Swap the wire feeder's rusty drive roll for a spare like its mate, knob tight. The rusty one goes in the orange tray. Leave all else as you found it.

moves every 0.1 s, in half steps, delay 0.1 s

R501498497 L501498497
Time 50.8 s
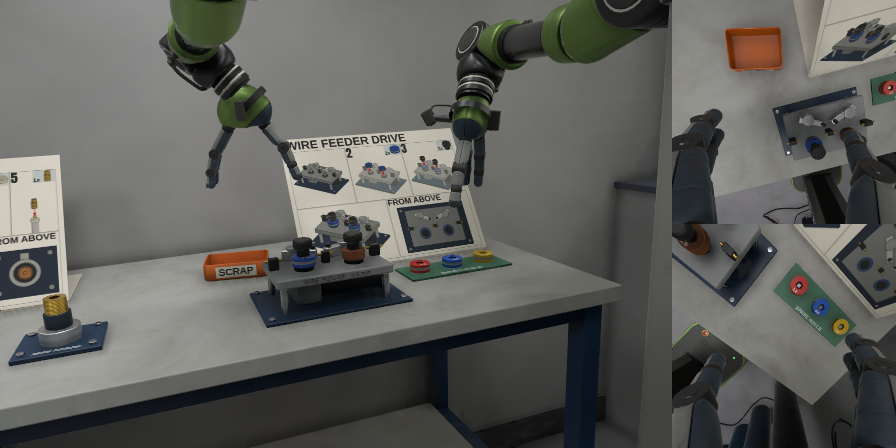C512 R553534473493599513543492590126t500425646i512574647m488574647e588469398 L462524478503599515600498497126t500575645i512426647m488426647e472457389

B503499500
B511497500
B521494500
B531492500
L503502507 B539490500
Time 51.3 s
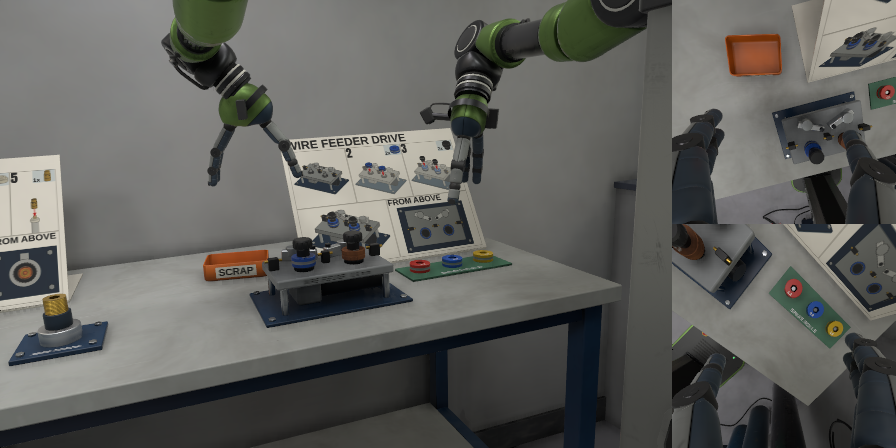C512 R553533477493599513543491590126t500425646i512574647m488574647e589469403 L463524483503599515600497497126t500575645i512426647m488426647e472457394

B544488500
B546487500
B544488500
B540490500
B533491500
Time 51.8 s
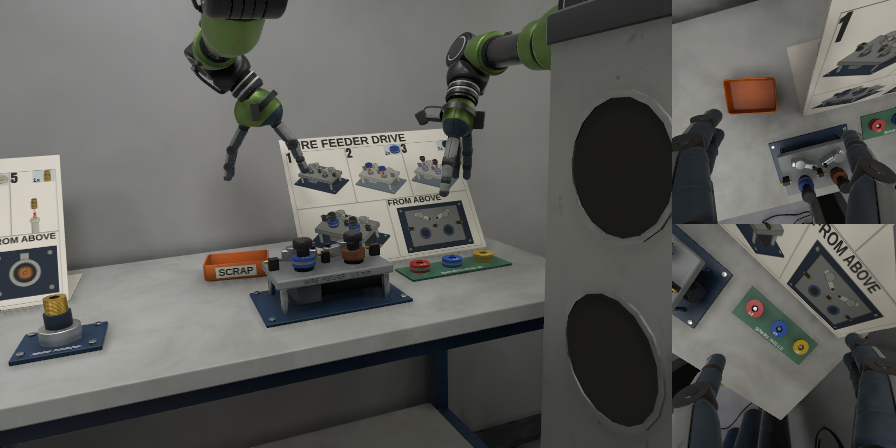C512 R555535503493599512543492590126t500425646i512574647m488574647e590469426 L465525508503599515600498497126t500575645i512426647m488426647e474457416

B525493500
B514496500
hold
hold
hold
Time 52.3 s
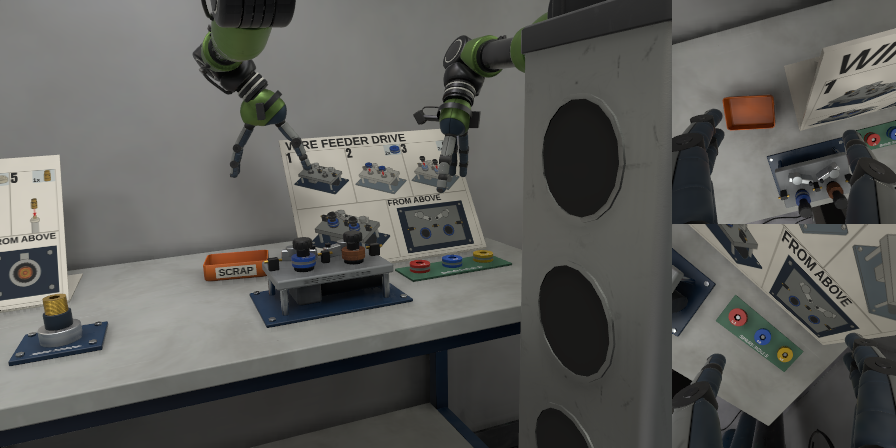C512 R556534512493599512543492590126t500425646i512574647m488574647e591470436 L465525517503599515600498497126t500575645i512426647m488426647e475458427

hold
hold
hold
hold
hold
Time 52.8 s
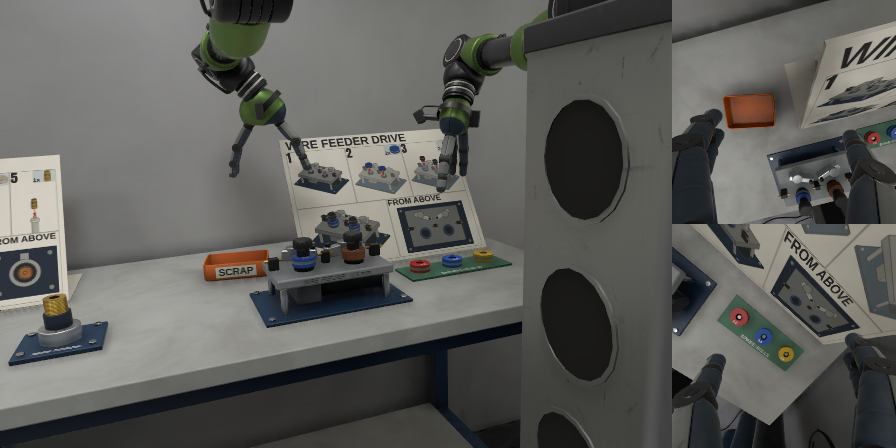C512 R556534512493599512543492590126t500425646i512574647m488574647e591469437 L465525517503599515600498497126t500575645i512426647m488426647e475457428

hold
hold
hold
hold
hold
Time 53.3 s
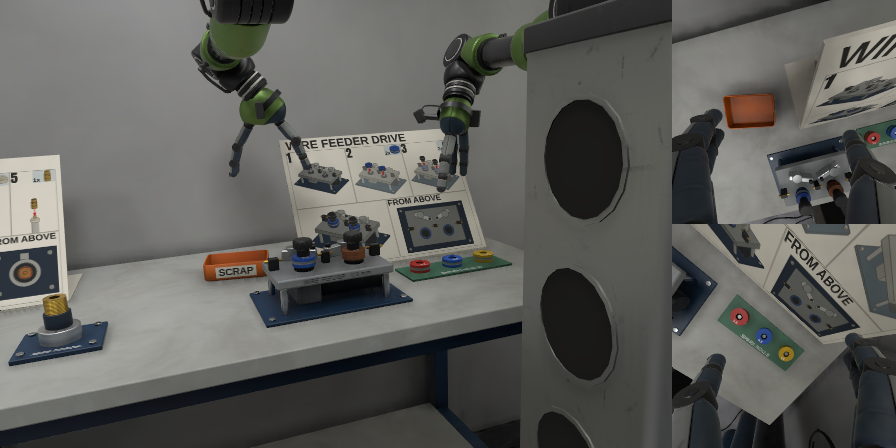C512 R556534511493599512543492590126t500425646i512574647m488574647e591469437 L465524516503599515600498497126t500575645i512426647m488426647e475457427

R494498492t500507500i500493500m500493500 L500500489503498501500t500492500i500508500m500508500
R486498482t500512500i500488500m500488500 L497502479504496500500t500488500i500512500m500512500
R467498464501498497500t500511500i500489500m500489500 L490506458508490503500t500489500i500511500m500511500
R449498448502496495500t500511499i500490499m500490499 L484508439512486503500t500489500i500511500m500511500
R424496429503494492500t500511500i500489500m500489500 L476514412518480505500t500489500i500511500m500511500
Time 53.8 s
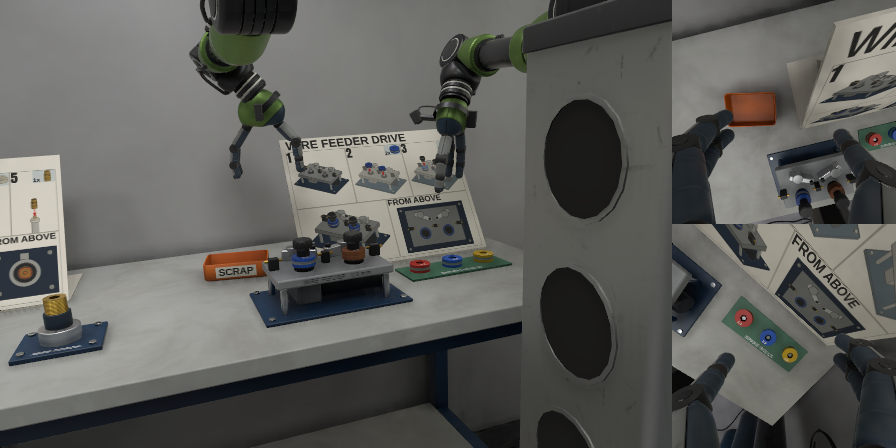C512 R552534507494599513542491590105t500438646i512560647m488560647e590471434 L464525512501598518600499502105t500562646i512439647m488439647e476464420

R404496411503494492500t500511500i500489500m500489500 L471516390522476505500t500489500i500511500m500511500
R386496395503494492500t500512500i500488500m500488500 L464522369526470508500t500489500i500511500m500511500
R374498385503492492500t500511500i500489500m500489500 L459524354530466509500t500489500i500511500m500511500
R369498379502492490500t500511500i500489500m500489500 L457528344533462510500t500489500i500511500m500511500
R369498377502492490500t500511500i500488500m500488500 L456528342533462510500t500489500i500511500m500511500
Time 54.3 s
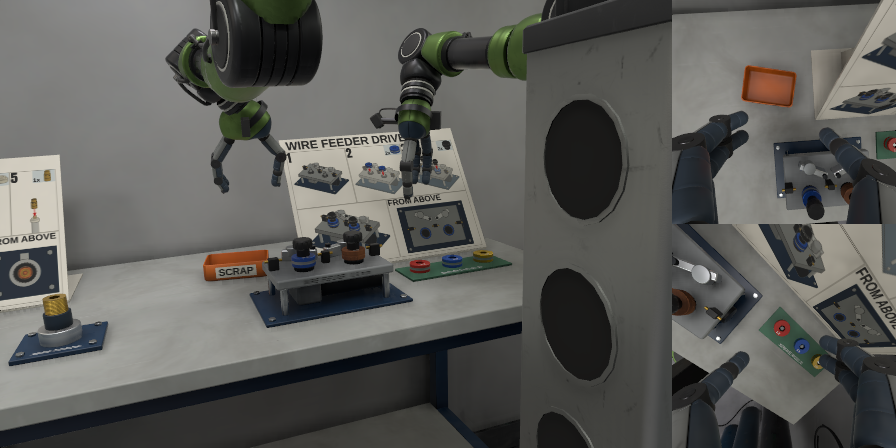C512 R532534490499599514537487592073t500454646i512545647m488545647e584475424 L457529491493594533598501519074t500546646i512455647m488455647e482479396

R373498381502492490500t500512500i500488500m500488500 L459526350531464510500t500489500i500512500m500512500
R383500390503494492500t500504499i500497499m500497499 L463524363528466509500t500496499i500503499m500503499
R403508410502494495500t500514497i500489498m500489498 L470520384524472509500t500486497i500511498m500511498
R425518430501496497500t500504500i500497500m500497500 L476516408518476507500t500496499i500503499m500503499
R455526457t500514497i500489498m500489498 L483512433514484507500t500486497i500511498m500511498
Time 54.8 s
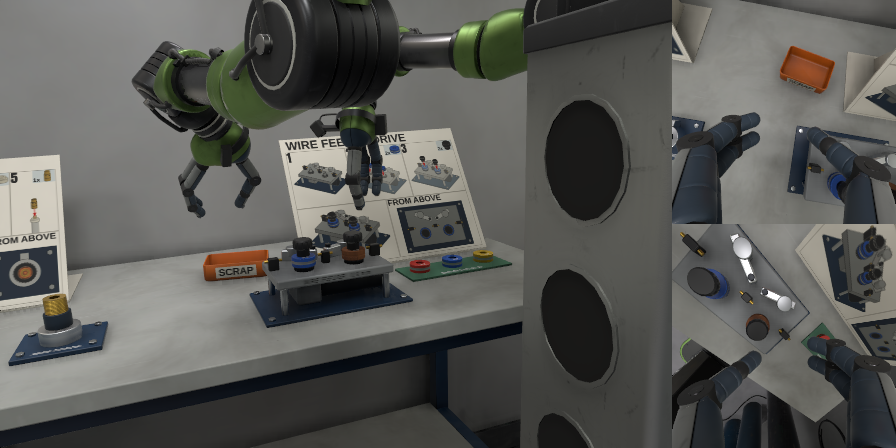C512 R508534469505598517532483593044t500470644i512531646m488531646e574475416 L449534464478585548591500541045t500531644i512468646m488468646e497486364

R477528477500498500500t500497501i500501501m500501501 L490508454511488504500t500503501i500499501m500499501
R494520492
hold
Lt500503501
hold
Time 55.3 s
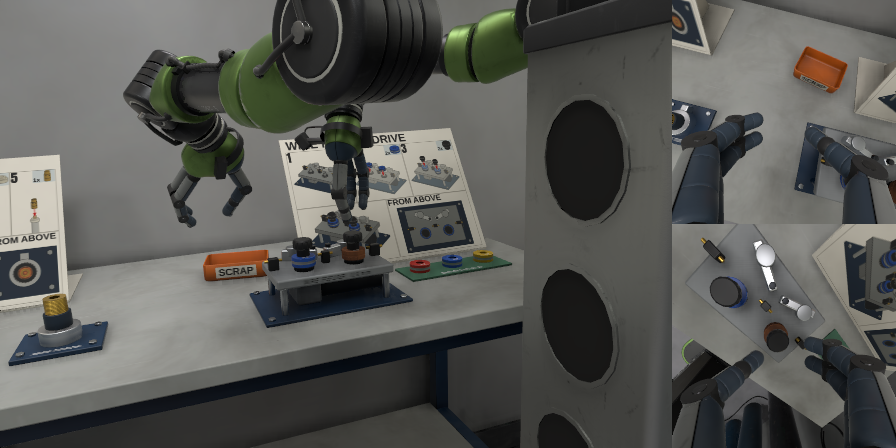C512 R504539465506598517531482593044t500469645i512530647m488530647e571474415 L447535457473582551588500547045t500532645i512469646m488469646e504485356

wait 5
R504498498 L503498497
L503496497
hold
R503498497
L504498498
hold
hold
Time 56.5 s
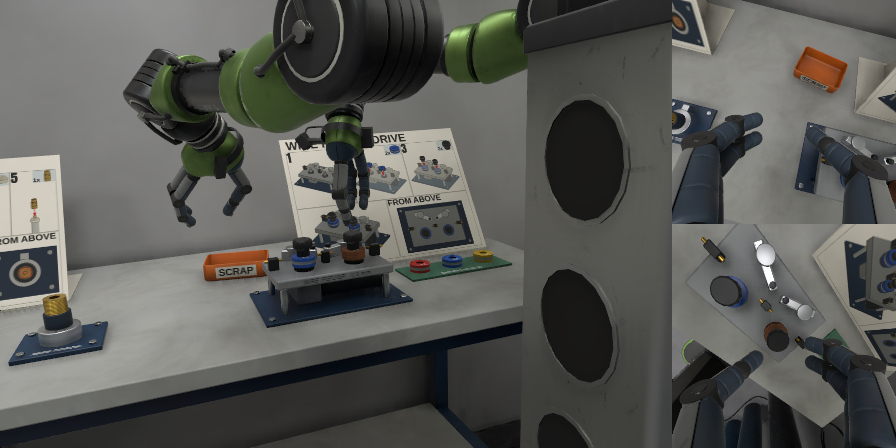C512 R504539465505598517531483593045t500468645i512531647m488531647e572474415 L447535456473582551588500547047t500533646i512469647m488469647e504485356

R503506497500482500500t500502500i500498500m500498500
R502516495500460500500t500506499i500495499m500495499
R502530495500428500500t500502500i500498500m500498500
R503538497500408500500t500510497i500492498m500492498
R505542496500408500500t500499500i500500501m500500501
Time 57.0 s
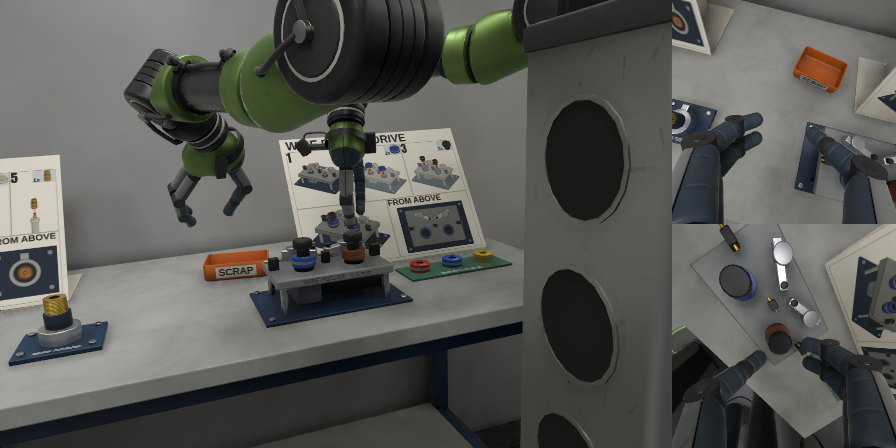C512 R504543464500598518501482598036t500473644i512527646m488527646e569473416 L447535456473582551588500547047t500533646i512469647m488469647e504485356

R504540498498422501500t500505499i500495499m500495499
R505534496497450499500t500496502i500502501m500502501
R504524498t500501501i500497500m500497500
R504516498500490500500t500502502i500497501m500497501
Rt500504500i500496500m500496500
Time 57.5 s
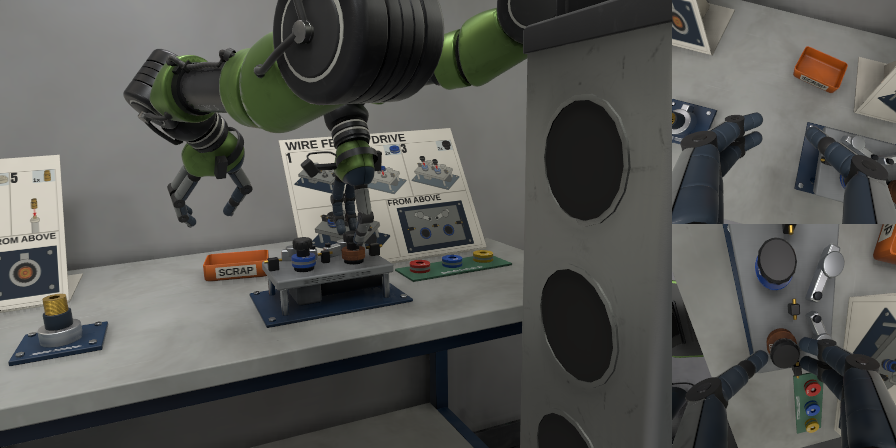C512 R504549464494599516467483593033t500474645i512524646m488524646e567471418 L447535456473582551588500547047t500533646i512469647m488469647e504485356

Rt500505500i500495500m500495500
Rt500503499i500498499m500498499
Rt500512496i500490497m500491497
Rt500522491i500483494m500483494
Rt500524489i500480493m500481493
Ri500480492m500480493
R502498499500488500500t500522490i500481493m500482493
R502498499500466500500t500521491
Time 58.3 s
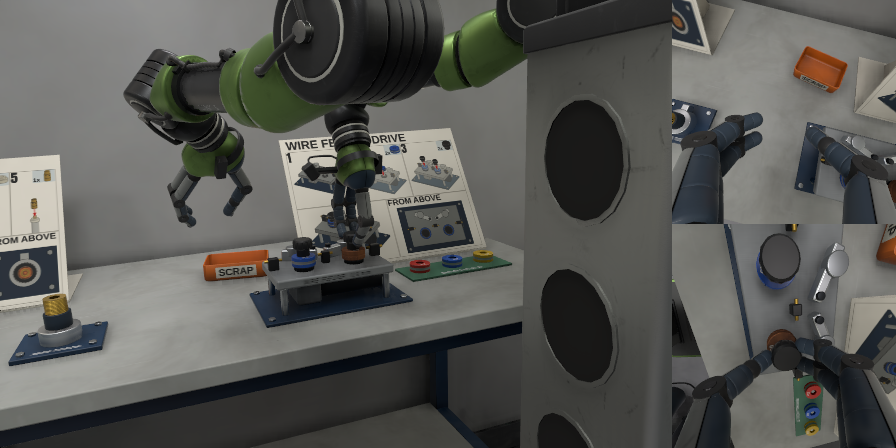C512 R504550464494599516467483593022t500481644i512520646m488520646e566471418 L447535456473582551588500547047t500533646i512469647m488469647e504485356

R502498499500434500500m500482494
R503498501500398500500
R503498501500372500500
R503498501500354500500m500483494
R503498501500346500500i500482494
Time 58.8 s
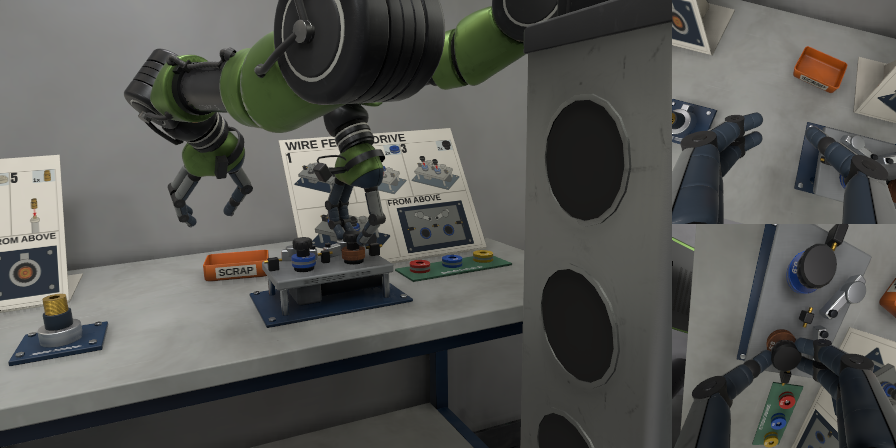C512 R504550464487598512428483568022t500480644i512520646m488519646e565470418 L447535456473582551588500547047t500533646i512469647m488469647e504485356

R501498502502342499500t500520492
R500498500502340499500
R500498500502340499500
R499498498502340499500
R499498498502340499500
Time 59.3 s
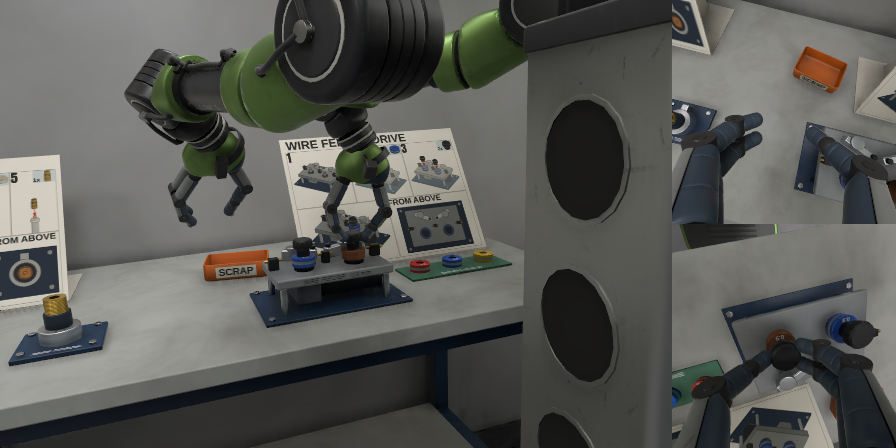C512 R504550465483598494406482471022t500480644i512520646m488519646e566472414 L447535457473582551588500547047t500533646i512469647m488469647e504485356

R498498496502340499500i500484494m500485495
R498498496502340499500
R499498494501342502500
R499500494501344502500
R499500494501358502500t500511497i500492498m500493498
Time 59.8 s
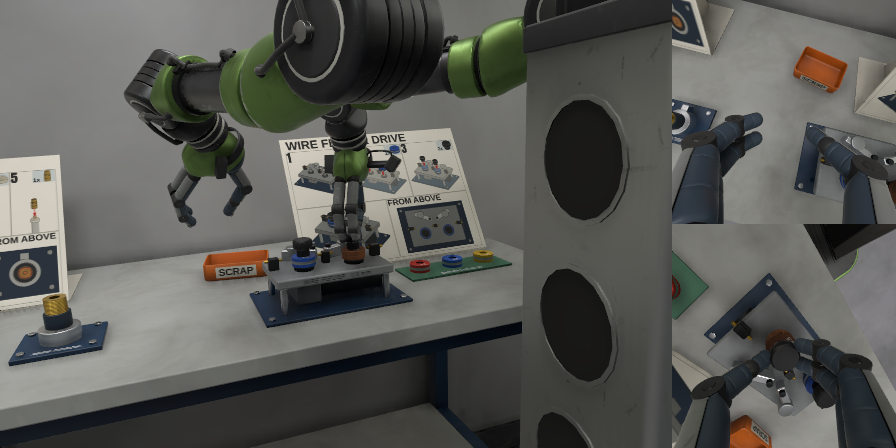C512 R504550465498598482482482403022t500479645i512519646m488518646e572476409 L447535457473582551588500547047t500533646i512469647m488469647e504485356

R502500495502382504500t500501500i500501500m500501500
R502500495502416504500t500499500i500502500m500502500
R503500497t500498500i500503500m500503500
Rt500498500i500504500m500504500
Rt500497500i500506500m500506500
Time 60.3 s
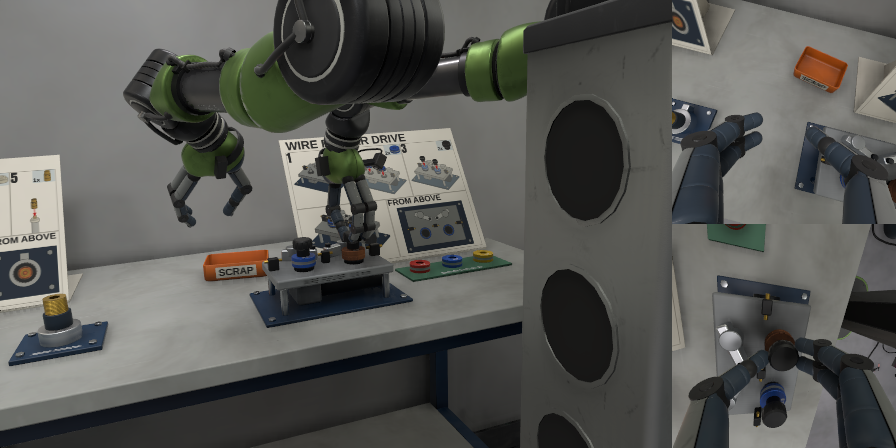C512 R504550465510599486553483417028t500475645i512521646m488520646e576478407 L447535456473582551588500547047t500533646i512469647m488469647e504485356

Rt500496500
R502498499500498500500t500496500m500504500
Rt500499500
hold
hold
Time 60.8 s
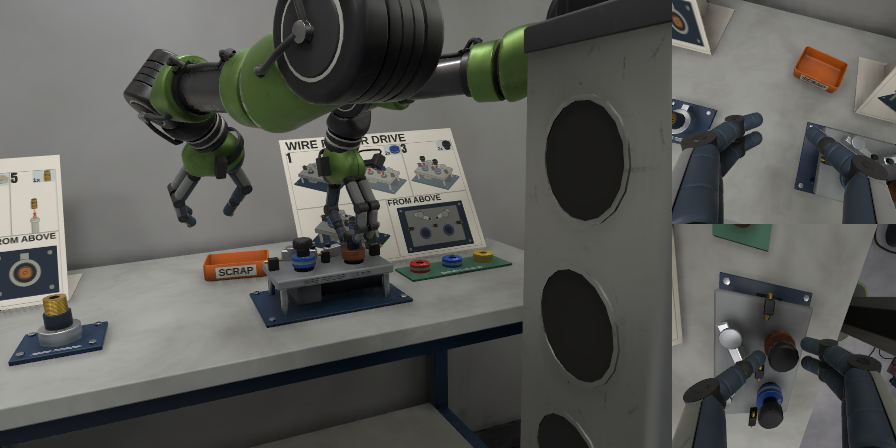C512 R504550465510599486556483419038t500471645i512526646m488526646e577479407 L447535456473582551588500547047t500533646i512469647m488469647e504485356

R502500499500524500500
R503500501500550500500
R504500500500590500500
R504498500500620500500
R504498500500642500500
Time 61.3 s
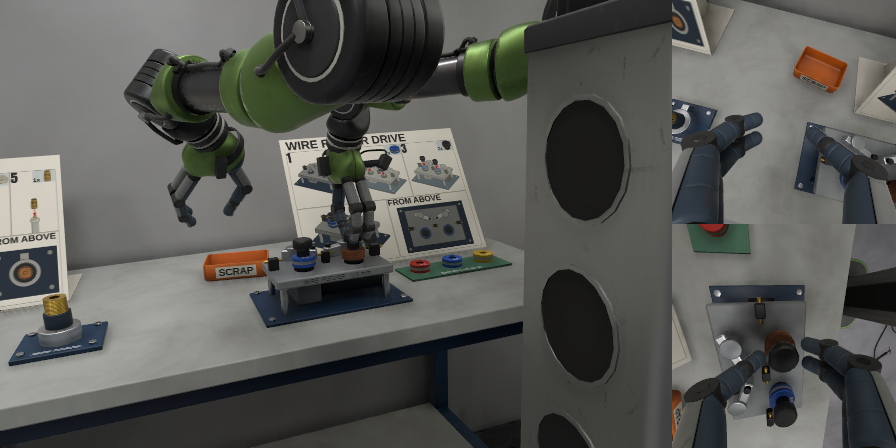C512 R504550465506598483530482406038t500472645i512527646m488527646e576478407 L447535456473582551588500547047t500533646i512469647m488469647e504485356

R504498500502654499500
R504498500502658499500
R506498499502660499500
R504498498502662499500
R505498498501662497500
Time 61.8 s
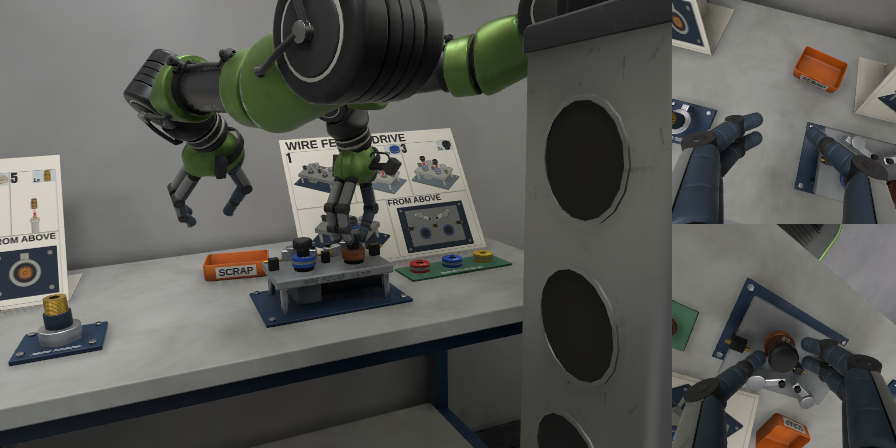C512 R504550465486598488426481435038t500472645i512527646m488527646e568474411 L447535456473582551588500547047t500533646i512469647m488469647e504485356

R503498497501662497500
R505498496499662498500
R505498496499660498500
R505496496499660498500
R503498497497660499500
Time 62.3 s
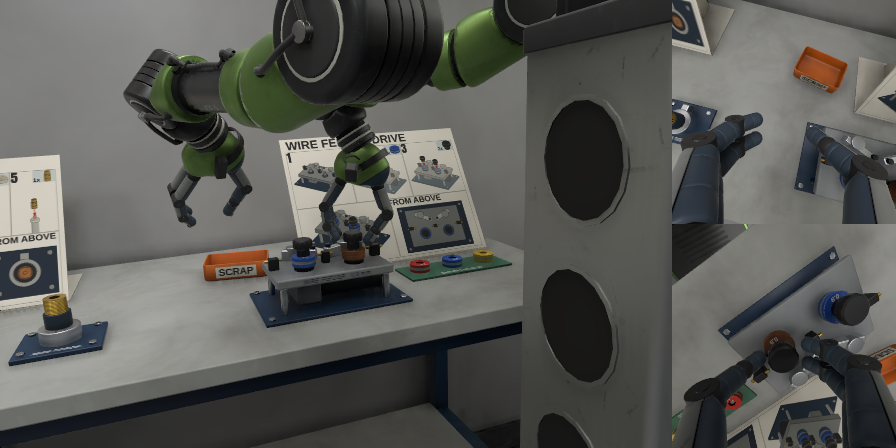C512 R504550465482598506406481527038t500472645i512527646m488527646e565471416 L447535456473582551588500547047t500533646i512469647m488469647e504485356

R503498497497662499500
R500498496497662499500
R500498496497662499500
R501498497498662501500
R501498497498662501500
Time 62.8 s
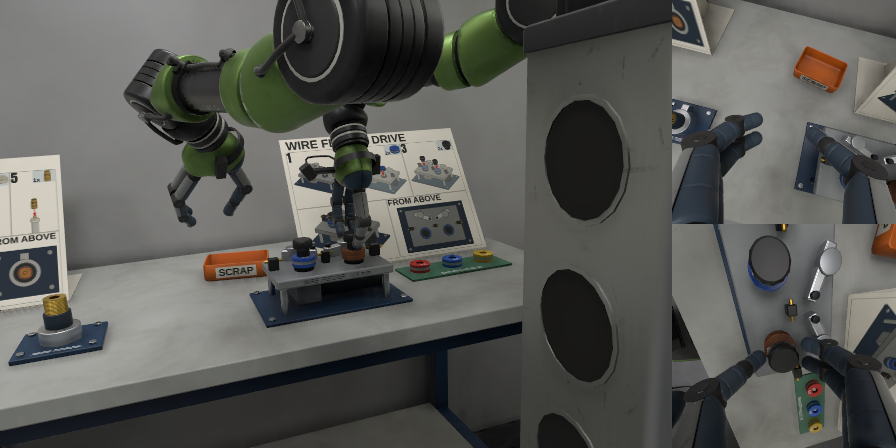C512 R504550465497598518482482597038t500472645i512527646m488527646e566471418 L447535456473582551588500547047t500533646i512469647m488469647e504485356

R501498497498662501500
R499498498501662502500
R501498497501662502500
R501498497501662502500
R500498500501658502500
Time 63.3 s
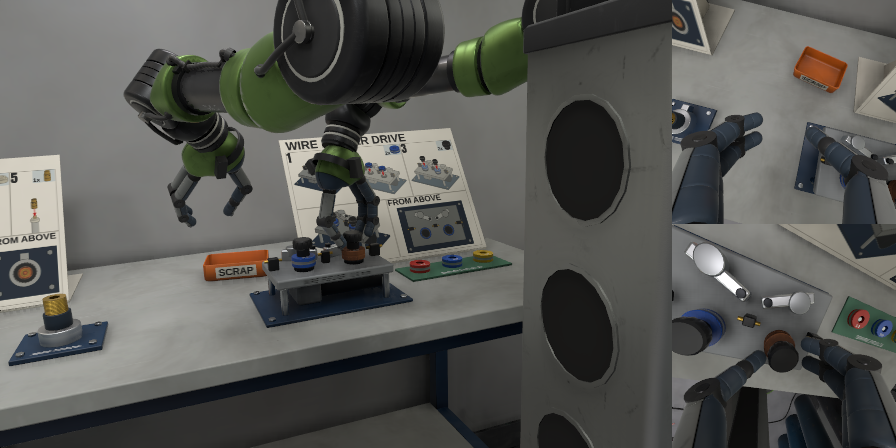C512 R504550465515598511579481559038t500472645i512527646m488527646e573475414 L447535456473582551588500547047t500533646i512469647m488469647e504485356

R500498500502652504500t500504500i500496500m500496500
R500498500502630504500t500505500
R500498500502602504500i500496500m500496500
R500498500501564502500t500499500i500496500m500496500
Ri500496500m500496500
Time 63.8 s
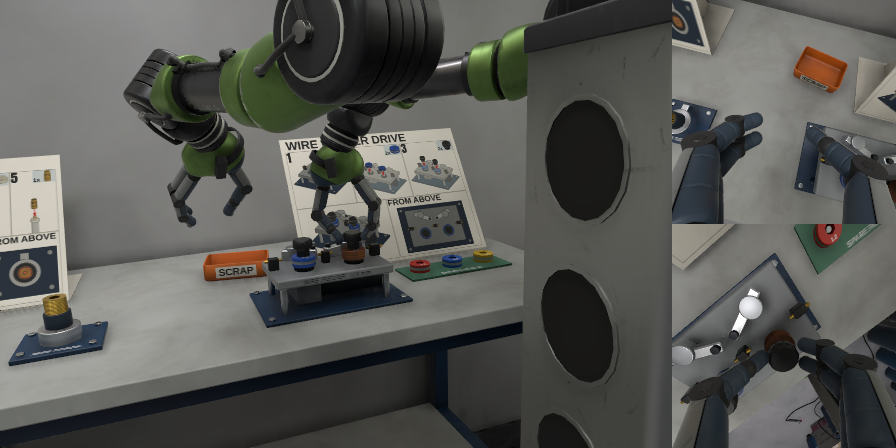C512 R504550465517598495595482473030t500475645i512523646m488523646e577478409 L447535456473582551588500547047t500533646i512469647m488469647e504485356

Ri500496500m500496500
R501498497501504502500t500508498i500496499m500497499
Rt500519494i500489496m500489496
Rt500528488i500482492m500482492
Rt500528487i500479491m500479491
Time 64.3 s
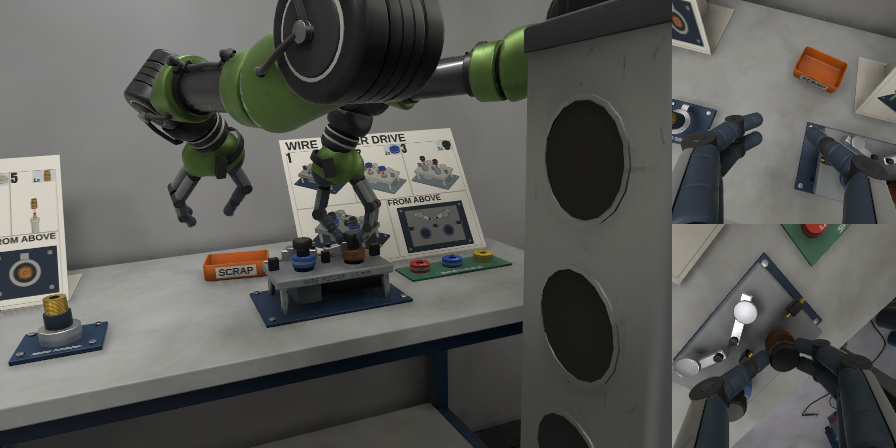C512 R503550465516599494592483464024t500478644i512519646m488519646e577478408 L447535456473582551588500547047t500533646i512469647m488469647e504485356

R503498497500488500500
R503498497500466500500
R504498494499432498500
R504498494499396498500
R504498494500368500500
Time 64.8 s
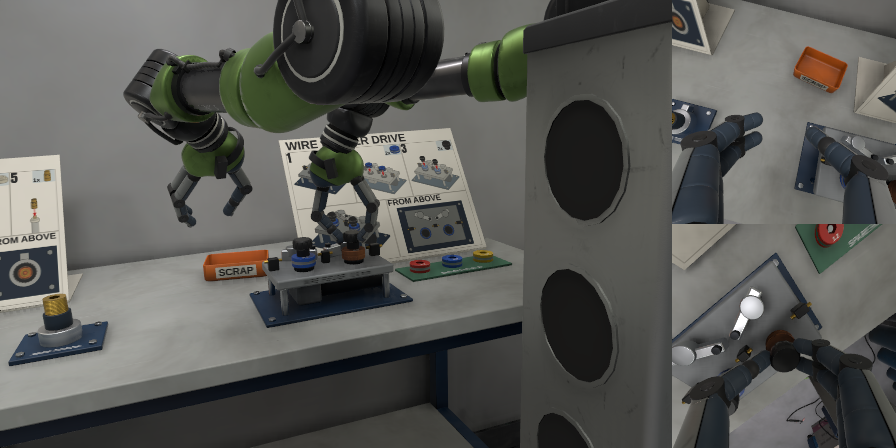C512 R503550465517598497597483484022t500479644i512518645m488518645e577478409 L447535456473582551588500547047t500533646i512469647m488469647e504485356

R506498493500350500500
R506496493498340501500
R506496495498338501500
R507496497498336501500
R507496497497336499500
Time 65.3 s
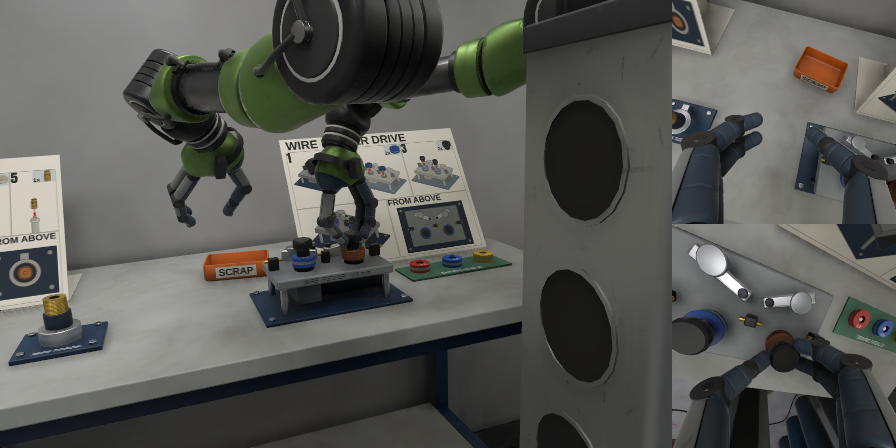C512 R503550465512598514564482574022t500479644i512518646m488518645e573476413 L447535456473582551588500547047t500533646i512469647m488469647e504485356

R508496499497336499500
R508496499497338499500
R507496501497338499500
R507496501499338498500
R507496501499338498500
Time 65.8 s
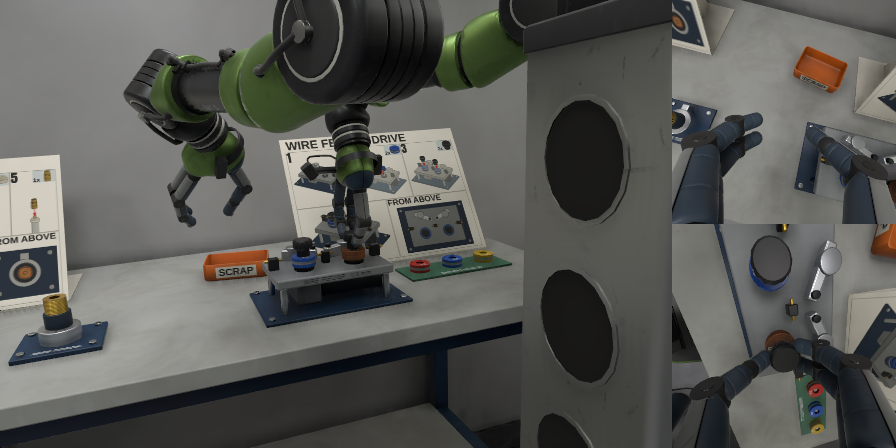C512 R504550464492598516462482591022t500479644i512518645m488518645e567471417 L447535456473582551588500547047t500533646i512469647m488469647e504485356

R505496502501336497500
R503496503501336497500
R503496503501336497500
R502496504501336497500
R502496504502336499500
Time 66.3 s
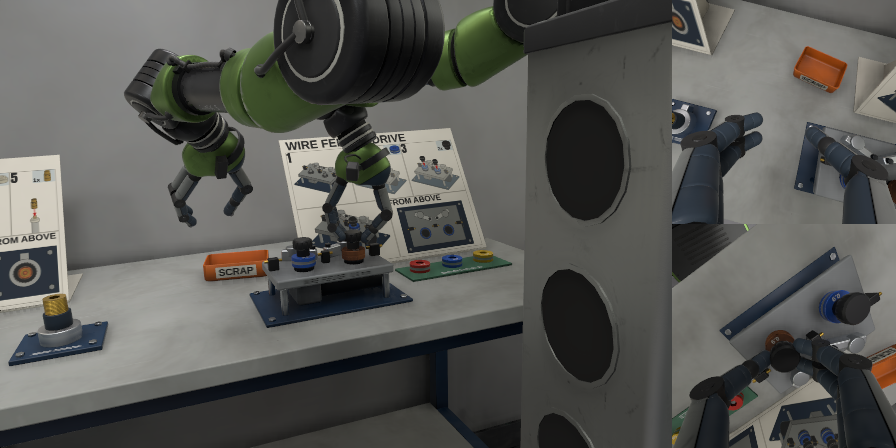C512 R504550465482598500402482506022t500479644i512518645m488518645e565471416 L447535456473582551588500547047t500533646i512469647m488469647e504485356

R501496502502336499500
R499496503502336499500
R498496501502336499500
R498496501503336501500
R499496498503338501500
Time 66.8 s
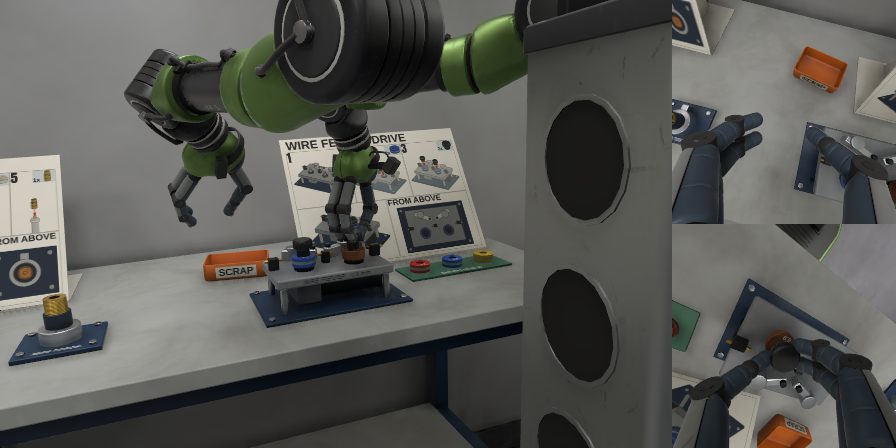C512 R504550465492598483451481415022t500479644i512518645m488518645e569474411 L447535457473582551588500547047t500533646i512469647m488469647e504485356

R499496498503342503500
R498496496503356503500t500514496i500489497m500489497
R498496496502380504500t500501500i500500501m500499500
R501498497501414502500t500499500i500501500m500501500
R501498497501450502500t500498499i500503499m500503499
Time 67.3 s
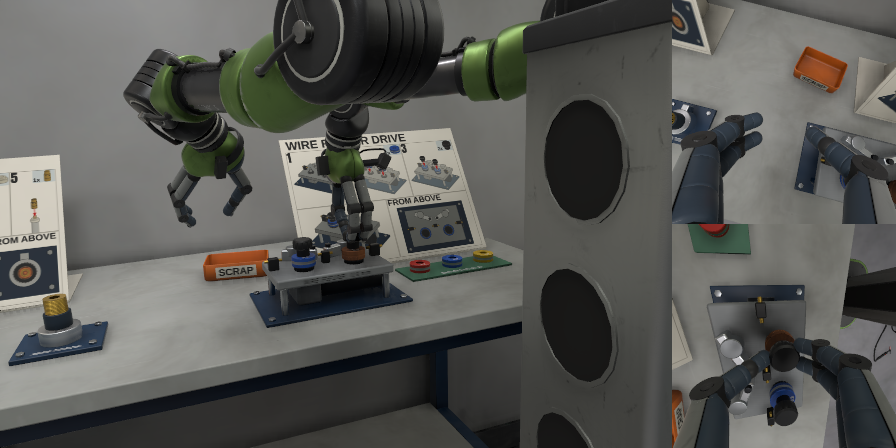C512 R504549465508598484543482412025t500477645i512519646m488519646e575478407 L447535456473582551588500547047t500533646i512469647m488469647e504485356

Rt500498499i500504499m500504499
Rm500503500
Rt500499500i500502500
hold
R502498499500504500500t500499501i500503501m500503501
R504498498500524500500t500499501m500503501
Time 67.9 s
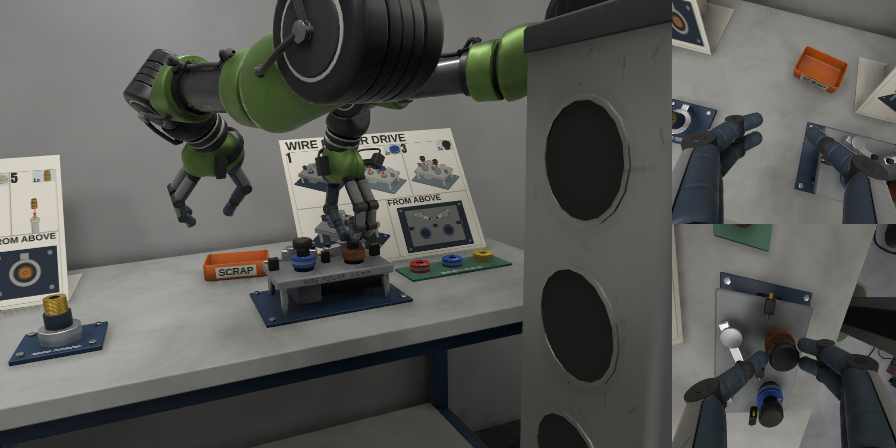C512 R504549465510598486556483419031t500474644i512523646m488523646e576478407 L447535456473582551588500547047t500533646i512469647m488469647e504485356

R504498500500550500500t500498501i500503501m500503501
R504500500500586500500i500502500
R504500500500618500500m500502500
R505500498500642500500i500501500
R505498498502654499500m500501500
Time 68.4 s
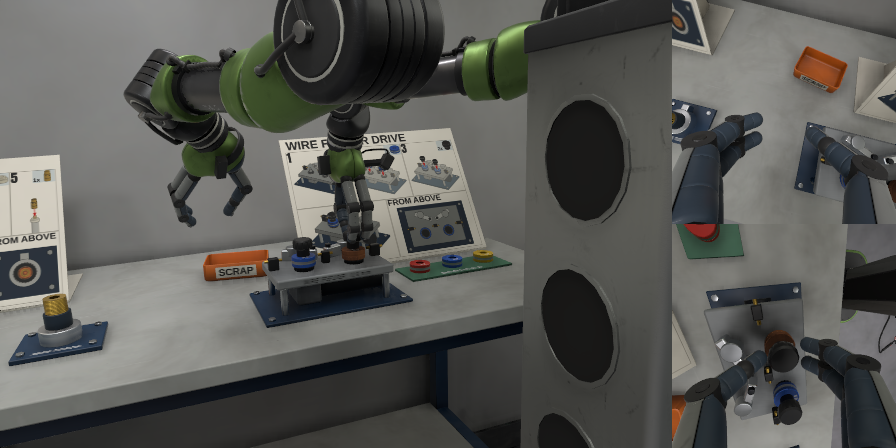C512 R504550465502598482512481403037t500472645i512526646m488526647e574477408 L447535456473582551588500547047t500533646i512469647m488469647e504485356

R504496500504660498500
R504498500504660498500
R504498500501662497500
R505498498501662497500
R505496498499662498500
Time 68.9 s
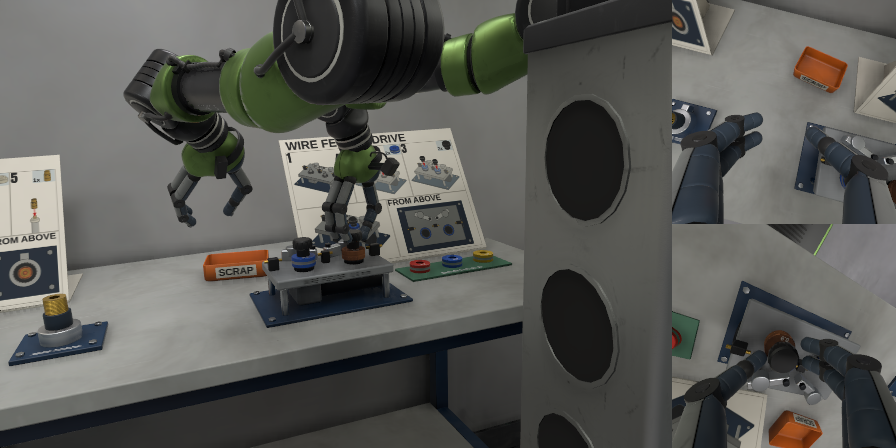C512 R504550465486598488426482435037t500472645i512527646m488527647e568474411 L447535456473582551588500547047t500533646i512469647m488469647e504485356

R505498496499660498500
R505498496499660498500
R502498495499660498500
R502498495499662498500
R503498497499662498500
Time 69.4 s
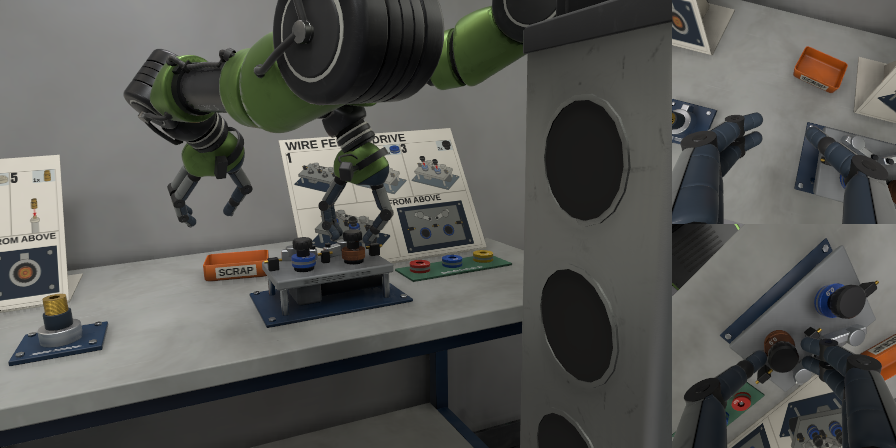C512 R504550465483598507409482537037t500472645i512527646m488527647e564470416 L447535456473582551588500547047t500533646i512469647m488469647e504485356

R503498497498662501500
R503498497498662501500
R501498497498662501500
R500498496498662501500
R499498498498662501500
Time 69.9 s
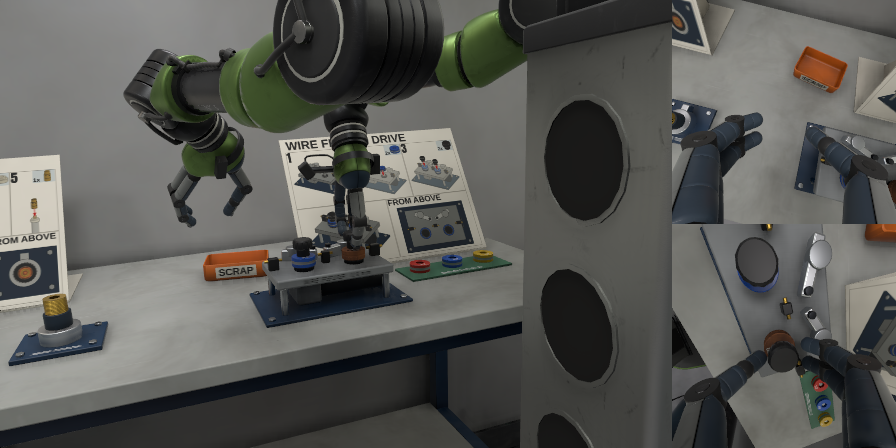C512 R504550465499598518493482598037t500472645i512527646m488527647e568472417 L447535456473582551588500547047t500533646i512469647m488469647e504485356

R499498498499662503500
R499498498499662503500
R501498497501660502500
R500498500501658502500
R500498500501652502500t500503500i500496500m500496500
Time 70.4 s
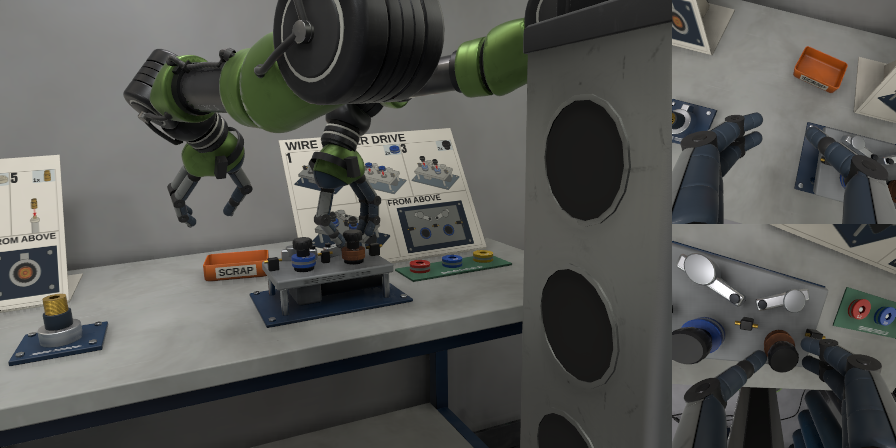C512 R504549465516598509585482550037t500472645i512527646m488527647e574476413 L447535456473582551588500547047t500533646i512469647m488469647e504485356

R500498500502630504500t500504500i500495500m500495500
R498498501502602504500m500495500
R500498500502564504500t500499500i500495500m500495500
R501500497501534502500i500495500m500495500
R501498497t500507499i500495499m500495499
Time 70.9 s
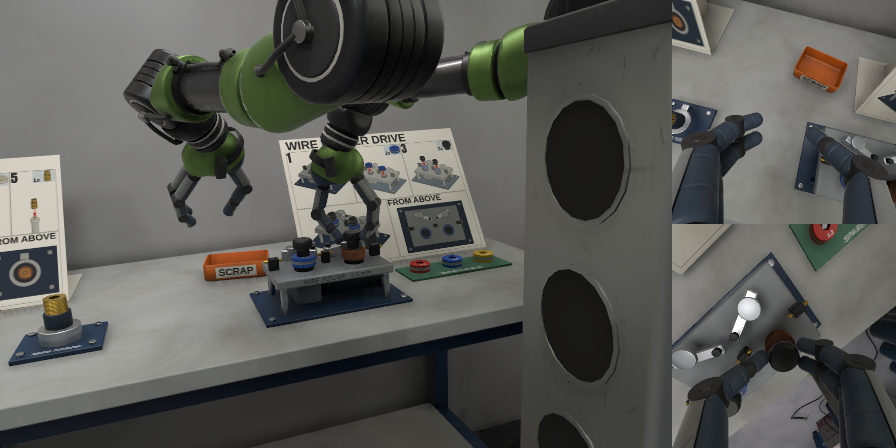C512 R504549465516598494594483470029t500475645i512522646m488522647e577478409 L447535456473582551588500547047t500533646i512469647m488469647e504485356

Rt500519494i500489496m500488496
Rt500528488i500481492m500481492
Ri500481492
R503496497502488499500t500524490m500481493
R503496497502466499500t500523491i500481493
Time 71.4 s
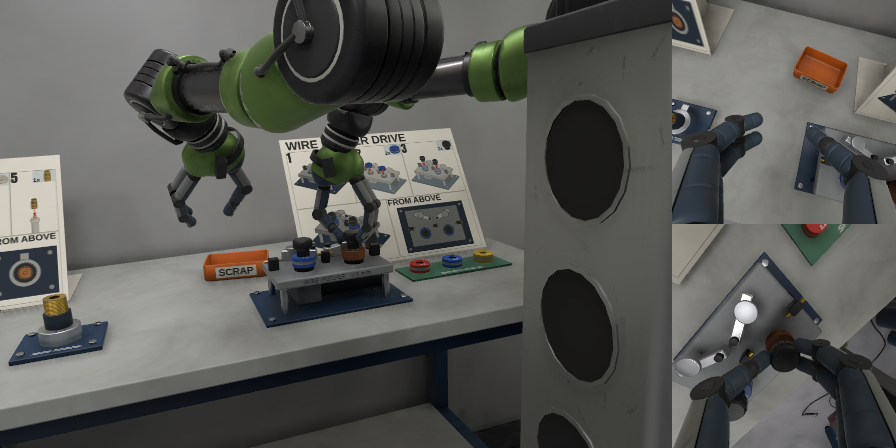C512 R503550465516599493592483464022t500479644i512519646m488519646e577478408 L447535457473582551588500547047t500533646i512469647m488469647e504485356

R503496497500432500500
R504496494500396500500
R504496494500368500500
R504498494500350500500t500522491i500483493m500483493
R504498494498342501500
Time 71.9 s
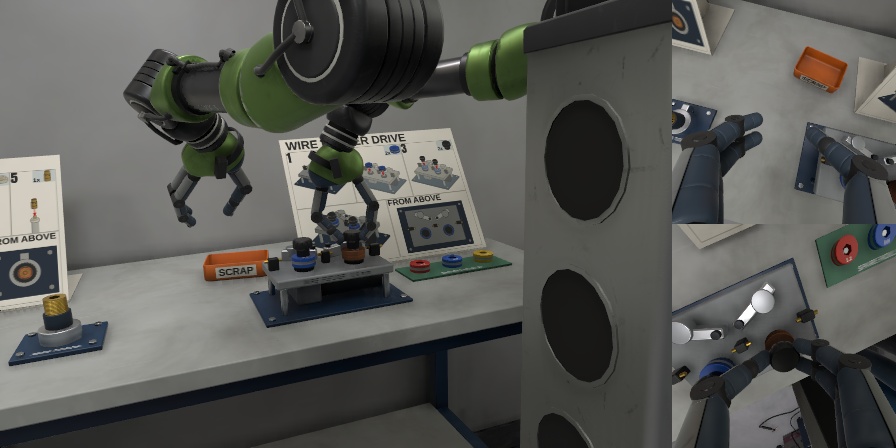C512 R504550465518598503598482510022t500478644i512518646m488518646e576478410 L447535456473582551588500547047t500533646i512469647m488469647e504485356

R506498495498338501500t500521492i500484494m500484494
R506496495497336499500
R507496497497336499500
R507496497497338499500
R508498499497338499500
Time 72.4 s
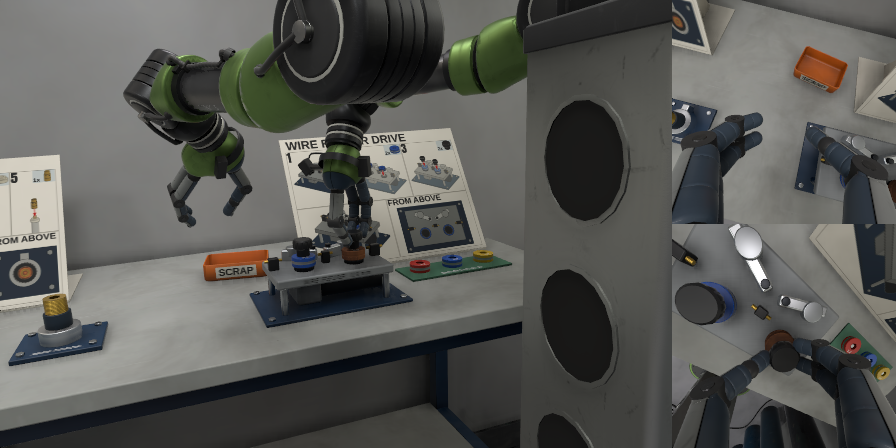C512 R504550465506598518536481591022t500478644i512518646m488518646e571474415 L447535456473582551588500547047t500533646i512469647m488469647e504485356

R506496499499338498500t500520492i500485494m500485494
R506496499499338498500
R507496501498338496500
R505496502500338496500
R505496502501338497500
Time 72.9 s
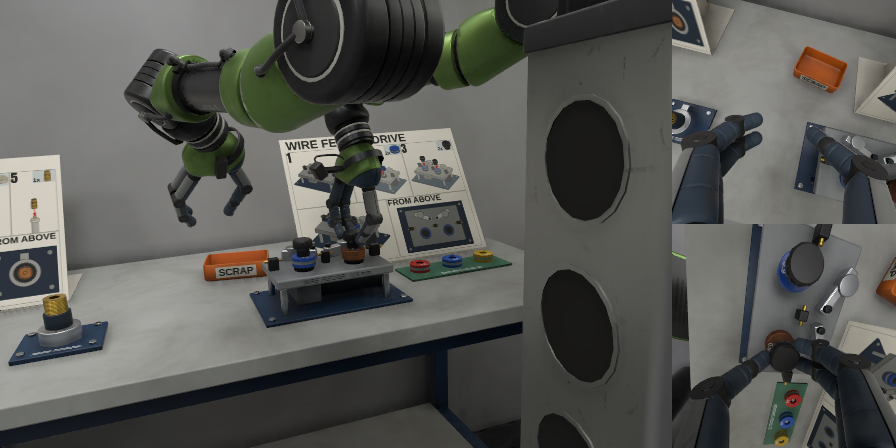C512 R504550465487598513434482573022t500478644i512518646m488518646e565470418 L447535456473582551588500547047t500533646i512469647m488469647e504485356

R503496503501338497500
R503496503502336499500
R503496503502336499500
R501496502502336499500
R501496502504336498500
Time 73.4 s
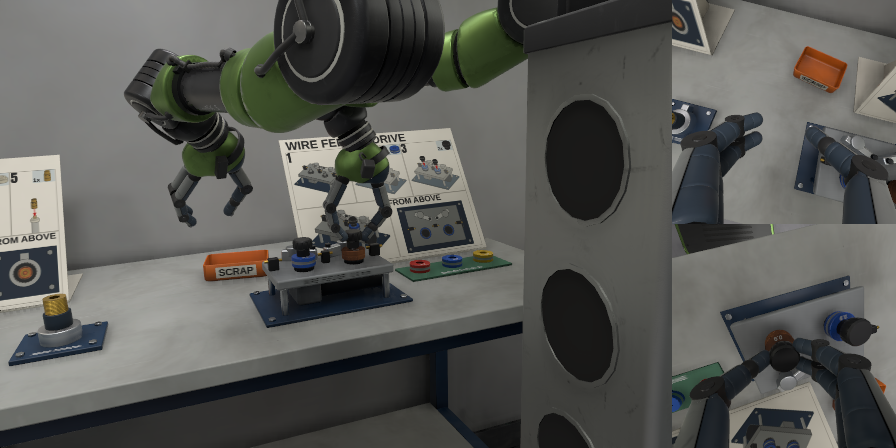C512 R504549465482598494405481474022t500478644i512518646m488518646e566472414 L447535456473582551588500547047t500533646i512469647m488469647e504485356

R500498500504336500500
R500498500503336501500
R500496500503338501500
R499496498503342501500
R499498498503358501500t500511496i500492497m500492497
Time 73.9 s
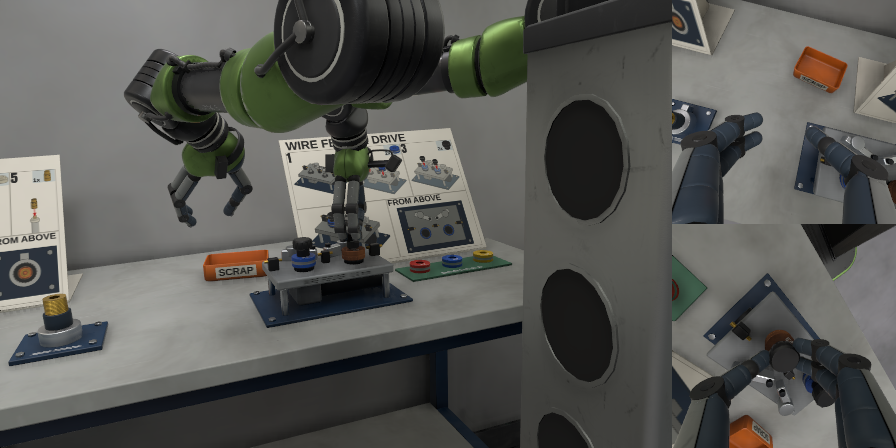C512 R504549465497598482481481404022t500478644i512518646m488518646e572476409 L447535457473582551588500547047t500533646i512469647m488469647e504485356

R499498498503382503500t500501500i500499500m500499500
R499498498502414504500t500499500i500502500m500502500
R502498499t500498500i500503500m500503500
Rt500497500i500504500m500504500
Rt500497500m500504500
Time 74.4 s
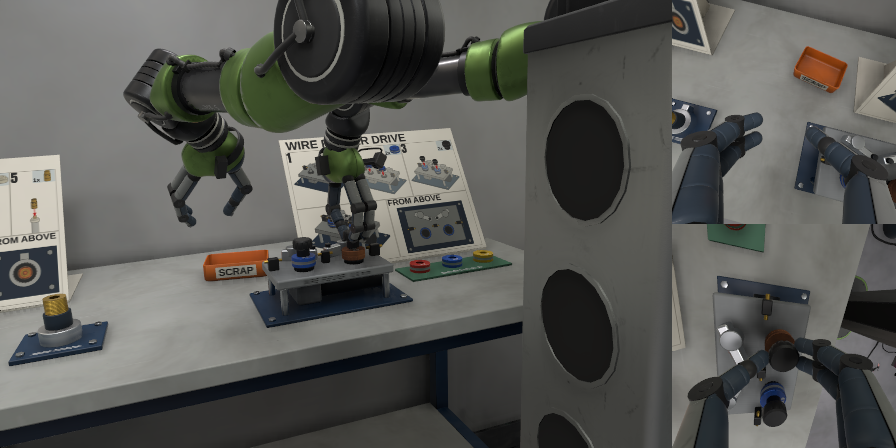C512 R504549465510598486553483417027t500475645i512520646m488520646e576478407 L447535456473582551588500547047t500533646i512469647m488469647e504485356

R502498499500498500500t500497500
Rt500499500i500504500m500504500
hold
R502498499500504500500i500503500m500503500
R502498499500522500500
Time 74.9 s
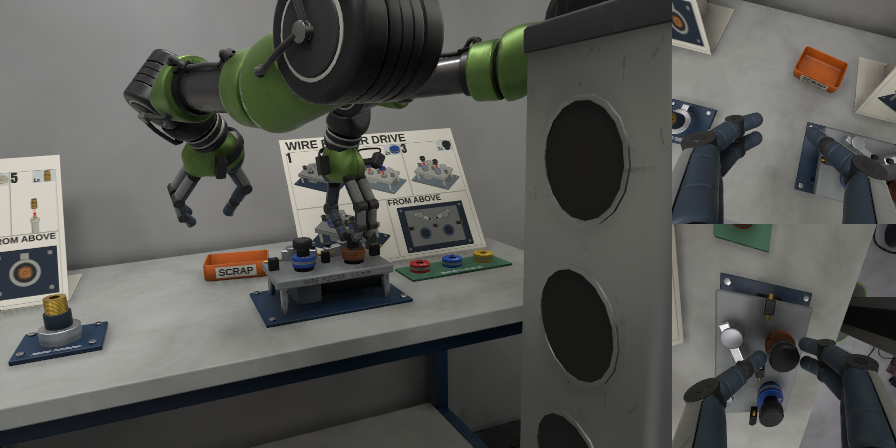C512 R504549465510598486556482419035t500472645i512525646m488525646e576478407 L447535456473582551588500547047t500533646i512469647m488469647e504485356

R504498498500550500500t500500501i500501500
R504498498500586500500
R505500498500618500500
R506500499502642499500
R506500499502654499500
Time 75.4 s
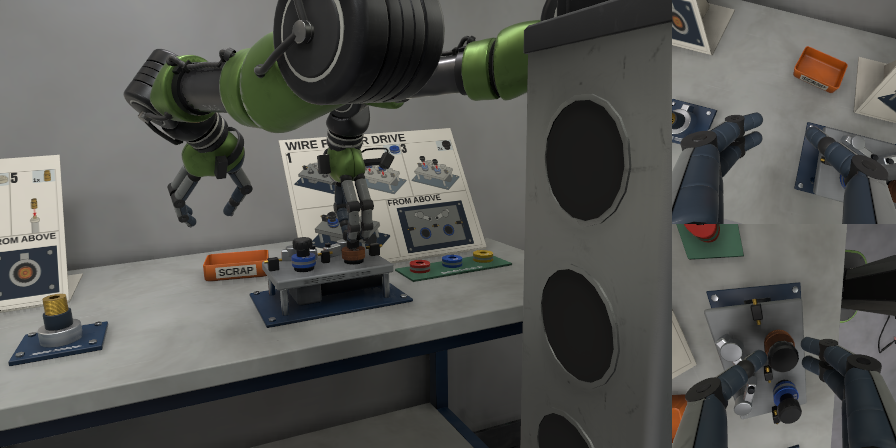C512 R504549465504598482522482404037t500472646i512527647m488527646e575478408 L447535456473582551588500547047t500533646i512469647m488469647e504485356

R504496500502660499500
R504498500502662499500t500499500
R504498498502662499500
R505498498501662497500
R505496498501660497500
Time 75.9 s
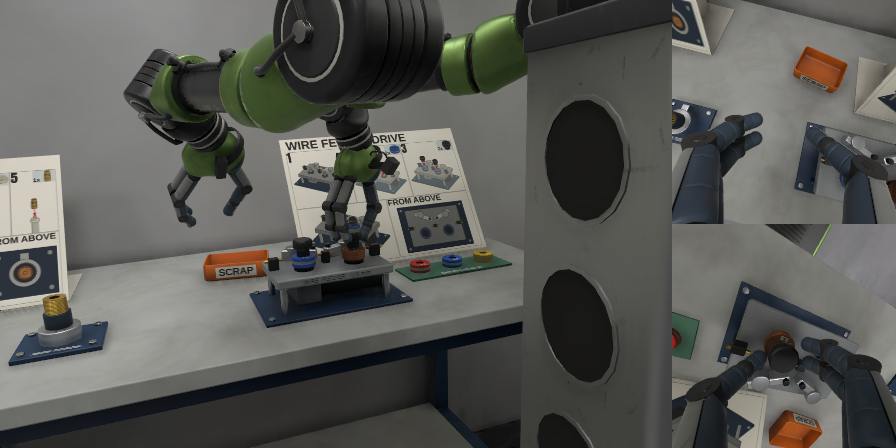C512 R504549465486598488426481436038t500472646i512527647m488527646e568474411 L447535456473582551588500547047t500533646i512469647m488469647e504485356

R505498496499660498500
R503498497499660498500
R502498495499662498500
R503498497497662499500
R503498497497662499500
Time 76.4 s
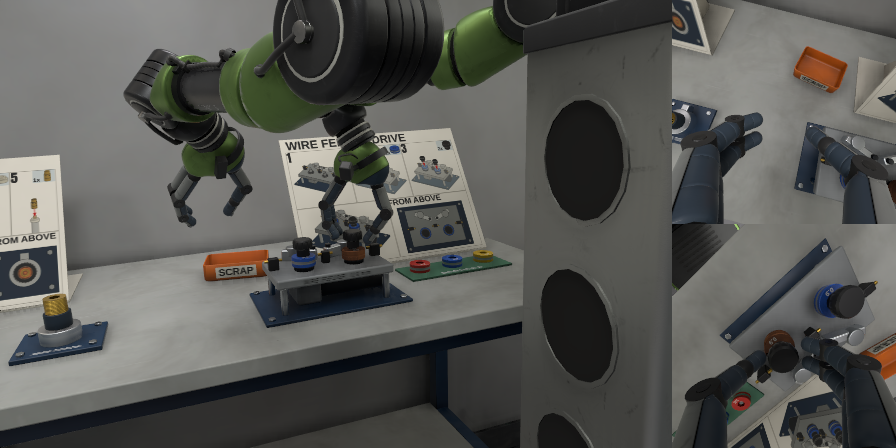C512 R504549465483598507409481537038t500472646i512527647m488527646e564470416 L447535456473582551588500547047t500533646i512469647m488469647e504485356

R501496497497660499500
R501496497498662501500
R500498496498662501500
R500500496498662501500
R501498497498662501500
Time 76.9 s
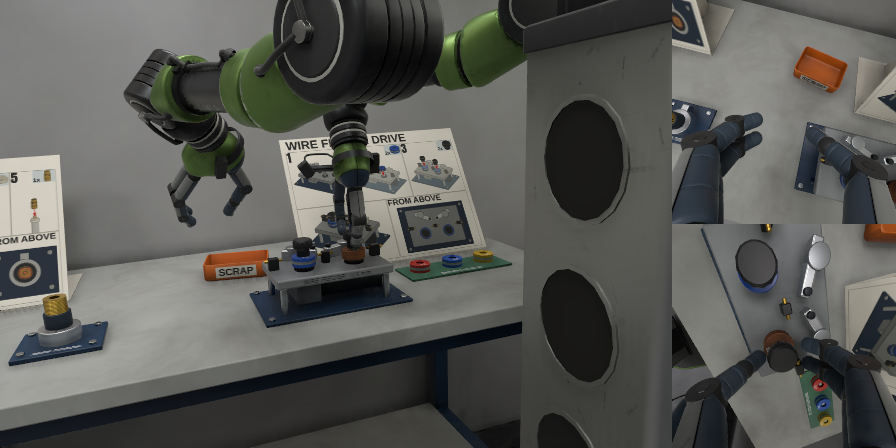C512 R504549465499598518493482598038t500472646i512527647m488527646e568472417 L447535456473582551588500547047t500533646i512469647m488469647e504485356

R501498497498662501500
R499498498499662503500
R499498498501660502500
R500498500501658502500
R500498500501652502500t500505500i500496500m500496500
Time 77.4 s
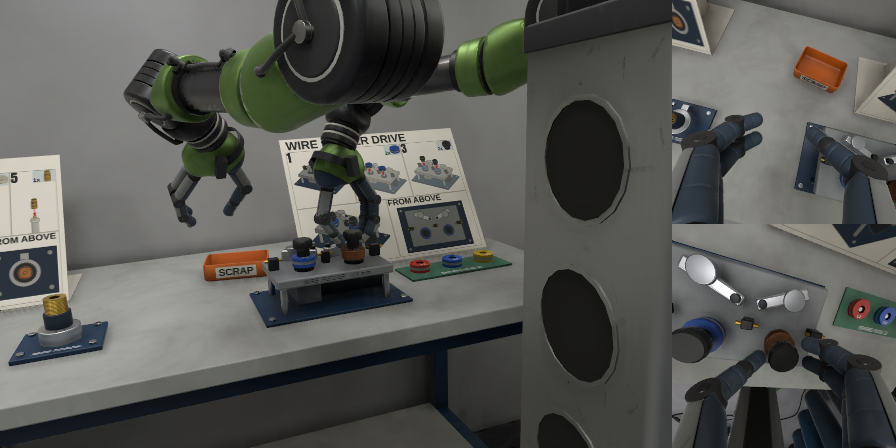C512 R504549465517598507590482540038t500472646i512527647m488527646e575477412 L447535456473582551588500547047t500533646i512469647m488469647e504485356

R500498500502630504500t500506500i500495500m500495500
R500498500502602504500t500506500i500495500
R500498500503564503500t500500499i500495500m500495500
R502500499503534501500i500495500m500495500
Rt500505498i500498499m500498499
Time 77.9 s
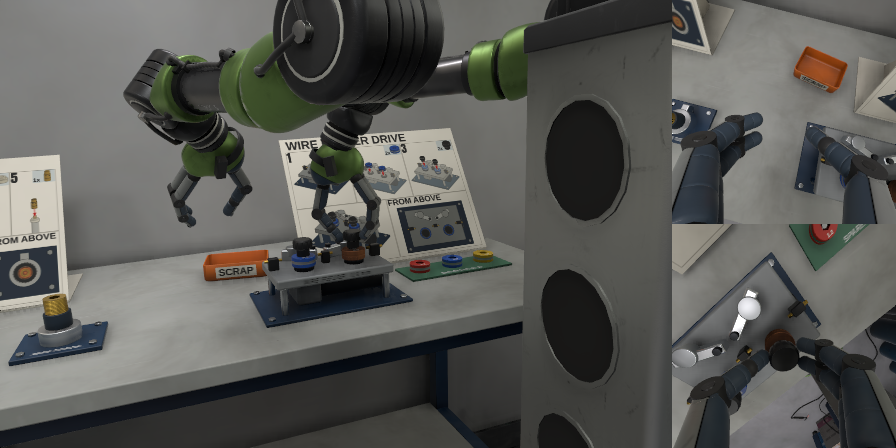C512 R504549465516598494594483470029t500476646i512521647m488522646e577478408 L447535456473582551588500547047t500533646i512469647m488469647e504485356

R501498497500504500500t500517495i500491497m500491497
Rt500526489i500483493m500484493
Rt500529486i500479491m500479491
R503498497500488500500t500526488m500480492
R505496496500466500500
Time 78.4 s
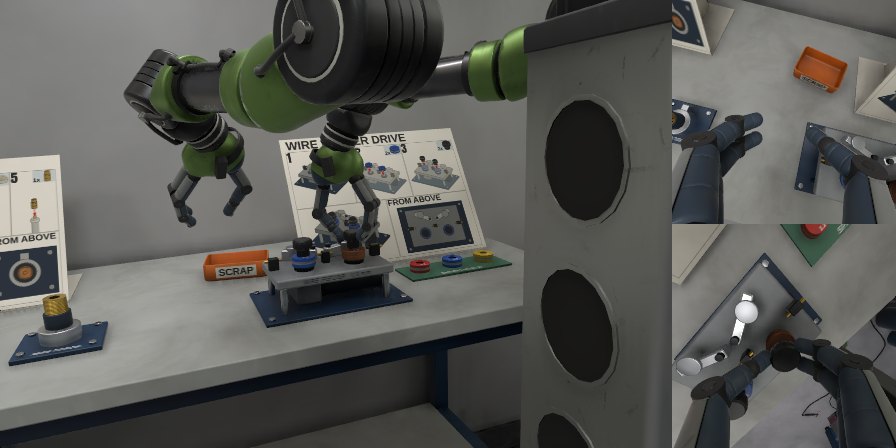C512 R503549465516599494592483464022t500480644i512519646m488519646e577478408 L447535457473582551588500547047t500533646i512469647m488469647e504485356

R505496496500432500500t500525489i500480492
R504496494500396500500
R504496494500368500500
R506498493500350500500m500482493
R506496495498340501500t500525490i500481493
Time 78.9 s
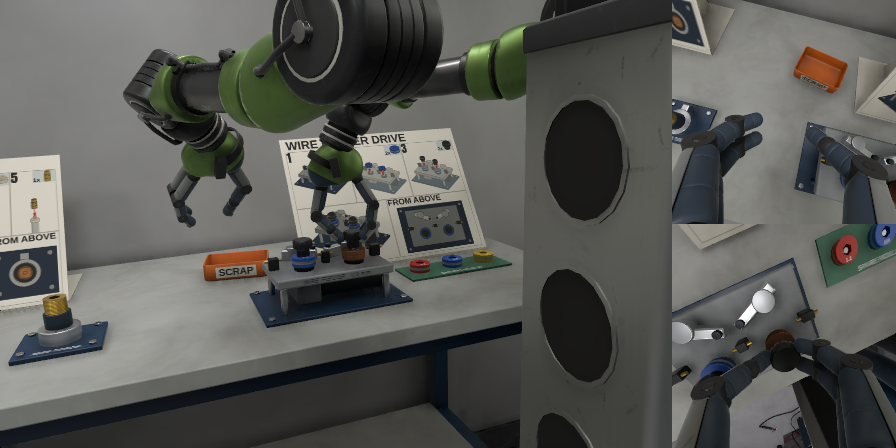C512 R503549465518598502598482510022t500479644i512519646m488519646e576478410 L447535456473582551588500547047t500533646i512469647m488469647e504485356

R506496495498338501500t500524490
R507496497497336499500
R507498497497336499500
R508498499497336499500
R508496499497336499500t500524490i500482493m500483494
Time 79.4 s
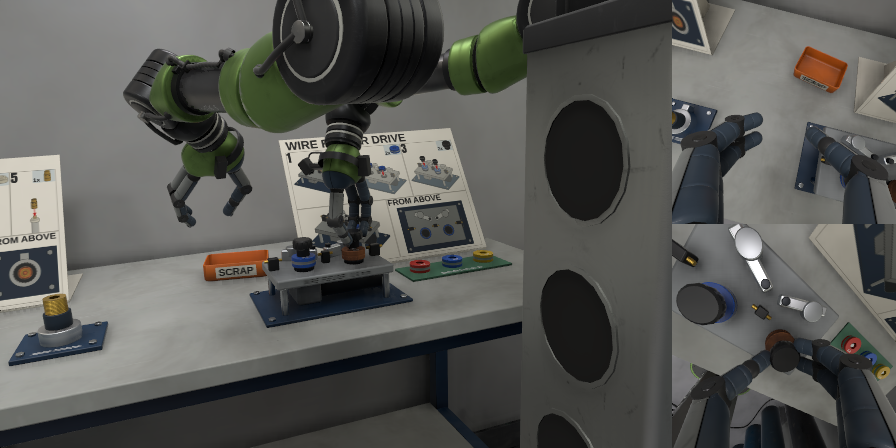C512 R504549464506598517536481591022t500479644i512519646m488519646e571474415 L447535456473582551588500547047t500533646i512469647m488469647e504485356

R507496501497338499500
R507496501499338498500
R505496502499338498500
R505496502501338497500t500523491i500483494m500484494
R503496503501336497500
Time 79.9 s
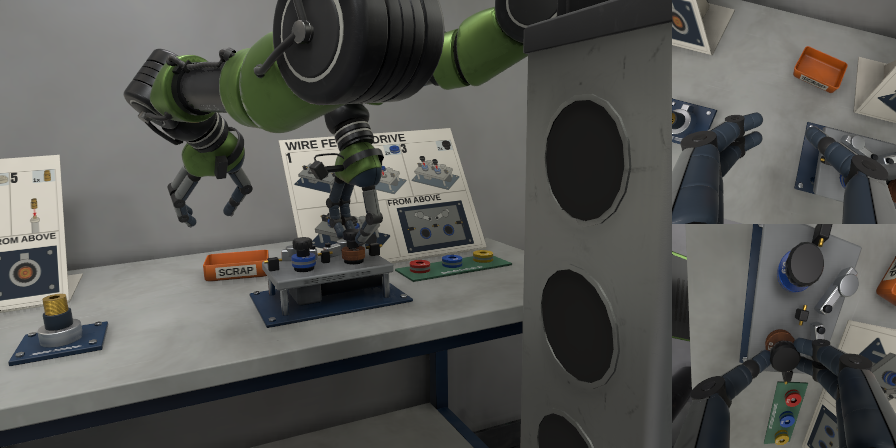C512 R504549464487598513435482573022t500479644i512519646m488519646e565470417 L447535456473582551588500547047t500533646i512469647m488469647e504485356

R503496503501336497500t500522491i500483493
R502496504501336497500
R502496504502336499500
R501496502502336499500
R499496503502336499500
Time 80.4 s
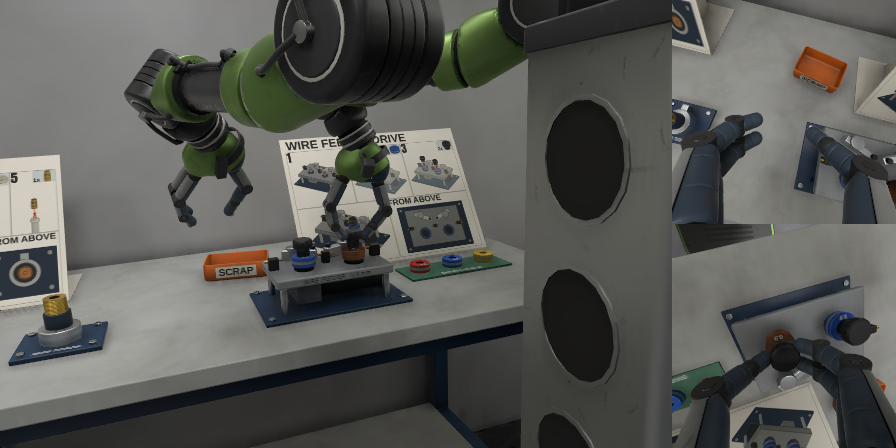C512 R504549465482598494405482474022t500479644i512519646m488519646e566472414 L447535456473582551588500547047t500533646i512469647m488469647e504485356

R498496501502336499500
R497498499503336501500
R499498498503338501500
R498498496503340503500
R498496496503356501500t500512496i500491497m500492497
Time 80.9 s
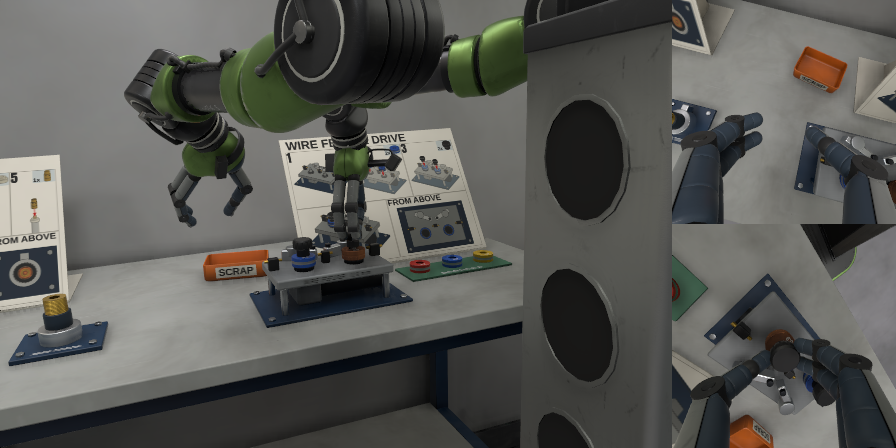C512 R504549465499598481492481402022t500479644i512519646m488519646e573477408 L447535457473582551588500547047t500533646i512469647m488469647e504485356

R500498496503380501500t500501500i500500501m500499500
R501498497501416502500t500499500i500502500m500502500
R501498497501450502500t500498500i500503500m500503500
R502498499t500497500i500504500m500504500
Ri500503500m500504500
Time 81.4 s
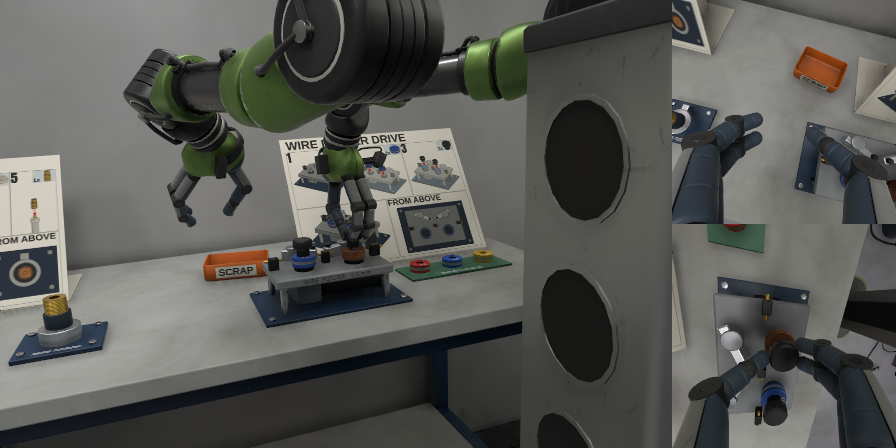C512 R504549465510598486554482418028t500476645i512521646m488521646e576478407 L447535456473582551588500547047t500533646i512469647m488469647e504485356

Rt500498500
Rt500499500i500503500m500503500
R502498499501504502500t500499500i500503500
R504498498501524502500m500502500
R504500498500550500500t500499500
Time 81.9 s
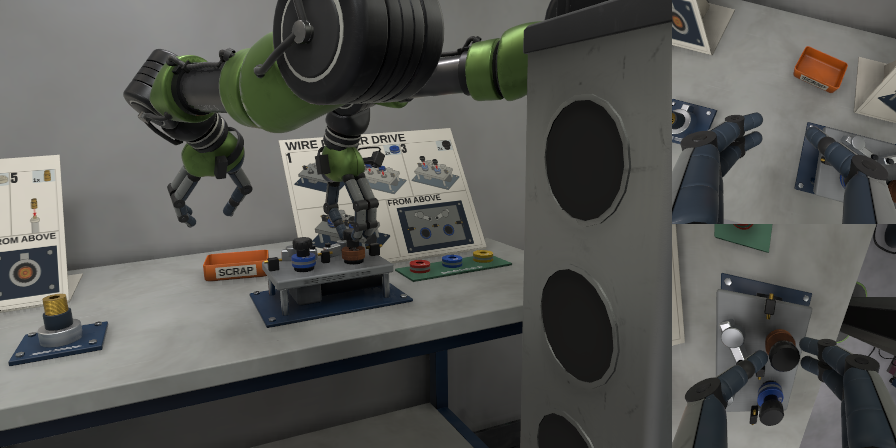C512 R504549465510599486555483418035t500473645i512526647m488526646e576478407 L447535456473582551588500547047t500533646i512469647m488469647e504485356

R505500498500586500500i500501500
R504498500500618500500
R504498500500642500500t500499501
R504498500502654499500
R504498500502660499500
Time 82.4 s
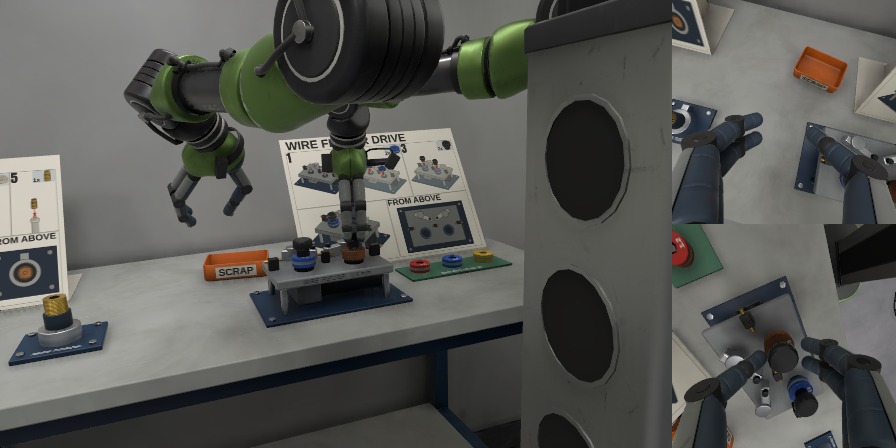C512 R504549465497598482481482403037t500472646i512527647m488526646e573477408 L447535456473582551588500547047t500533646i512469647m488469647e504485356

R504498498502660499500
R505498498502662499500
R505498498501662497500
R505498498499662498500
R505498496499660498500
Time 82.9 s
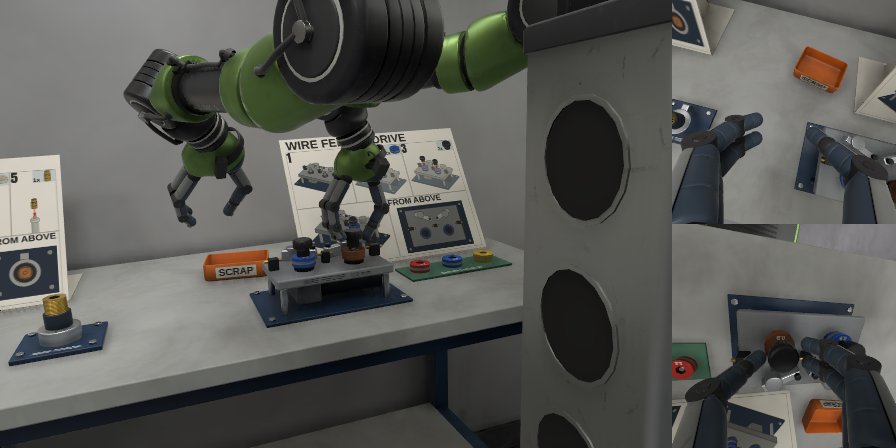C512 R504549465483598494409482463038t500472646i512527647m488527646e567473412 L447535456473582551588500547047t500533646i512469647m488469647e504485356

R505498496499660498500
R503496497499660498500
R503496497499662498500
R503498497497662499500
R500498496497662499500
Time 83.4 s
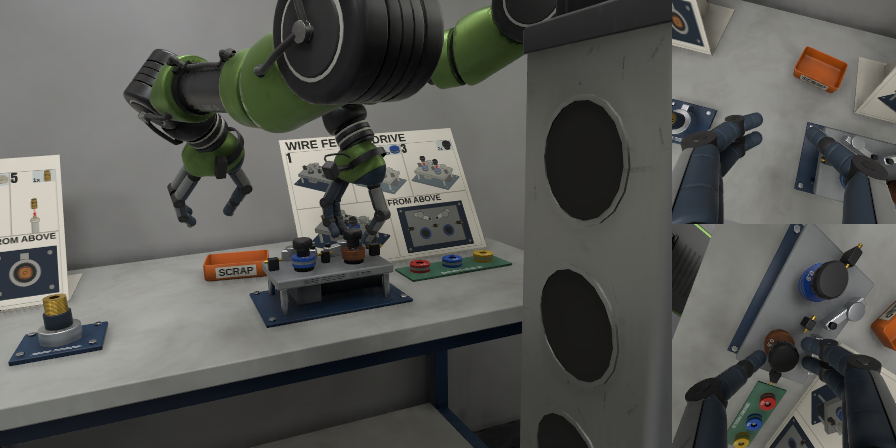C512 R504549465487598512426482565038t500472646i512527647m488527646e565470417 L447535456473582551588500547047t500533646i512469647m488469647e504485356

R500498496498662501500
R500498496498662501500
R501498497498662501500
R501498497498662501500
R501498497499662503500
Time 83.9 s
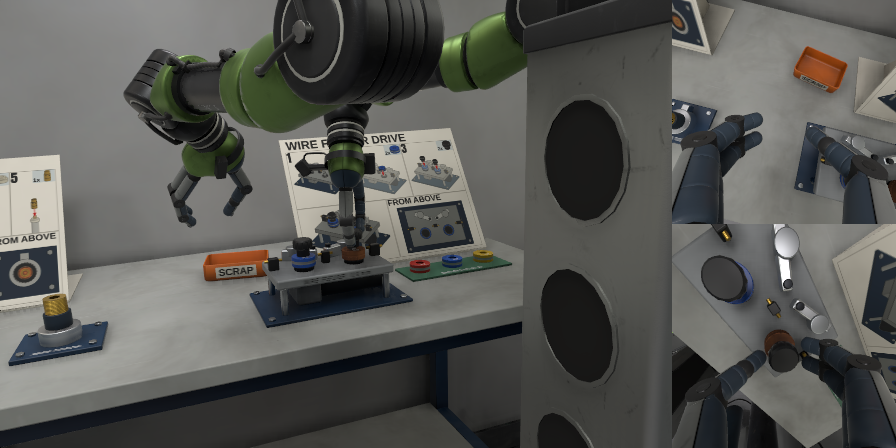C512 R504549465505598517526482595038t500472646i512527647m488527646e569472417 L447535456473582551588500547047t500533646i512469647m488469647e504485356

R499498498501662502500
R500498500501660502500
R500498500501658502500
R500498500502652504500t500505500i500496500m500497501
R500498500502630504500t500506500i500495500m500496501
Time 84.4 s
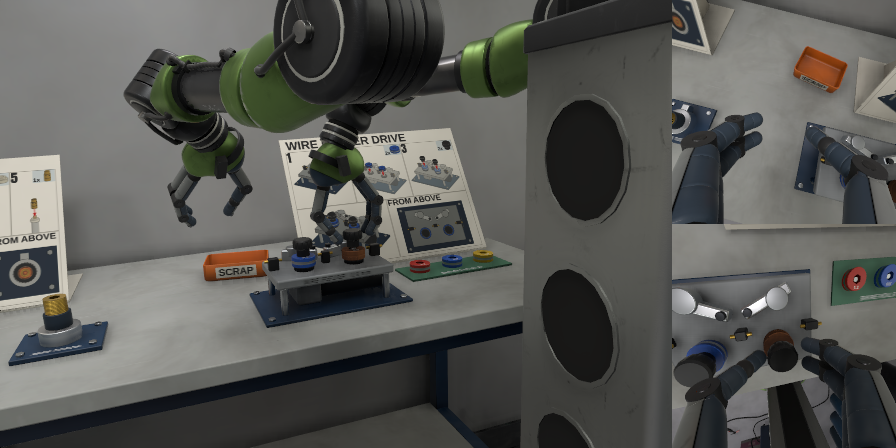C512 R504549465518598503596481520037t500472646i512527647m488526646e575477412 L447535456473582551588500547047t500533646i512469647m488469647e504485356

R498498501502602504500t500506500i500495500m500496500
R500500500501564502500t500500499i500495500m500494500
R502500499501534502500t500502499i500499500m500498499
Rt500509497i500496498m500495498
Rt500519494i500489496m500488496
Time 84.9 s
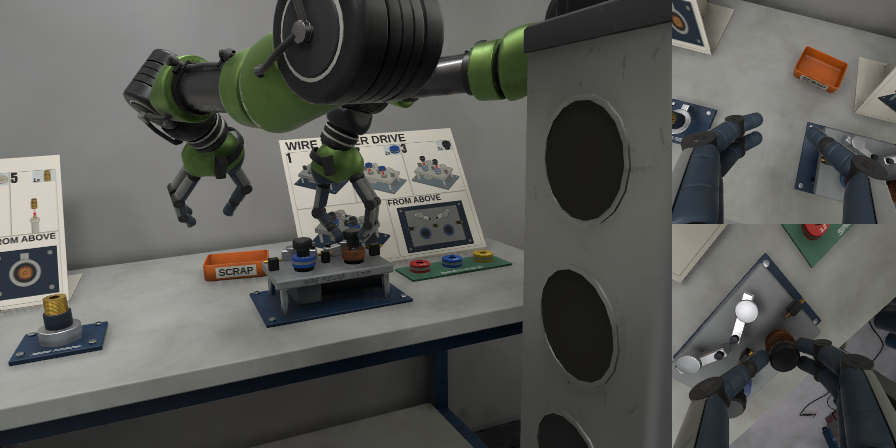C512 R503549465516598493592483465028t500476645i512521647m488521647e577478408 L447535456473582551588500547047t500533646i512469647m488469647e504485356

Rt500527488i500482493m500481493
Rt500527487i500481492m500480492
R503496497500488500500t500525489i500481493
R505496496500464500500t500524489m500481493
R505496496499430498500
R504496494499396498500i500482493
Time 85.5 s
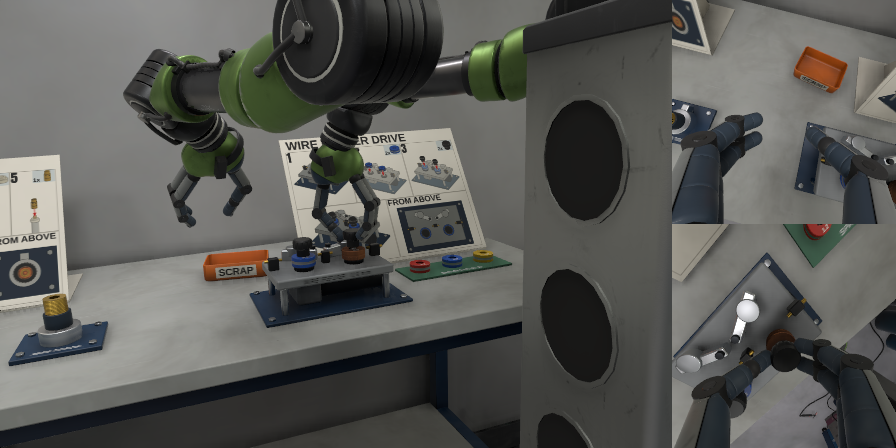C512 R503549465516599495594483469022t500480644i512519646m488519646e577478408 L447535456473582551588500547047t500533646i512469647m488469647e504485356

R504496494500368500500t500524490m500482494
R506496493500350500500i500483494m500483494
R506496495498340501500t500523490
R506496495498336501500
R507496497498336501500
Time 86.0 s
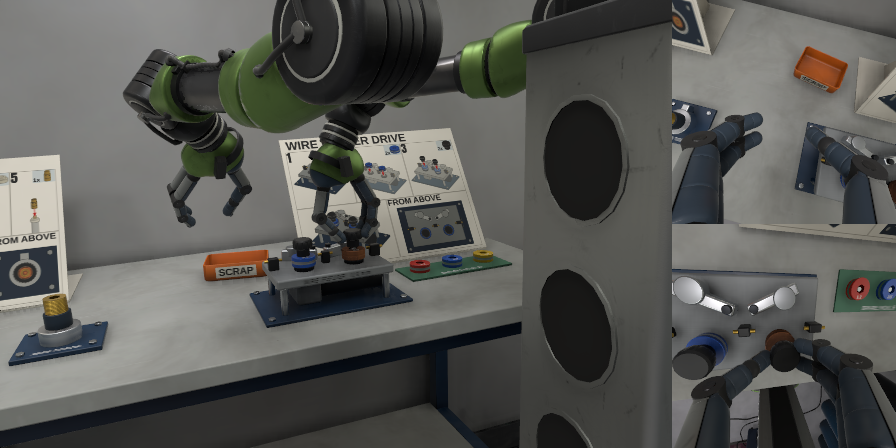C512 R503549465516598510585481549022t500479644i512519646m488519646e575476412 L447535456473582551588500547047t500533646i512469647m488469647e504485356

R507496497498336501500
R508496499497336499500t500522491i500485494m500485494
R508496499497336499500
R507496501497338497500
R507496501497338497500
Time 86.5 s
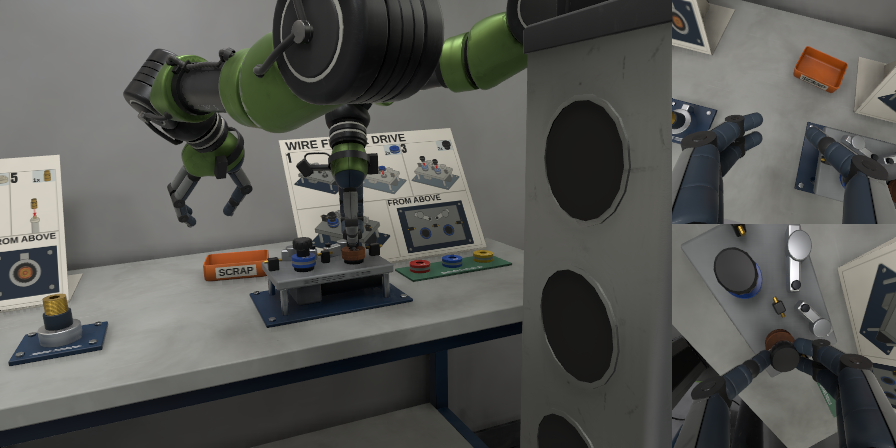C512 R504549464498598519493481598022t500479644i512519646m488519646e568472417 L447535456473582551588500547047t500533646i512469647m488469647e504485356

R505496502499338498500
R505496502499336498500
R503496503499336498500
R503496503501336497500
R502496504501336497500
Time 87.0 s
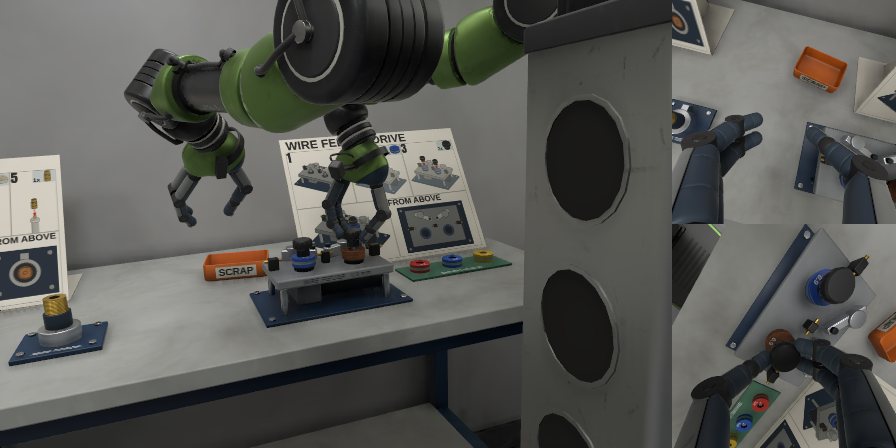C512 R504549465483598507409482538022t500479644i512519646m488519646e565470417 L447535456473582551588500547047t500533646i512469647m488469647e504485356

R501496502502336499500
R501496502502336499500
R498494501502336499500
R498494501502336499500
R497494499502336499500
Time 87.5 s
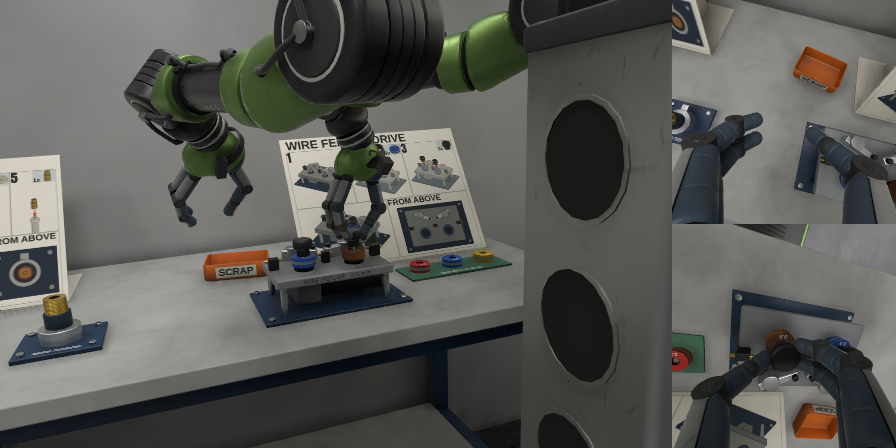C512 R504549465486598488425482436022t500479644i512519646m488519646e568474412 L447535457473582551588500547047t500533646i512469647m488469647e504485356

R499494498503338501500
R498492496503340501500
R498492496503356501500
R500492496503380501500
R501496497501414502500
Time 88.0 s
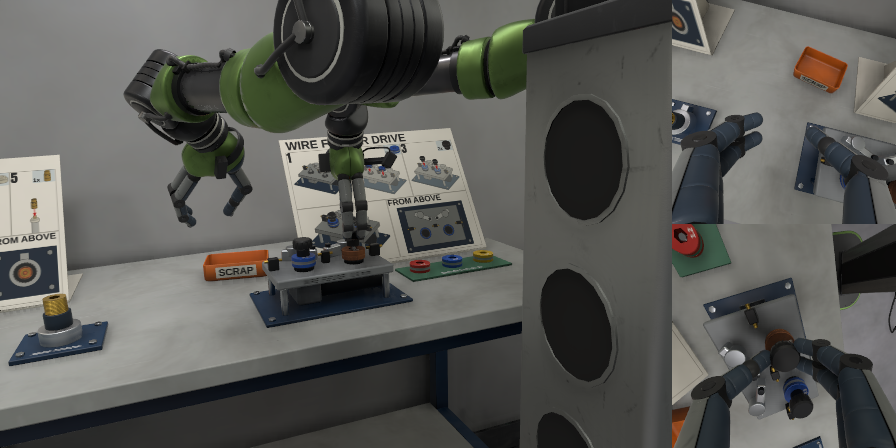C512 R504548465505598482522482404022t500479644i512519646m488519646e575478408 L447535457473582551588500547047t500533646i512469647m488469647e504485356

R502498499501450502500
hold
hold
hold
hold
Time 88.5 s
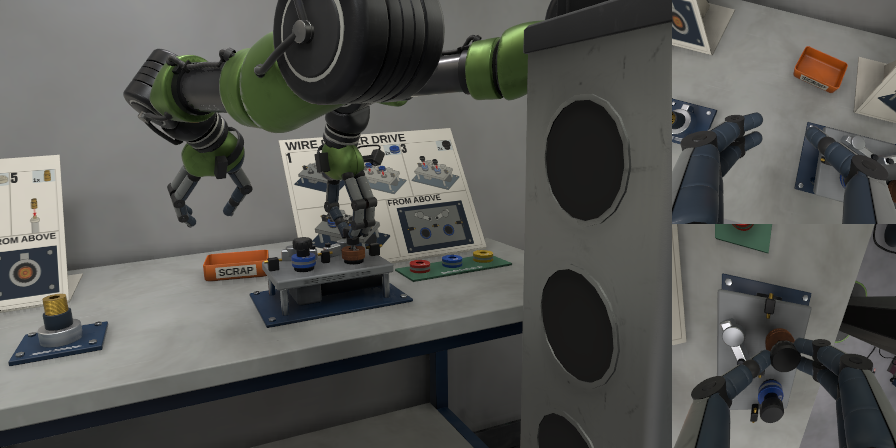C512 R504548465510599486556483419022t500479644i512519646m488519646e576478407 L447535456473582551588500547047t500533646i512469647m488469647e504485356

R504490498 L511498500
R505478498 L522496501
R513462499501502502500 L543492503498500501500
R524450500502508504500 L563488505497500499500
R556450503505524506500 L590482510497500499500
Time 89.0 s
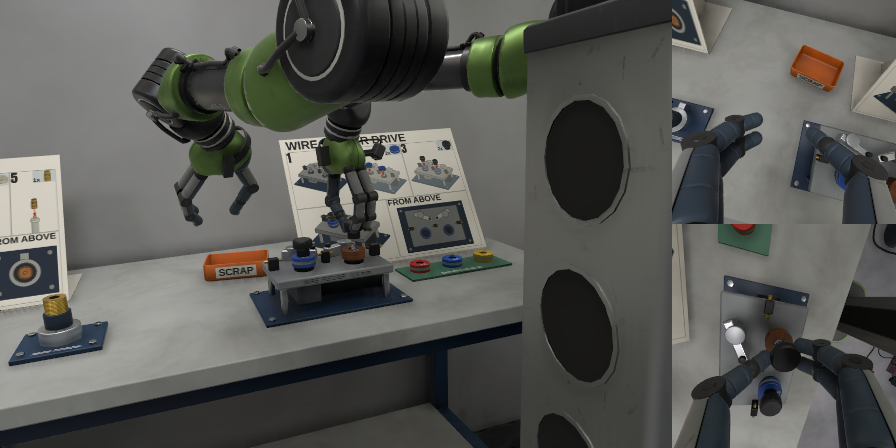C512 R504544465510599486556483419022t500479644i512519646m488519646e577479407 L450535457473582550588500547047t500533646i512469647m488469647e505485355

R590458506509540509500 L611482514497502497500
R620468510510552513500 L632486516495502498500
R639472513513560514500 L643492517495502498500
R646474514514564516500 L648506517495502498500
R648474513515566515500 L649518519496502495500
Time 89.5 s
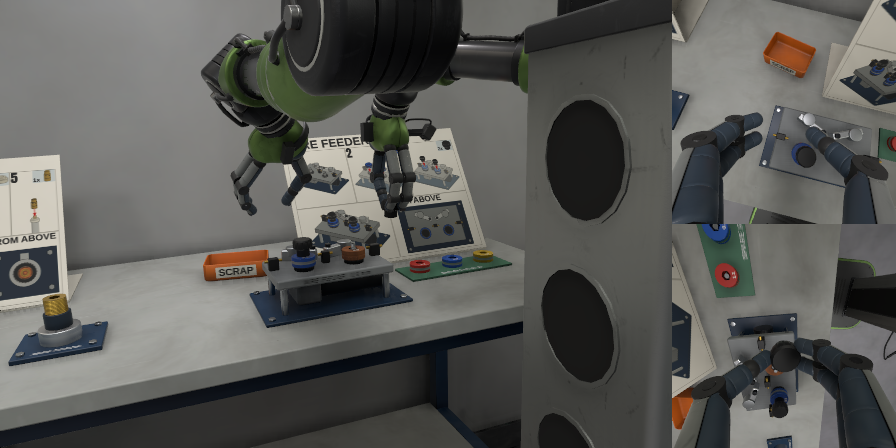C512 R526537468497600492526493404022t500479644i512519646m488519646e595485395 L476533460474584547589501546047t500533646i512469647m488469647e504484345

R648474513515566515500 L642530518496502495500
R648474513515566515500 L632538516496502495500
R648476513515566515500 L610540512
R647476511515566515500 L587540509
R647476511515566515500 L557536505499502498500
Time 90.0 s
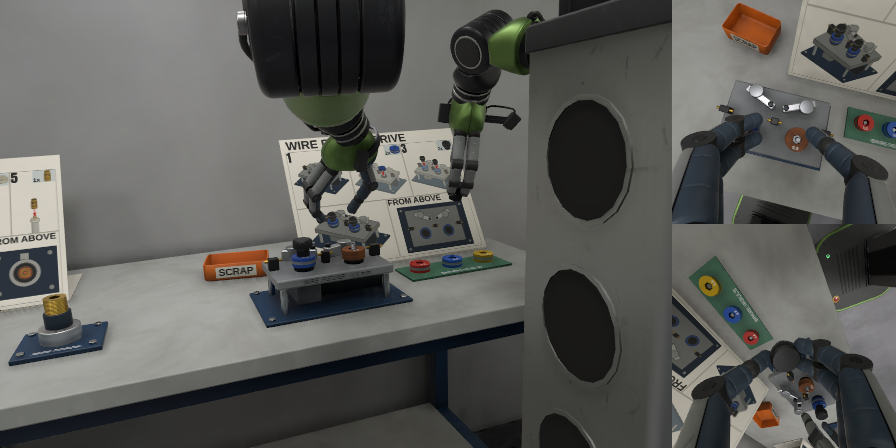C512 R552532471485599505485503401022t500479644i512519646m488519646e608486383 L499539464476586545589501546047t500533646i512469647m488469647e498484344

R645474512515566515500 L529530502
R641476512515564515500 L511520500
R634476511513562514500i500483493m500484494
R618480509512554512500
R597484507511546510500
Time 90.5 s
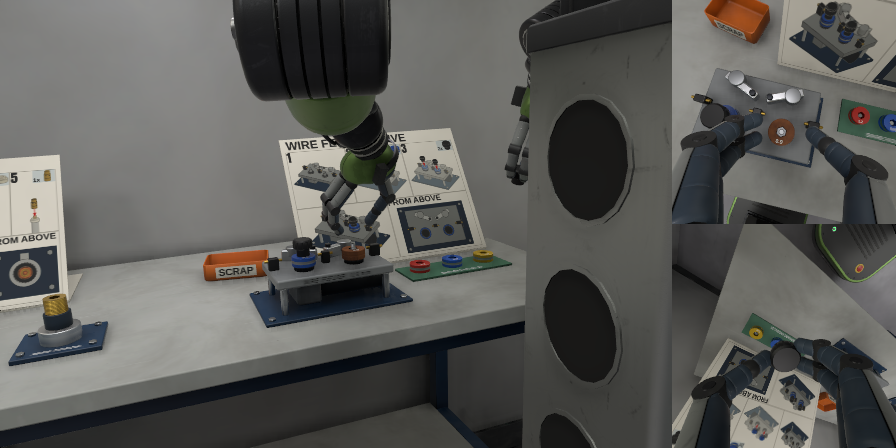C512 R580527474480596522444507417022t500479644i512519646m488519646e613484368 L505544464477587544589501545047t500533646i512469647m488469647e496484346

R572488505508532508500
R548492505506522504500
R527496501503512501500
R513498499
hold
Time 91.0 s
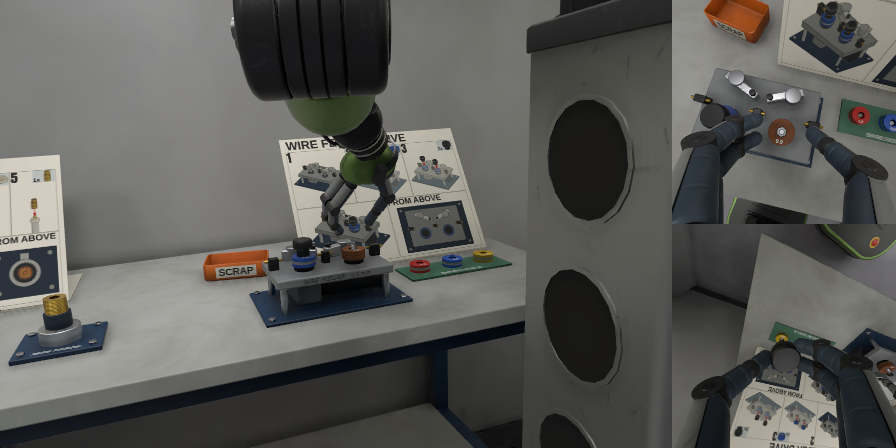C512 R592525475481593530429508430022t500479644i512519646m488519646e611483363 L505544464477587544589500545047t500533646i512469647m488469647e496484346

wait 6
R499500498 L499500498
hold
hold
R499498498
hold
hold
L499508498
L499518498
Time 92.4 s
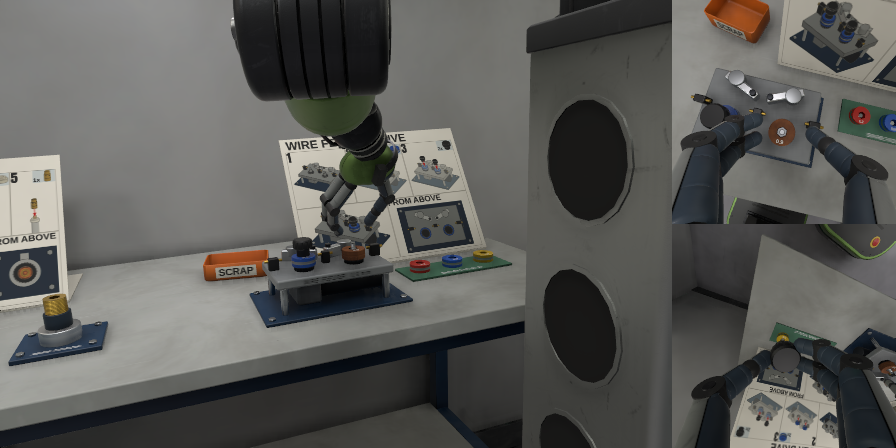C512 R593525475481594530429508430022t500479644i512519646m488519646e612483363 L505544464477587544589500545047t500533646i512469647m488469647e496484346

L499530498
L501538497
L501544497
L501546497
L501542497
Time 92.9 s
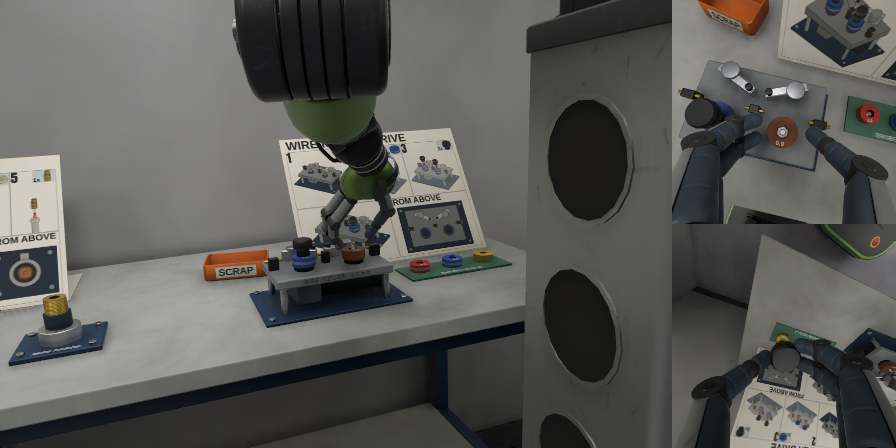C512 R593525475481594530429508430022t500479644i512519646m488519646e611483363 L505551464477587544589500545047t500533646i512469647m488469647e497484347

L499534498
L499522498499498498500
L499510498
hold
L501500497500500500500t500496500i500504500m500504500
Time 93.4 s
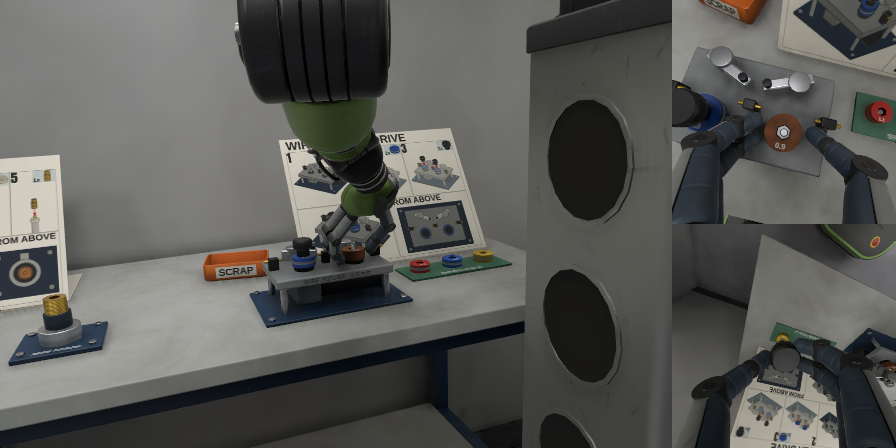C512 R593525475481594530429508430022t500479644i512519646m488519646e611483363 L504557464477587544589500546047t500533646i512469647m488469647e497485348

Lt500495500i500505500m500505500
Lt500495500i500505500m500505500
Lt500495500i500505500m500505500
Lt500495500i500505500m500505500
Lt500494498i500504499m500504499
Lt500484494i500512496m500512496
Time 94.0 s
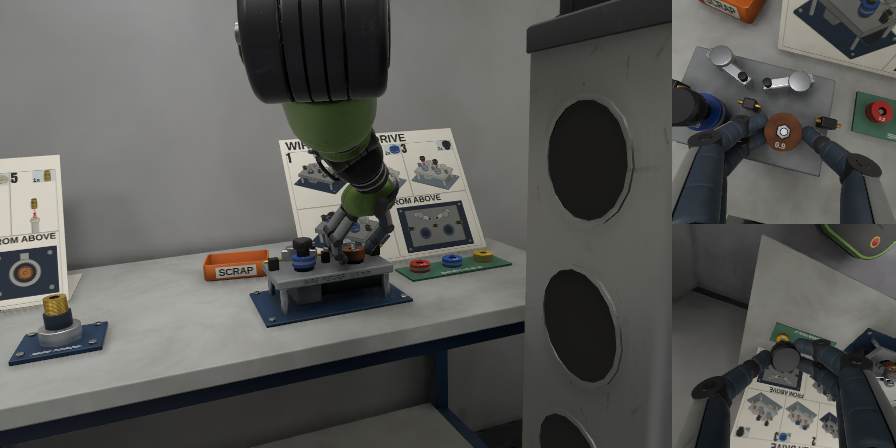C512 R593525475481594530429508430022t500479644i512519646m488519646e611483363 L505557464477587544589500546035t500527646i512474647m488474647e497485348

Lt500474489i500520493m500520493
Lt500476490i500519494m500519494
Li500520494m500520494
Lt500477491
hold
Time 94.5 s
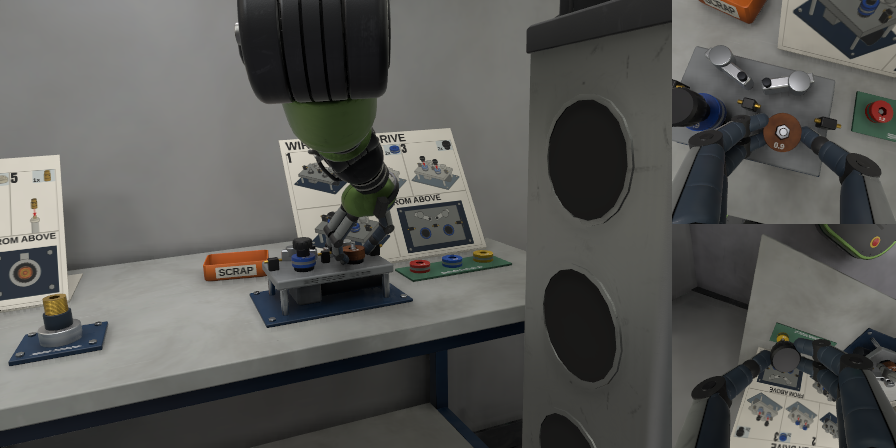C512 R593525475481594530429508430022t500479644i512519646m488519646e611483363 L505557464477587544589500546031t500524644i512475646m488476646e497485349

hold
L499488498
L499478498t500478492i500519494m500519494
L499466498
L499458498t500479492m500518494
L497448499
L489438505
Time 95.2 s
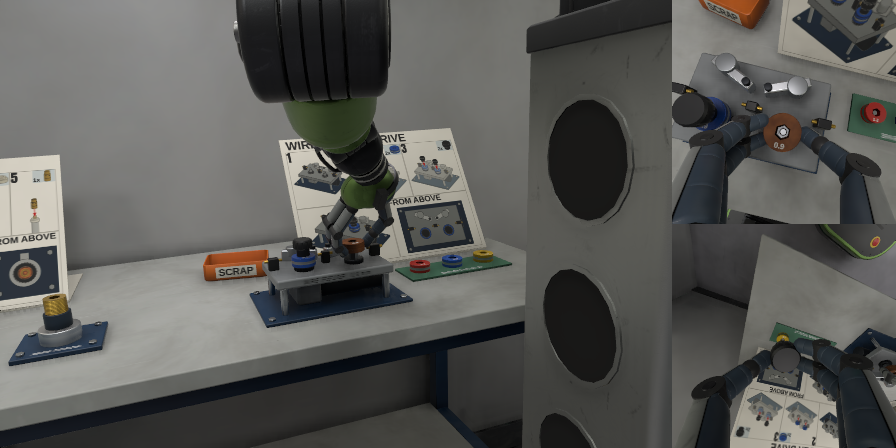C512 R593525475481594530429508430022t500479644i512519646m488519646e611483363 L505553464477587544589500546031t500524644i512475646m488476646e497484348

L463440525503504501500
L430448549503508501500
L398462571505512502500
L380474584505512502500
L370486591505514502500
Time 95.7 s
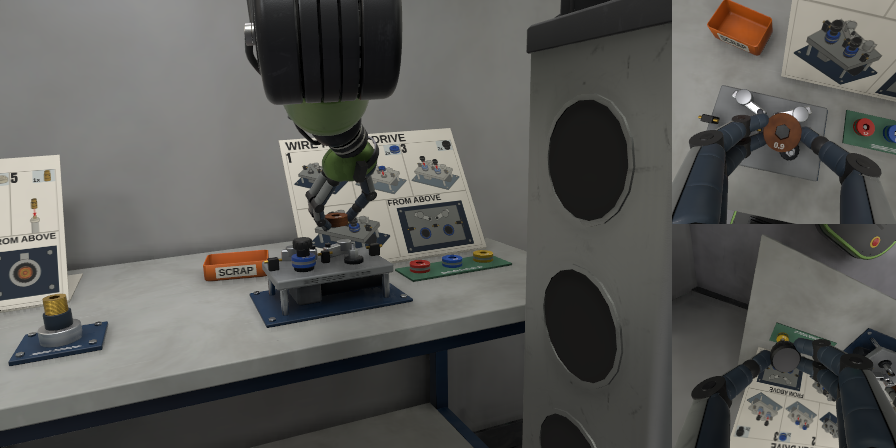C512 R593525475481594530429508430022t500479644i512519646m488519646e612483363 L496542470478586546590500543031t500524644i512475646m488476646e498485352

L366494592505514502500
L364506593505514502500
L366516592505514502500
L370526591505514502500
L374532587506512504500
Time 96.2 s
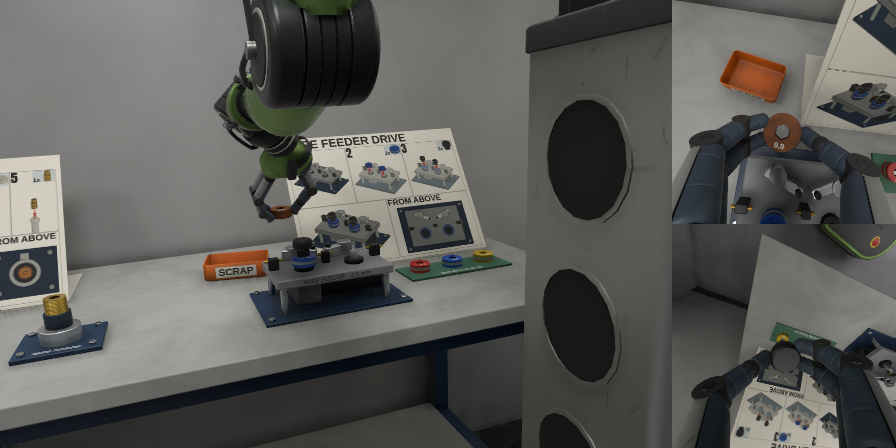C512 R593525475481594530429508430022t500479644i512519646m488519646e612483363 L470542489482584551594499534031t500524644i512475646m488476646e493485375

L385534577505510502500
L402530565503510503500
L427522548
L451514533501506502500
L474506516
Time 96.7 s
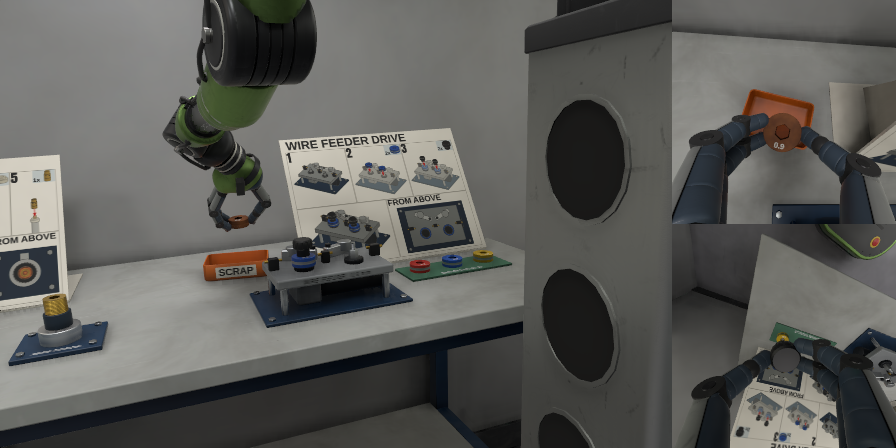C512 R592525475481594530429508430022t500479644i512519646m488519646e612483362 L448549505486582555597500526031t500524644i512475646m488476646e479478397

hold
hold
hold
hold
hold
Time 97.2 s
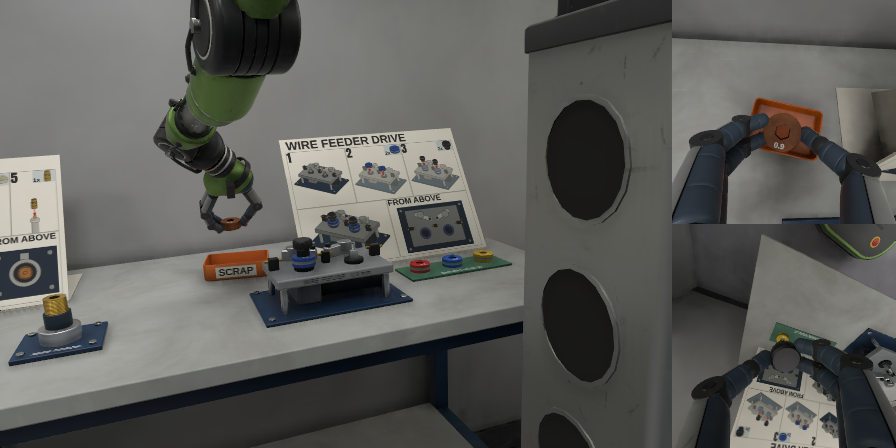C512 R593525475481594530429508430022t500479644i512519646m488519646e612483362 L445550507486582555597500525031t500524644i512475646m488476646e476475401

Re499508503 L502496499e503510497
Re500518504 Le504522494
R501496497e498530505 Lt500480493i500519493e507536490
Re497540508 L501496497e508544488
Re498548510 Le508552488
R500498500e497552512 Le506556489
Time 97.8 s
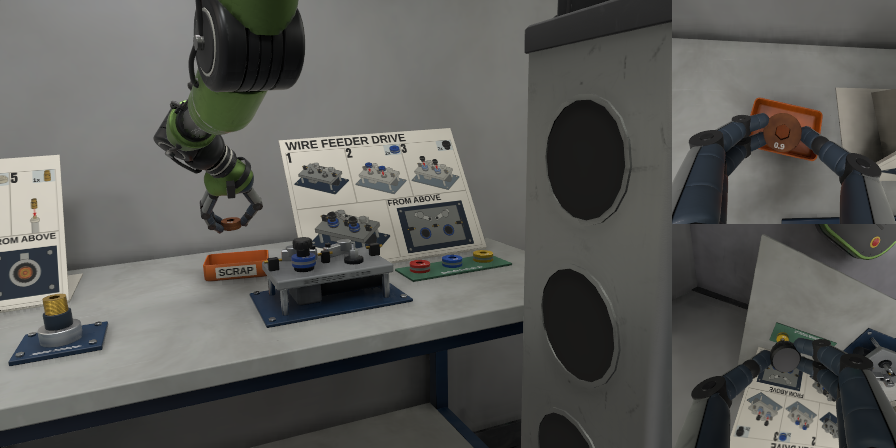C512 R593525475481593530429508430022t500479644i512519646m488519646e611488363 L445550507486582555597500525031t500524644i512476646m488476646e477482400

Re498554514 Le506556489
Re496554515 Le505554491
Re496550515 Le504550494
R501500497e497544512 L502498499e502542495
Re498534510 Le501532497
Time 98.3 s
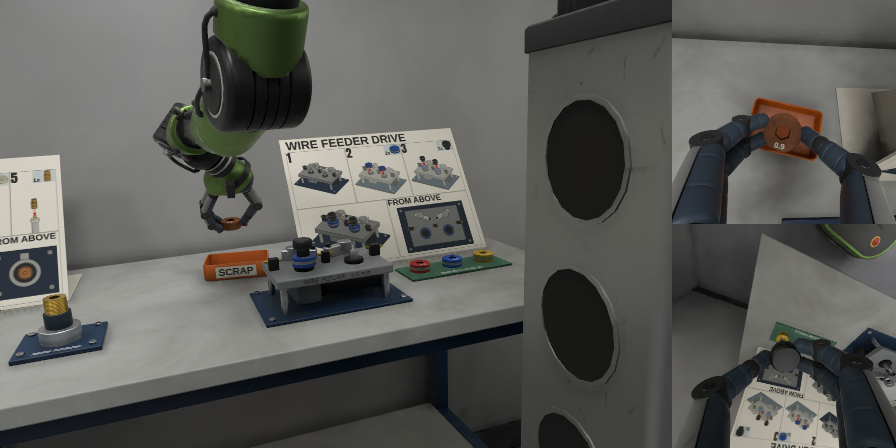C512 R592525475481593530429508430022t500479644i512519646m488519646e611497365 L445550507486582555597500525031t500524644i512476646m488476646e478491398

hold
L501498497
hold
hold
hold
L502506499
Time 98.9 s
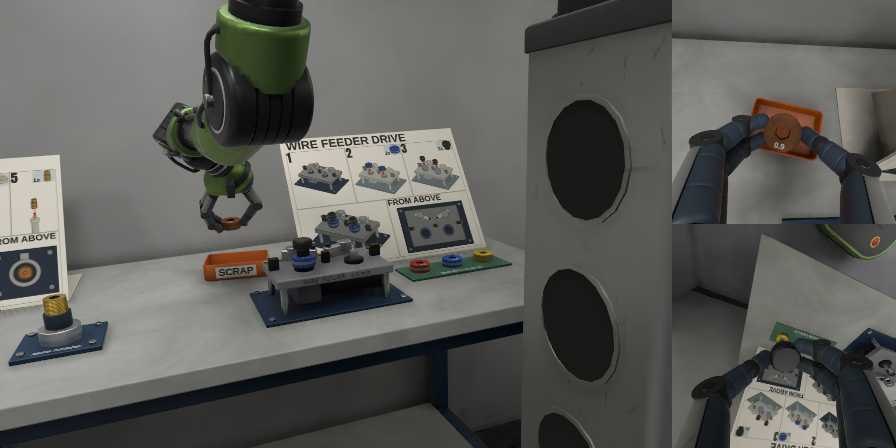C512 R592525475481594530429508430022t500479644i512519646m488519646e611501366 L445550507486582555597500525031t500524644i512476646m488476646e478495397

L503516501497500499500
L505534502493500499500
L504548505490500498500
L504558505488500499500
L503558507490500498500
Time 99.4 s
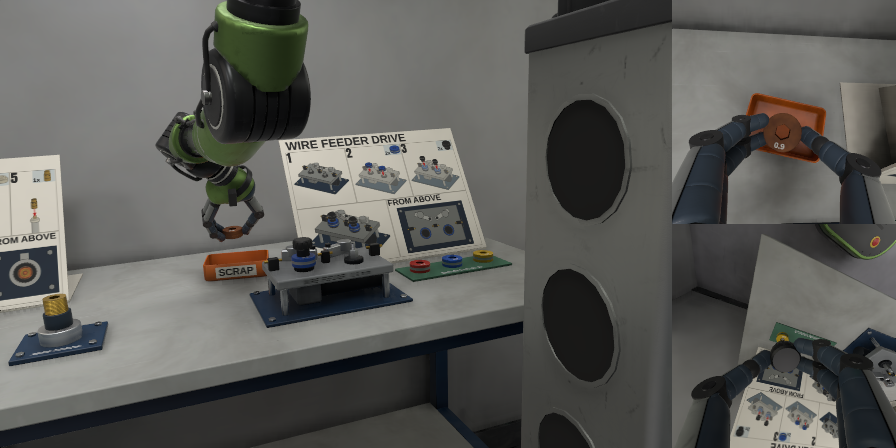C512 R592525475481594530429508430022t500479644i512519646m488519646e611501366 L445556508487584552597500525031t500524644i512476646m488476646e477494400

L501554508
L501552508
L500550509
L500548509
L500540509
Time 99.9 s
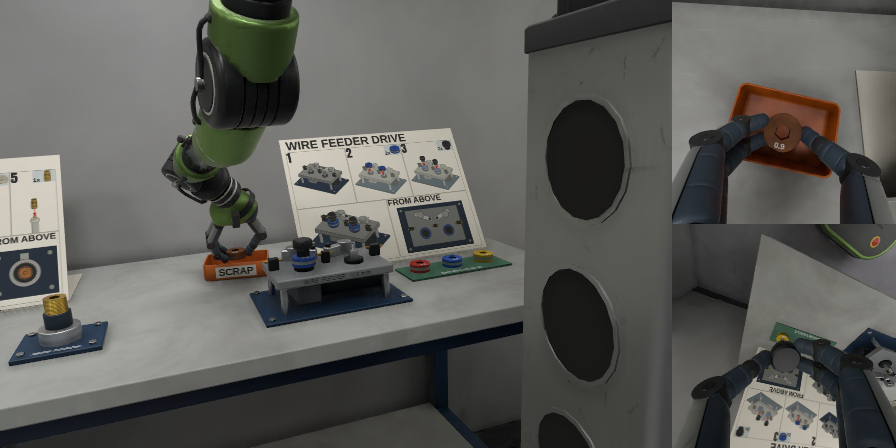C512 R592525475481594530429508430022t500479644i512519646m488519646e611501366 L445567510487586549597500525031t500524644i512476646m488476646e474490406

L499530507t500485495i500514495m500514495
L500518504t500495499i500505499m500505499
Lt500501500i500499500m500499500
Lt500502500i500498500m500498500
Lt500502500i500497500m500496500
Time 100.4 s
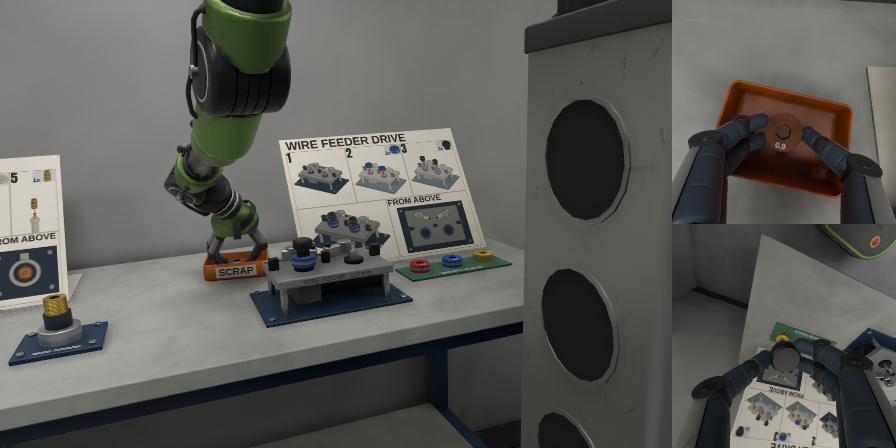C512 R592525475481594530429508430022t500479644i512519646m488519646e611501366 L445572512487586549597500525035t500527645i512475646m488475646e472486411

Lt500502500i500496500m500495501
Li500497500m500495501
Lm500495501
Lm500494501
hold
Lm500494501
hold
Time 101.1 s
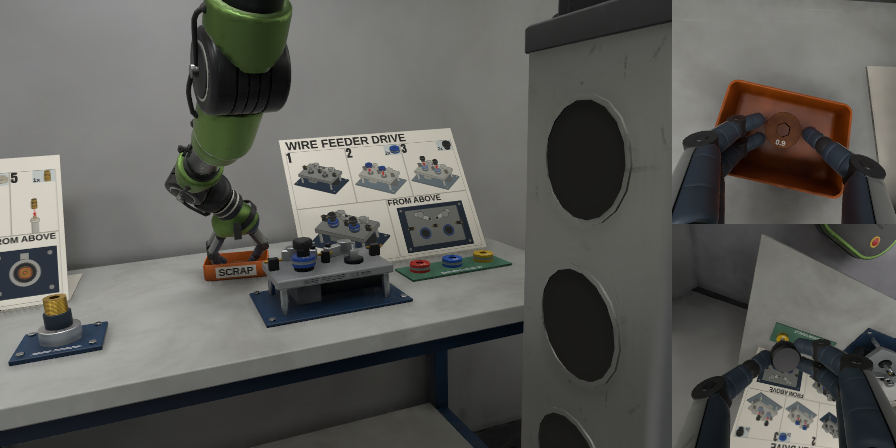C512 R592525475481594530429508430022t500479644i512519646m488519646e611501366 L445573512487586549597500525041t500529645i512471646m488471646e472486412

Lm500495501
Lm500495501
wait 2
L500488496t500502500i500498500m500494501
L502474490t500503500m500493501
L506450484m500495501
L515430476m500501500
L543412470500498500500m500504499
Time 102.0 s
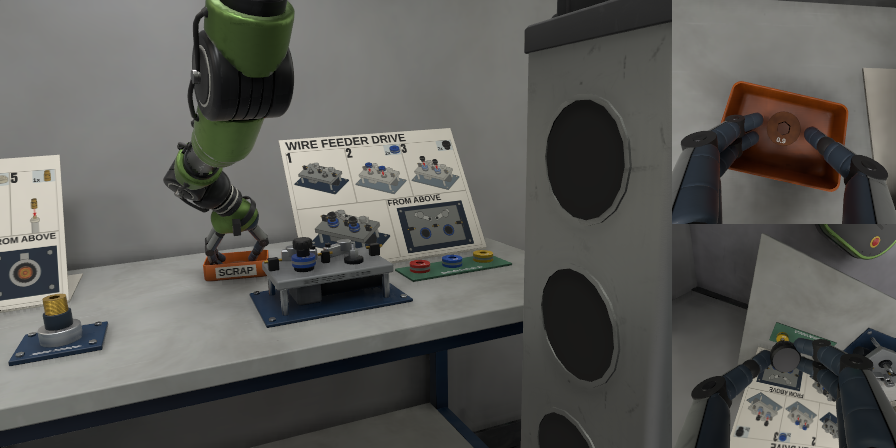C512 R592525475481594530429508430022t500479644i512519646m488519646e611501366 L445570511487586549597500525047t500531645i512469646m488464647e473488409

L577406461499496498500
L613410459497494499500t500501501
L636418457497492499500m500501500
L650424458497492499500
L656430457497490499500
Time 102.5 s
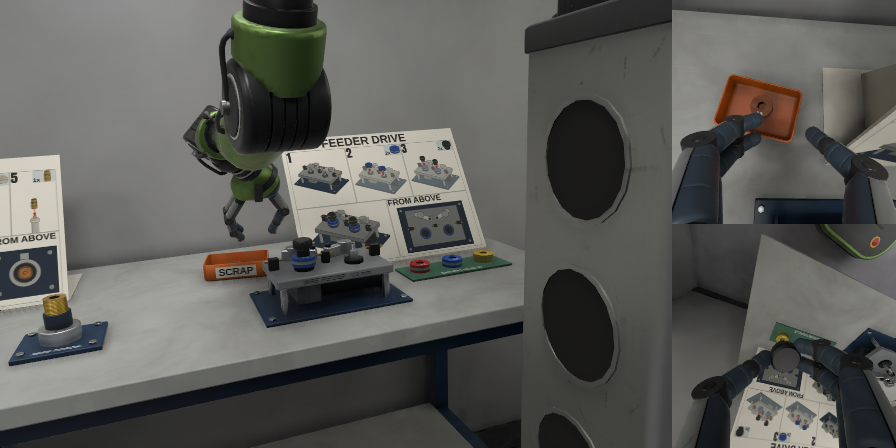C512 R592525475481594530429508430022t500479644i512519646m488519646e611501366 L460553504486587547596500528047t500533646i512469646m488468646e485497393

L659440460497490499500
L664452464497490497500
L666468470497492497500
L669482477497492497500
L670502484497492497500
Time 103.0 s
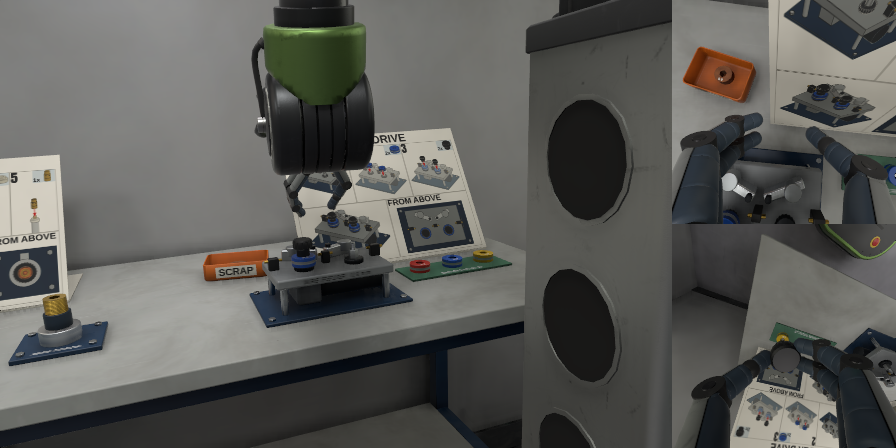C512 R593525475481594530429508430022t500479644i512519646m488519646e611501366 L495541496484588544594500535047t500533646i512469646m488468646e496502380

L671520492497490497500
L668538498498490496500
L664550504499490498500
L659560508499492498500
L655562510497492499500
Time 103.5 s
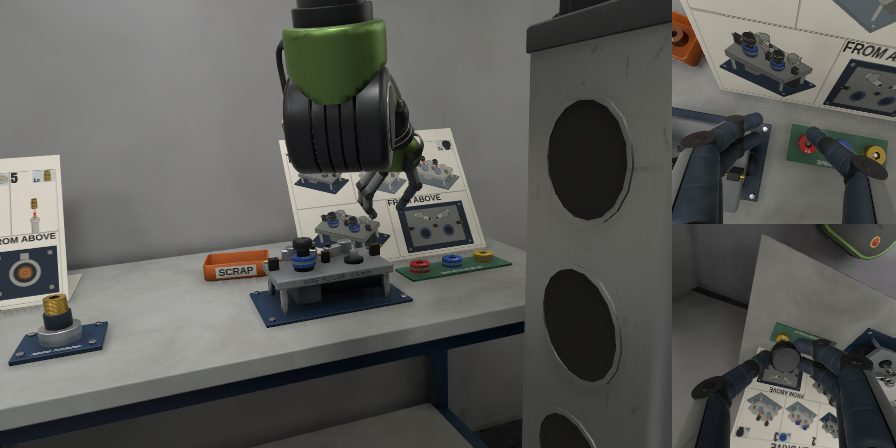C512 R593525475481594530429508430022t500479644i512519646m488519646e611501366 L525546495482589541591500541047t500533646i512469646m488468646e501501381

L642560509497494497500
L624552508498494496500
L592538505
L563526503
L533514501
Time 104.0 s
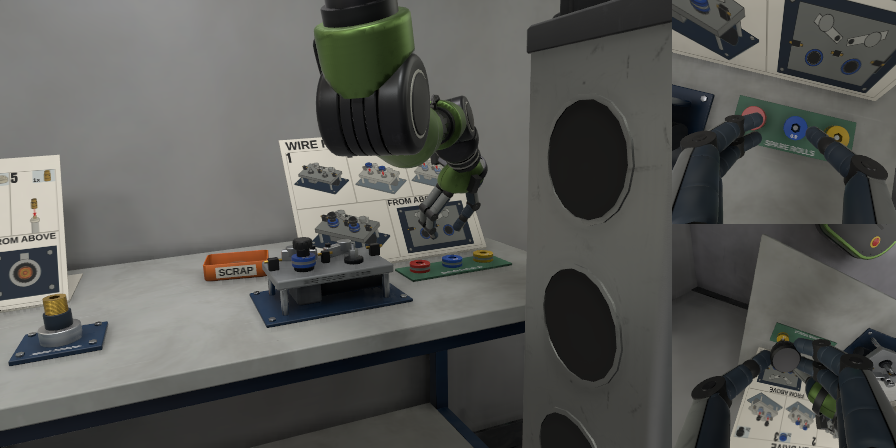C512 R593525475481594530429508430022t500479644i512519646m488519646e611501366 L552557497480590538589500545047t500533646i512469646m488468646e510498390

L514506498500500500500
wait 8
L497498499
hold
hold
hold
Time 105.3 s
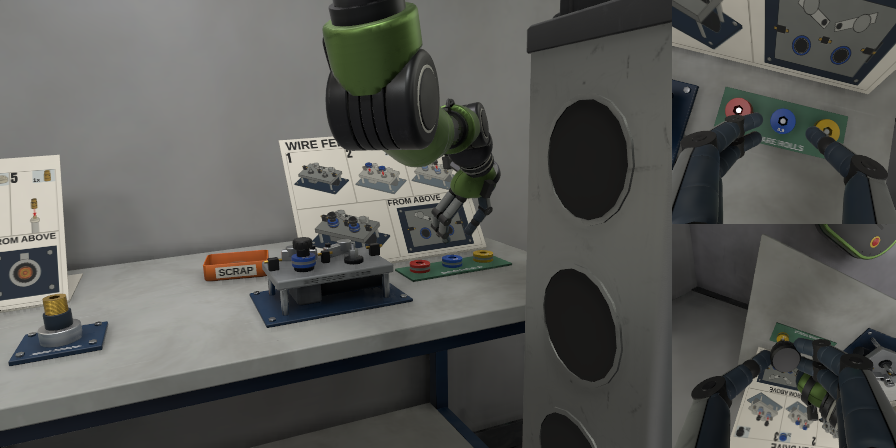C512 R593525475481594530429508430022t500479644i512519646m488519646e611501366 L556559498480590538589500545047t500533646i512469646m488468646e512498392

L497502499495500498500m500501500
L498506501489500494500
L496514506478500490500
L494522511467500484500
L492528517454500481500
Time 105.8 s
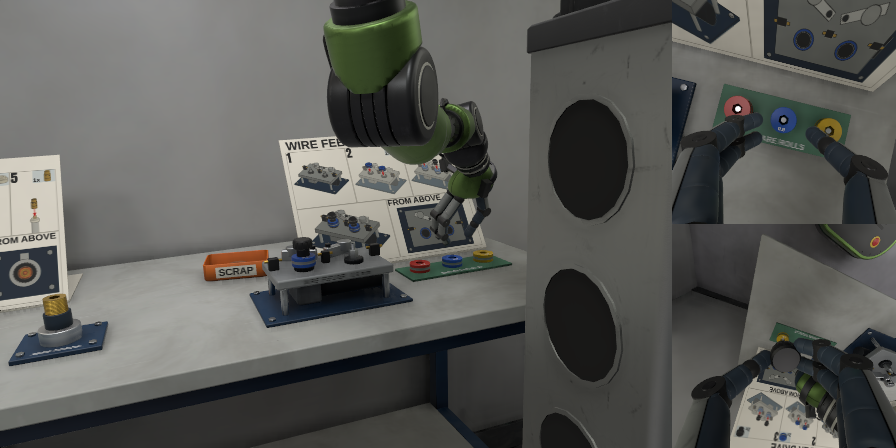C512 R593525475481594530429508430022t500479644i512519646m488519646e611501366 L556561498483593532589501545047t500533646i512469646m488469646e512497394

L490532517449500479500
L491530515452500480500
L492526512461500482500
L494528507475500489500
L496530502
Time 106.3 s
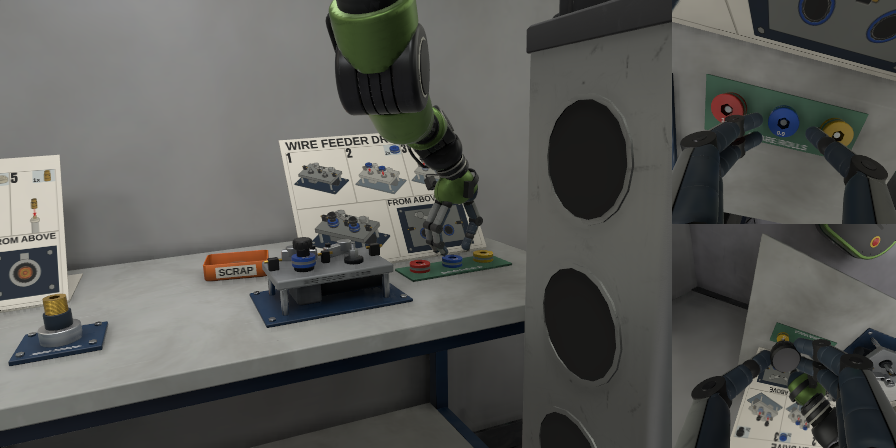C512 R593525475481594530429508430022t500479644i512519646m488519646e611501366 L554568501495600502589503545046t500533646i512469646m488469646e514488412

L499532498
L498528496t500495499i500504500m500504500
Li500505500
Lt500495500m500504500
L499502498t500496500i500505500m500504500
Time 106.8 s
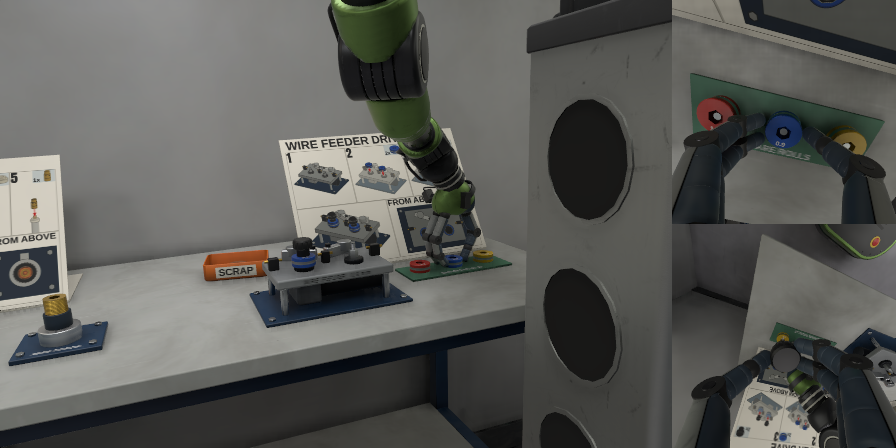C512 R593525475481594530429508430022t500479644i512519646m488519646e611501366 L554573501497600498589504545039t500529645i512472646m488472646e515484418

Lt500496500i500504500m500504500
Lt500501500i500504500m500504500
Lt500495498i500504499
Lt500483494i500512496m500511496
Lt500473489i500519493m500518494
Lt500473489i500521493m500519493
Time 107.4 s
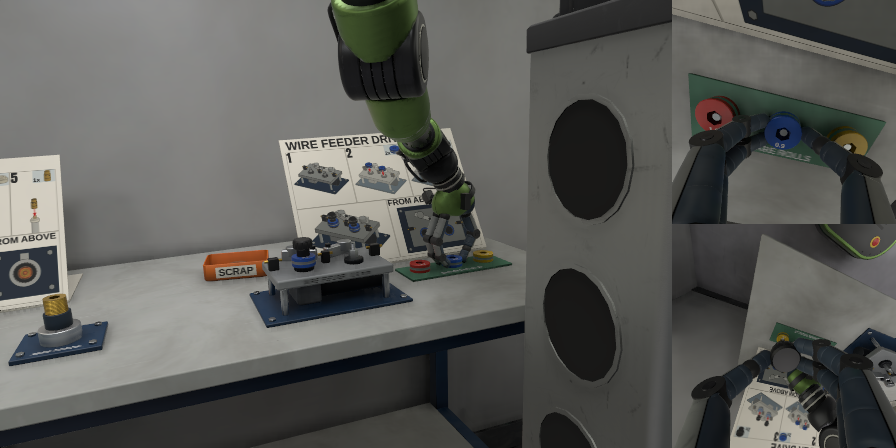C512 R593525475481594530429508430022t500479644i512519646m488519646e611501366 L554574501497600498589504545031t500524644i512476646m488477646e515484418

Lm500519494
Lt500476491
hold
Lt500477491i500520493
Lm500518494
hold
Lt500478492
L499492498
L499484498
L499470498
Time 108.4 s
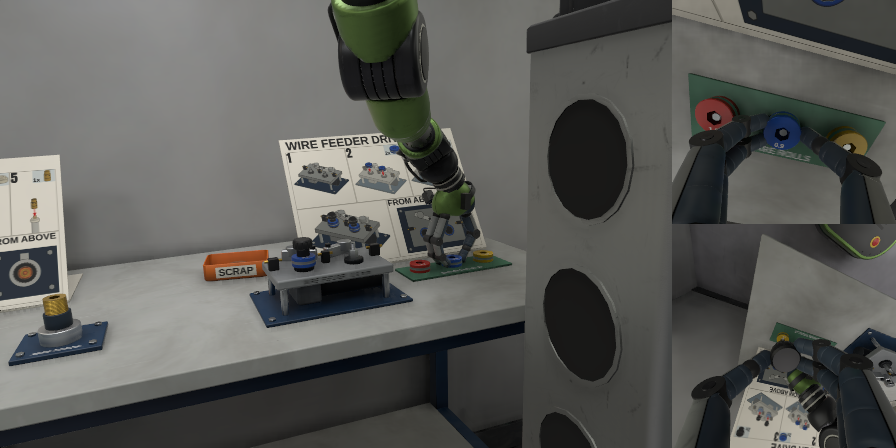C512 R593525475481594530429508430022t500479644i512519646m488519646e611501366 L554573501497600498589504545030t500524644i512476646m488476646e515484418

L499460498
L490444491
L474430481
L451416465
L425408444
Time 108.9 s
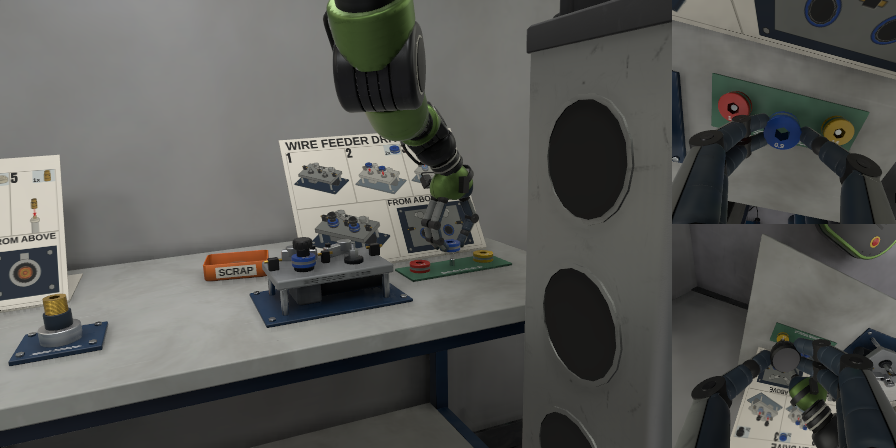C512 R593525475481594530429508430022t500479644i512519646m488519646e611501366 L553564500497600498589503545030t500524644i512476646m488477646e514487413

L404410427500498500500
L386420415
L378432408
L373442406
L372452404
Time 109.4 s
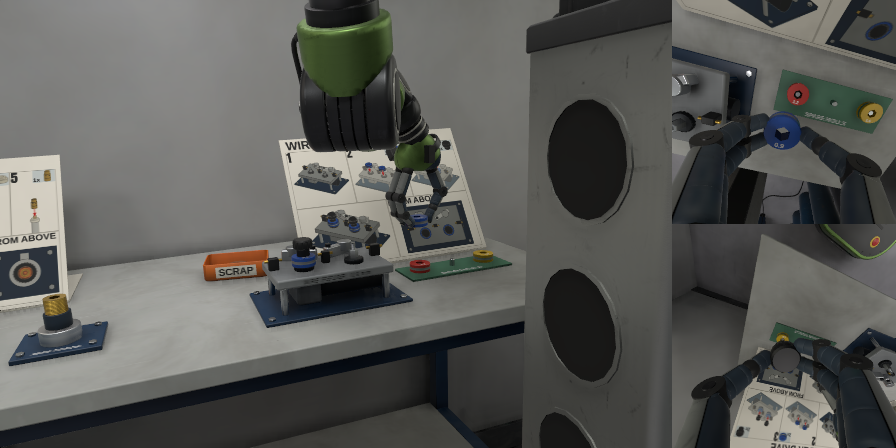C512 R593525475481594530429508430022t500479644i512519646m488519646e611501366 L533548486497600499589503546030t500524644i512476646m488477646e504497395

L372464404
L378480408
L392502419
L418518438
L450530461
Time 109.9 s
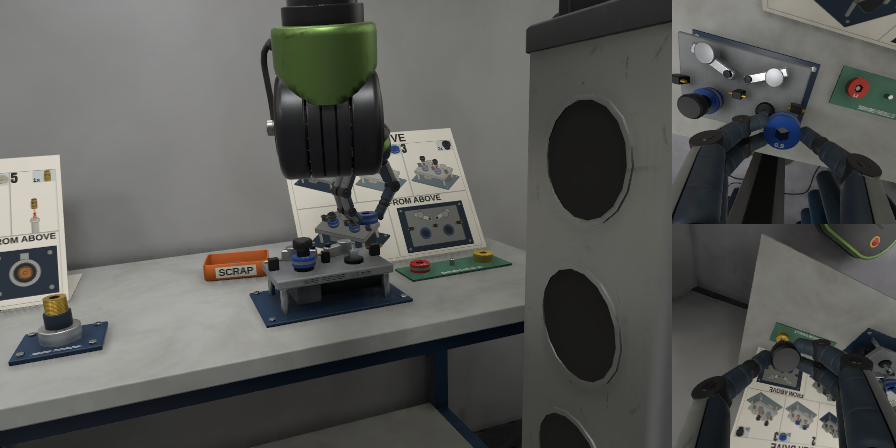C512 R592525475481594530429508430022t500479644i512519646m488519646e611501366 L507543467497600499589503546030t500524644i512476646m488476646e497502375

L476528480498500501500
hold
hold
hold
hold
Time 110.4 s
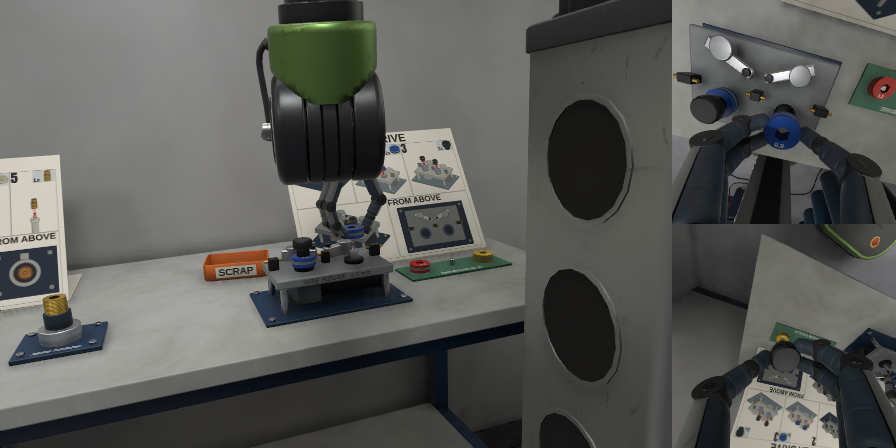C512 R593525475481594530429508430022t500479644i512519646m488519646e611501366 L504547465497600498589503546030t500524644i512476646m488476646e497503372

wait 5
R501500497
Re501492497 L501500497t500479493e500494500
Re501482493 Le499482498
R501500497e502468490 Le501470497
Re503458488 Le501462497
Re503452488 Le501454497
Re504448489 Le501452497
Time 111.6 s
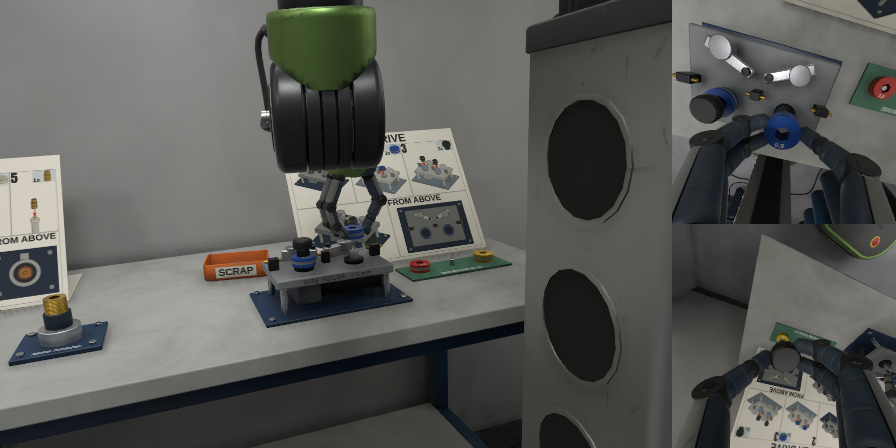C512 R593525475481594530429508430022t500479644i512519646m488519646e611495365 L504547465497600498589503546031t500524644i512476646m488477646e497497372

Re502448490 Le499452498
R499498498e503454492 Le500456500
Re502460495 L500496500e500462500
Le500472500
hold
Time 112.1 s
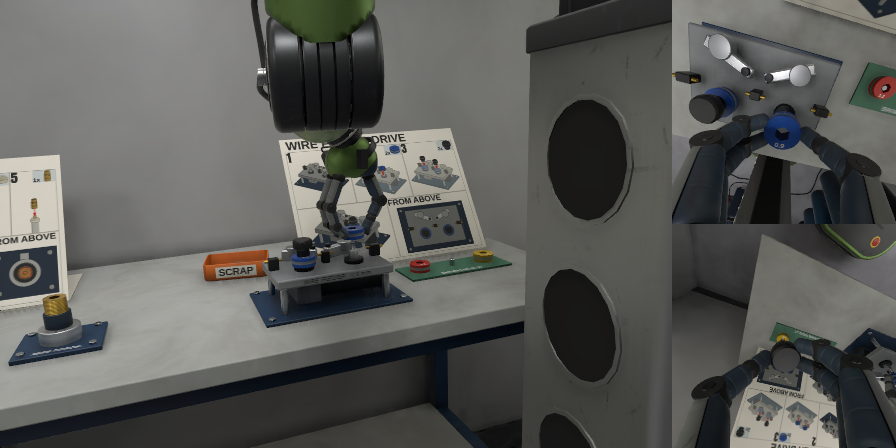C512 R593525475481594530429508430022t500479644i512519646m488519646e611488363 L504547465497600498589503546031t500524644i512476646m488477646e497490372

hold
hold
hold
L500506496
L500514496500502500500
L500522496500504500500
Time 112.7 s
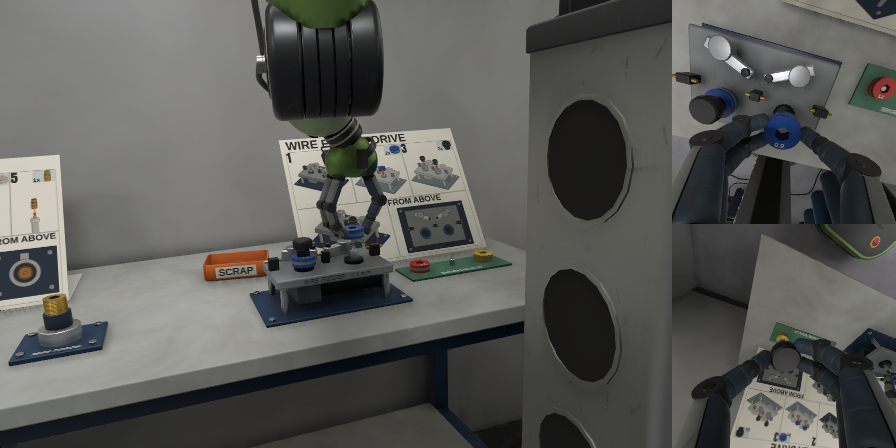C512 R593525475481594530429508430022t500479644i512519646m488519646e611486363 L504548465497600498589503546031t500524644i512476646m488477646e497488372

L501524497
L499522498
L501522497
L501522497
L501522497
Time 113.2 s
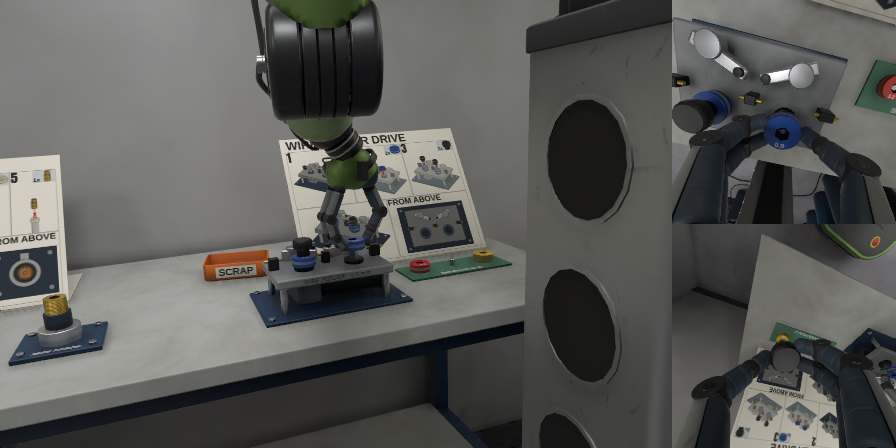C512 R593525475481594530429508430022t500479644i512519646m488519646e611486363 L504553465497600498590503544031t500524644i512476646m488477646e497488372

L499520498
L499518498
hold
hold
hold
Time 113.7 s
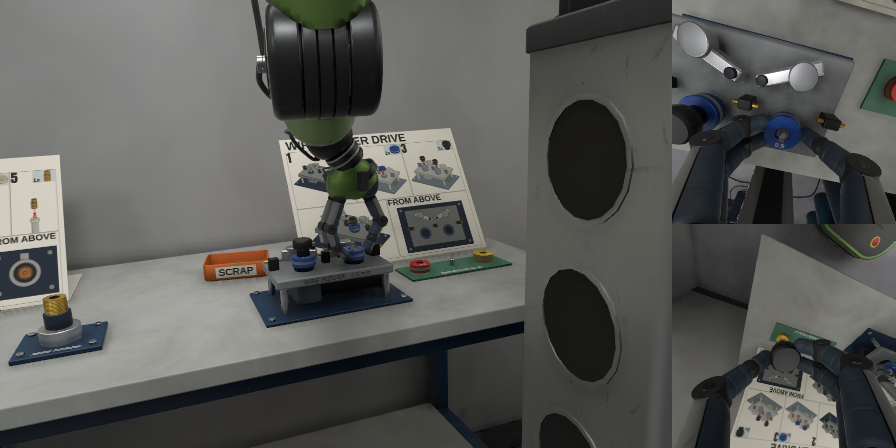C512 R593525475481594530429508430022t500479644i512519646m488519646e611486363 L504556465497600498590503544030t500524644i512476646m488477646e497488373

hold
R490500498500496500500 L501502497t500489497i500510497m500509497
R479502496499490498500 L501500497t500499500i500501500m500500501
R456504494496480495500 L501492497t500501500i500499500m500499500
R432508491494470492500 L499478498t500503500i500498500m500498500
R403512488491456489500 L492454497503500501500t500503500i500497500m500497500
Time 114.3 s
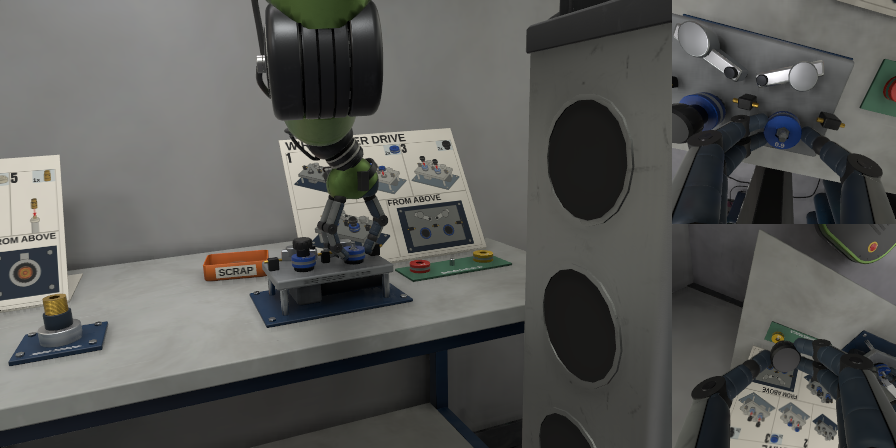C512 R589526475481594528433508426022t500479644i512519646m488519646e612486363 L504556465497600498590504544034t500526645i512474646m488475646e497488372

R381514487488446488500 L481430496505500502500t500505500i500495500m500494500
R362516485486438484500 L449418488516500506500
R352518483486434484500 L416416483527498512500
R348520482486430482500 L384428475536498517500
R343520482484430483500 L365444472539498520500
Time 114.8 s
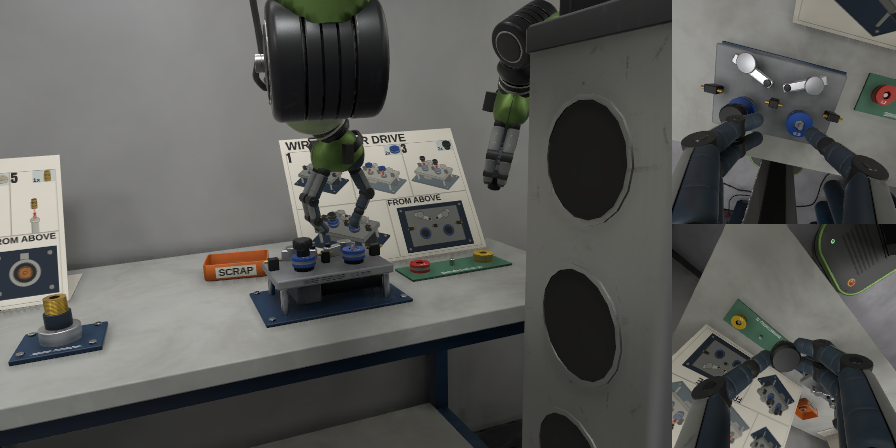C512 R564530472483598513467507406022t500479644i512519646m488519646e612488374 L496543463493599508589502545045t500532645i512470646m488469646e497488367

R343520482484430483500 L355464470539498520500i500499500
R343518482484430483500 L350480473539498520500
R343518482485430485500 L350490473539498520500
R346518483485430485500 L353494474539498520500
R348520482485430485500 L368496473536498517500
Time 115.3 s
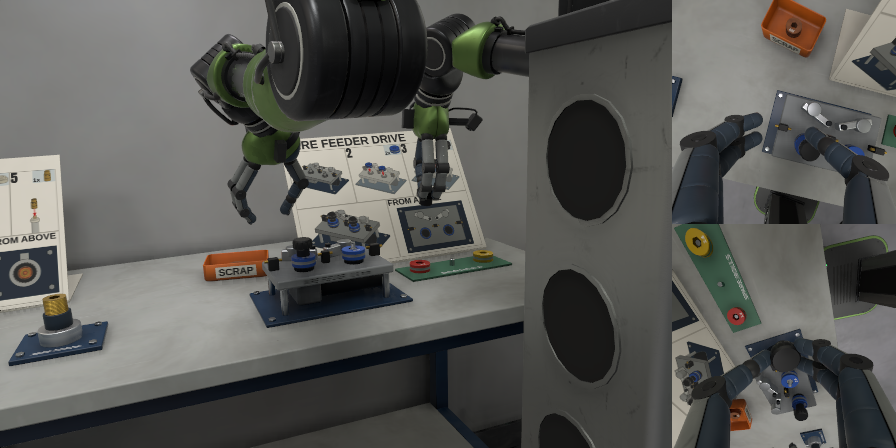C512 R533534468494600496514497401022t500479644i512519646m488519646e601488390 L467536459482592534589501546046t500532645i512469646m488469646e501488356

R354518482485434485500 L387496478531498515500
R370516483486442489500 L418496482523498512500
R393514486489452490500 L444496488515498509500
R431518491493466494500 L469496494
R463520495 L488498497504500505500
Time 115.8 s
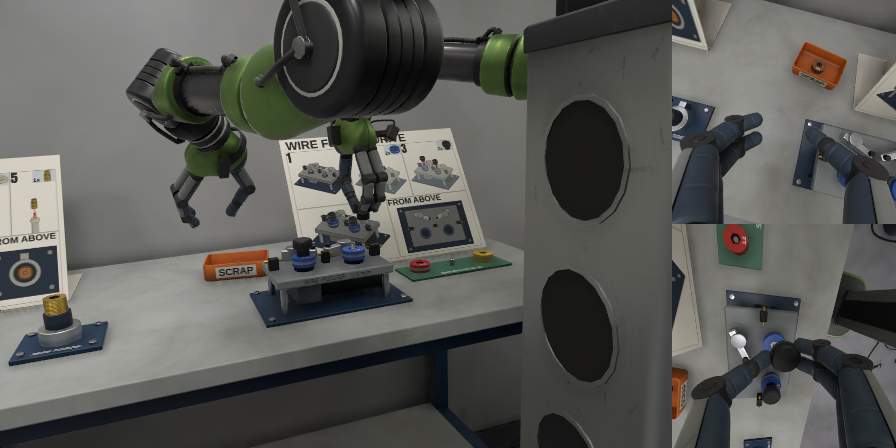C512 R505538465509599487553484417022t500479644i512519646m488519646e579482405 L447536456474583550588499547046t500532645i512469646m488469646e504488356

R486516498
R497508497 L503498497501500502500
hold
hold
hold
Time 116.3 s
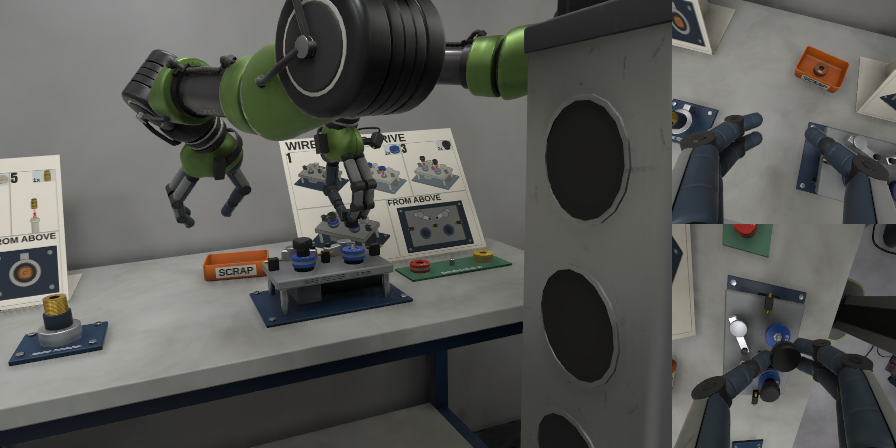C512 R503541465509599486556484419022t500479644i512519646m488519646e577482406 L446535456473582551588500547046t500532645i512469646m488469646e505488356

hold
L502498499
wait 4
R504498500 L504498498
hold
hold
hold
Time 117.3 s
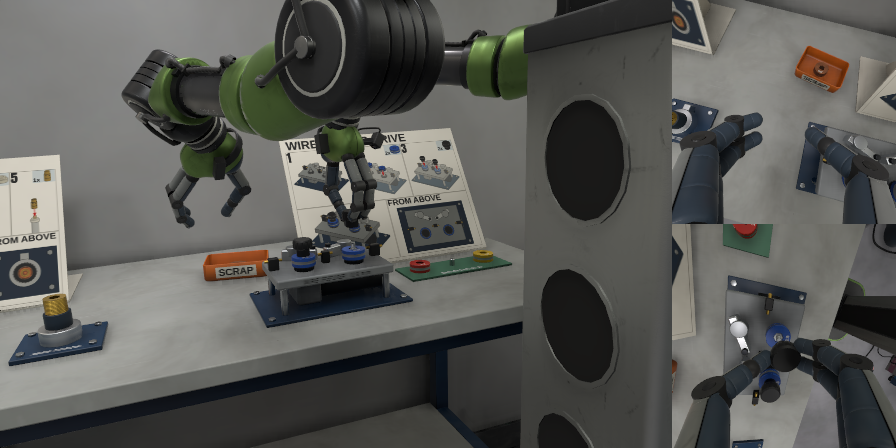C512 R504541465509599486556484419022t500479644i512519646m488519646e578482406 L446536456473582550588500547046t500532645i512469646m488469646e504488356

hold
R504508498
R504518498
R502530499
R502534499
R502532499
R502526499
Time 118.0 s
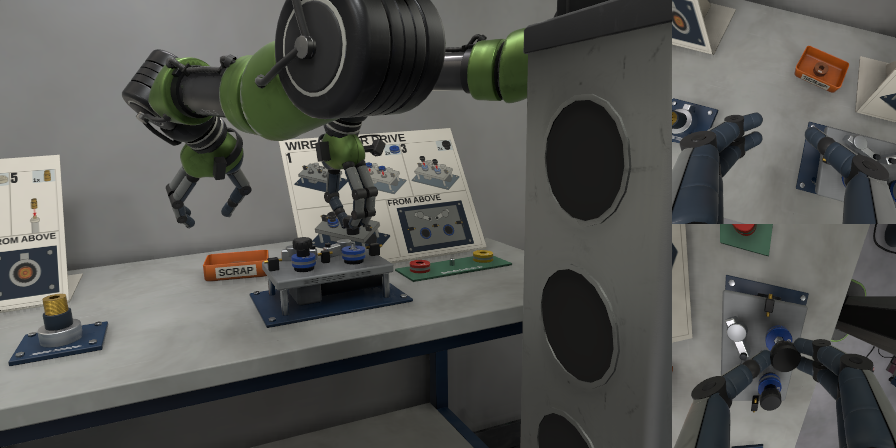C512 R504545465509599486556484419022t500479644i512519646m488519646e577482406 L446536456473582550588500547046t500532645i512469646m488469646e505488356

R502520499
R502516499
hold
hold
Rt500521492i500482493
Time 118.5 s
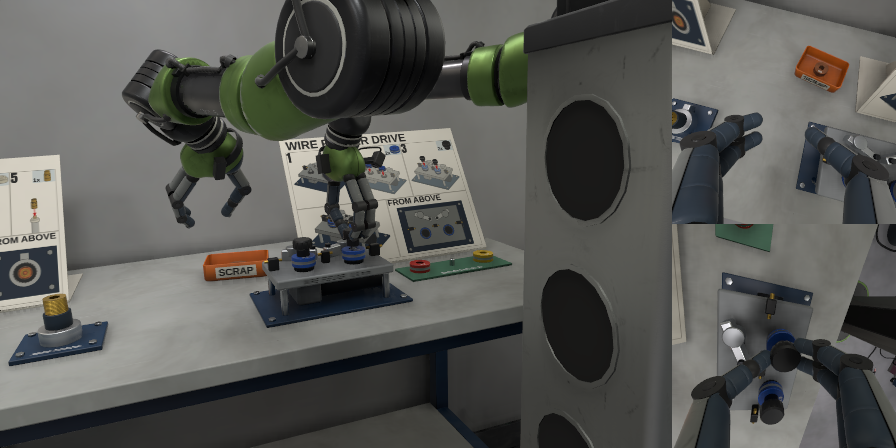C512 R504549465509599486556484419022t500479644i512519646m488519646e577481407 L446536456473582550588500547046t500532645i512469646m488469646e505488356

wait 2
R504500500500522500500
R504500500500550500500
R506500499498588501500
R508500499498620501500
R508500499498642501500
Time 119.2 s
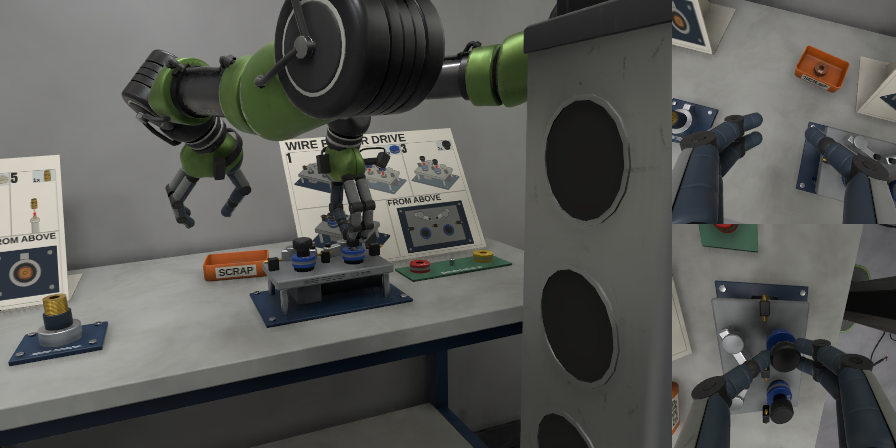C512 R504549465506599484538483409022t500479645i512519646m488519646e576481407 L446536456473582550588500547046t500532645i512469646m488469646e505488356

R507500497499654498500
R506500495497658499500
R506500495497660499500
R506500495496662502500
R506498493496662502500
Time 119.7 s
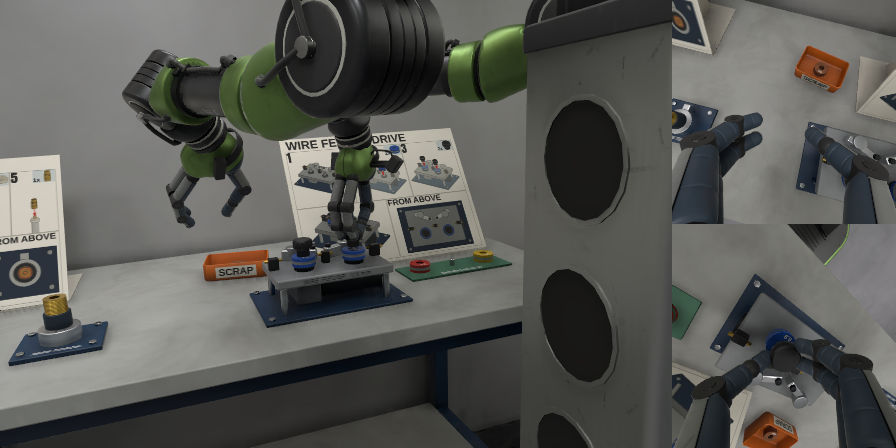C512 R504549465488598486443481420022t500479645i512519646m488519646e571478410 L446536456473582550588500547046t500532645i512469646m488469646e505488356

R503498492496662502500 L502498499
R503498492496662502500
R501498493496660502500
R499498494498660501500
R499498494498660501500
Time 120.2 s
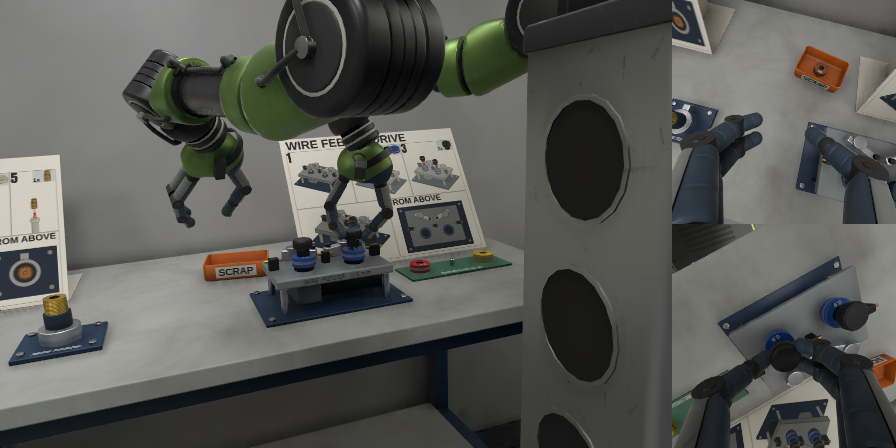C512 R504549465480598504404479516022t500479644i512519646m488519646e567475414 L446536456473582550588500547046t500532645i512469646m488469646e505488356

R498498495499662503500
R498498496499662503500
R497498497499662503500
R497498499501662502500
R497498499501662502500
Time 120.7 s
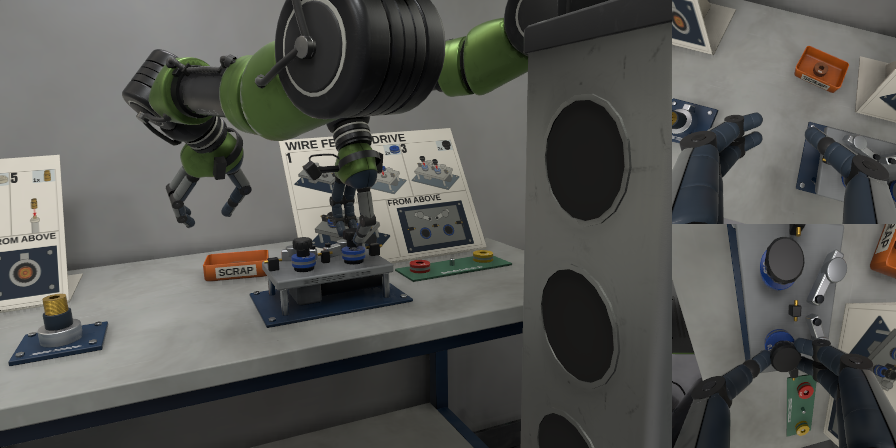C512 R504549464497598521481479596022t500479644i512519646m488519646e569475415 L446535456473582551588500547046t500532645i512469646m488469646e504488356

R498498501501664502500
R499498503501664502500
R501498502501664502500
R502498504503662501500
R502498504503660501500
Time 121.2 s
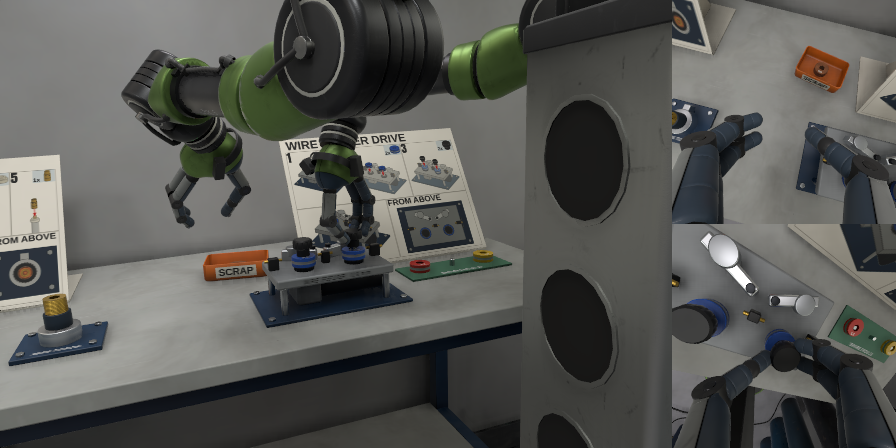C512 R503549464516598514571479567023t500479644i512519646m488519646e572478413 L446536456473582550588500547046t500532645i512469646m488469646e504488356

R503498503503652501500t500516495i500486495m500488496
R503498503503630503500t500505499i500495499m500496499
R504498500504602500500t500499500i500501500m500501500
R504498500504566500500t500498500i500502500m500502500
Rt500498500i500503500m500503500
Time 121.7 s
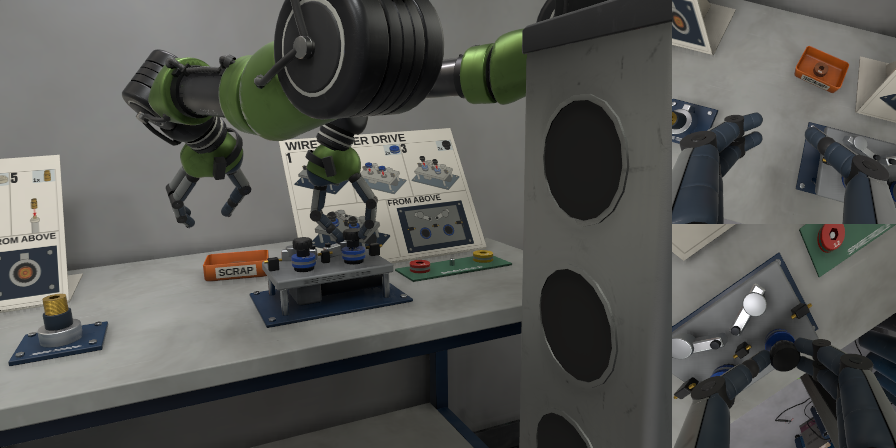C512 R503549465520598494596479479025t500478645i512520646m488520646e576480410 L446535456473582550588500547046t500532645i512469646m488469646e505488356

Rt500497500i500504500m500504500
R503500501
hold
Ri500502500m500502500
R502498499500488500500t500499500i500502500m500502500
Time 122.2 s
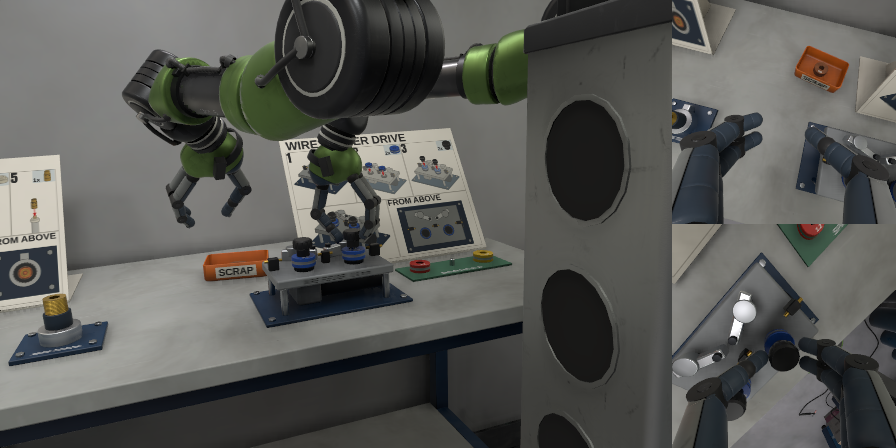C512 R503549465519598492591479465033t500474645i512524646m488524646e576480409 L446536456473582550588500547046t500532645i512469646m488469646e504488356

R503498497500466500500i500502500m500502500
R503498497500432500500t500499500
R502498495500396500500m500501500
R502498495500368500500t500499500
R502498495500352500500
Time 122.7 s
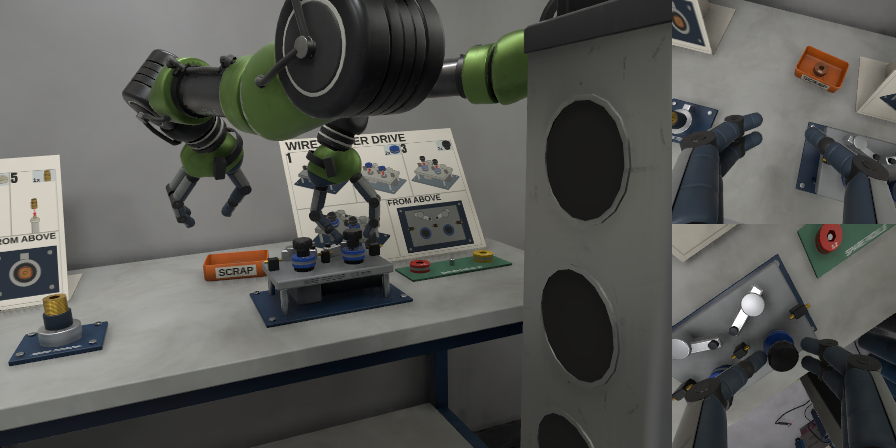C512 R504549465522598500598478502037t500473645i512526646m488526646e575480410 L446535456473582551588500547046t500532645i512469646m488469646e504488356

R502498495499342503500
R502500495498340501500
R502498495496338502500
R503498497498338501500
R505498496498338501500
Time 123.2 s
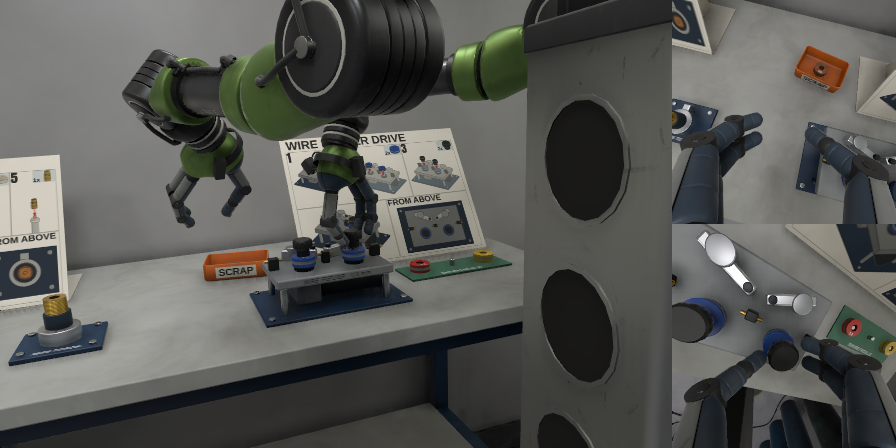C512 R504549465512598519554478581037t500472645i512527646m488527646e572478413 L446535456473582550588500547046t500532645i512469646m488469646e504488356

R505498498498340501500
R507498497497340499500
R505498498497340499500
R504498498499338498500
R504498500499338498500
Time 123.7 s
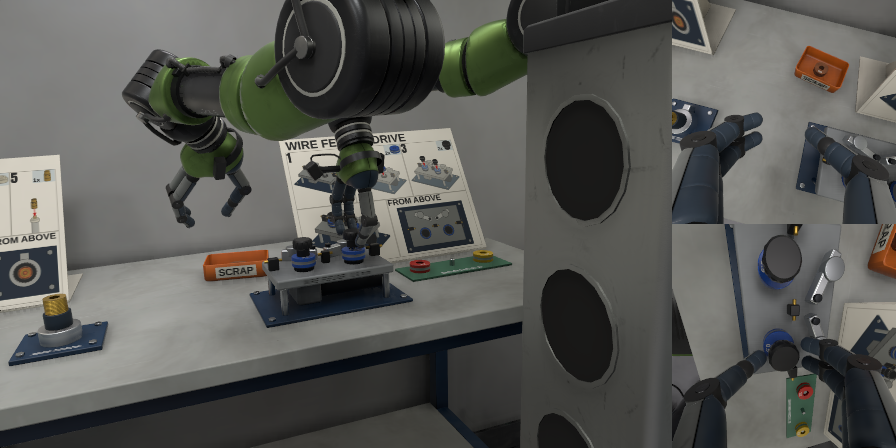C512 R504549465489598519452478585037t500472645i512527646m488527646e568475415 L446535456473582550588500547046t500532645i512469646m488469646e505488356

R506498499501338497500
R504498500501338497500
R504498500501338497500
R503498501501338497500
R503498503501338497500
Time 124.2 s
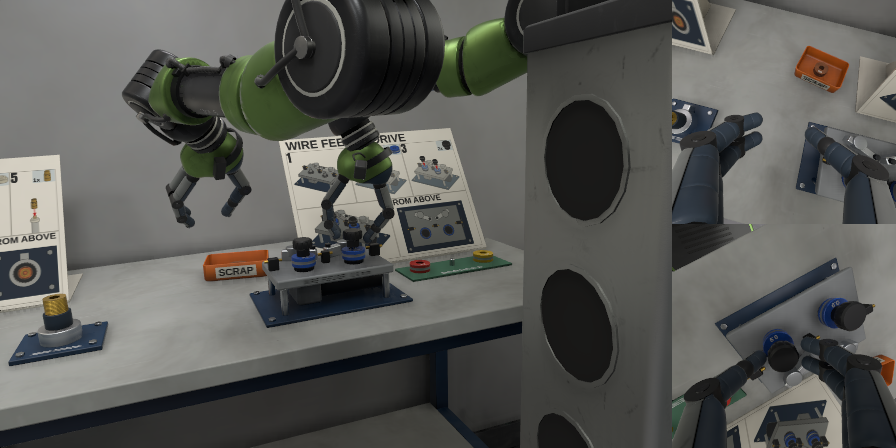C512 R504549465478597499403478494037t500472645i512527646m488527646e567476414 L446536456473582550588500547046t500532645i512469646m488469646e505488356

R503498501501338497500
R503498501502338499500
R500498500502338499500
R500498500503340501500
R500500500503344501500
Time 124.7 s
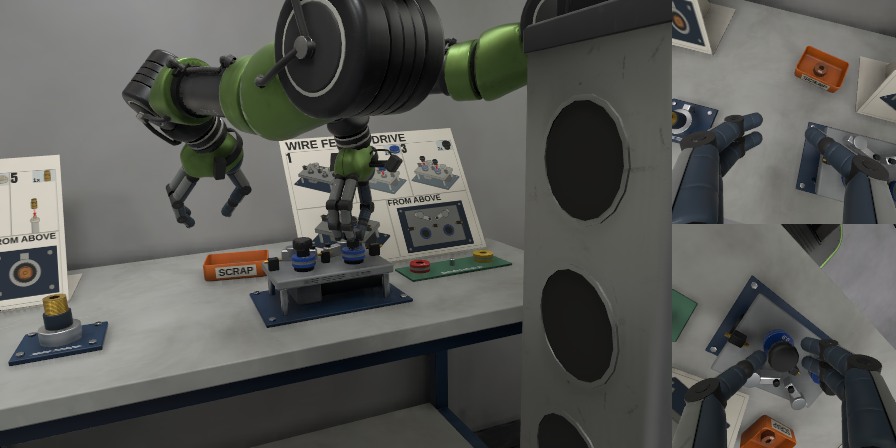C512 R504549465492598479462478410037t500472645i512527646m488527646e571478410 L446536456473582550588500547046t500532645i512469646m488469646e505488356

R500498500503360501500t500504500i500495500m500495500
R500498500503382501500
R500498500501416502500t500504500
R500498500501452502500t500499500i500496500m500495500
Rt500501500i500500501m500499500
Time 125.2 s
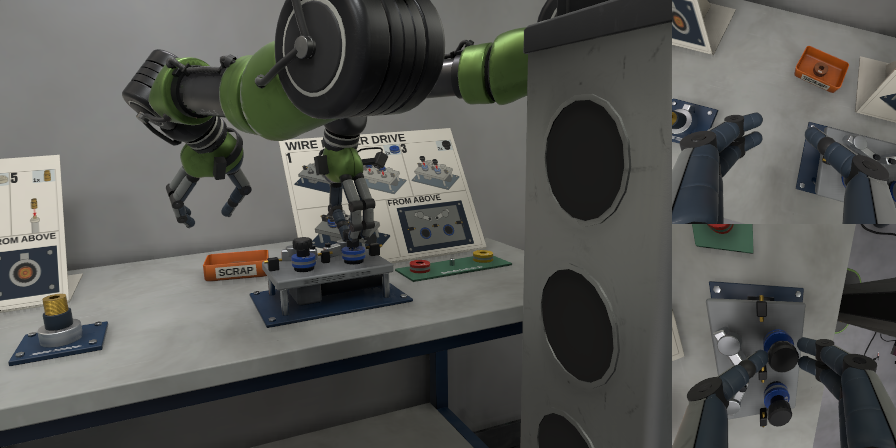C512 R504549465511598482548479415030t500475645i512522646m488522646e575480408 L446536456473582550588500547046t500532645i512469646m488469646e504488356

Rt500508498i500494499m500494499
Rt500520493i500486495m500486495
Rt500526489i500480492m500481492
R504498498500504500500t500524490i500482493m500482493
R504498498500522500500i500482493
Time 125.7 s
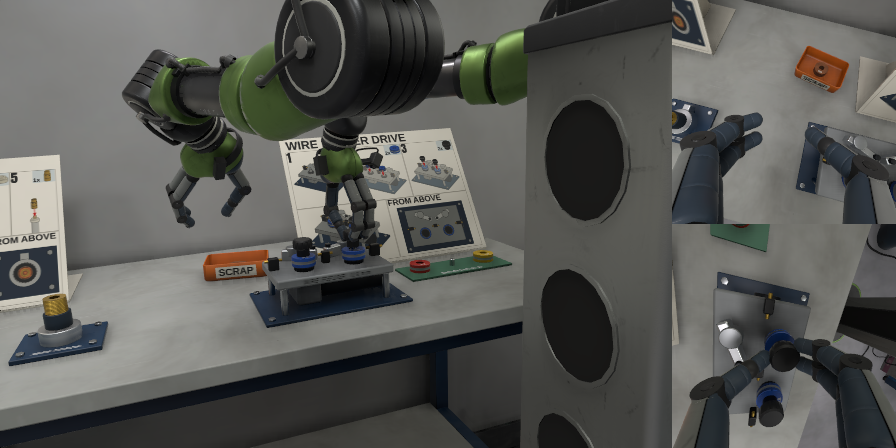C512 R503549465512598483556479420023t500479644i512519646m488518646e575480408 L446536456473582550588500547046t500532645i512469646m488469646e504488356

R506498499500548500500m500482493
R506498499500586500500t500524490i500481493m500481493
R508498499500618500500
R508498499500642500500
R509498496500656500500
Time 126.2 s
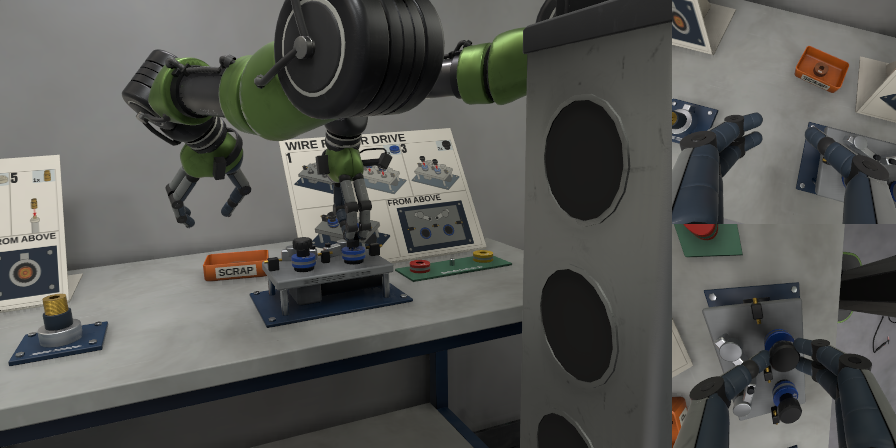C512 R504549465505598479522479405022t500478644i512518646m488518646e574480409 L446536456473582550588500547046t500532645i512469646m488469646e505488356

R509498496502660499500
R508498494501662497500
R508498494501662497500t500523490i500483493m500483493
R506498493499664498500
R506498493499664498500
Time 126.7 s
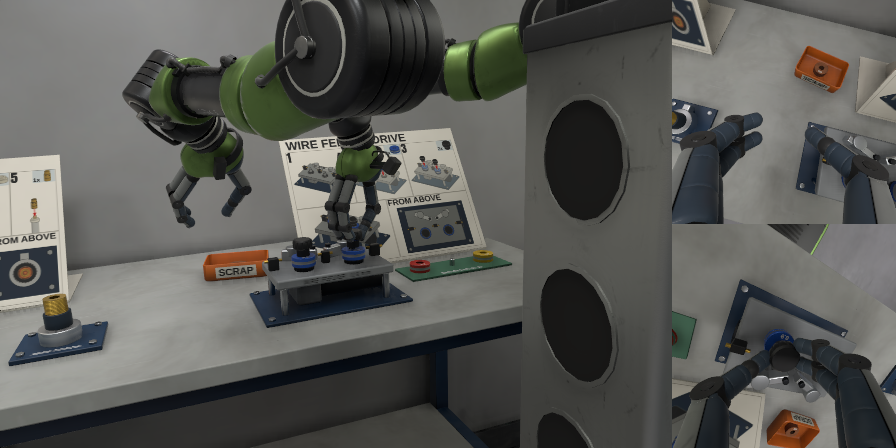C512 R504549465483598486427478435022t500479644i512518646m488518646e570477411 L446536456473582550588500547046t500532645i512469646m488469646e505488356

R503498492497662499500
R503498492497662499500
R501498493497660499500
R501498493497662499500
R499498494497662499500
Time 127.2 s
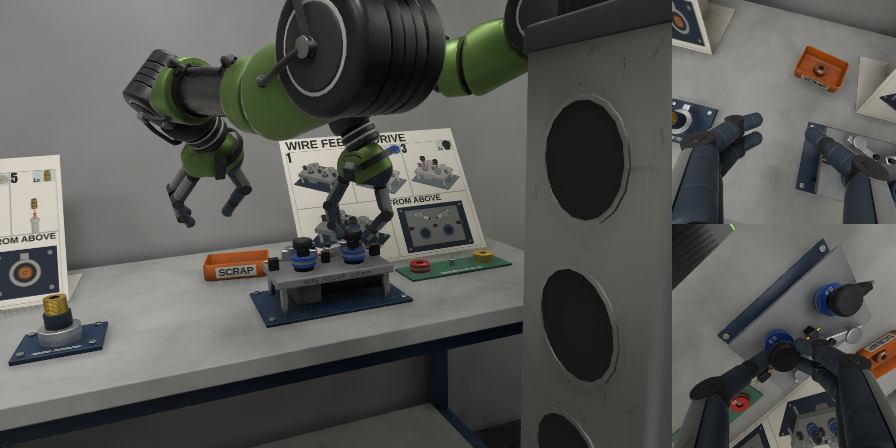C512 R504549465480598509410478537022t500479644i512518646m488518646e567475415 L446535456473582550588500547046t500532645i512469646m488469646e505488356

R498498495498662501500
R498498496498662501500
R498498496498662501500
R497498499498662501500
R497498499499662503500
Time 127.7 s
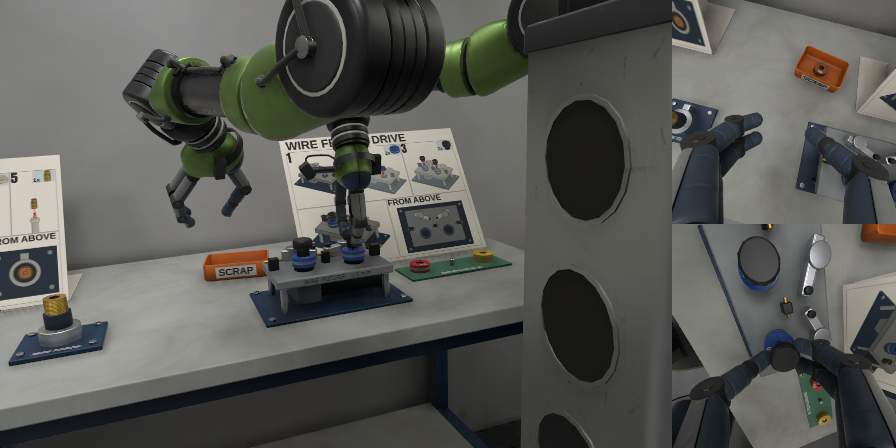C512 R504549464499598522493478597022t500479644i512518646m488518646e569476415 L446535456473582551588500547046t500532645i512469646m488469646e505488356

R498498501501662502500
R498498501501662502500
R499498503501662502500
R501498502501658502500
R502498504501652502500t500517494i500487495m500486495
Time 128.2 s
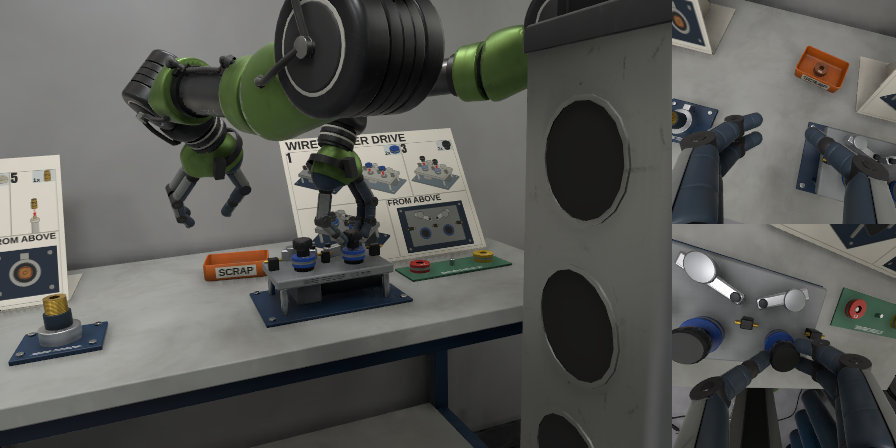C512 R503549465519598511584478550022t500479644i512518646m488518646e573478412 L446536456473582550588500547046t500532645i512469646m488469646e504488356

R503498503501630502500t500506499i500495499m500495499
R503498501503602501500t500499500i500501500m500501500
R503498501503566501500t500498500i500502500m500502500
Rt500498500i500503500m500503500
Rt500497500i500504500m500503500
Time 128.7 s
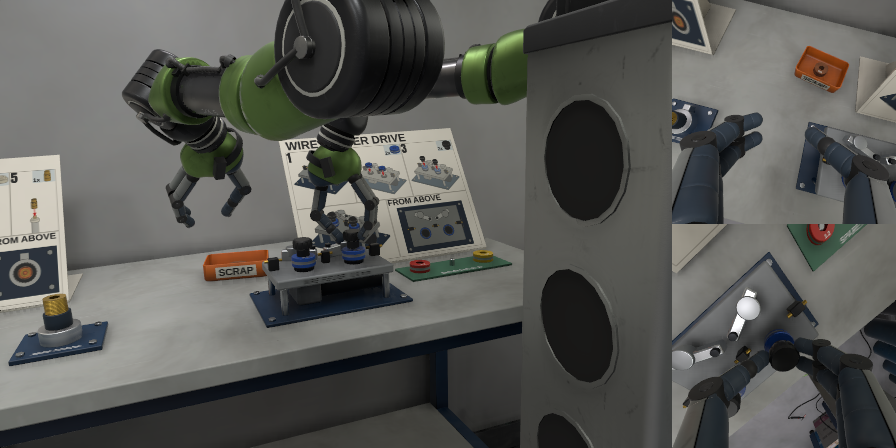C512 R503549465520598493592479468027t500476645i512520646m488520646e576480409 L446535456473582551588500547046t500532645i512469646m488469646e504488356

hold
Ri500503500m500503500
Ri500503500m500504500
R503498497500488500500i500503500
R503498497500464500500t500499501m500503500
R502500495500432500500
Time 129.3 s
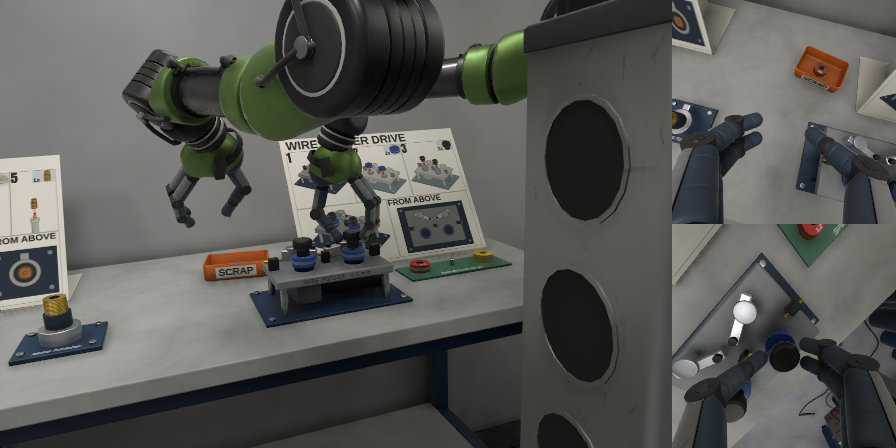C512 R503549465520598493592479466035t500473645i512526646m488525647e576480409 L446535456473582551588500547046t500532645i512469646m488469646e504488356

R502500495500396500500
R502498495500368500500
R502498495500352500500
R502498495499344503500
R502498495498340501500
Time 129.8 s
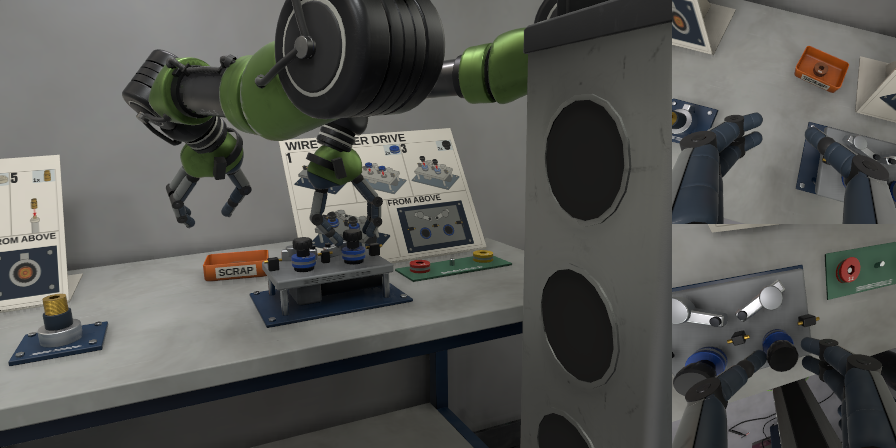C512 R504549465521598507593478531037t500472646i512527646m488527647e575479411 L446536456473582550588500547046t500532645i512469646m488469646e504488356

R503498497496338502500
R503498497498338501500
R505498496498338501500
R505498498497338499500
R505498498497338499500
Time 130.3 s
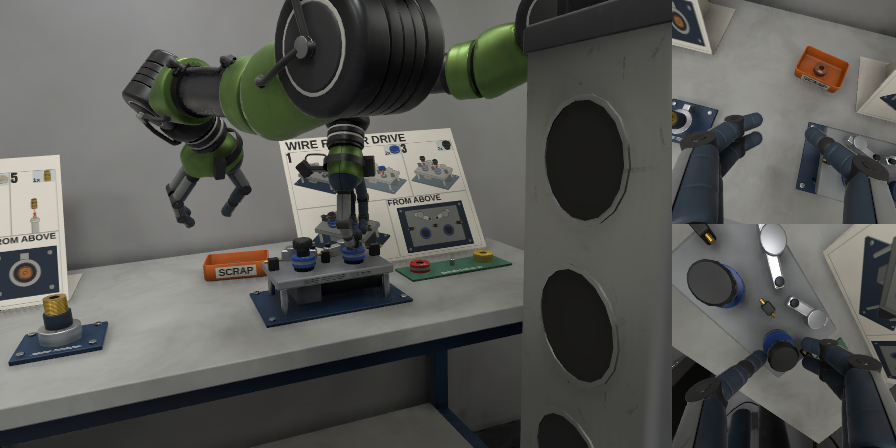C512 R504549465503597522514478596037t500472646i512527646m488527647e570477415 L446536456473582550588500547046t500532645i512469646m488469646e505488356

R505498498497340499500
R505498498497340499500
R505498498499340498500
R504498500499338498500
R504498500501338497500
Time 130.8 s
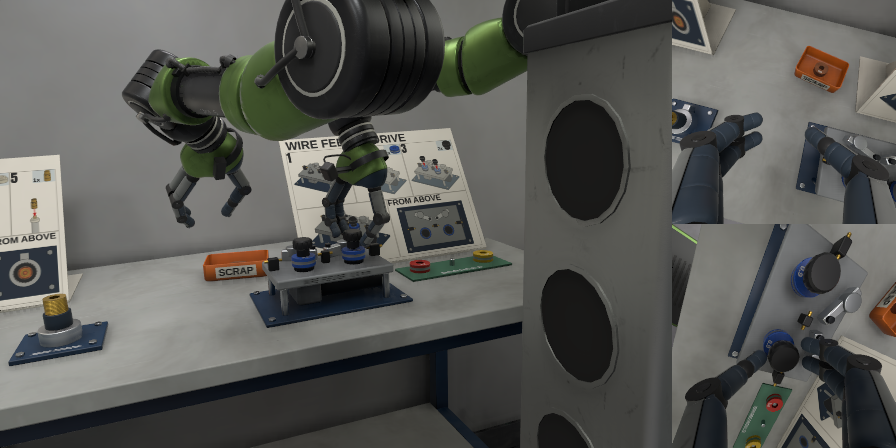C512 R504549465482598512420478556037t500472646i512527646m488527647e567475415 L446536456473582550588500547046t500532645i512469646m488469646e505488356

R504498500501338497500
R504498500501338497500
R503498503501338497500
R501498502502338499500
R501498502502338499500
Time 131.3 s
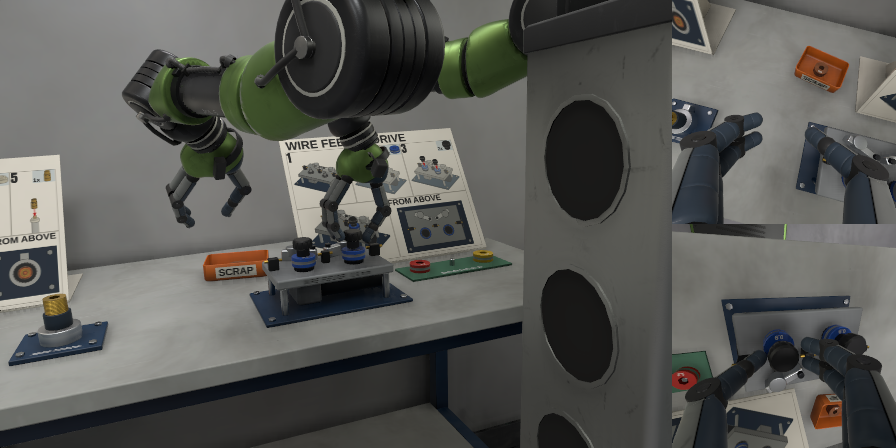C512 R504549465481598489414478453037t500472646i512527646m488527647e568476412 L446535456473582550588500547046t500532645i512469646m488469646e505488356

R500498500502338499500
R500498500503340501500
R500500500503344501500
R500498500503358501500t500505500i500495500m500495500
R500498500503382501500
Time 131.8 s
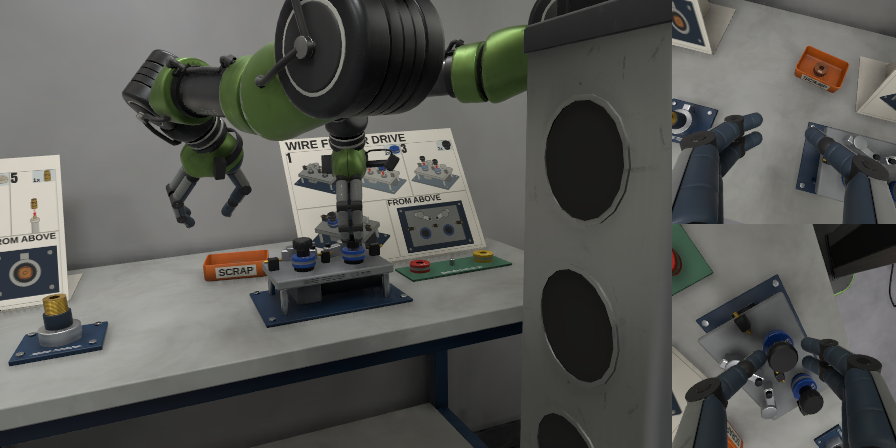C512 R504549465501598478503478403037t500472646i512527646m488527647e573479409 L446536456473582551588500547046t500532645i512469646m488469646e504488356

R500498500501416502500t500505500i500495500m500495500
R500498500501452502500t500500499i500495500m500495500
R502498499t500504499i500499500m500498500
Rt500513496i500493498m500492498
Rt500523491i500485494m500485494
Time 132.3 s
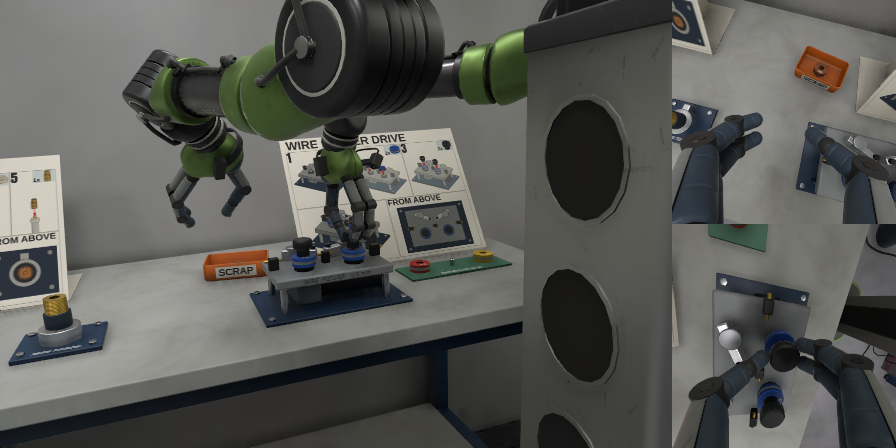C512 R504549465512598483555479419028t500476645i512521647m488521647e575480408 L446536456473582550588500547046t500532645i512469646m488469646e504488356

Rt500527487i500479491m500480491
R504498498500504500500t500524489i500482493m500482493
R505496498500524500500t500524490i500481493m500482493
R505496498500550500500
R507498497500586500500
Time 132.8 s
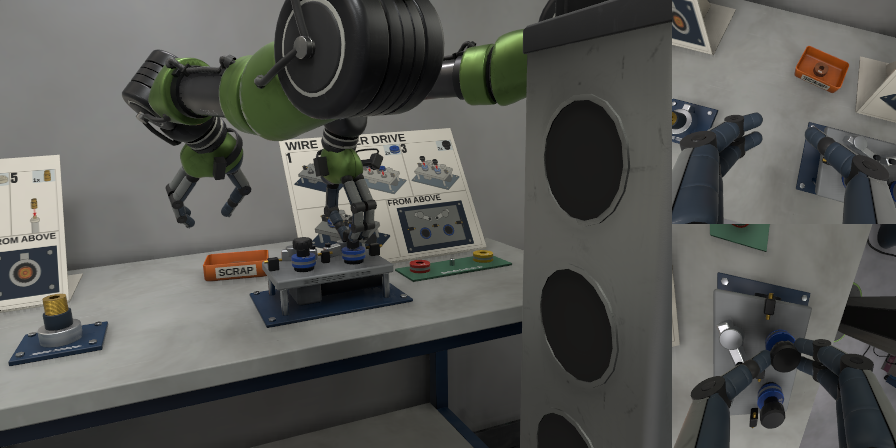C512 R503550465512598483554479418023t500479644i512519646m488519646e575480408 L446536456473582550588500547046t500532645i512469646m488469646e505488356

R507498497500618500500
R507498497500642500500
R509498496500656500500
R508498494500662500500t500523491i500483494
R508498494501664497500
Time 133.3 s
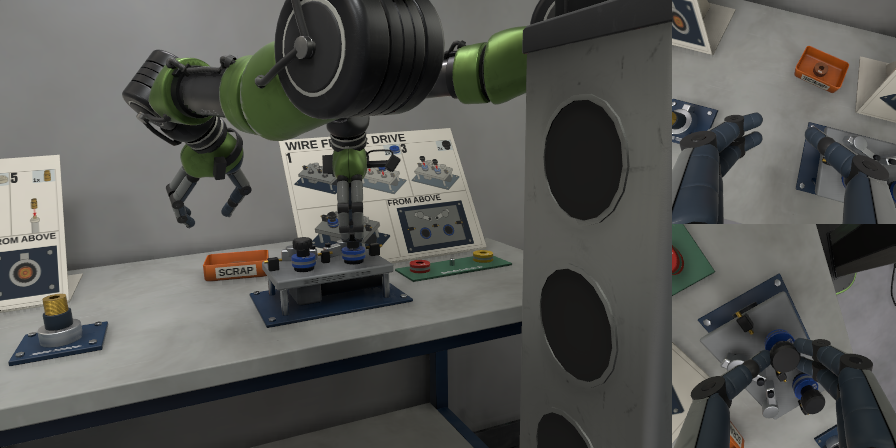C512 R504550465496598479483478404023t500479644i512519646m488519646e573479409 L446536456473582550588500547046t500532645i512469646m488469646e505488356

R506498493499664498500
R506498493499662498500m500483494
R503498492499662498500
R503498492499662498500
R501498493499662498500t500522491i500484494m500484494
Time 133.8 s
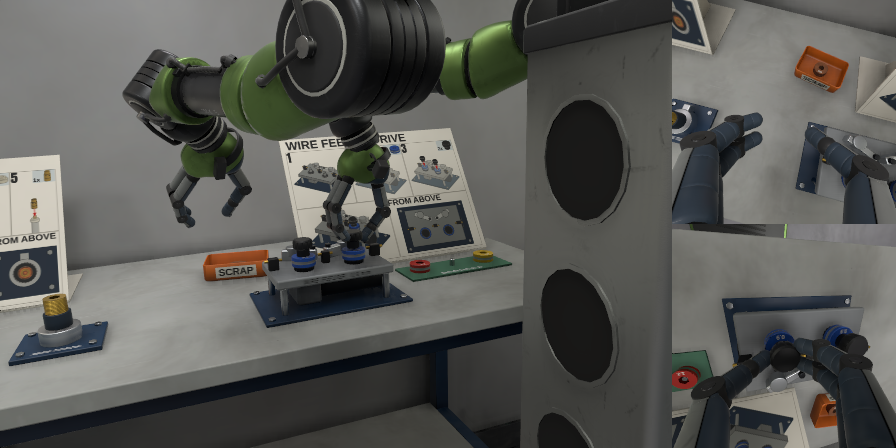C512 R504550465478598497404478483023t500479645i512519646m488519646e568476413 L446535456473582550588500547046t500532645i512469646m488469646e505488356

R501498493497662499500
R499498494497664499500t500521491
R498498495498664501500
R498498496498664501500
R498498496498664501500
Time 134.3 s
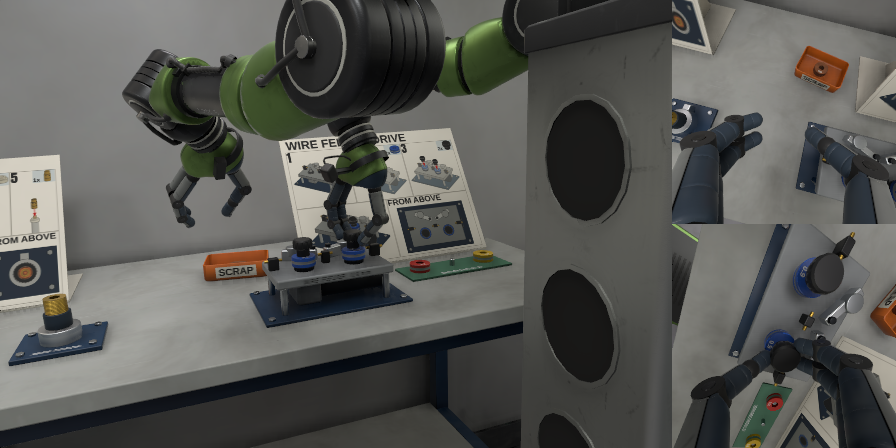C512 R504550464486598516434478572023t500479644i512519646m488519646e567475415 L446535456473582551588500547046t500532645i512469646m488469646e505488356

R497498499498664501500
R497498499498664501500
R498498501499664503500
R498498501499664503500
R501498502501664502500
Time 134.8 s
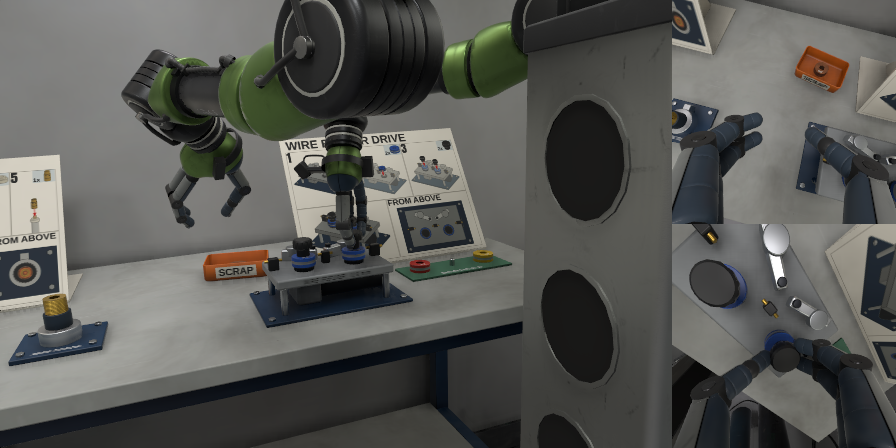C512 R504550464509598520534478591023t500479644i512519646m488519646e570476415 L446536456473582551588500547046t500532645i512469646m488469646e504488356

R501498502501662502500
R501498502501660502500
R503498503502654504500t500517494i500487496m500487496
R503498503502632504500t500506499i500496499m500496499
R503498501503604503500t500499500i500501500m500501500
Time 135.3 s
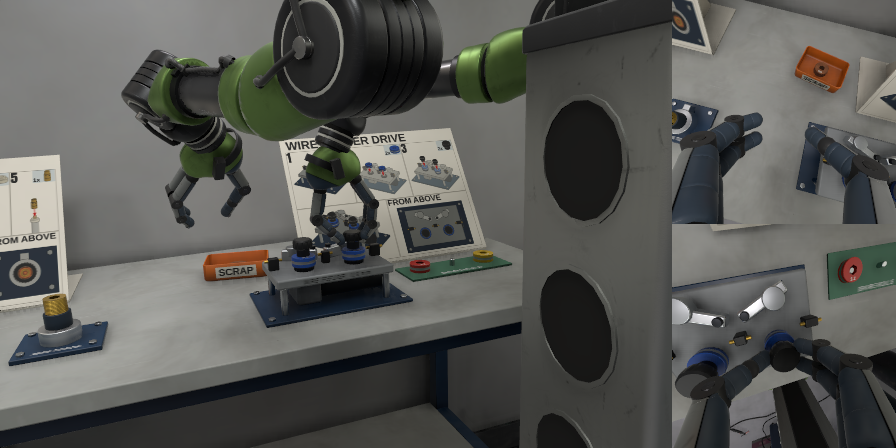C512 R503550465522598500598478502023t500478645i512519646m488519646e575480410 L446536456473582550588500547046t500532645i512469646m488469646e504488356

R502498499503566501500t500498500i500502500m500502500
R502498499503536501500t500498500i500504500m500504500
Rt500497500i500504500m500504500
hold
hold
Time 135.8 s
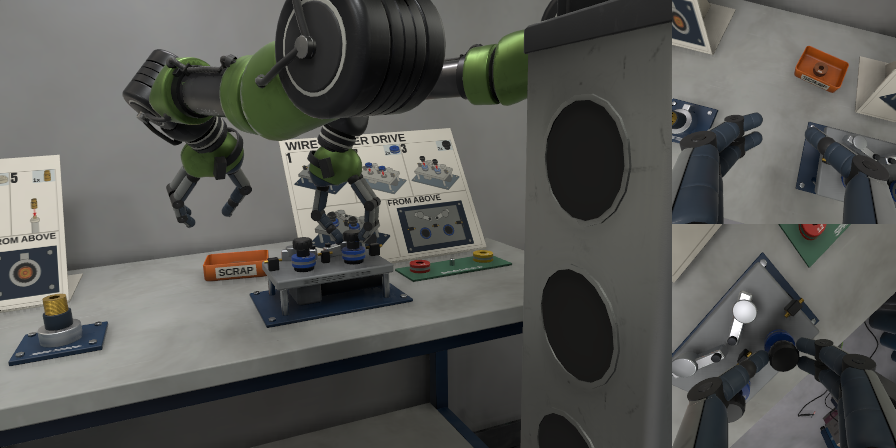C512 R504549465519598493592479465030t500475645i512522646m488522646e576480409 L446535456473582551588500547046t500532645i512469646m488469646e505488356

Ri500503500m500503500
R501500497500488500500
R503500497500466500500t500499500
R503500497500432500500
R503498497500396500500i500501500m500501500
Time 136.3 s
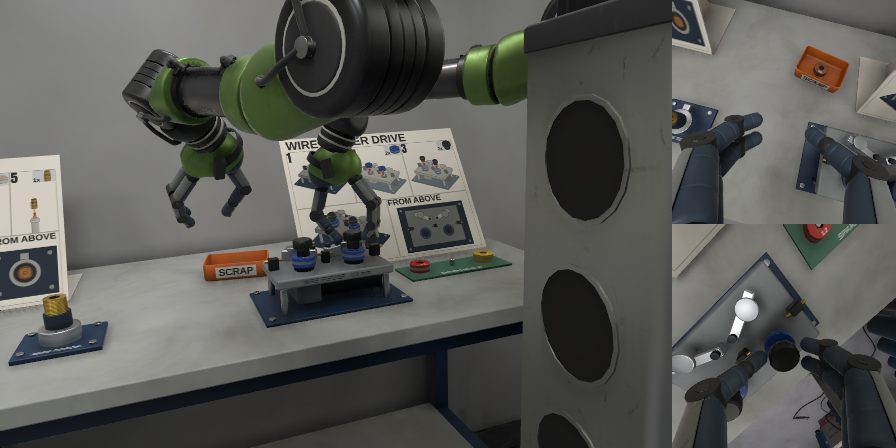C512 R504550465521598496595479479036t500472645i512526646m488526646e576480409 L446535456473582551588500547046t500532645i512469646m488469646e504488356

R502498495500368500500
R502498495498352501500
R502498495498344501500
R502498495498340501500
R502498495498338501500
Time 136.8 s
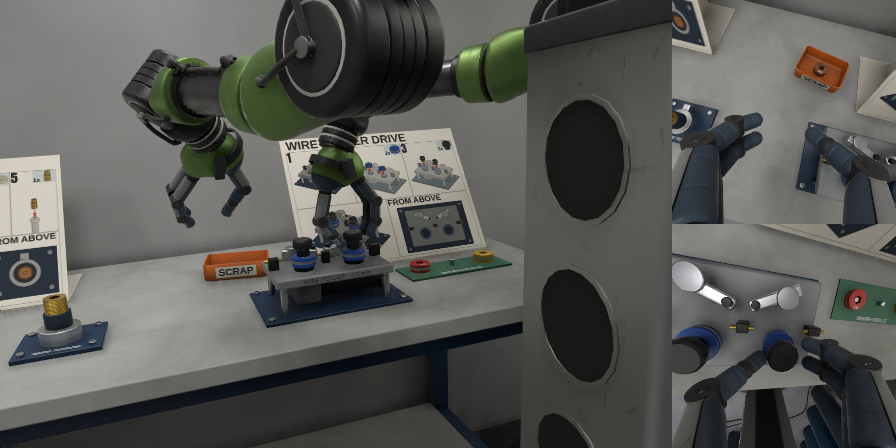C512 R504550465517598513578478559037t500472645i512527646m488527647e574479412 L446536456473582550588500547046t500532645i512469646m488469646e504488356

R503496497498338501500
R505498496497338499500
R505498498497338499500
R505498498497338499500
R505498498497340499500
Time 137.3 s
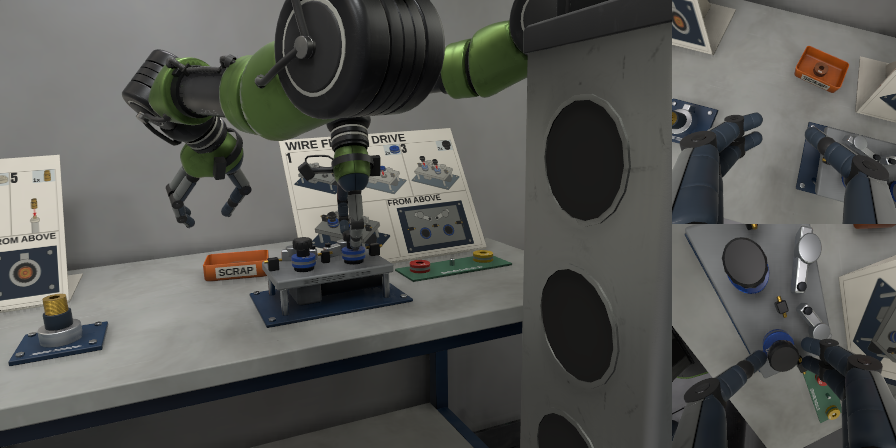C512 R504550465496598522482478596037t500472645i512527646m488527647e569476415 L446536456473582550588500547046t500532645i512469646m488469646e504488356

R505498498497340499500
R505498498499340498500
R504498500499338498500
R504498500499338498500
R503498501501338497500
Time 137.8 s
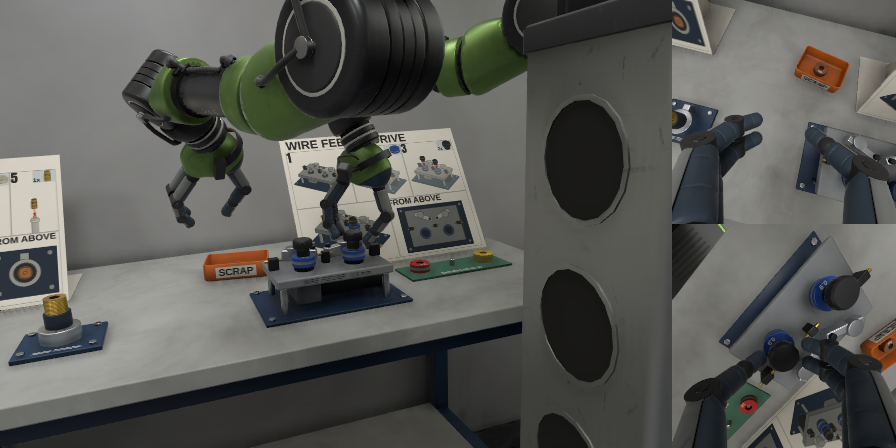C512 R504550465479598506406478527037t500472645i512527646m488527647e567475415 L446535456473582550588500547046t500532645i512469646m488469646e505488356

R503498501501338497500
R503498501502338499500
R503498501502338499500
R503498501502338499500
R501498502502338499500
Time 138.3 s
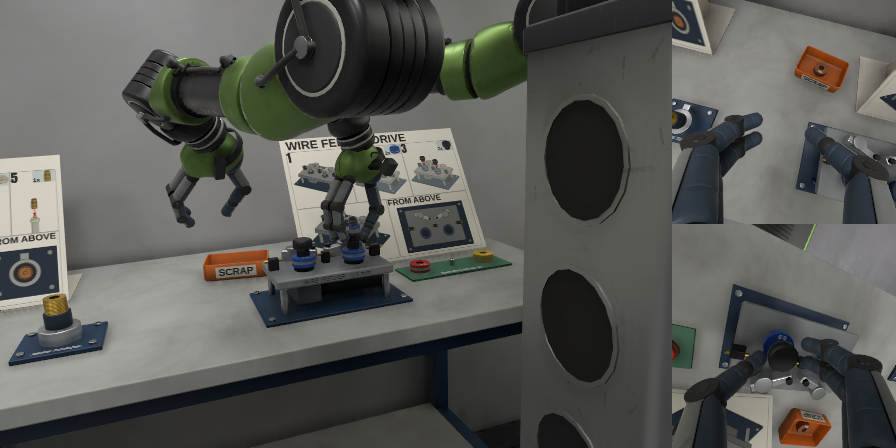C512 R504550465485598483434478428037t500472645i512527646m488527647e569477412 L446536456473582550588500547046t500532645i512469646m488469646e505488356

R500498500503340501500
R500500500503344501500
R500498500503358501500t500504500i500496500m500495500
R500498500503382501500
R501498502503416501500t500504500i500496500m500495500
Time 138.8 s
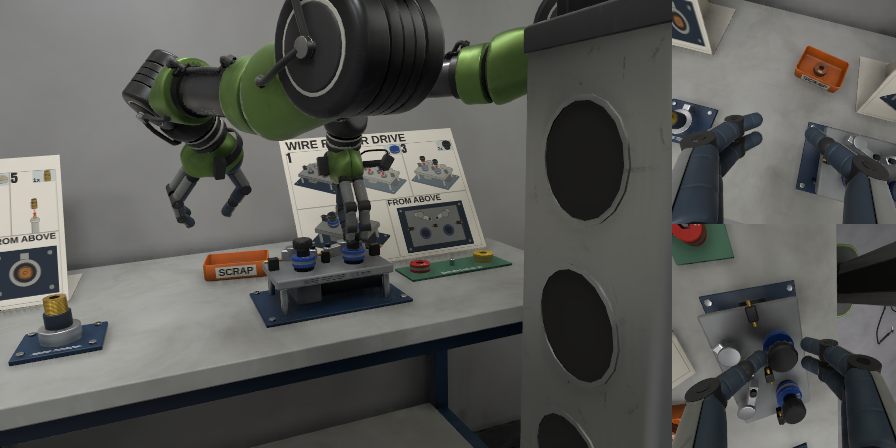C512 R504550465507598479531478407034t500474645i512525646m488525647e574480409 L446535456473582551588500547046t500532645i512469646m488469646e504488356

R500498500501452502500t500498500i500496500m500495500
R502498499i500496500m500496500
Ri500496500m500497500
Rt500507499i500497499m500496499
Rt500519494i500489496m500488495
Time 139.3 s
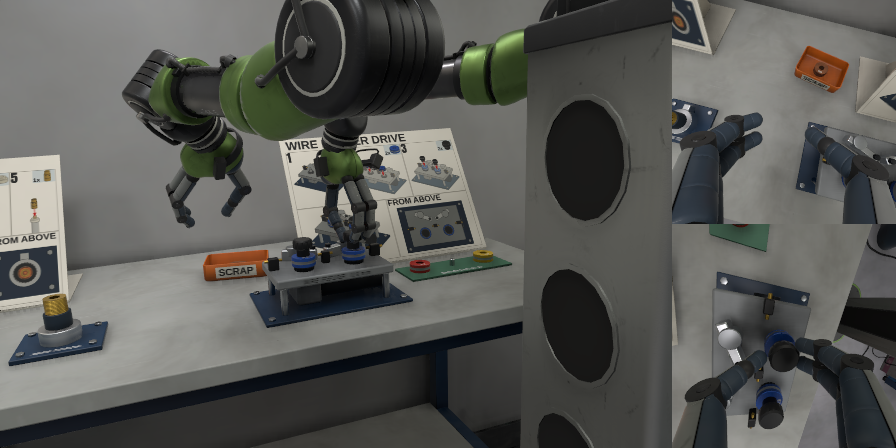C512 R504550465512598483556479420030t500473645i512520646m488520647e575480408 L446535456473582551588500547046t500532645i512469646m488469646e504488356

Rt500529488i500481492m500480491
R502498499500508500500t500528487i500480492m500479491
R504498498500528500500i500479492m500478491
R504496498500556500500
R505498498500594500500t500526489i500480492
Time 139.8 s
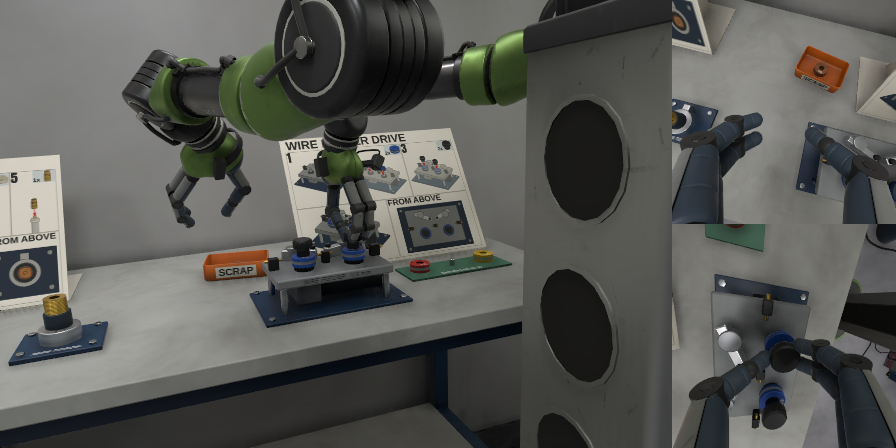C512 R504550465511598482550479416022t500479644i512518645m488518646e575480408 L446536456473582550588500547046t500532645i512469646m488469646e504488356

R506498499500624500500
R508498499500646500500
R507498497502656499500t500525489i500482492m500479491
R507498497502660499500
R506498495501662497500
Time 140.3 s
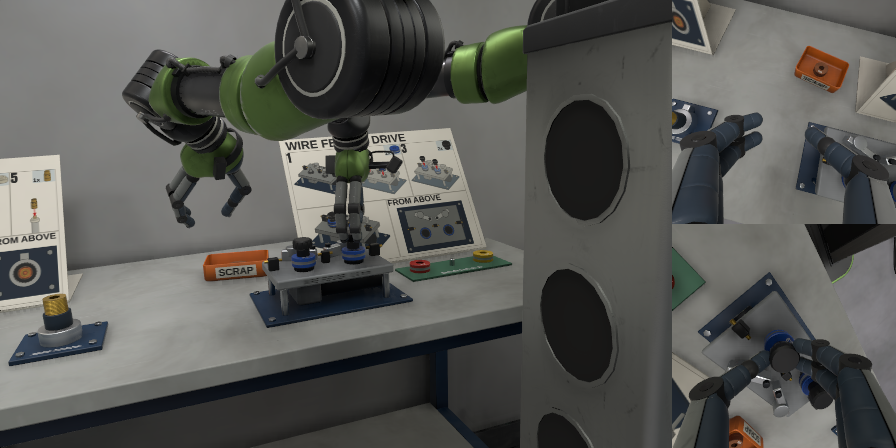C512 R504550465492598480468478408022t500478644i512518645m488518646e572479409 L446536456473582550588500547046t500532645i512469646m488469646e505488356

R506498495499662498500
R506498493499662498500
R504498494499662498500
R504498494499662498500
R503498492497662499500
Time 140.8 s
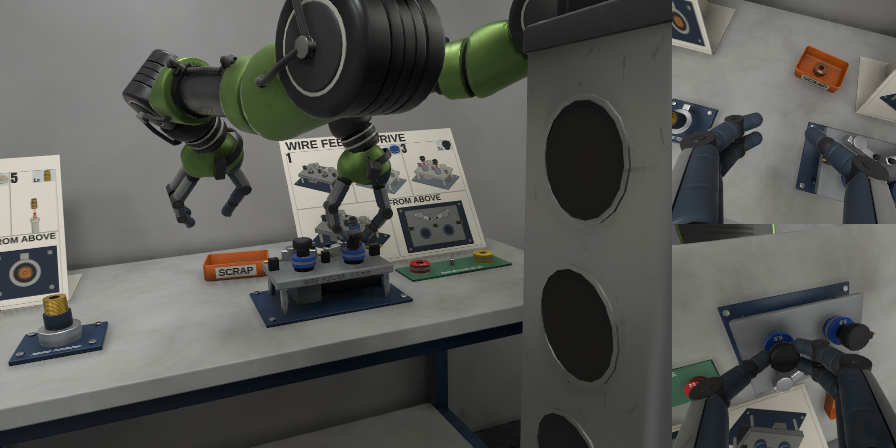C512 R504550465478598501402478499022t500478644i512518645m488518646e567475413 L446535456473582550588500547046t500532645i512469646m488469646e505488356

R501498493497662499500
R501498493497662499500
R500498496497660499500
R500498496498660501500
R498498496498662501500
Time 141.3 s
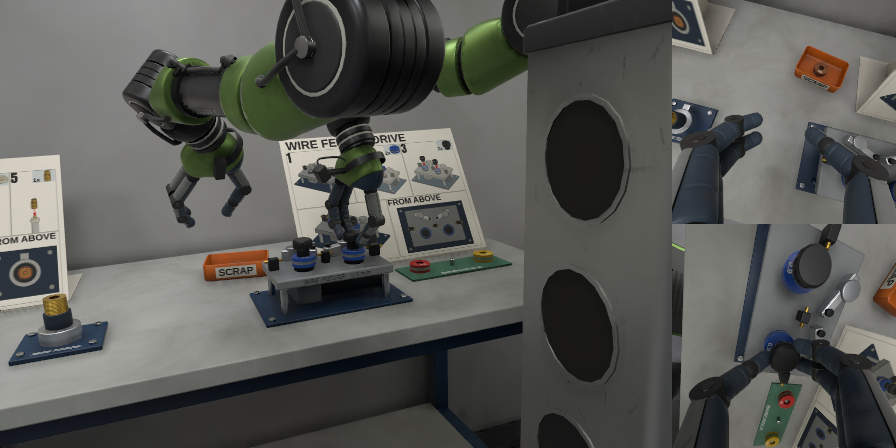C512 R504550465489598518446479581022t500478644i512518645m488518646e567475416 L446536456473582550588500547046t500532645i512469646m488469646e505488356

R498498496498662501500
R499498498498662501500
R499498498501662502500
R500498500501662502500
R500498500501662502500
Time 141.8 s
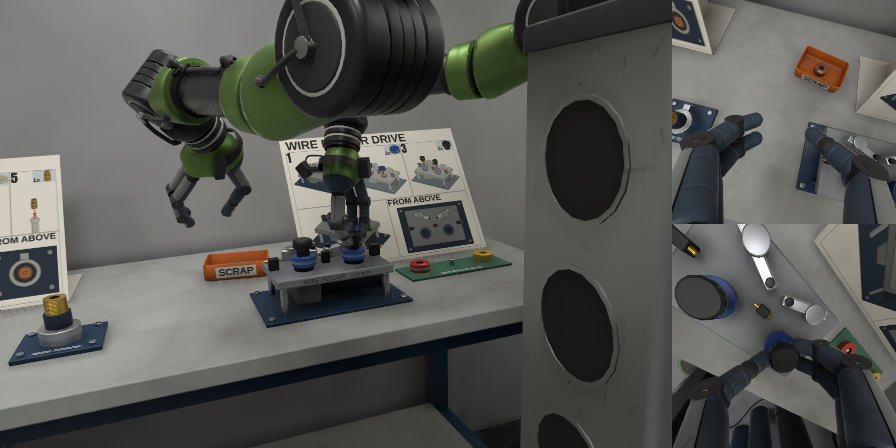C512 R504550465513598517558478579022t500478644i512518645m488518646e572477414 L446536456473582550588500547046t500532645i512469646m488469646e504488356

R501498502501662502500
R501498502501658502500
R503498501501648502500t500516494i500488496m500486495
R503498501503626501500t500504499i500497499m500497499
R503498501503596501500t500499500i500501500m500501500
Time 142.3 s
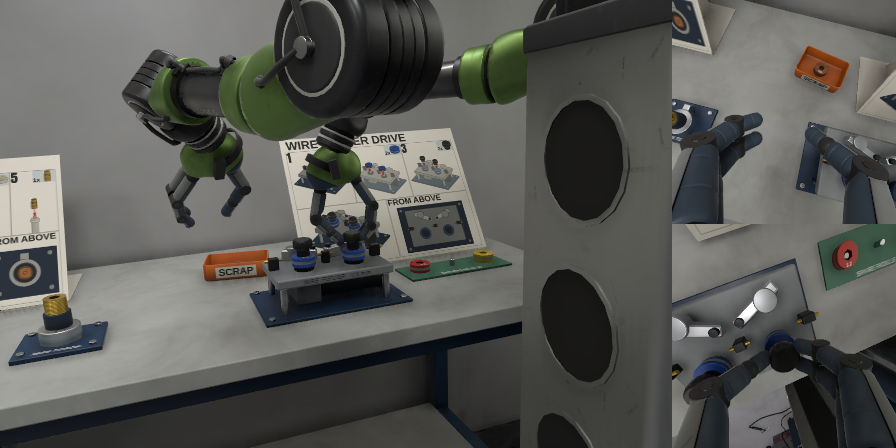C512 R504550465521598499598479498023t500478644i512518645m488518646e575479411 L446536456473582550588500547046t500532645i512469646m488469646e504488356

R502498499503558501500t500498500i500502500m500502500
Rt500497500i500503500m500503500
Ri500503500m500503500
hold
Rt500501500
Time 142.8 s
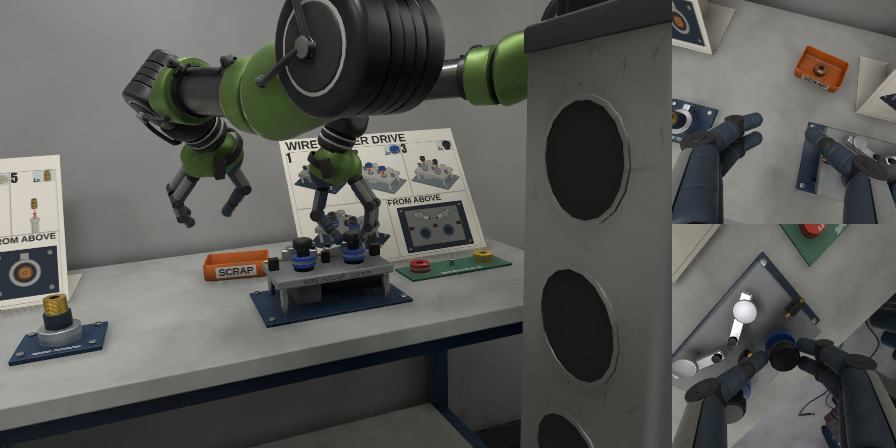C512 R503550465519598493591480465031t500474644i512522646m488522646e576480409 L446535456473582551588500547046t500532645i512469646m488469646e504488356

Rt500500501i500503500m500504500
R504498498500486500500t500499501i500504501
R503498497500464500500t500498501
R503498497500428500500m500502500
R502498495500396500500
R502498495500372500500t500499500
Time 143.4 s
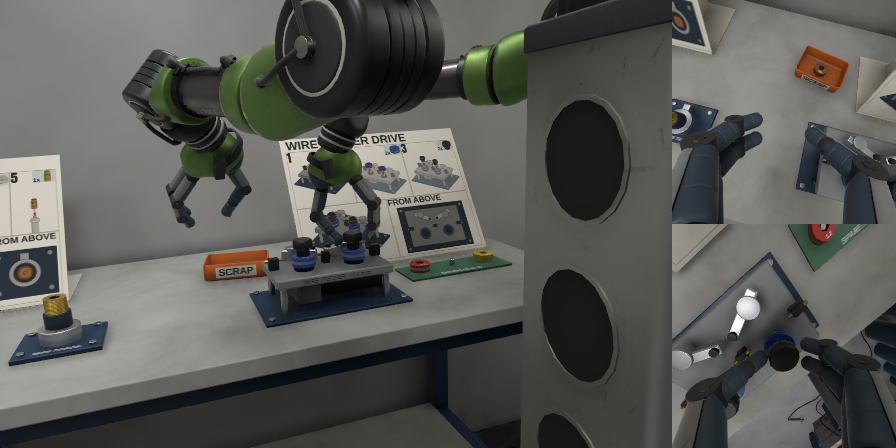C512 R504550465520598496596479480036t500473645i512526647m488526646e576480409 L446535456473582551588500547046t500532645i512469646m488469646e504488356

R502498495500358500500
R502498495498352501500
R502498495498348501500
R503498497498348501500
R503498497498348501500
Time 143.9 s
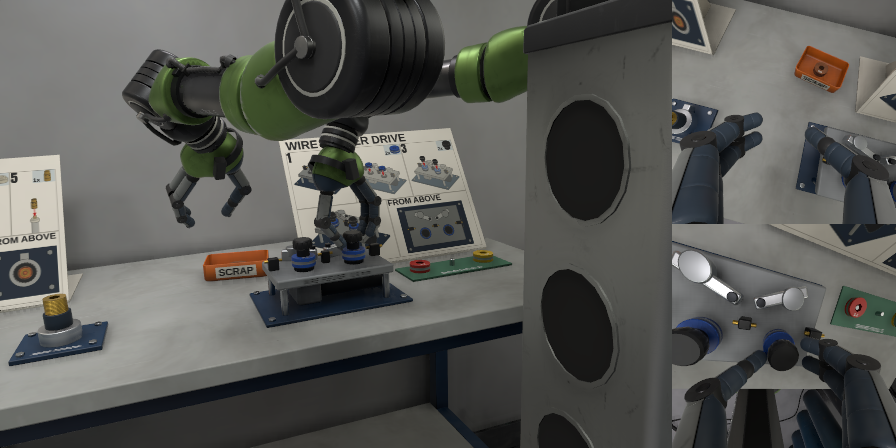C512 R504550464516598515572478565037t500472645i512526647m488527646e573478412 L446536456473582551588500547046t500532645i512469646m488469646e504488356

R505500496498348501500
R505498496497348499500
R505498498497348499500
R505498498497348499500
R504498500497348499500
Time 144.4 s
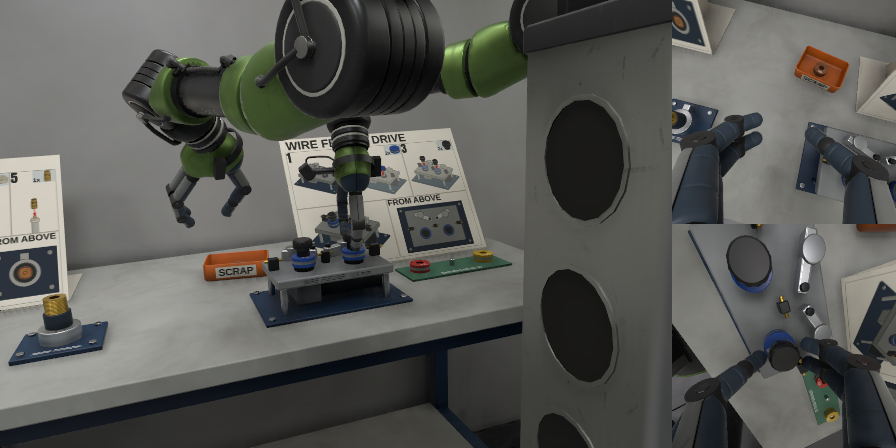C512 R504550465495598521480478595037t500472645i512526647m488527646e569476415 L446536456473582550588500547046t500532645i512469646m488469646e505488356

R506498499499348498500
R506498499499348498500
R504498500499348498500
R504498500499348498500
R503498501501348497500
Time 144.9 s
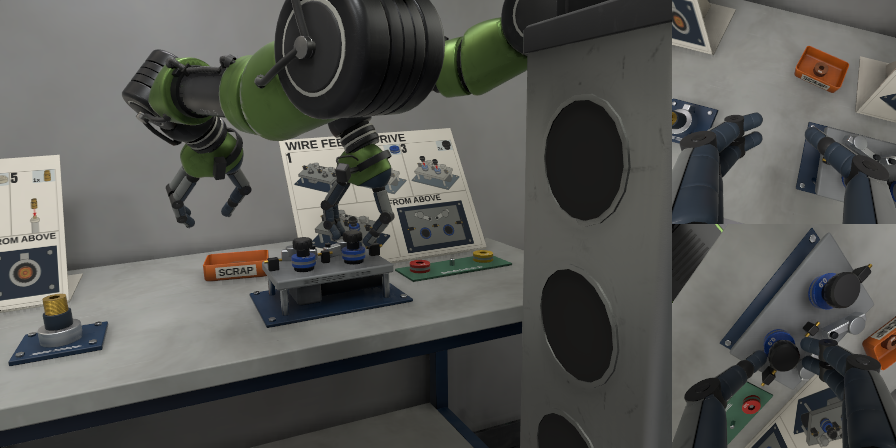C512 R504550465479598506407478531037t500472645i512526647m488527646e567475415 L446536456473582550588500547046t500532645i512469646m488469646e505488356

R503498501502348499500
R503498501502348499500
R503498501502350499500
R502498499502354499500t500501500i500498500m500499500
R502500499502370499500t500505500i500495500m500496500
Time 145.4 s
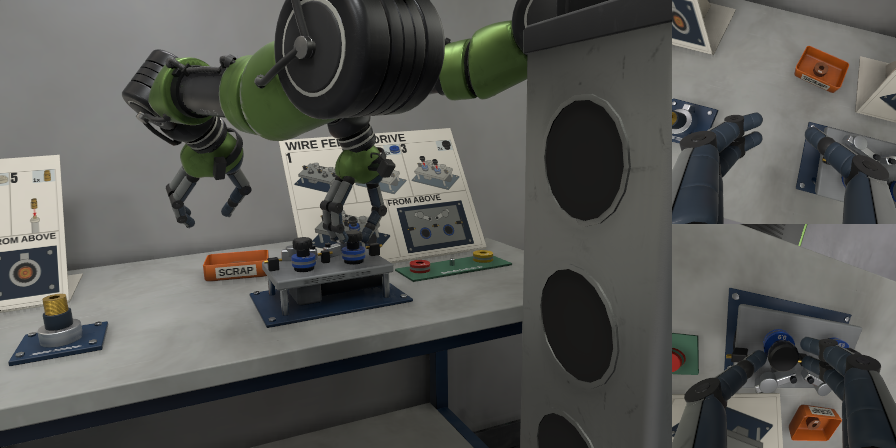C512 R504550465484598485427478435037t500472645i512526647m488527646e569477412 L446536456473582550588500547046t500532645i512469646m488469646e505488356

R500498500502394499500i500495500
R503500501502428499500t500505500i500495500m500496500
Rt500499500i500495500m500496500
R502498499501484502500t500499500m500496500
Rt500501500i500499500m500498500
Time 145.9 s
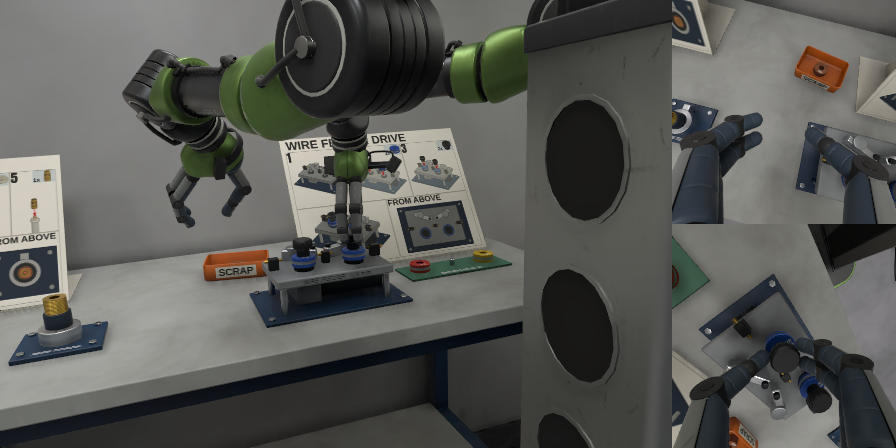C512 R504550465497598479484479404028t500476646i512520647m488522646e572479409 L446535456473582550588500547046t500532645i512469646m488469646e504488356

Rt500514496i500491497m500492498
Rt500524490i500483493m500484494
R502498499500504500500t500527487i500479491m500481492
R503498497500514500500t500523489i500481492m500483493
R503496497500526500500t500523491m500482494
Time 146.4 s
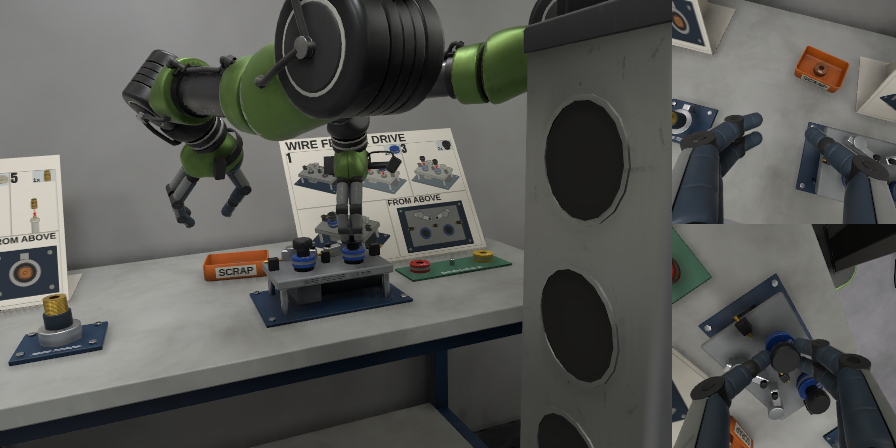C512 R504550465497598479485479403022t500479644i512518646m488520646e572479409 L446536456473582550588500547046t500532645i512469646m488469646e504488356

R503496497500544500500
R503496497500562500500
R503496497500582500500
R505498496500600500500
R505498496500618500500t500522491i500483493m500484493
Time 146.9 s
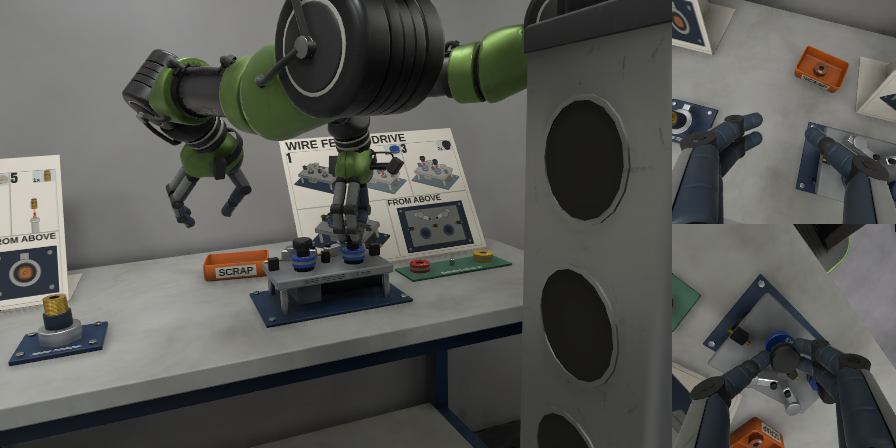C512 R504550465491598481457479412023t500478644i512518646m488519646e571478410 L446535456473582550588500547046t500532645i512469646m488469646e505488356

R504498494500634500500
R504498494500646500500
R502498495499652498500
R502498495499654498500
R502496495499656498500
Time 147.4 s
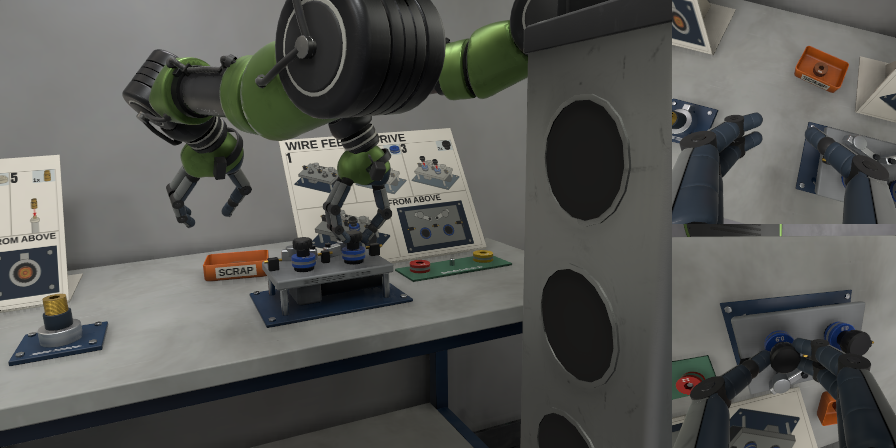C512 R504550465479598496405478479023t500479644i512518646m488519646e568476413 L446535456473582550588500547046t500532645i512469646m488469646e505488356

R500496496498656501500
R500496496498656501500
R500498496498656501500
R498496496498656501500
R499496498498658501500
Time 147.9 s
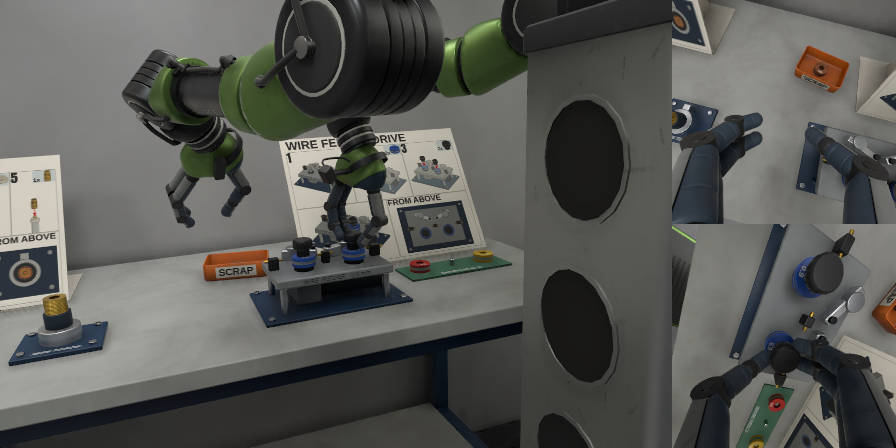C512 R504550464486598516435478573023t500479644i512518646m488519646e567475416 L446536456473582550588500547046t500532645i512469646m488469646e504488356

R499496498498656501500
R499496498499654503500
R499496498499648503500
R500496500501636502500
R502496499501622502500
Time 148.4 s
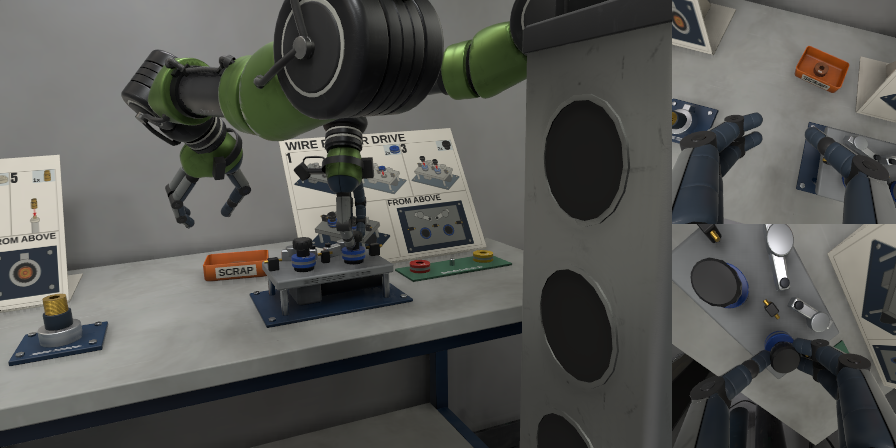C512 R503550464509598519540479589023t500479644i512518646m488519646e571477414 L446536456473582550588500547046t500532645i512469646m488469646e504488356

R502496499501604502500
R502496499501586502500
R504496498501568502500
R503496497501550502500
hold
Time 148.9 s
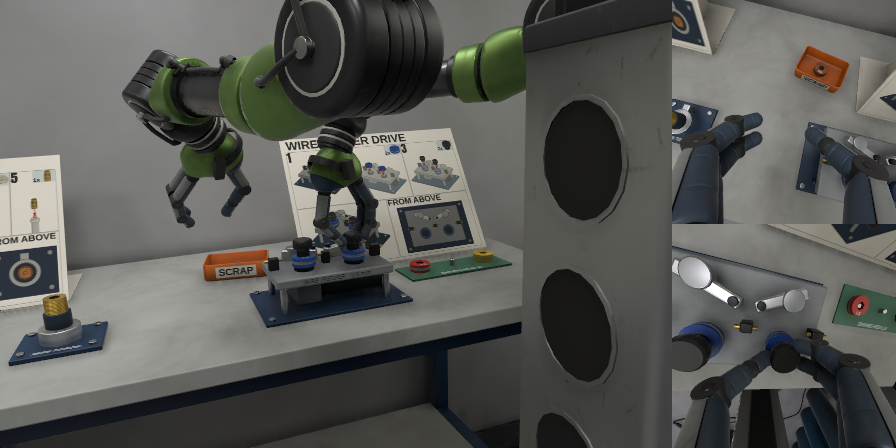C512 R503550465518598510583479552022t500479644i512517646m488519646e573478413 L446536456473582550588500547046t500532645i512469646m488469646e505488356

R505496496503516501500
Rm500482493
hold
hold
Rt500514495i500489496m500488496
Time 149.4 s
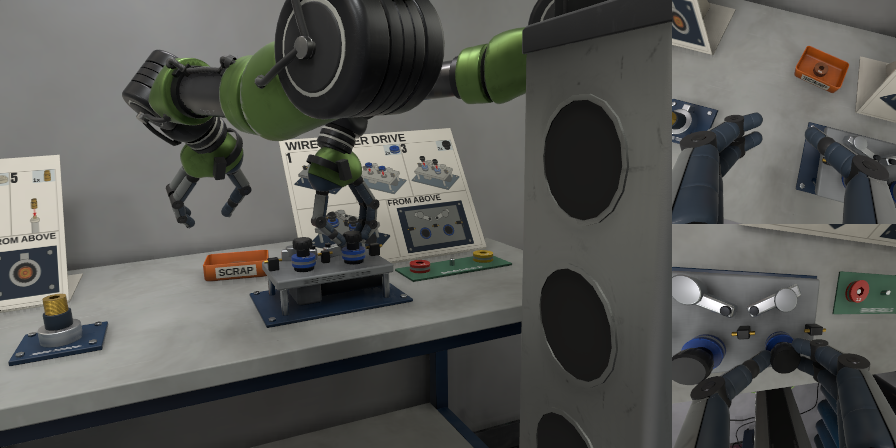C512 R503550465519598509589479541022t500479644i512517646m488520646e574479412 L446536456473582550588500547046t500532645i512469646m488469646e505488356

Rt500503499i500497499m500497499
Rt500499500i500501500m500501500
Rt500498500i500502500m500502500
R504498494500502500500t500497500i500503500m500503500
Rt500495500i500506500m500505500
Rt500494500i500508499m500505500
Rt500497501i500508500
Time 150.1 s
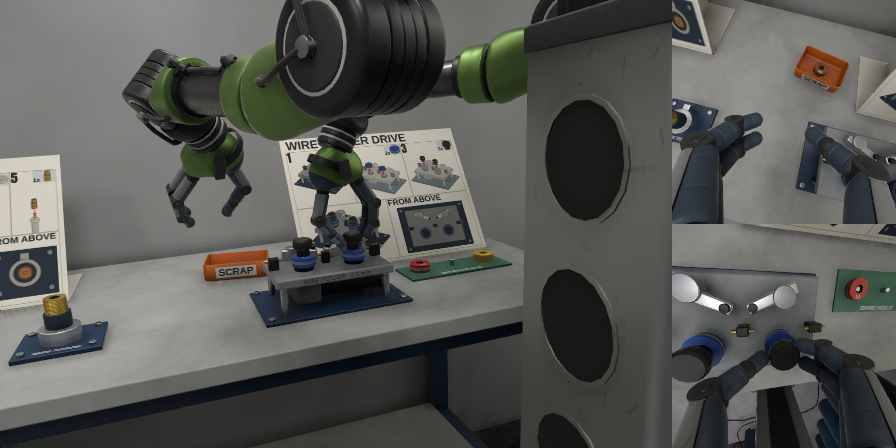C512 R504550464519598508589479540031t500475645i512522647m488524646e574479411 L446535456473582551588500547046t500532645i512469646m488469646e505488356

Ri500504500m500502500
hold
R502496499m500501500
R504488498
R505474498t500494500i500505500m500507500
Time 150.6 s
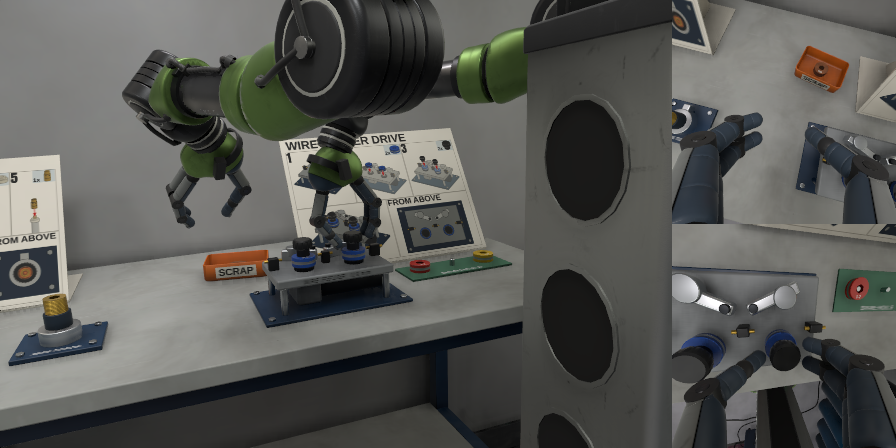C512 R503550464519598508589479540039t500471646i512528646m488527646e574479412 L446536456473582550588500547046t500532645i512469646m488469646e504488356

R508454494501500502500t500485500i500514500m500515500
R520438487504500505500i500514500m500514500
R544432467514500516500t500490500
R569432448520500526500
R589434430526500534500
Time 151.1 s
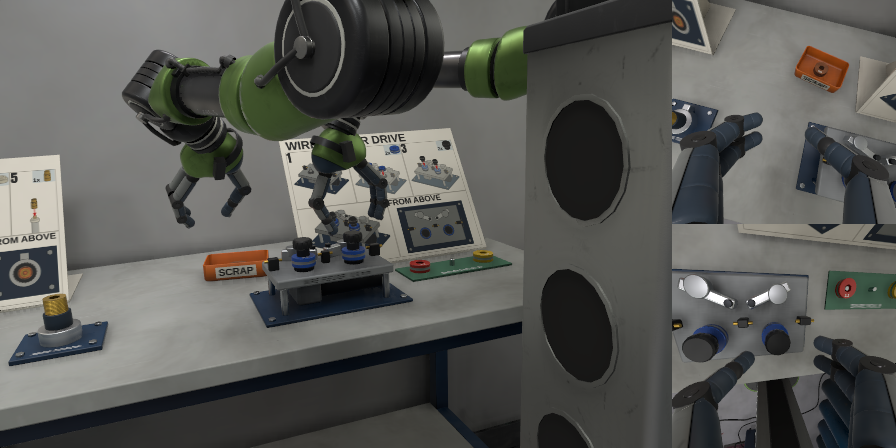C512 R506542463516598511590481539066t500458646i512541646m488541646e579482408 L446536456473582550588500547046t500532645i512469646m488469646e504488356

R598436421530500537500
R602438420530500537500
R597440424529500535500
R586446433525500532500
R571454444521500528500
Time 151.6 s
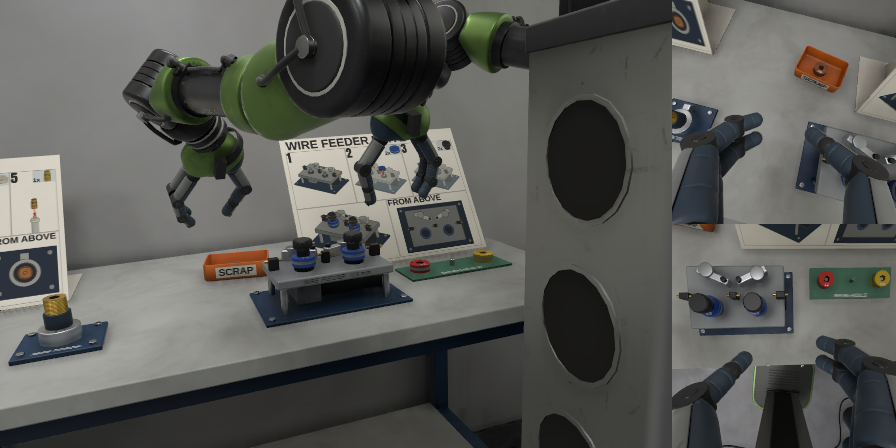C512 R523529449493595529593496537069t500456646i512543646m488542646e608488383 L446535456473582551588500547046t500532645i512469646m488469646e504488356

R554468459515500519500
R535478471510502513500
R519488485
R509494491503500503500
R503498497
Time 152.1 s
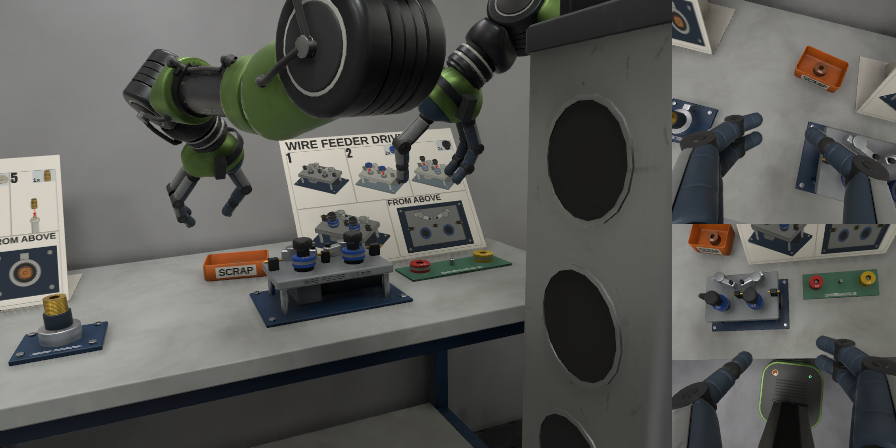C512 R533523441480590539593505537069t500456646i512543646m488542646e624485369 L446535456473582551588500547046t500532645i512469646m488469646e504488356

hold
hold
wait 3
R499502498
hold
hold
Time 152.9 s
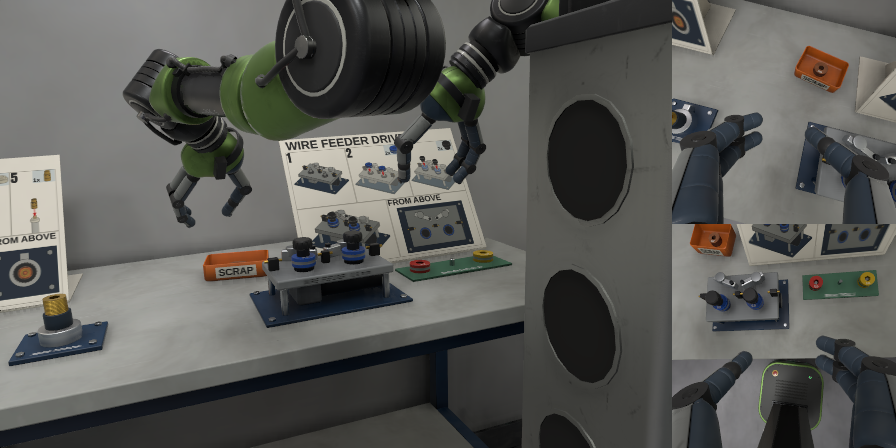C512 R533523441480590539593505537069t500456646i512543646m488542646e624485368 L446535456473582550588500547046t500532645i512469646m488469646e504488356

hold
hold
hold
hold
hold
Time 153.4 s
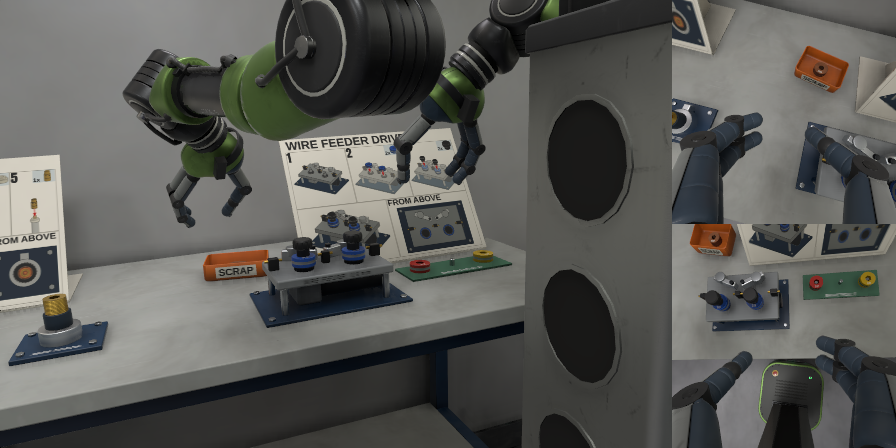C512 R533523441480590539593505537069t500456646i512543646m488542646e624485368 L446535456473582550588500547046t500532645i512469646m488469646e504488356

hold
hold
hold
hold
hold
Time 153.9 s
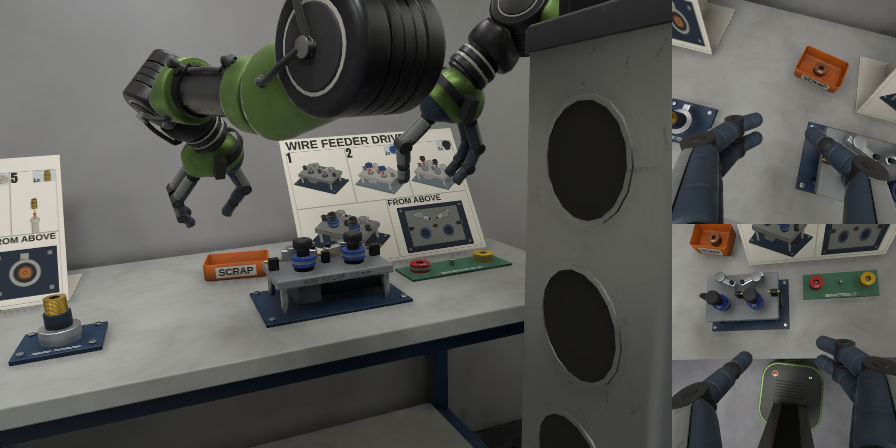C512 R533523441480590539593505537069t500456646i512543646m488542646e624485368 L446535456473582550588500547046t500532645i512469646m488469646e504488356

done
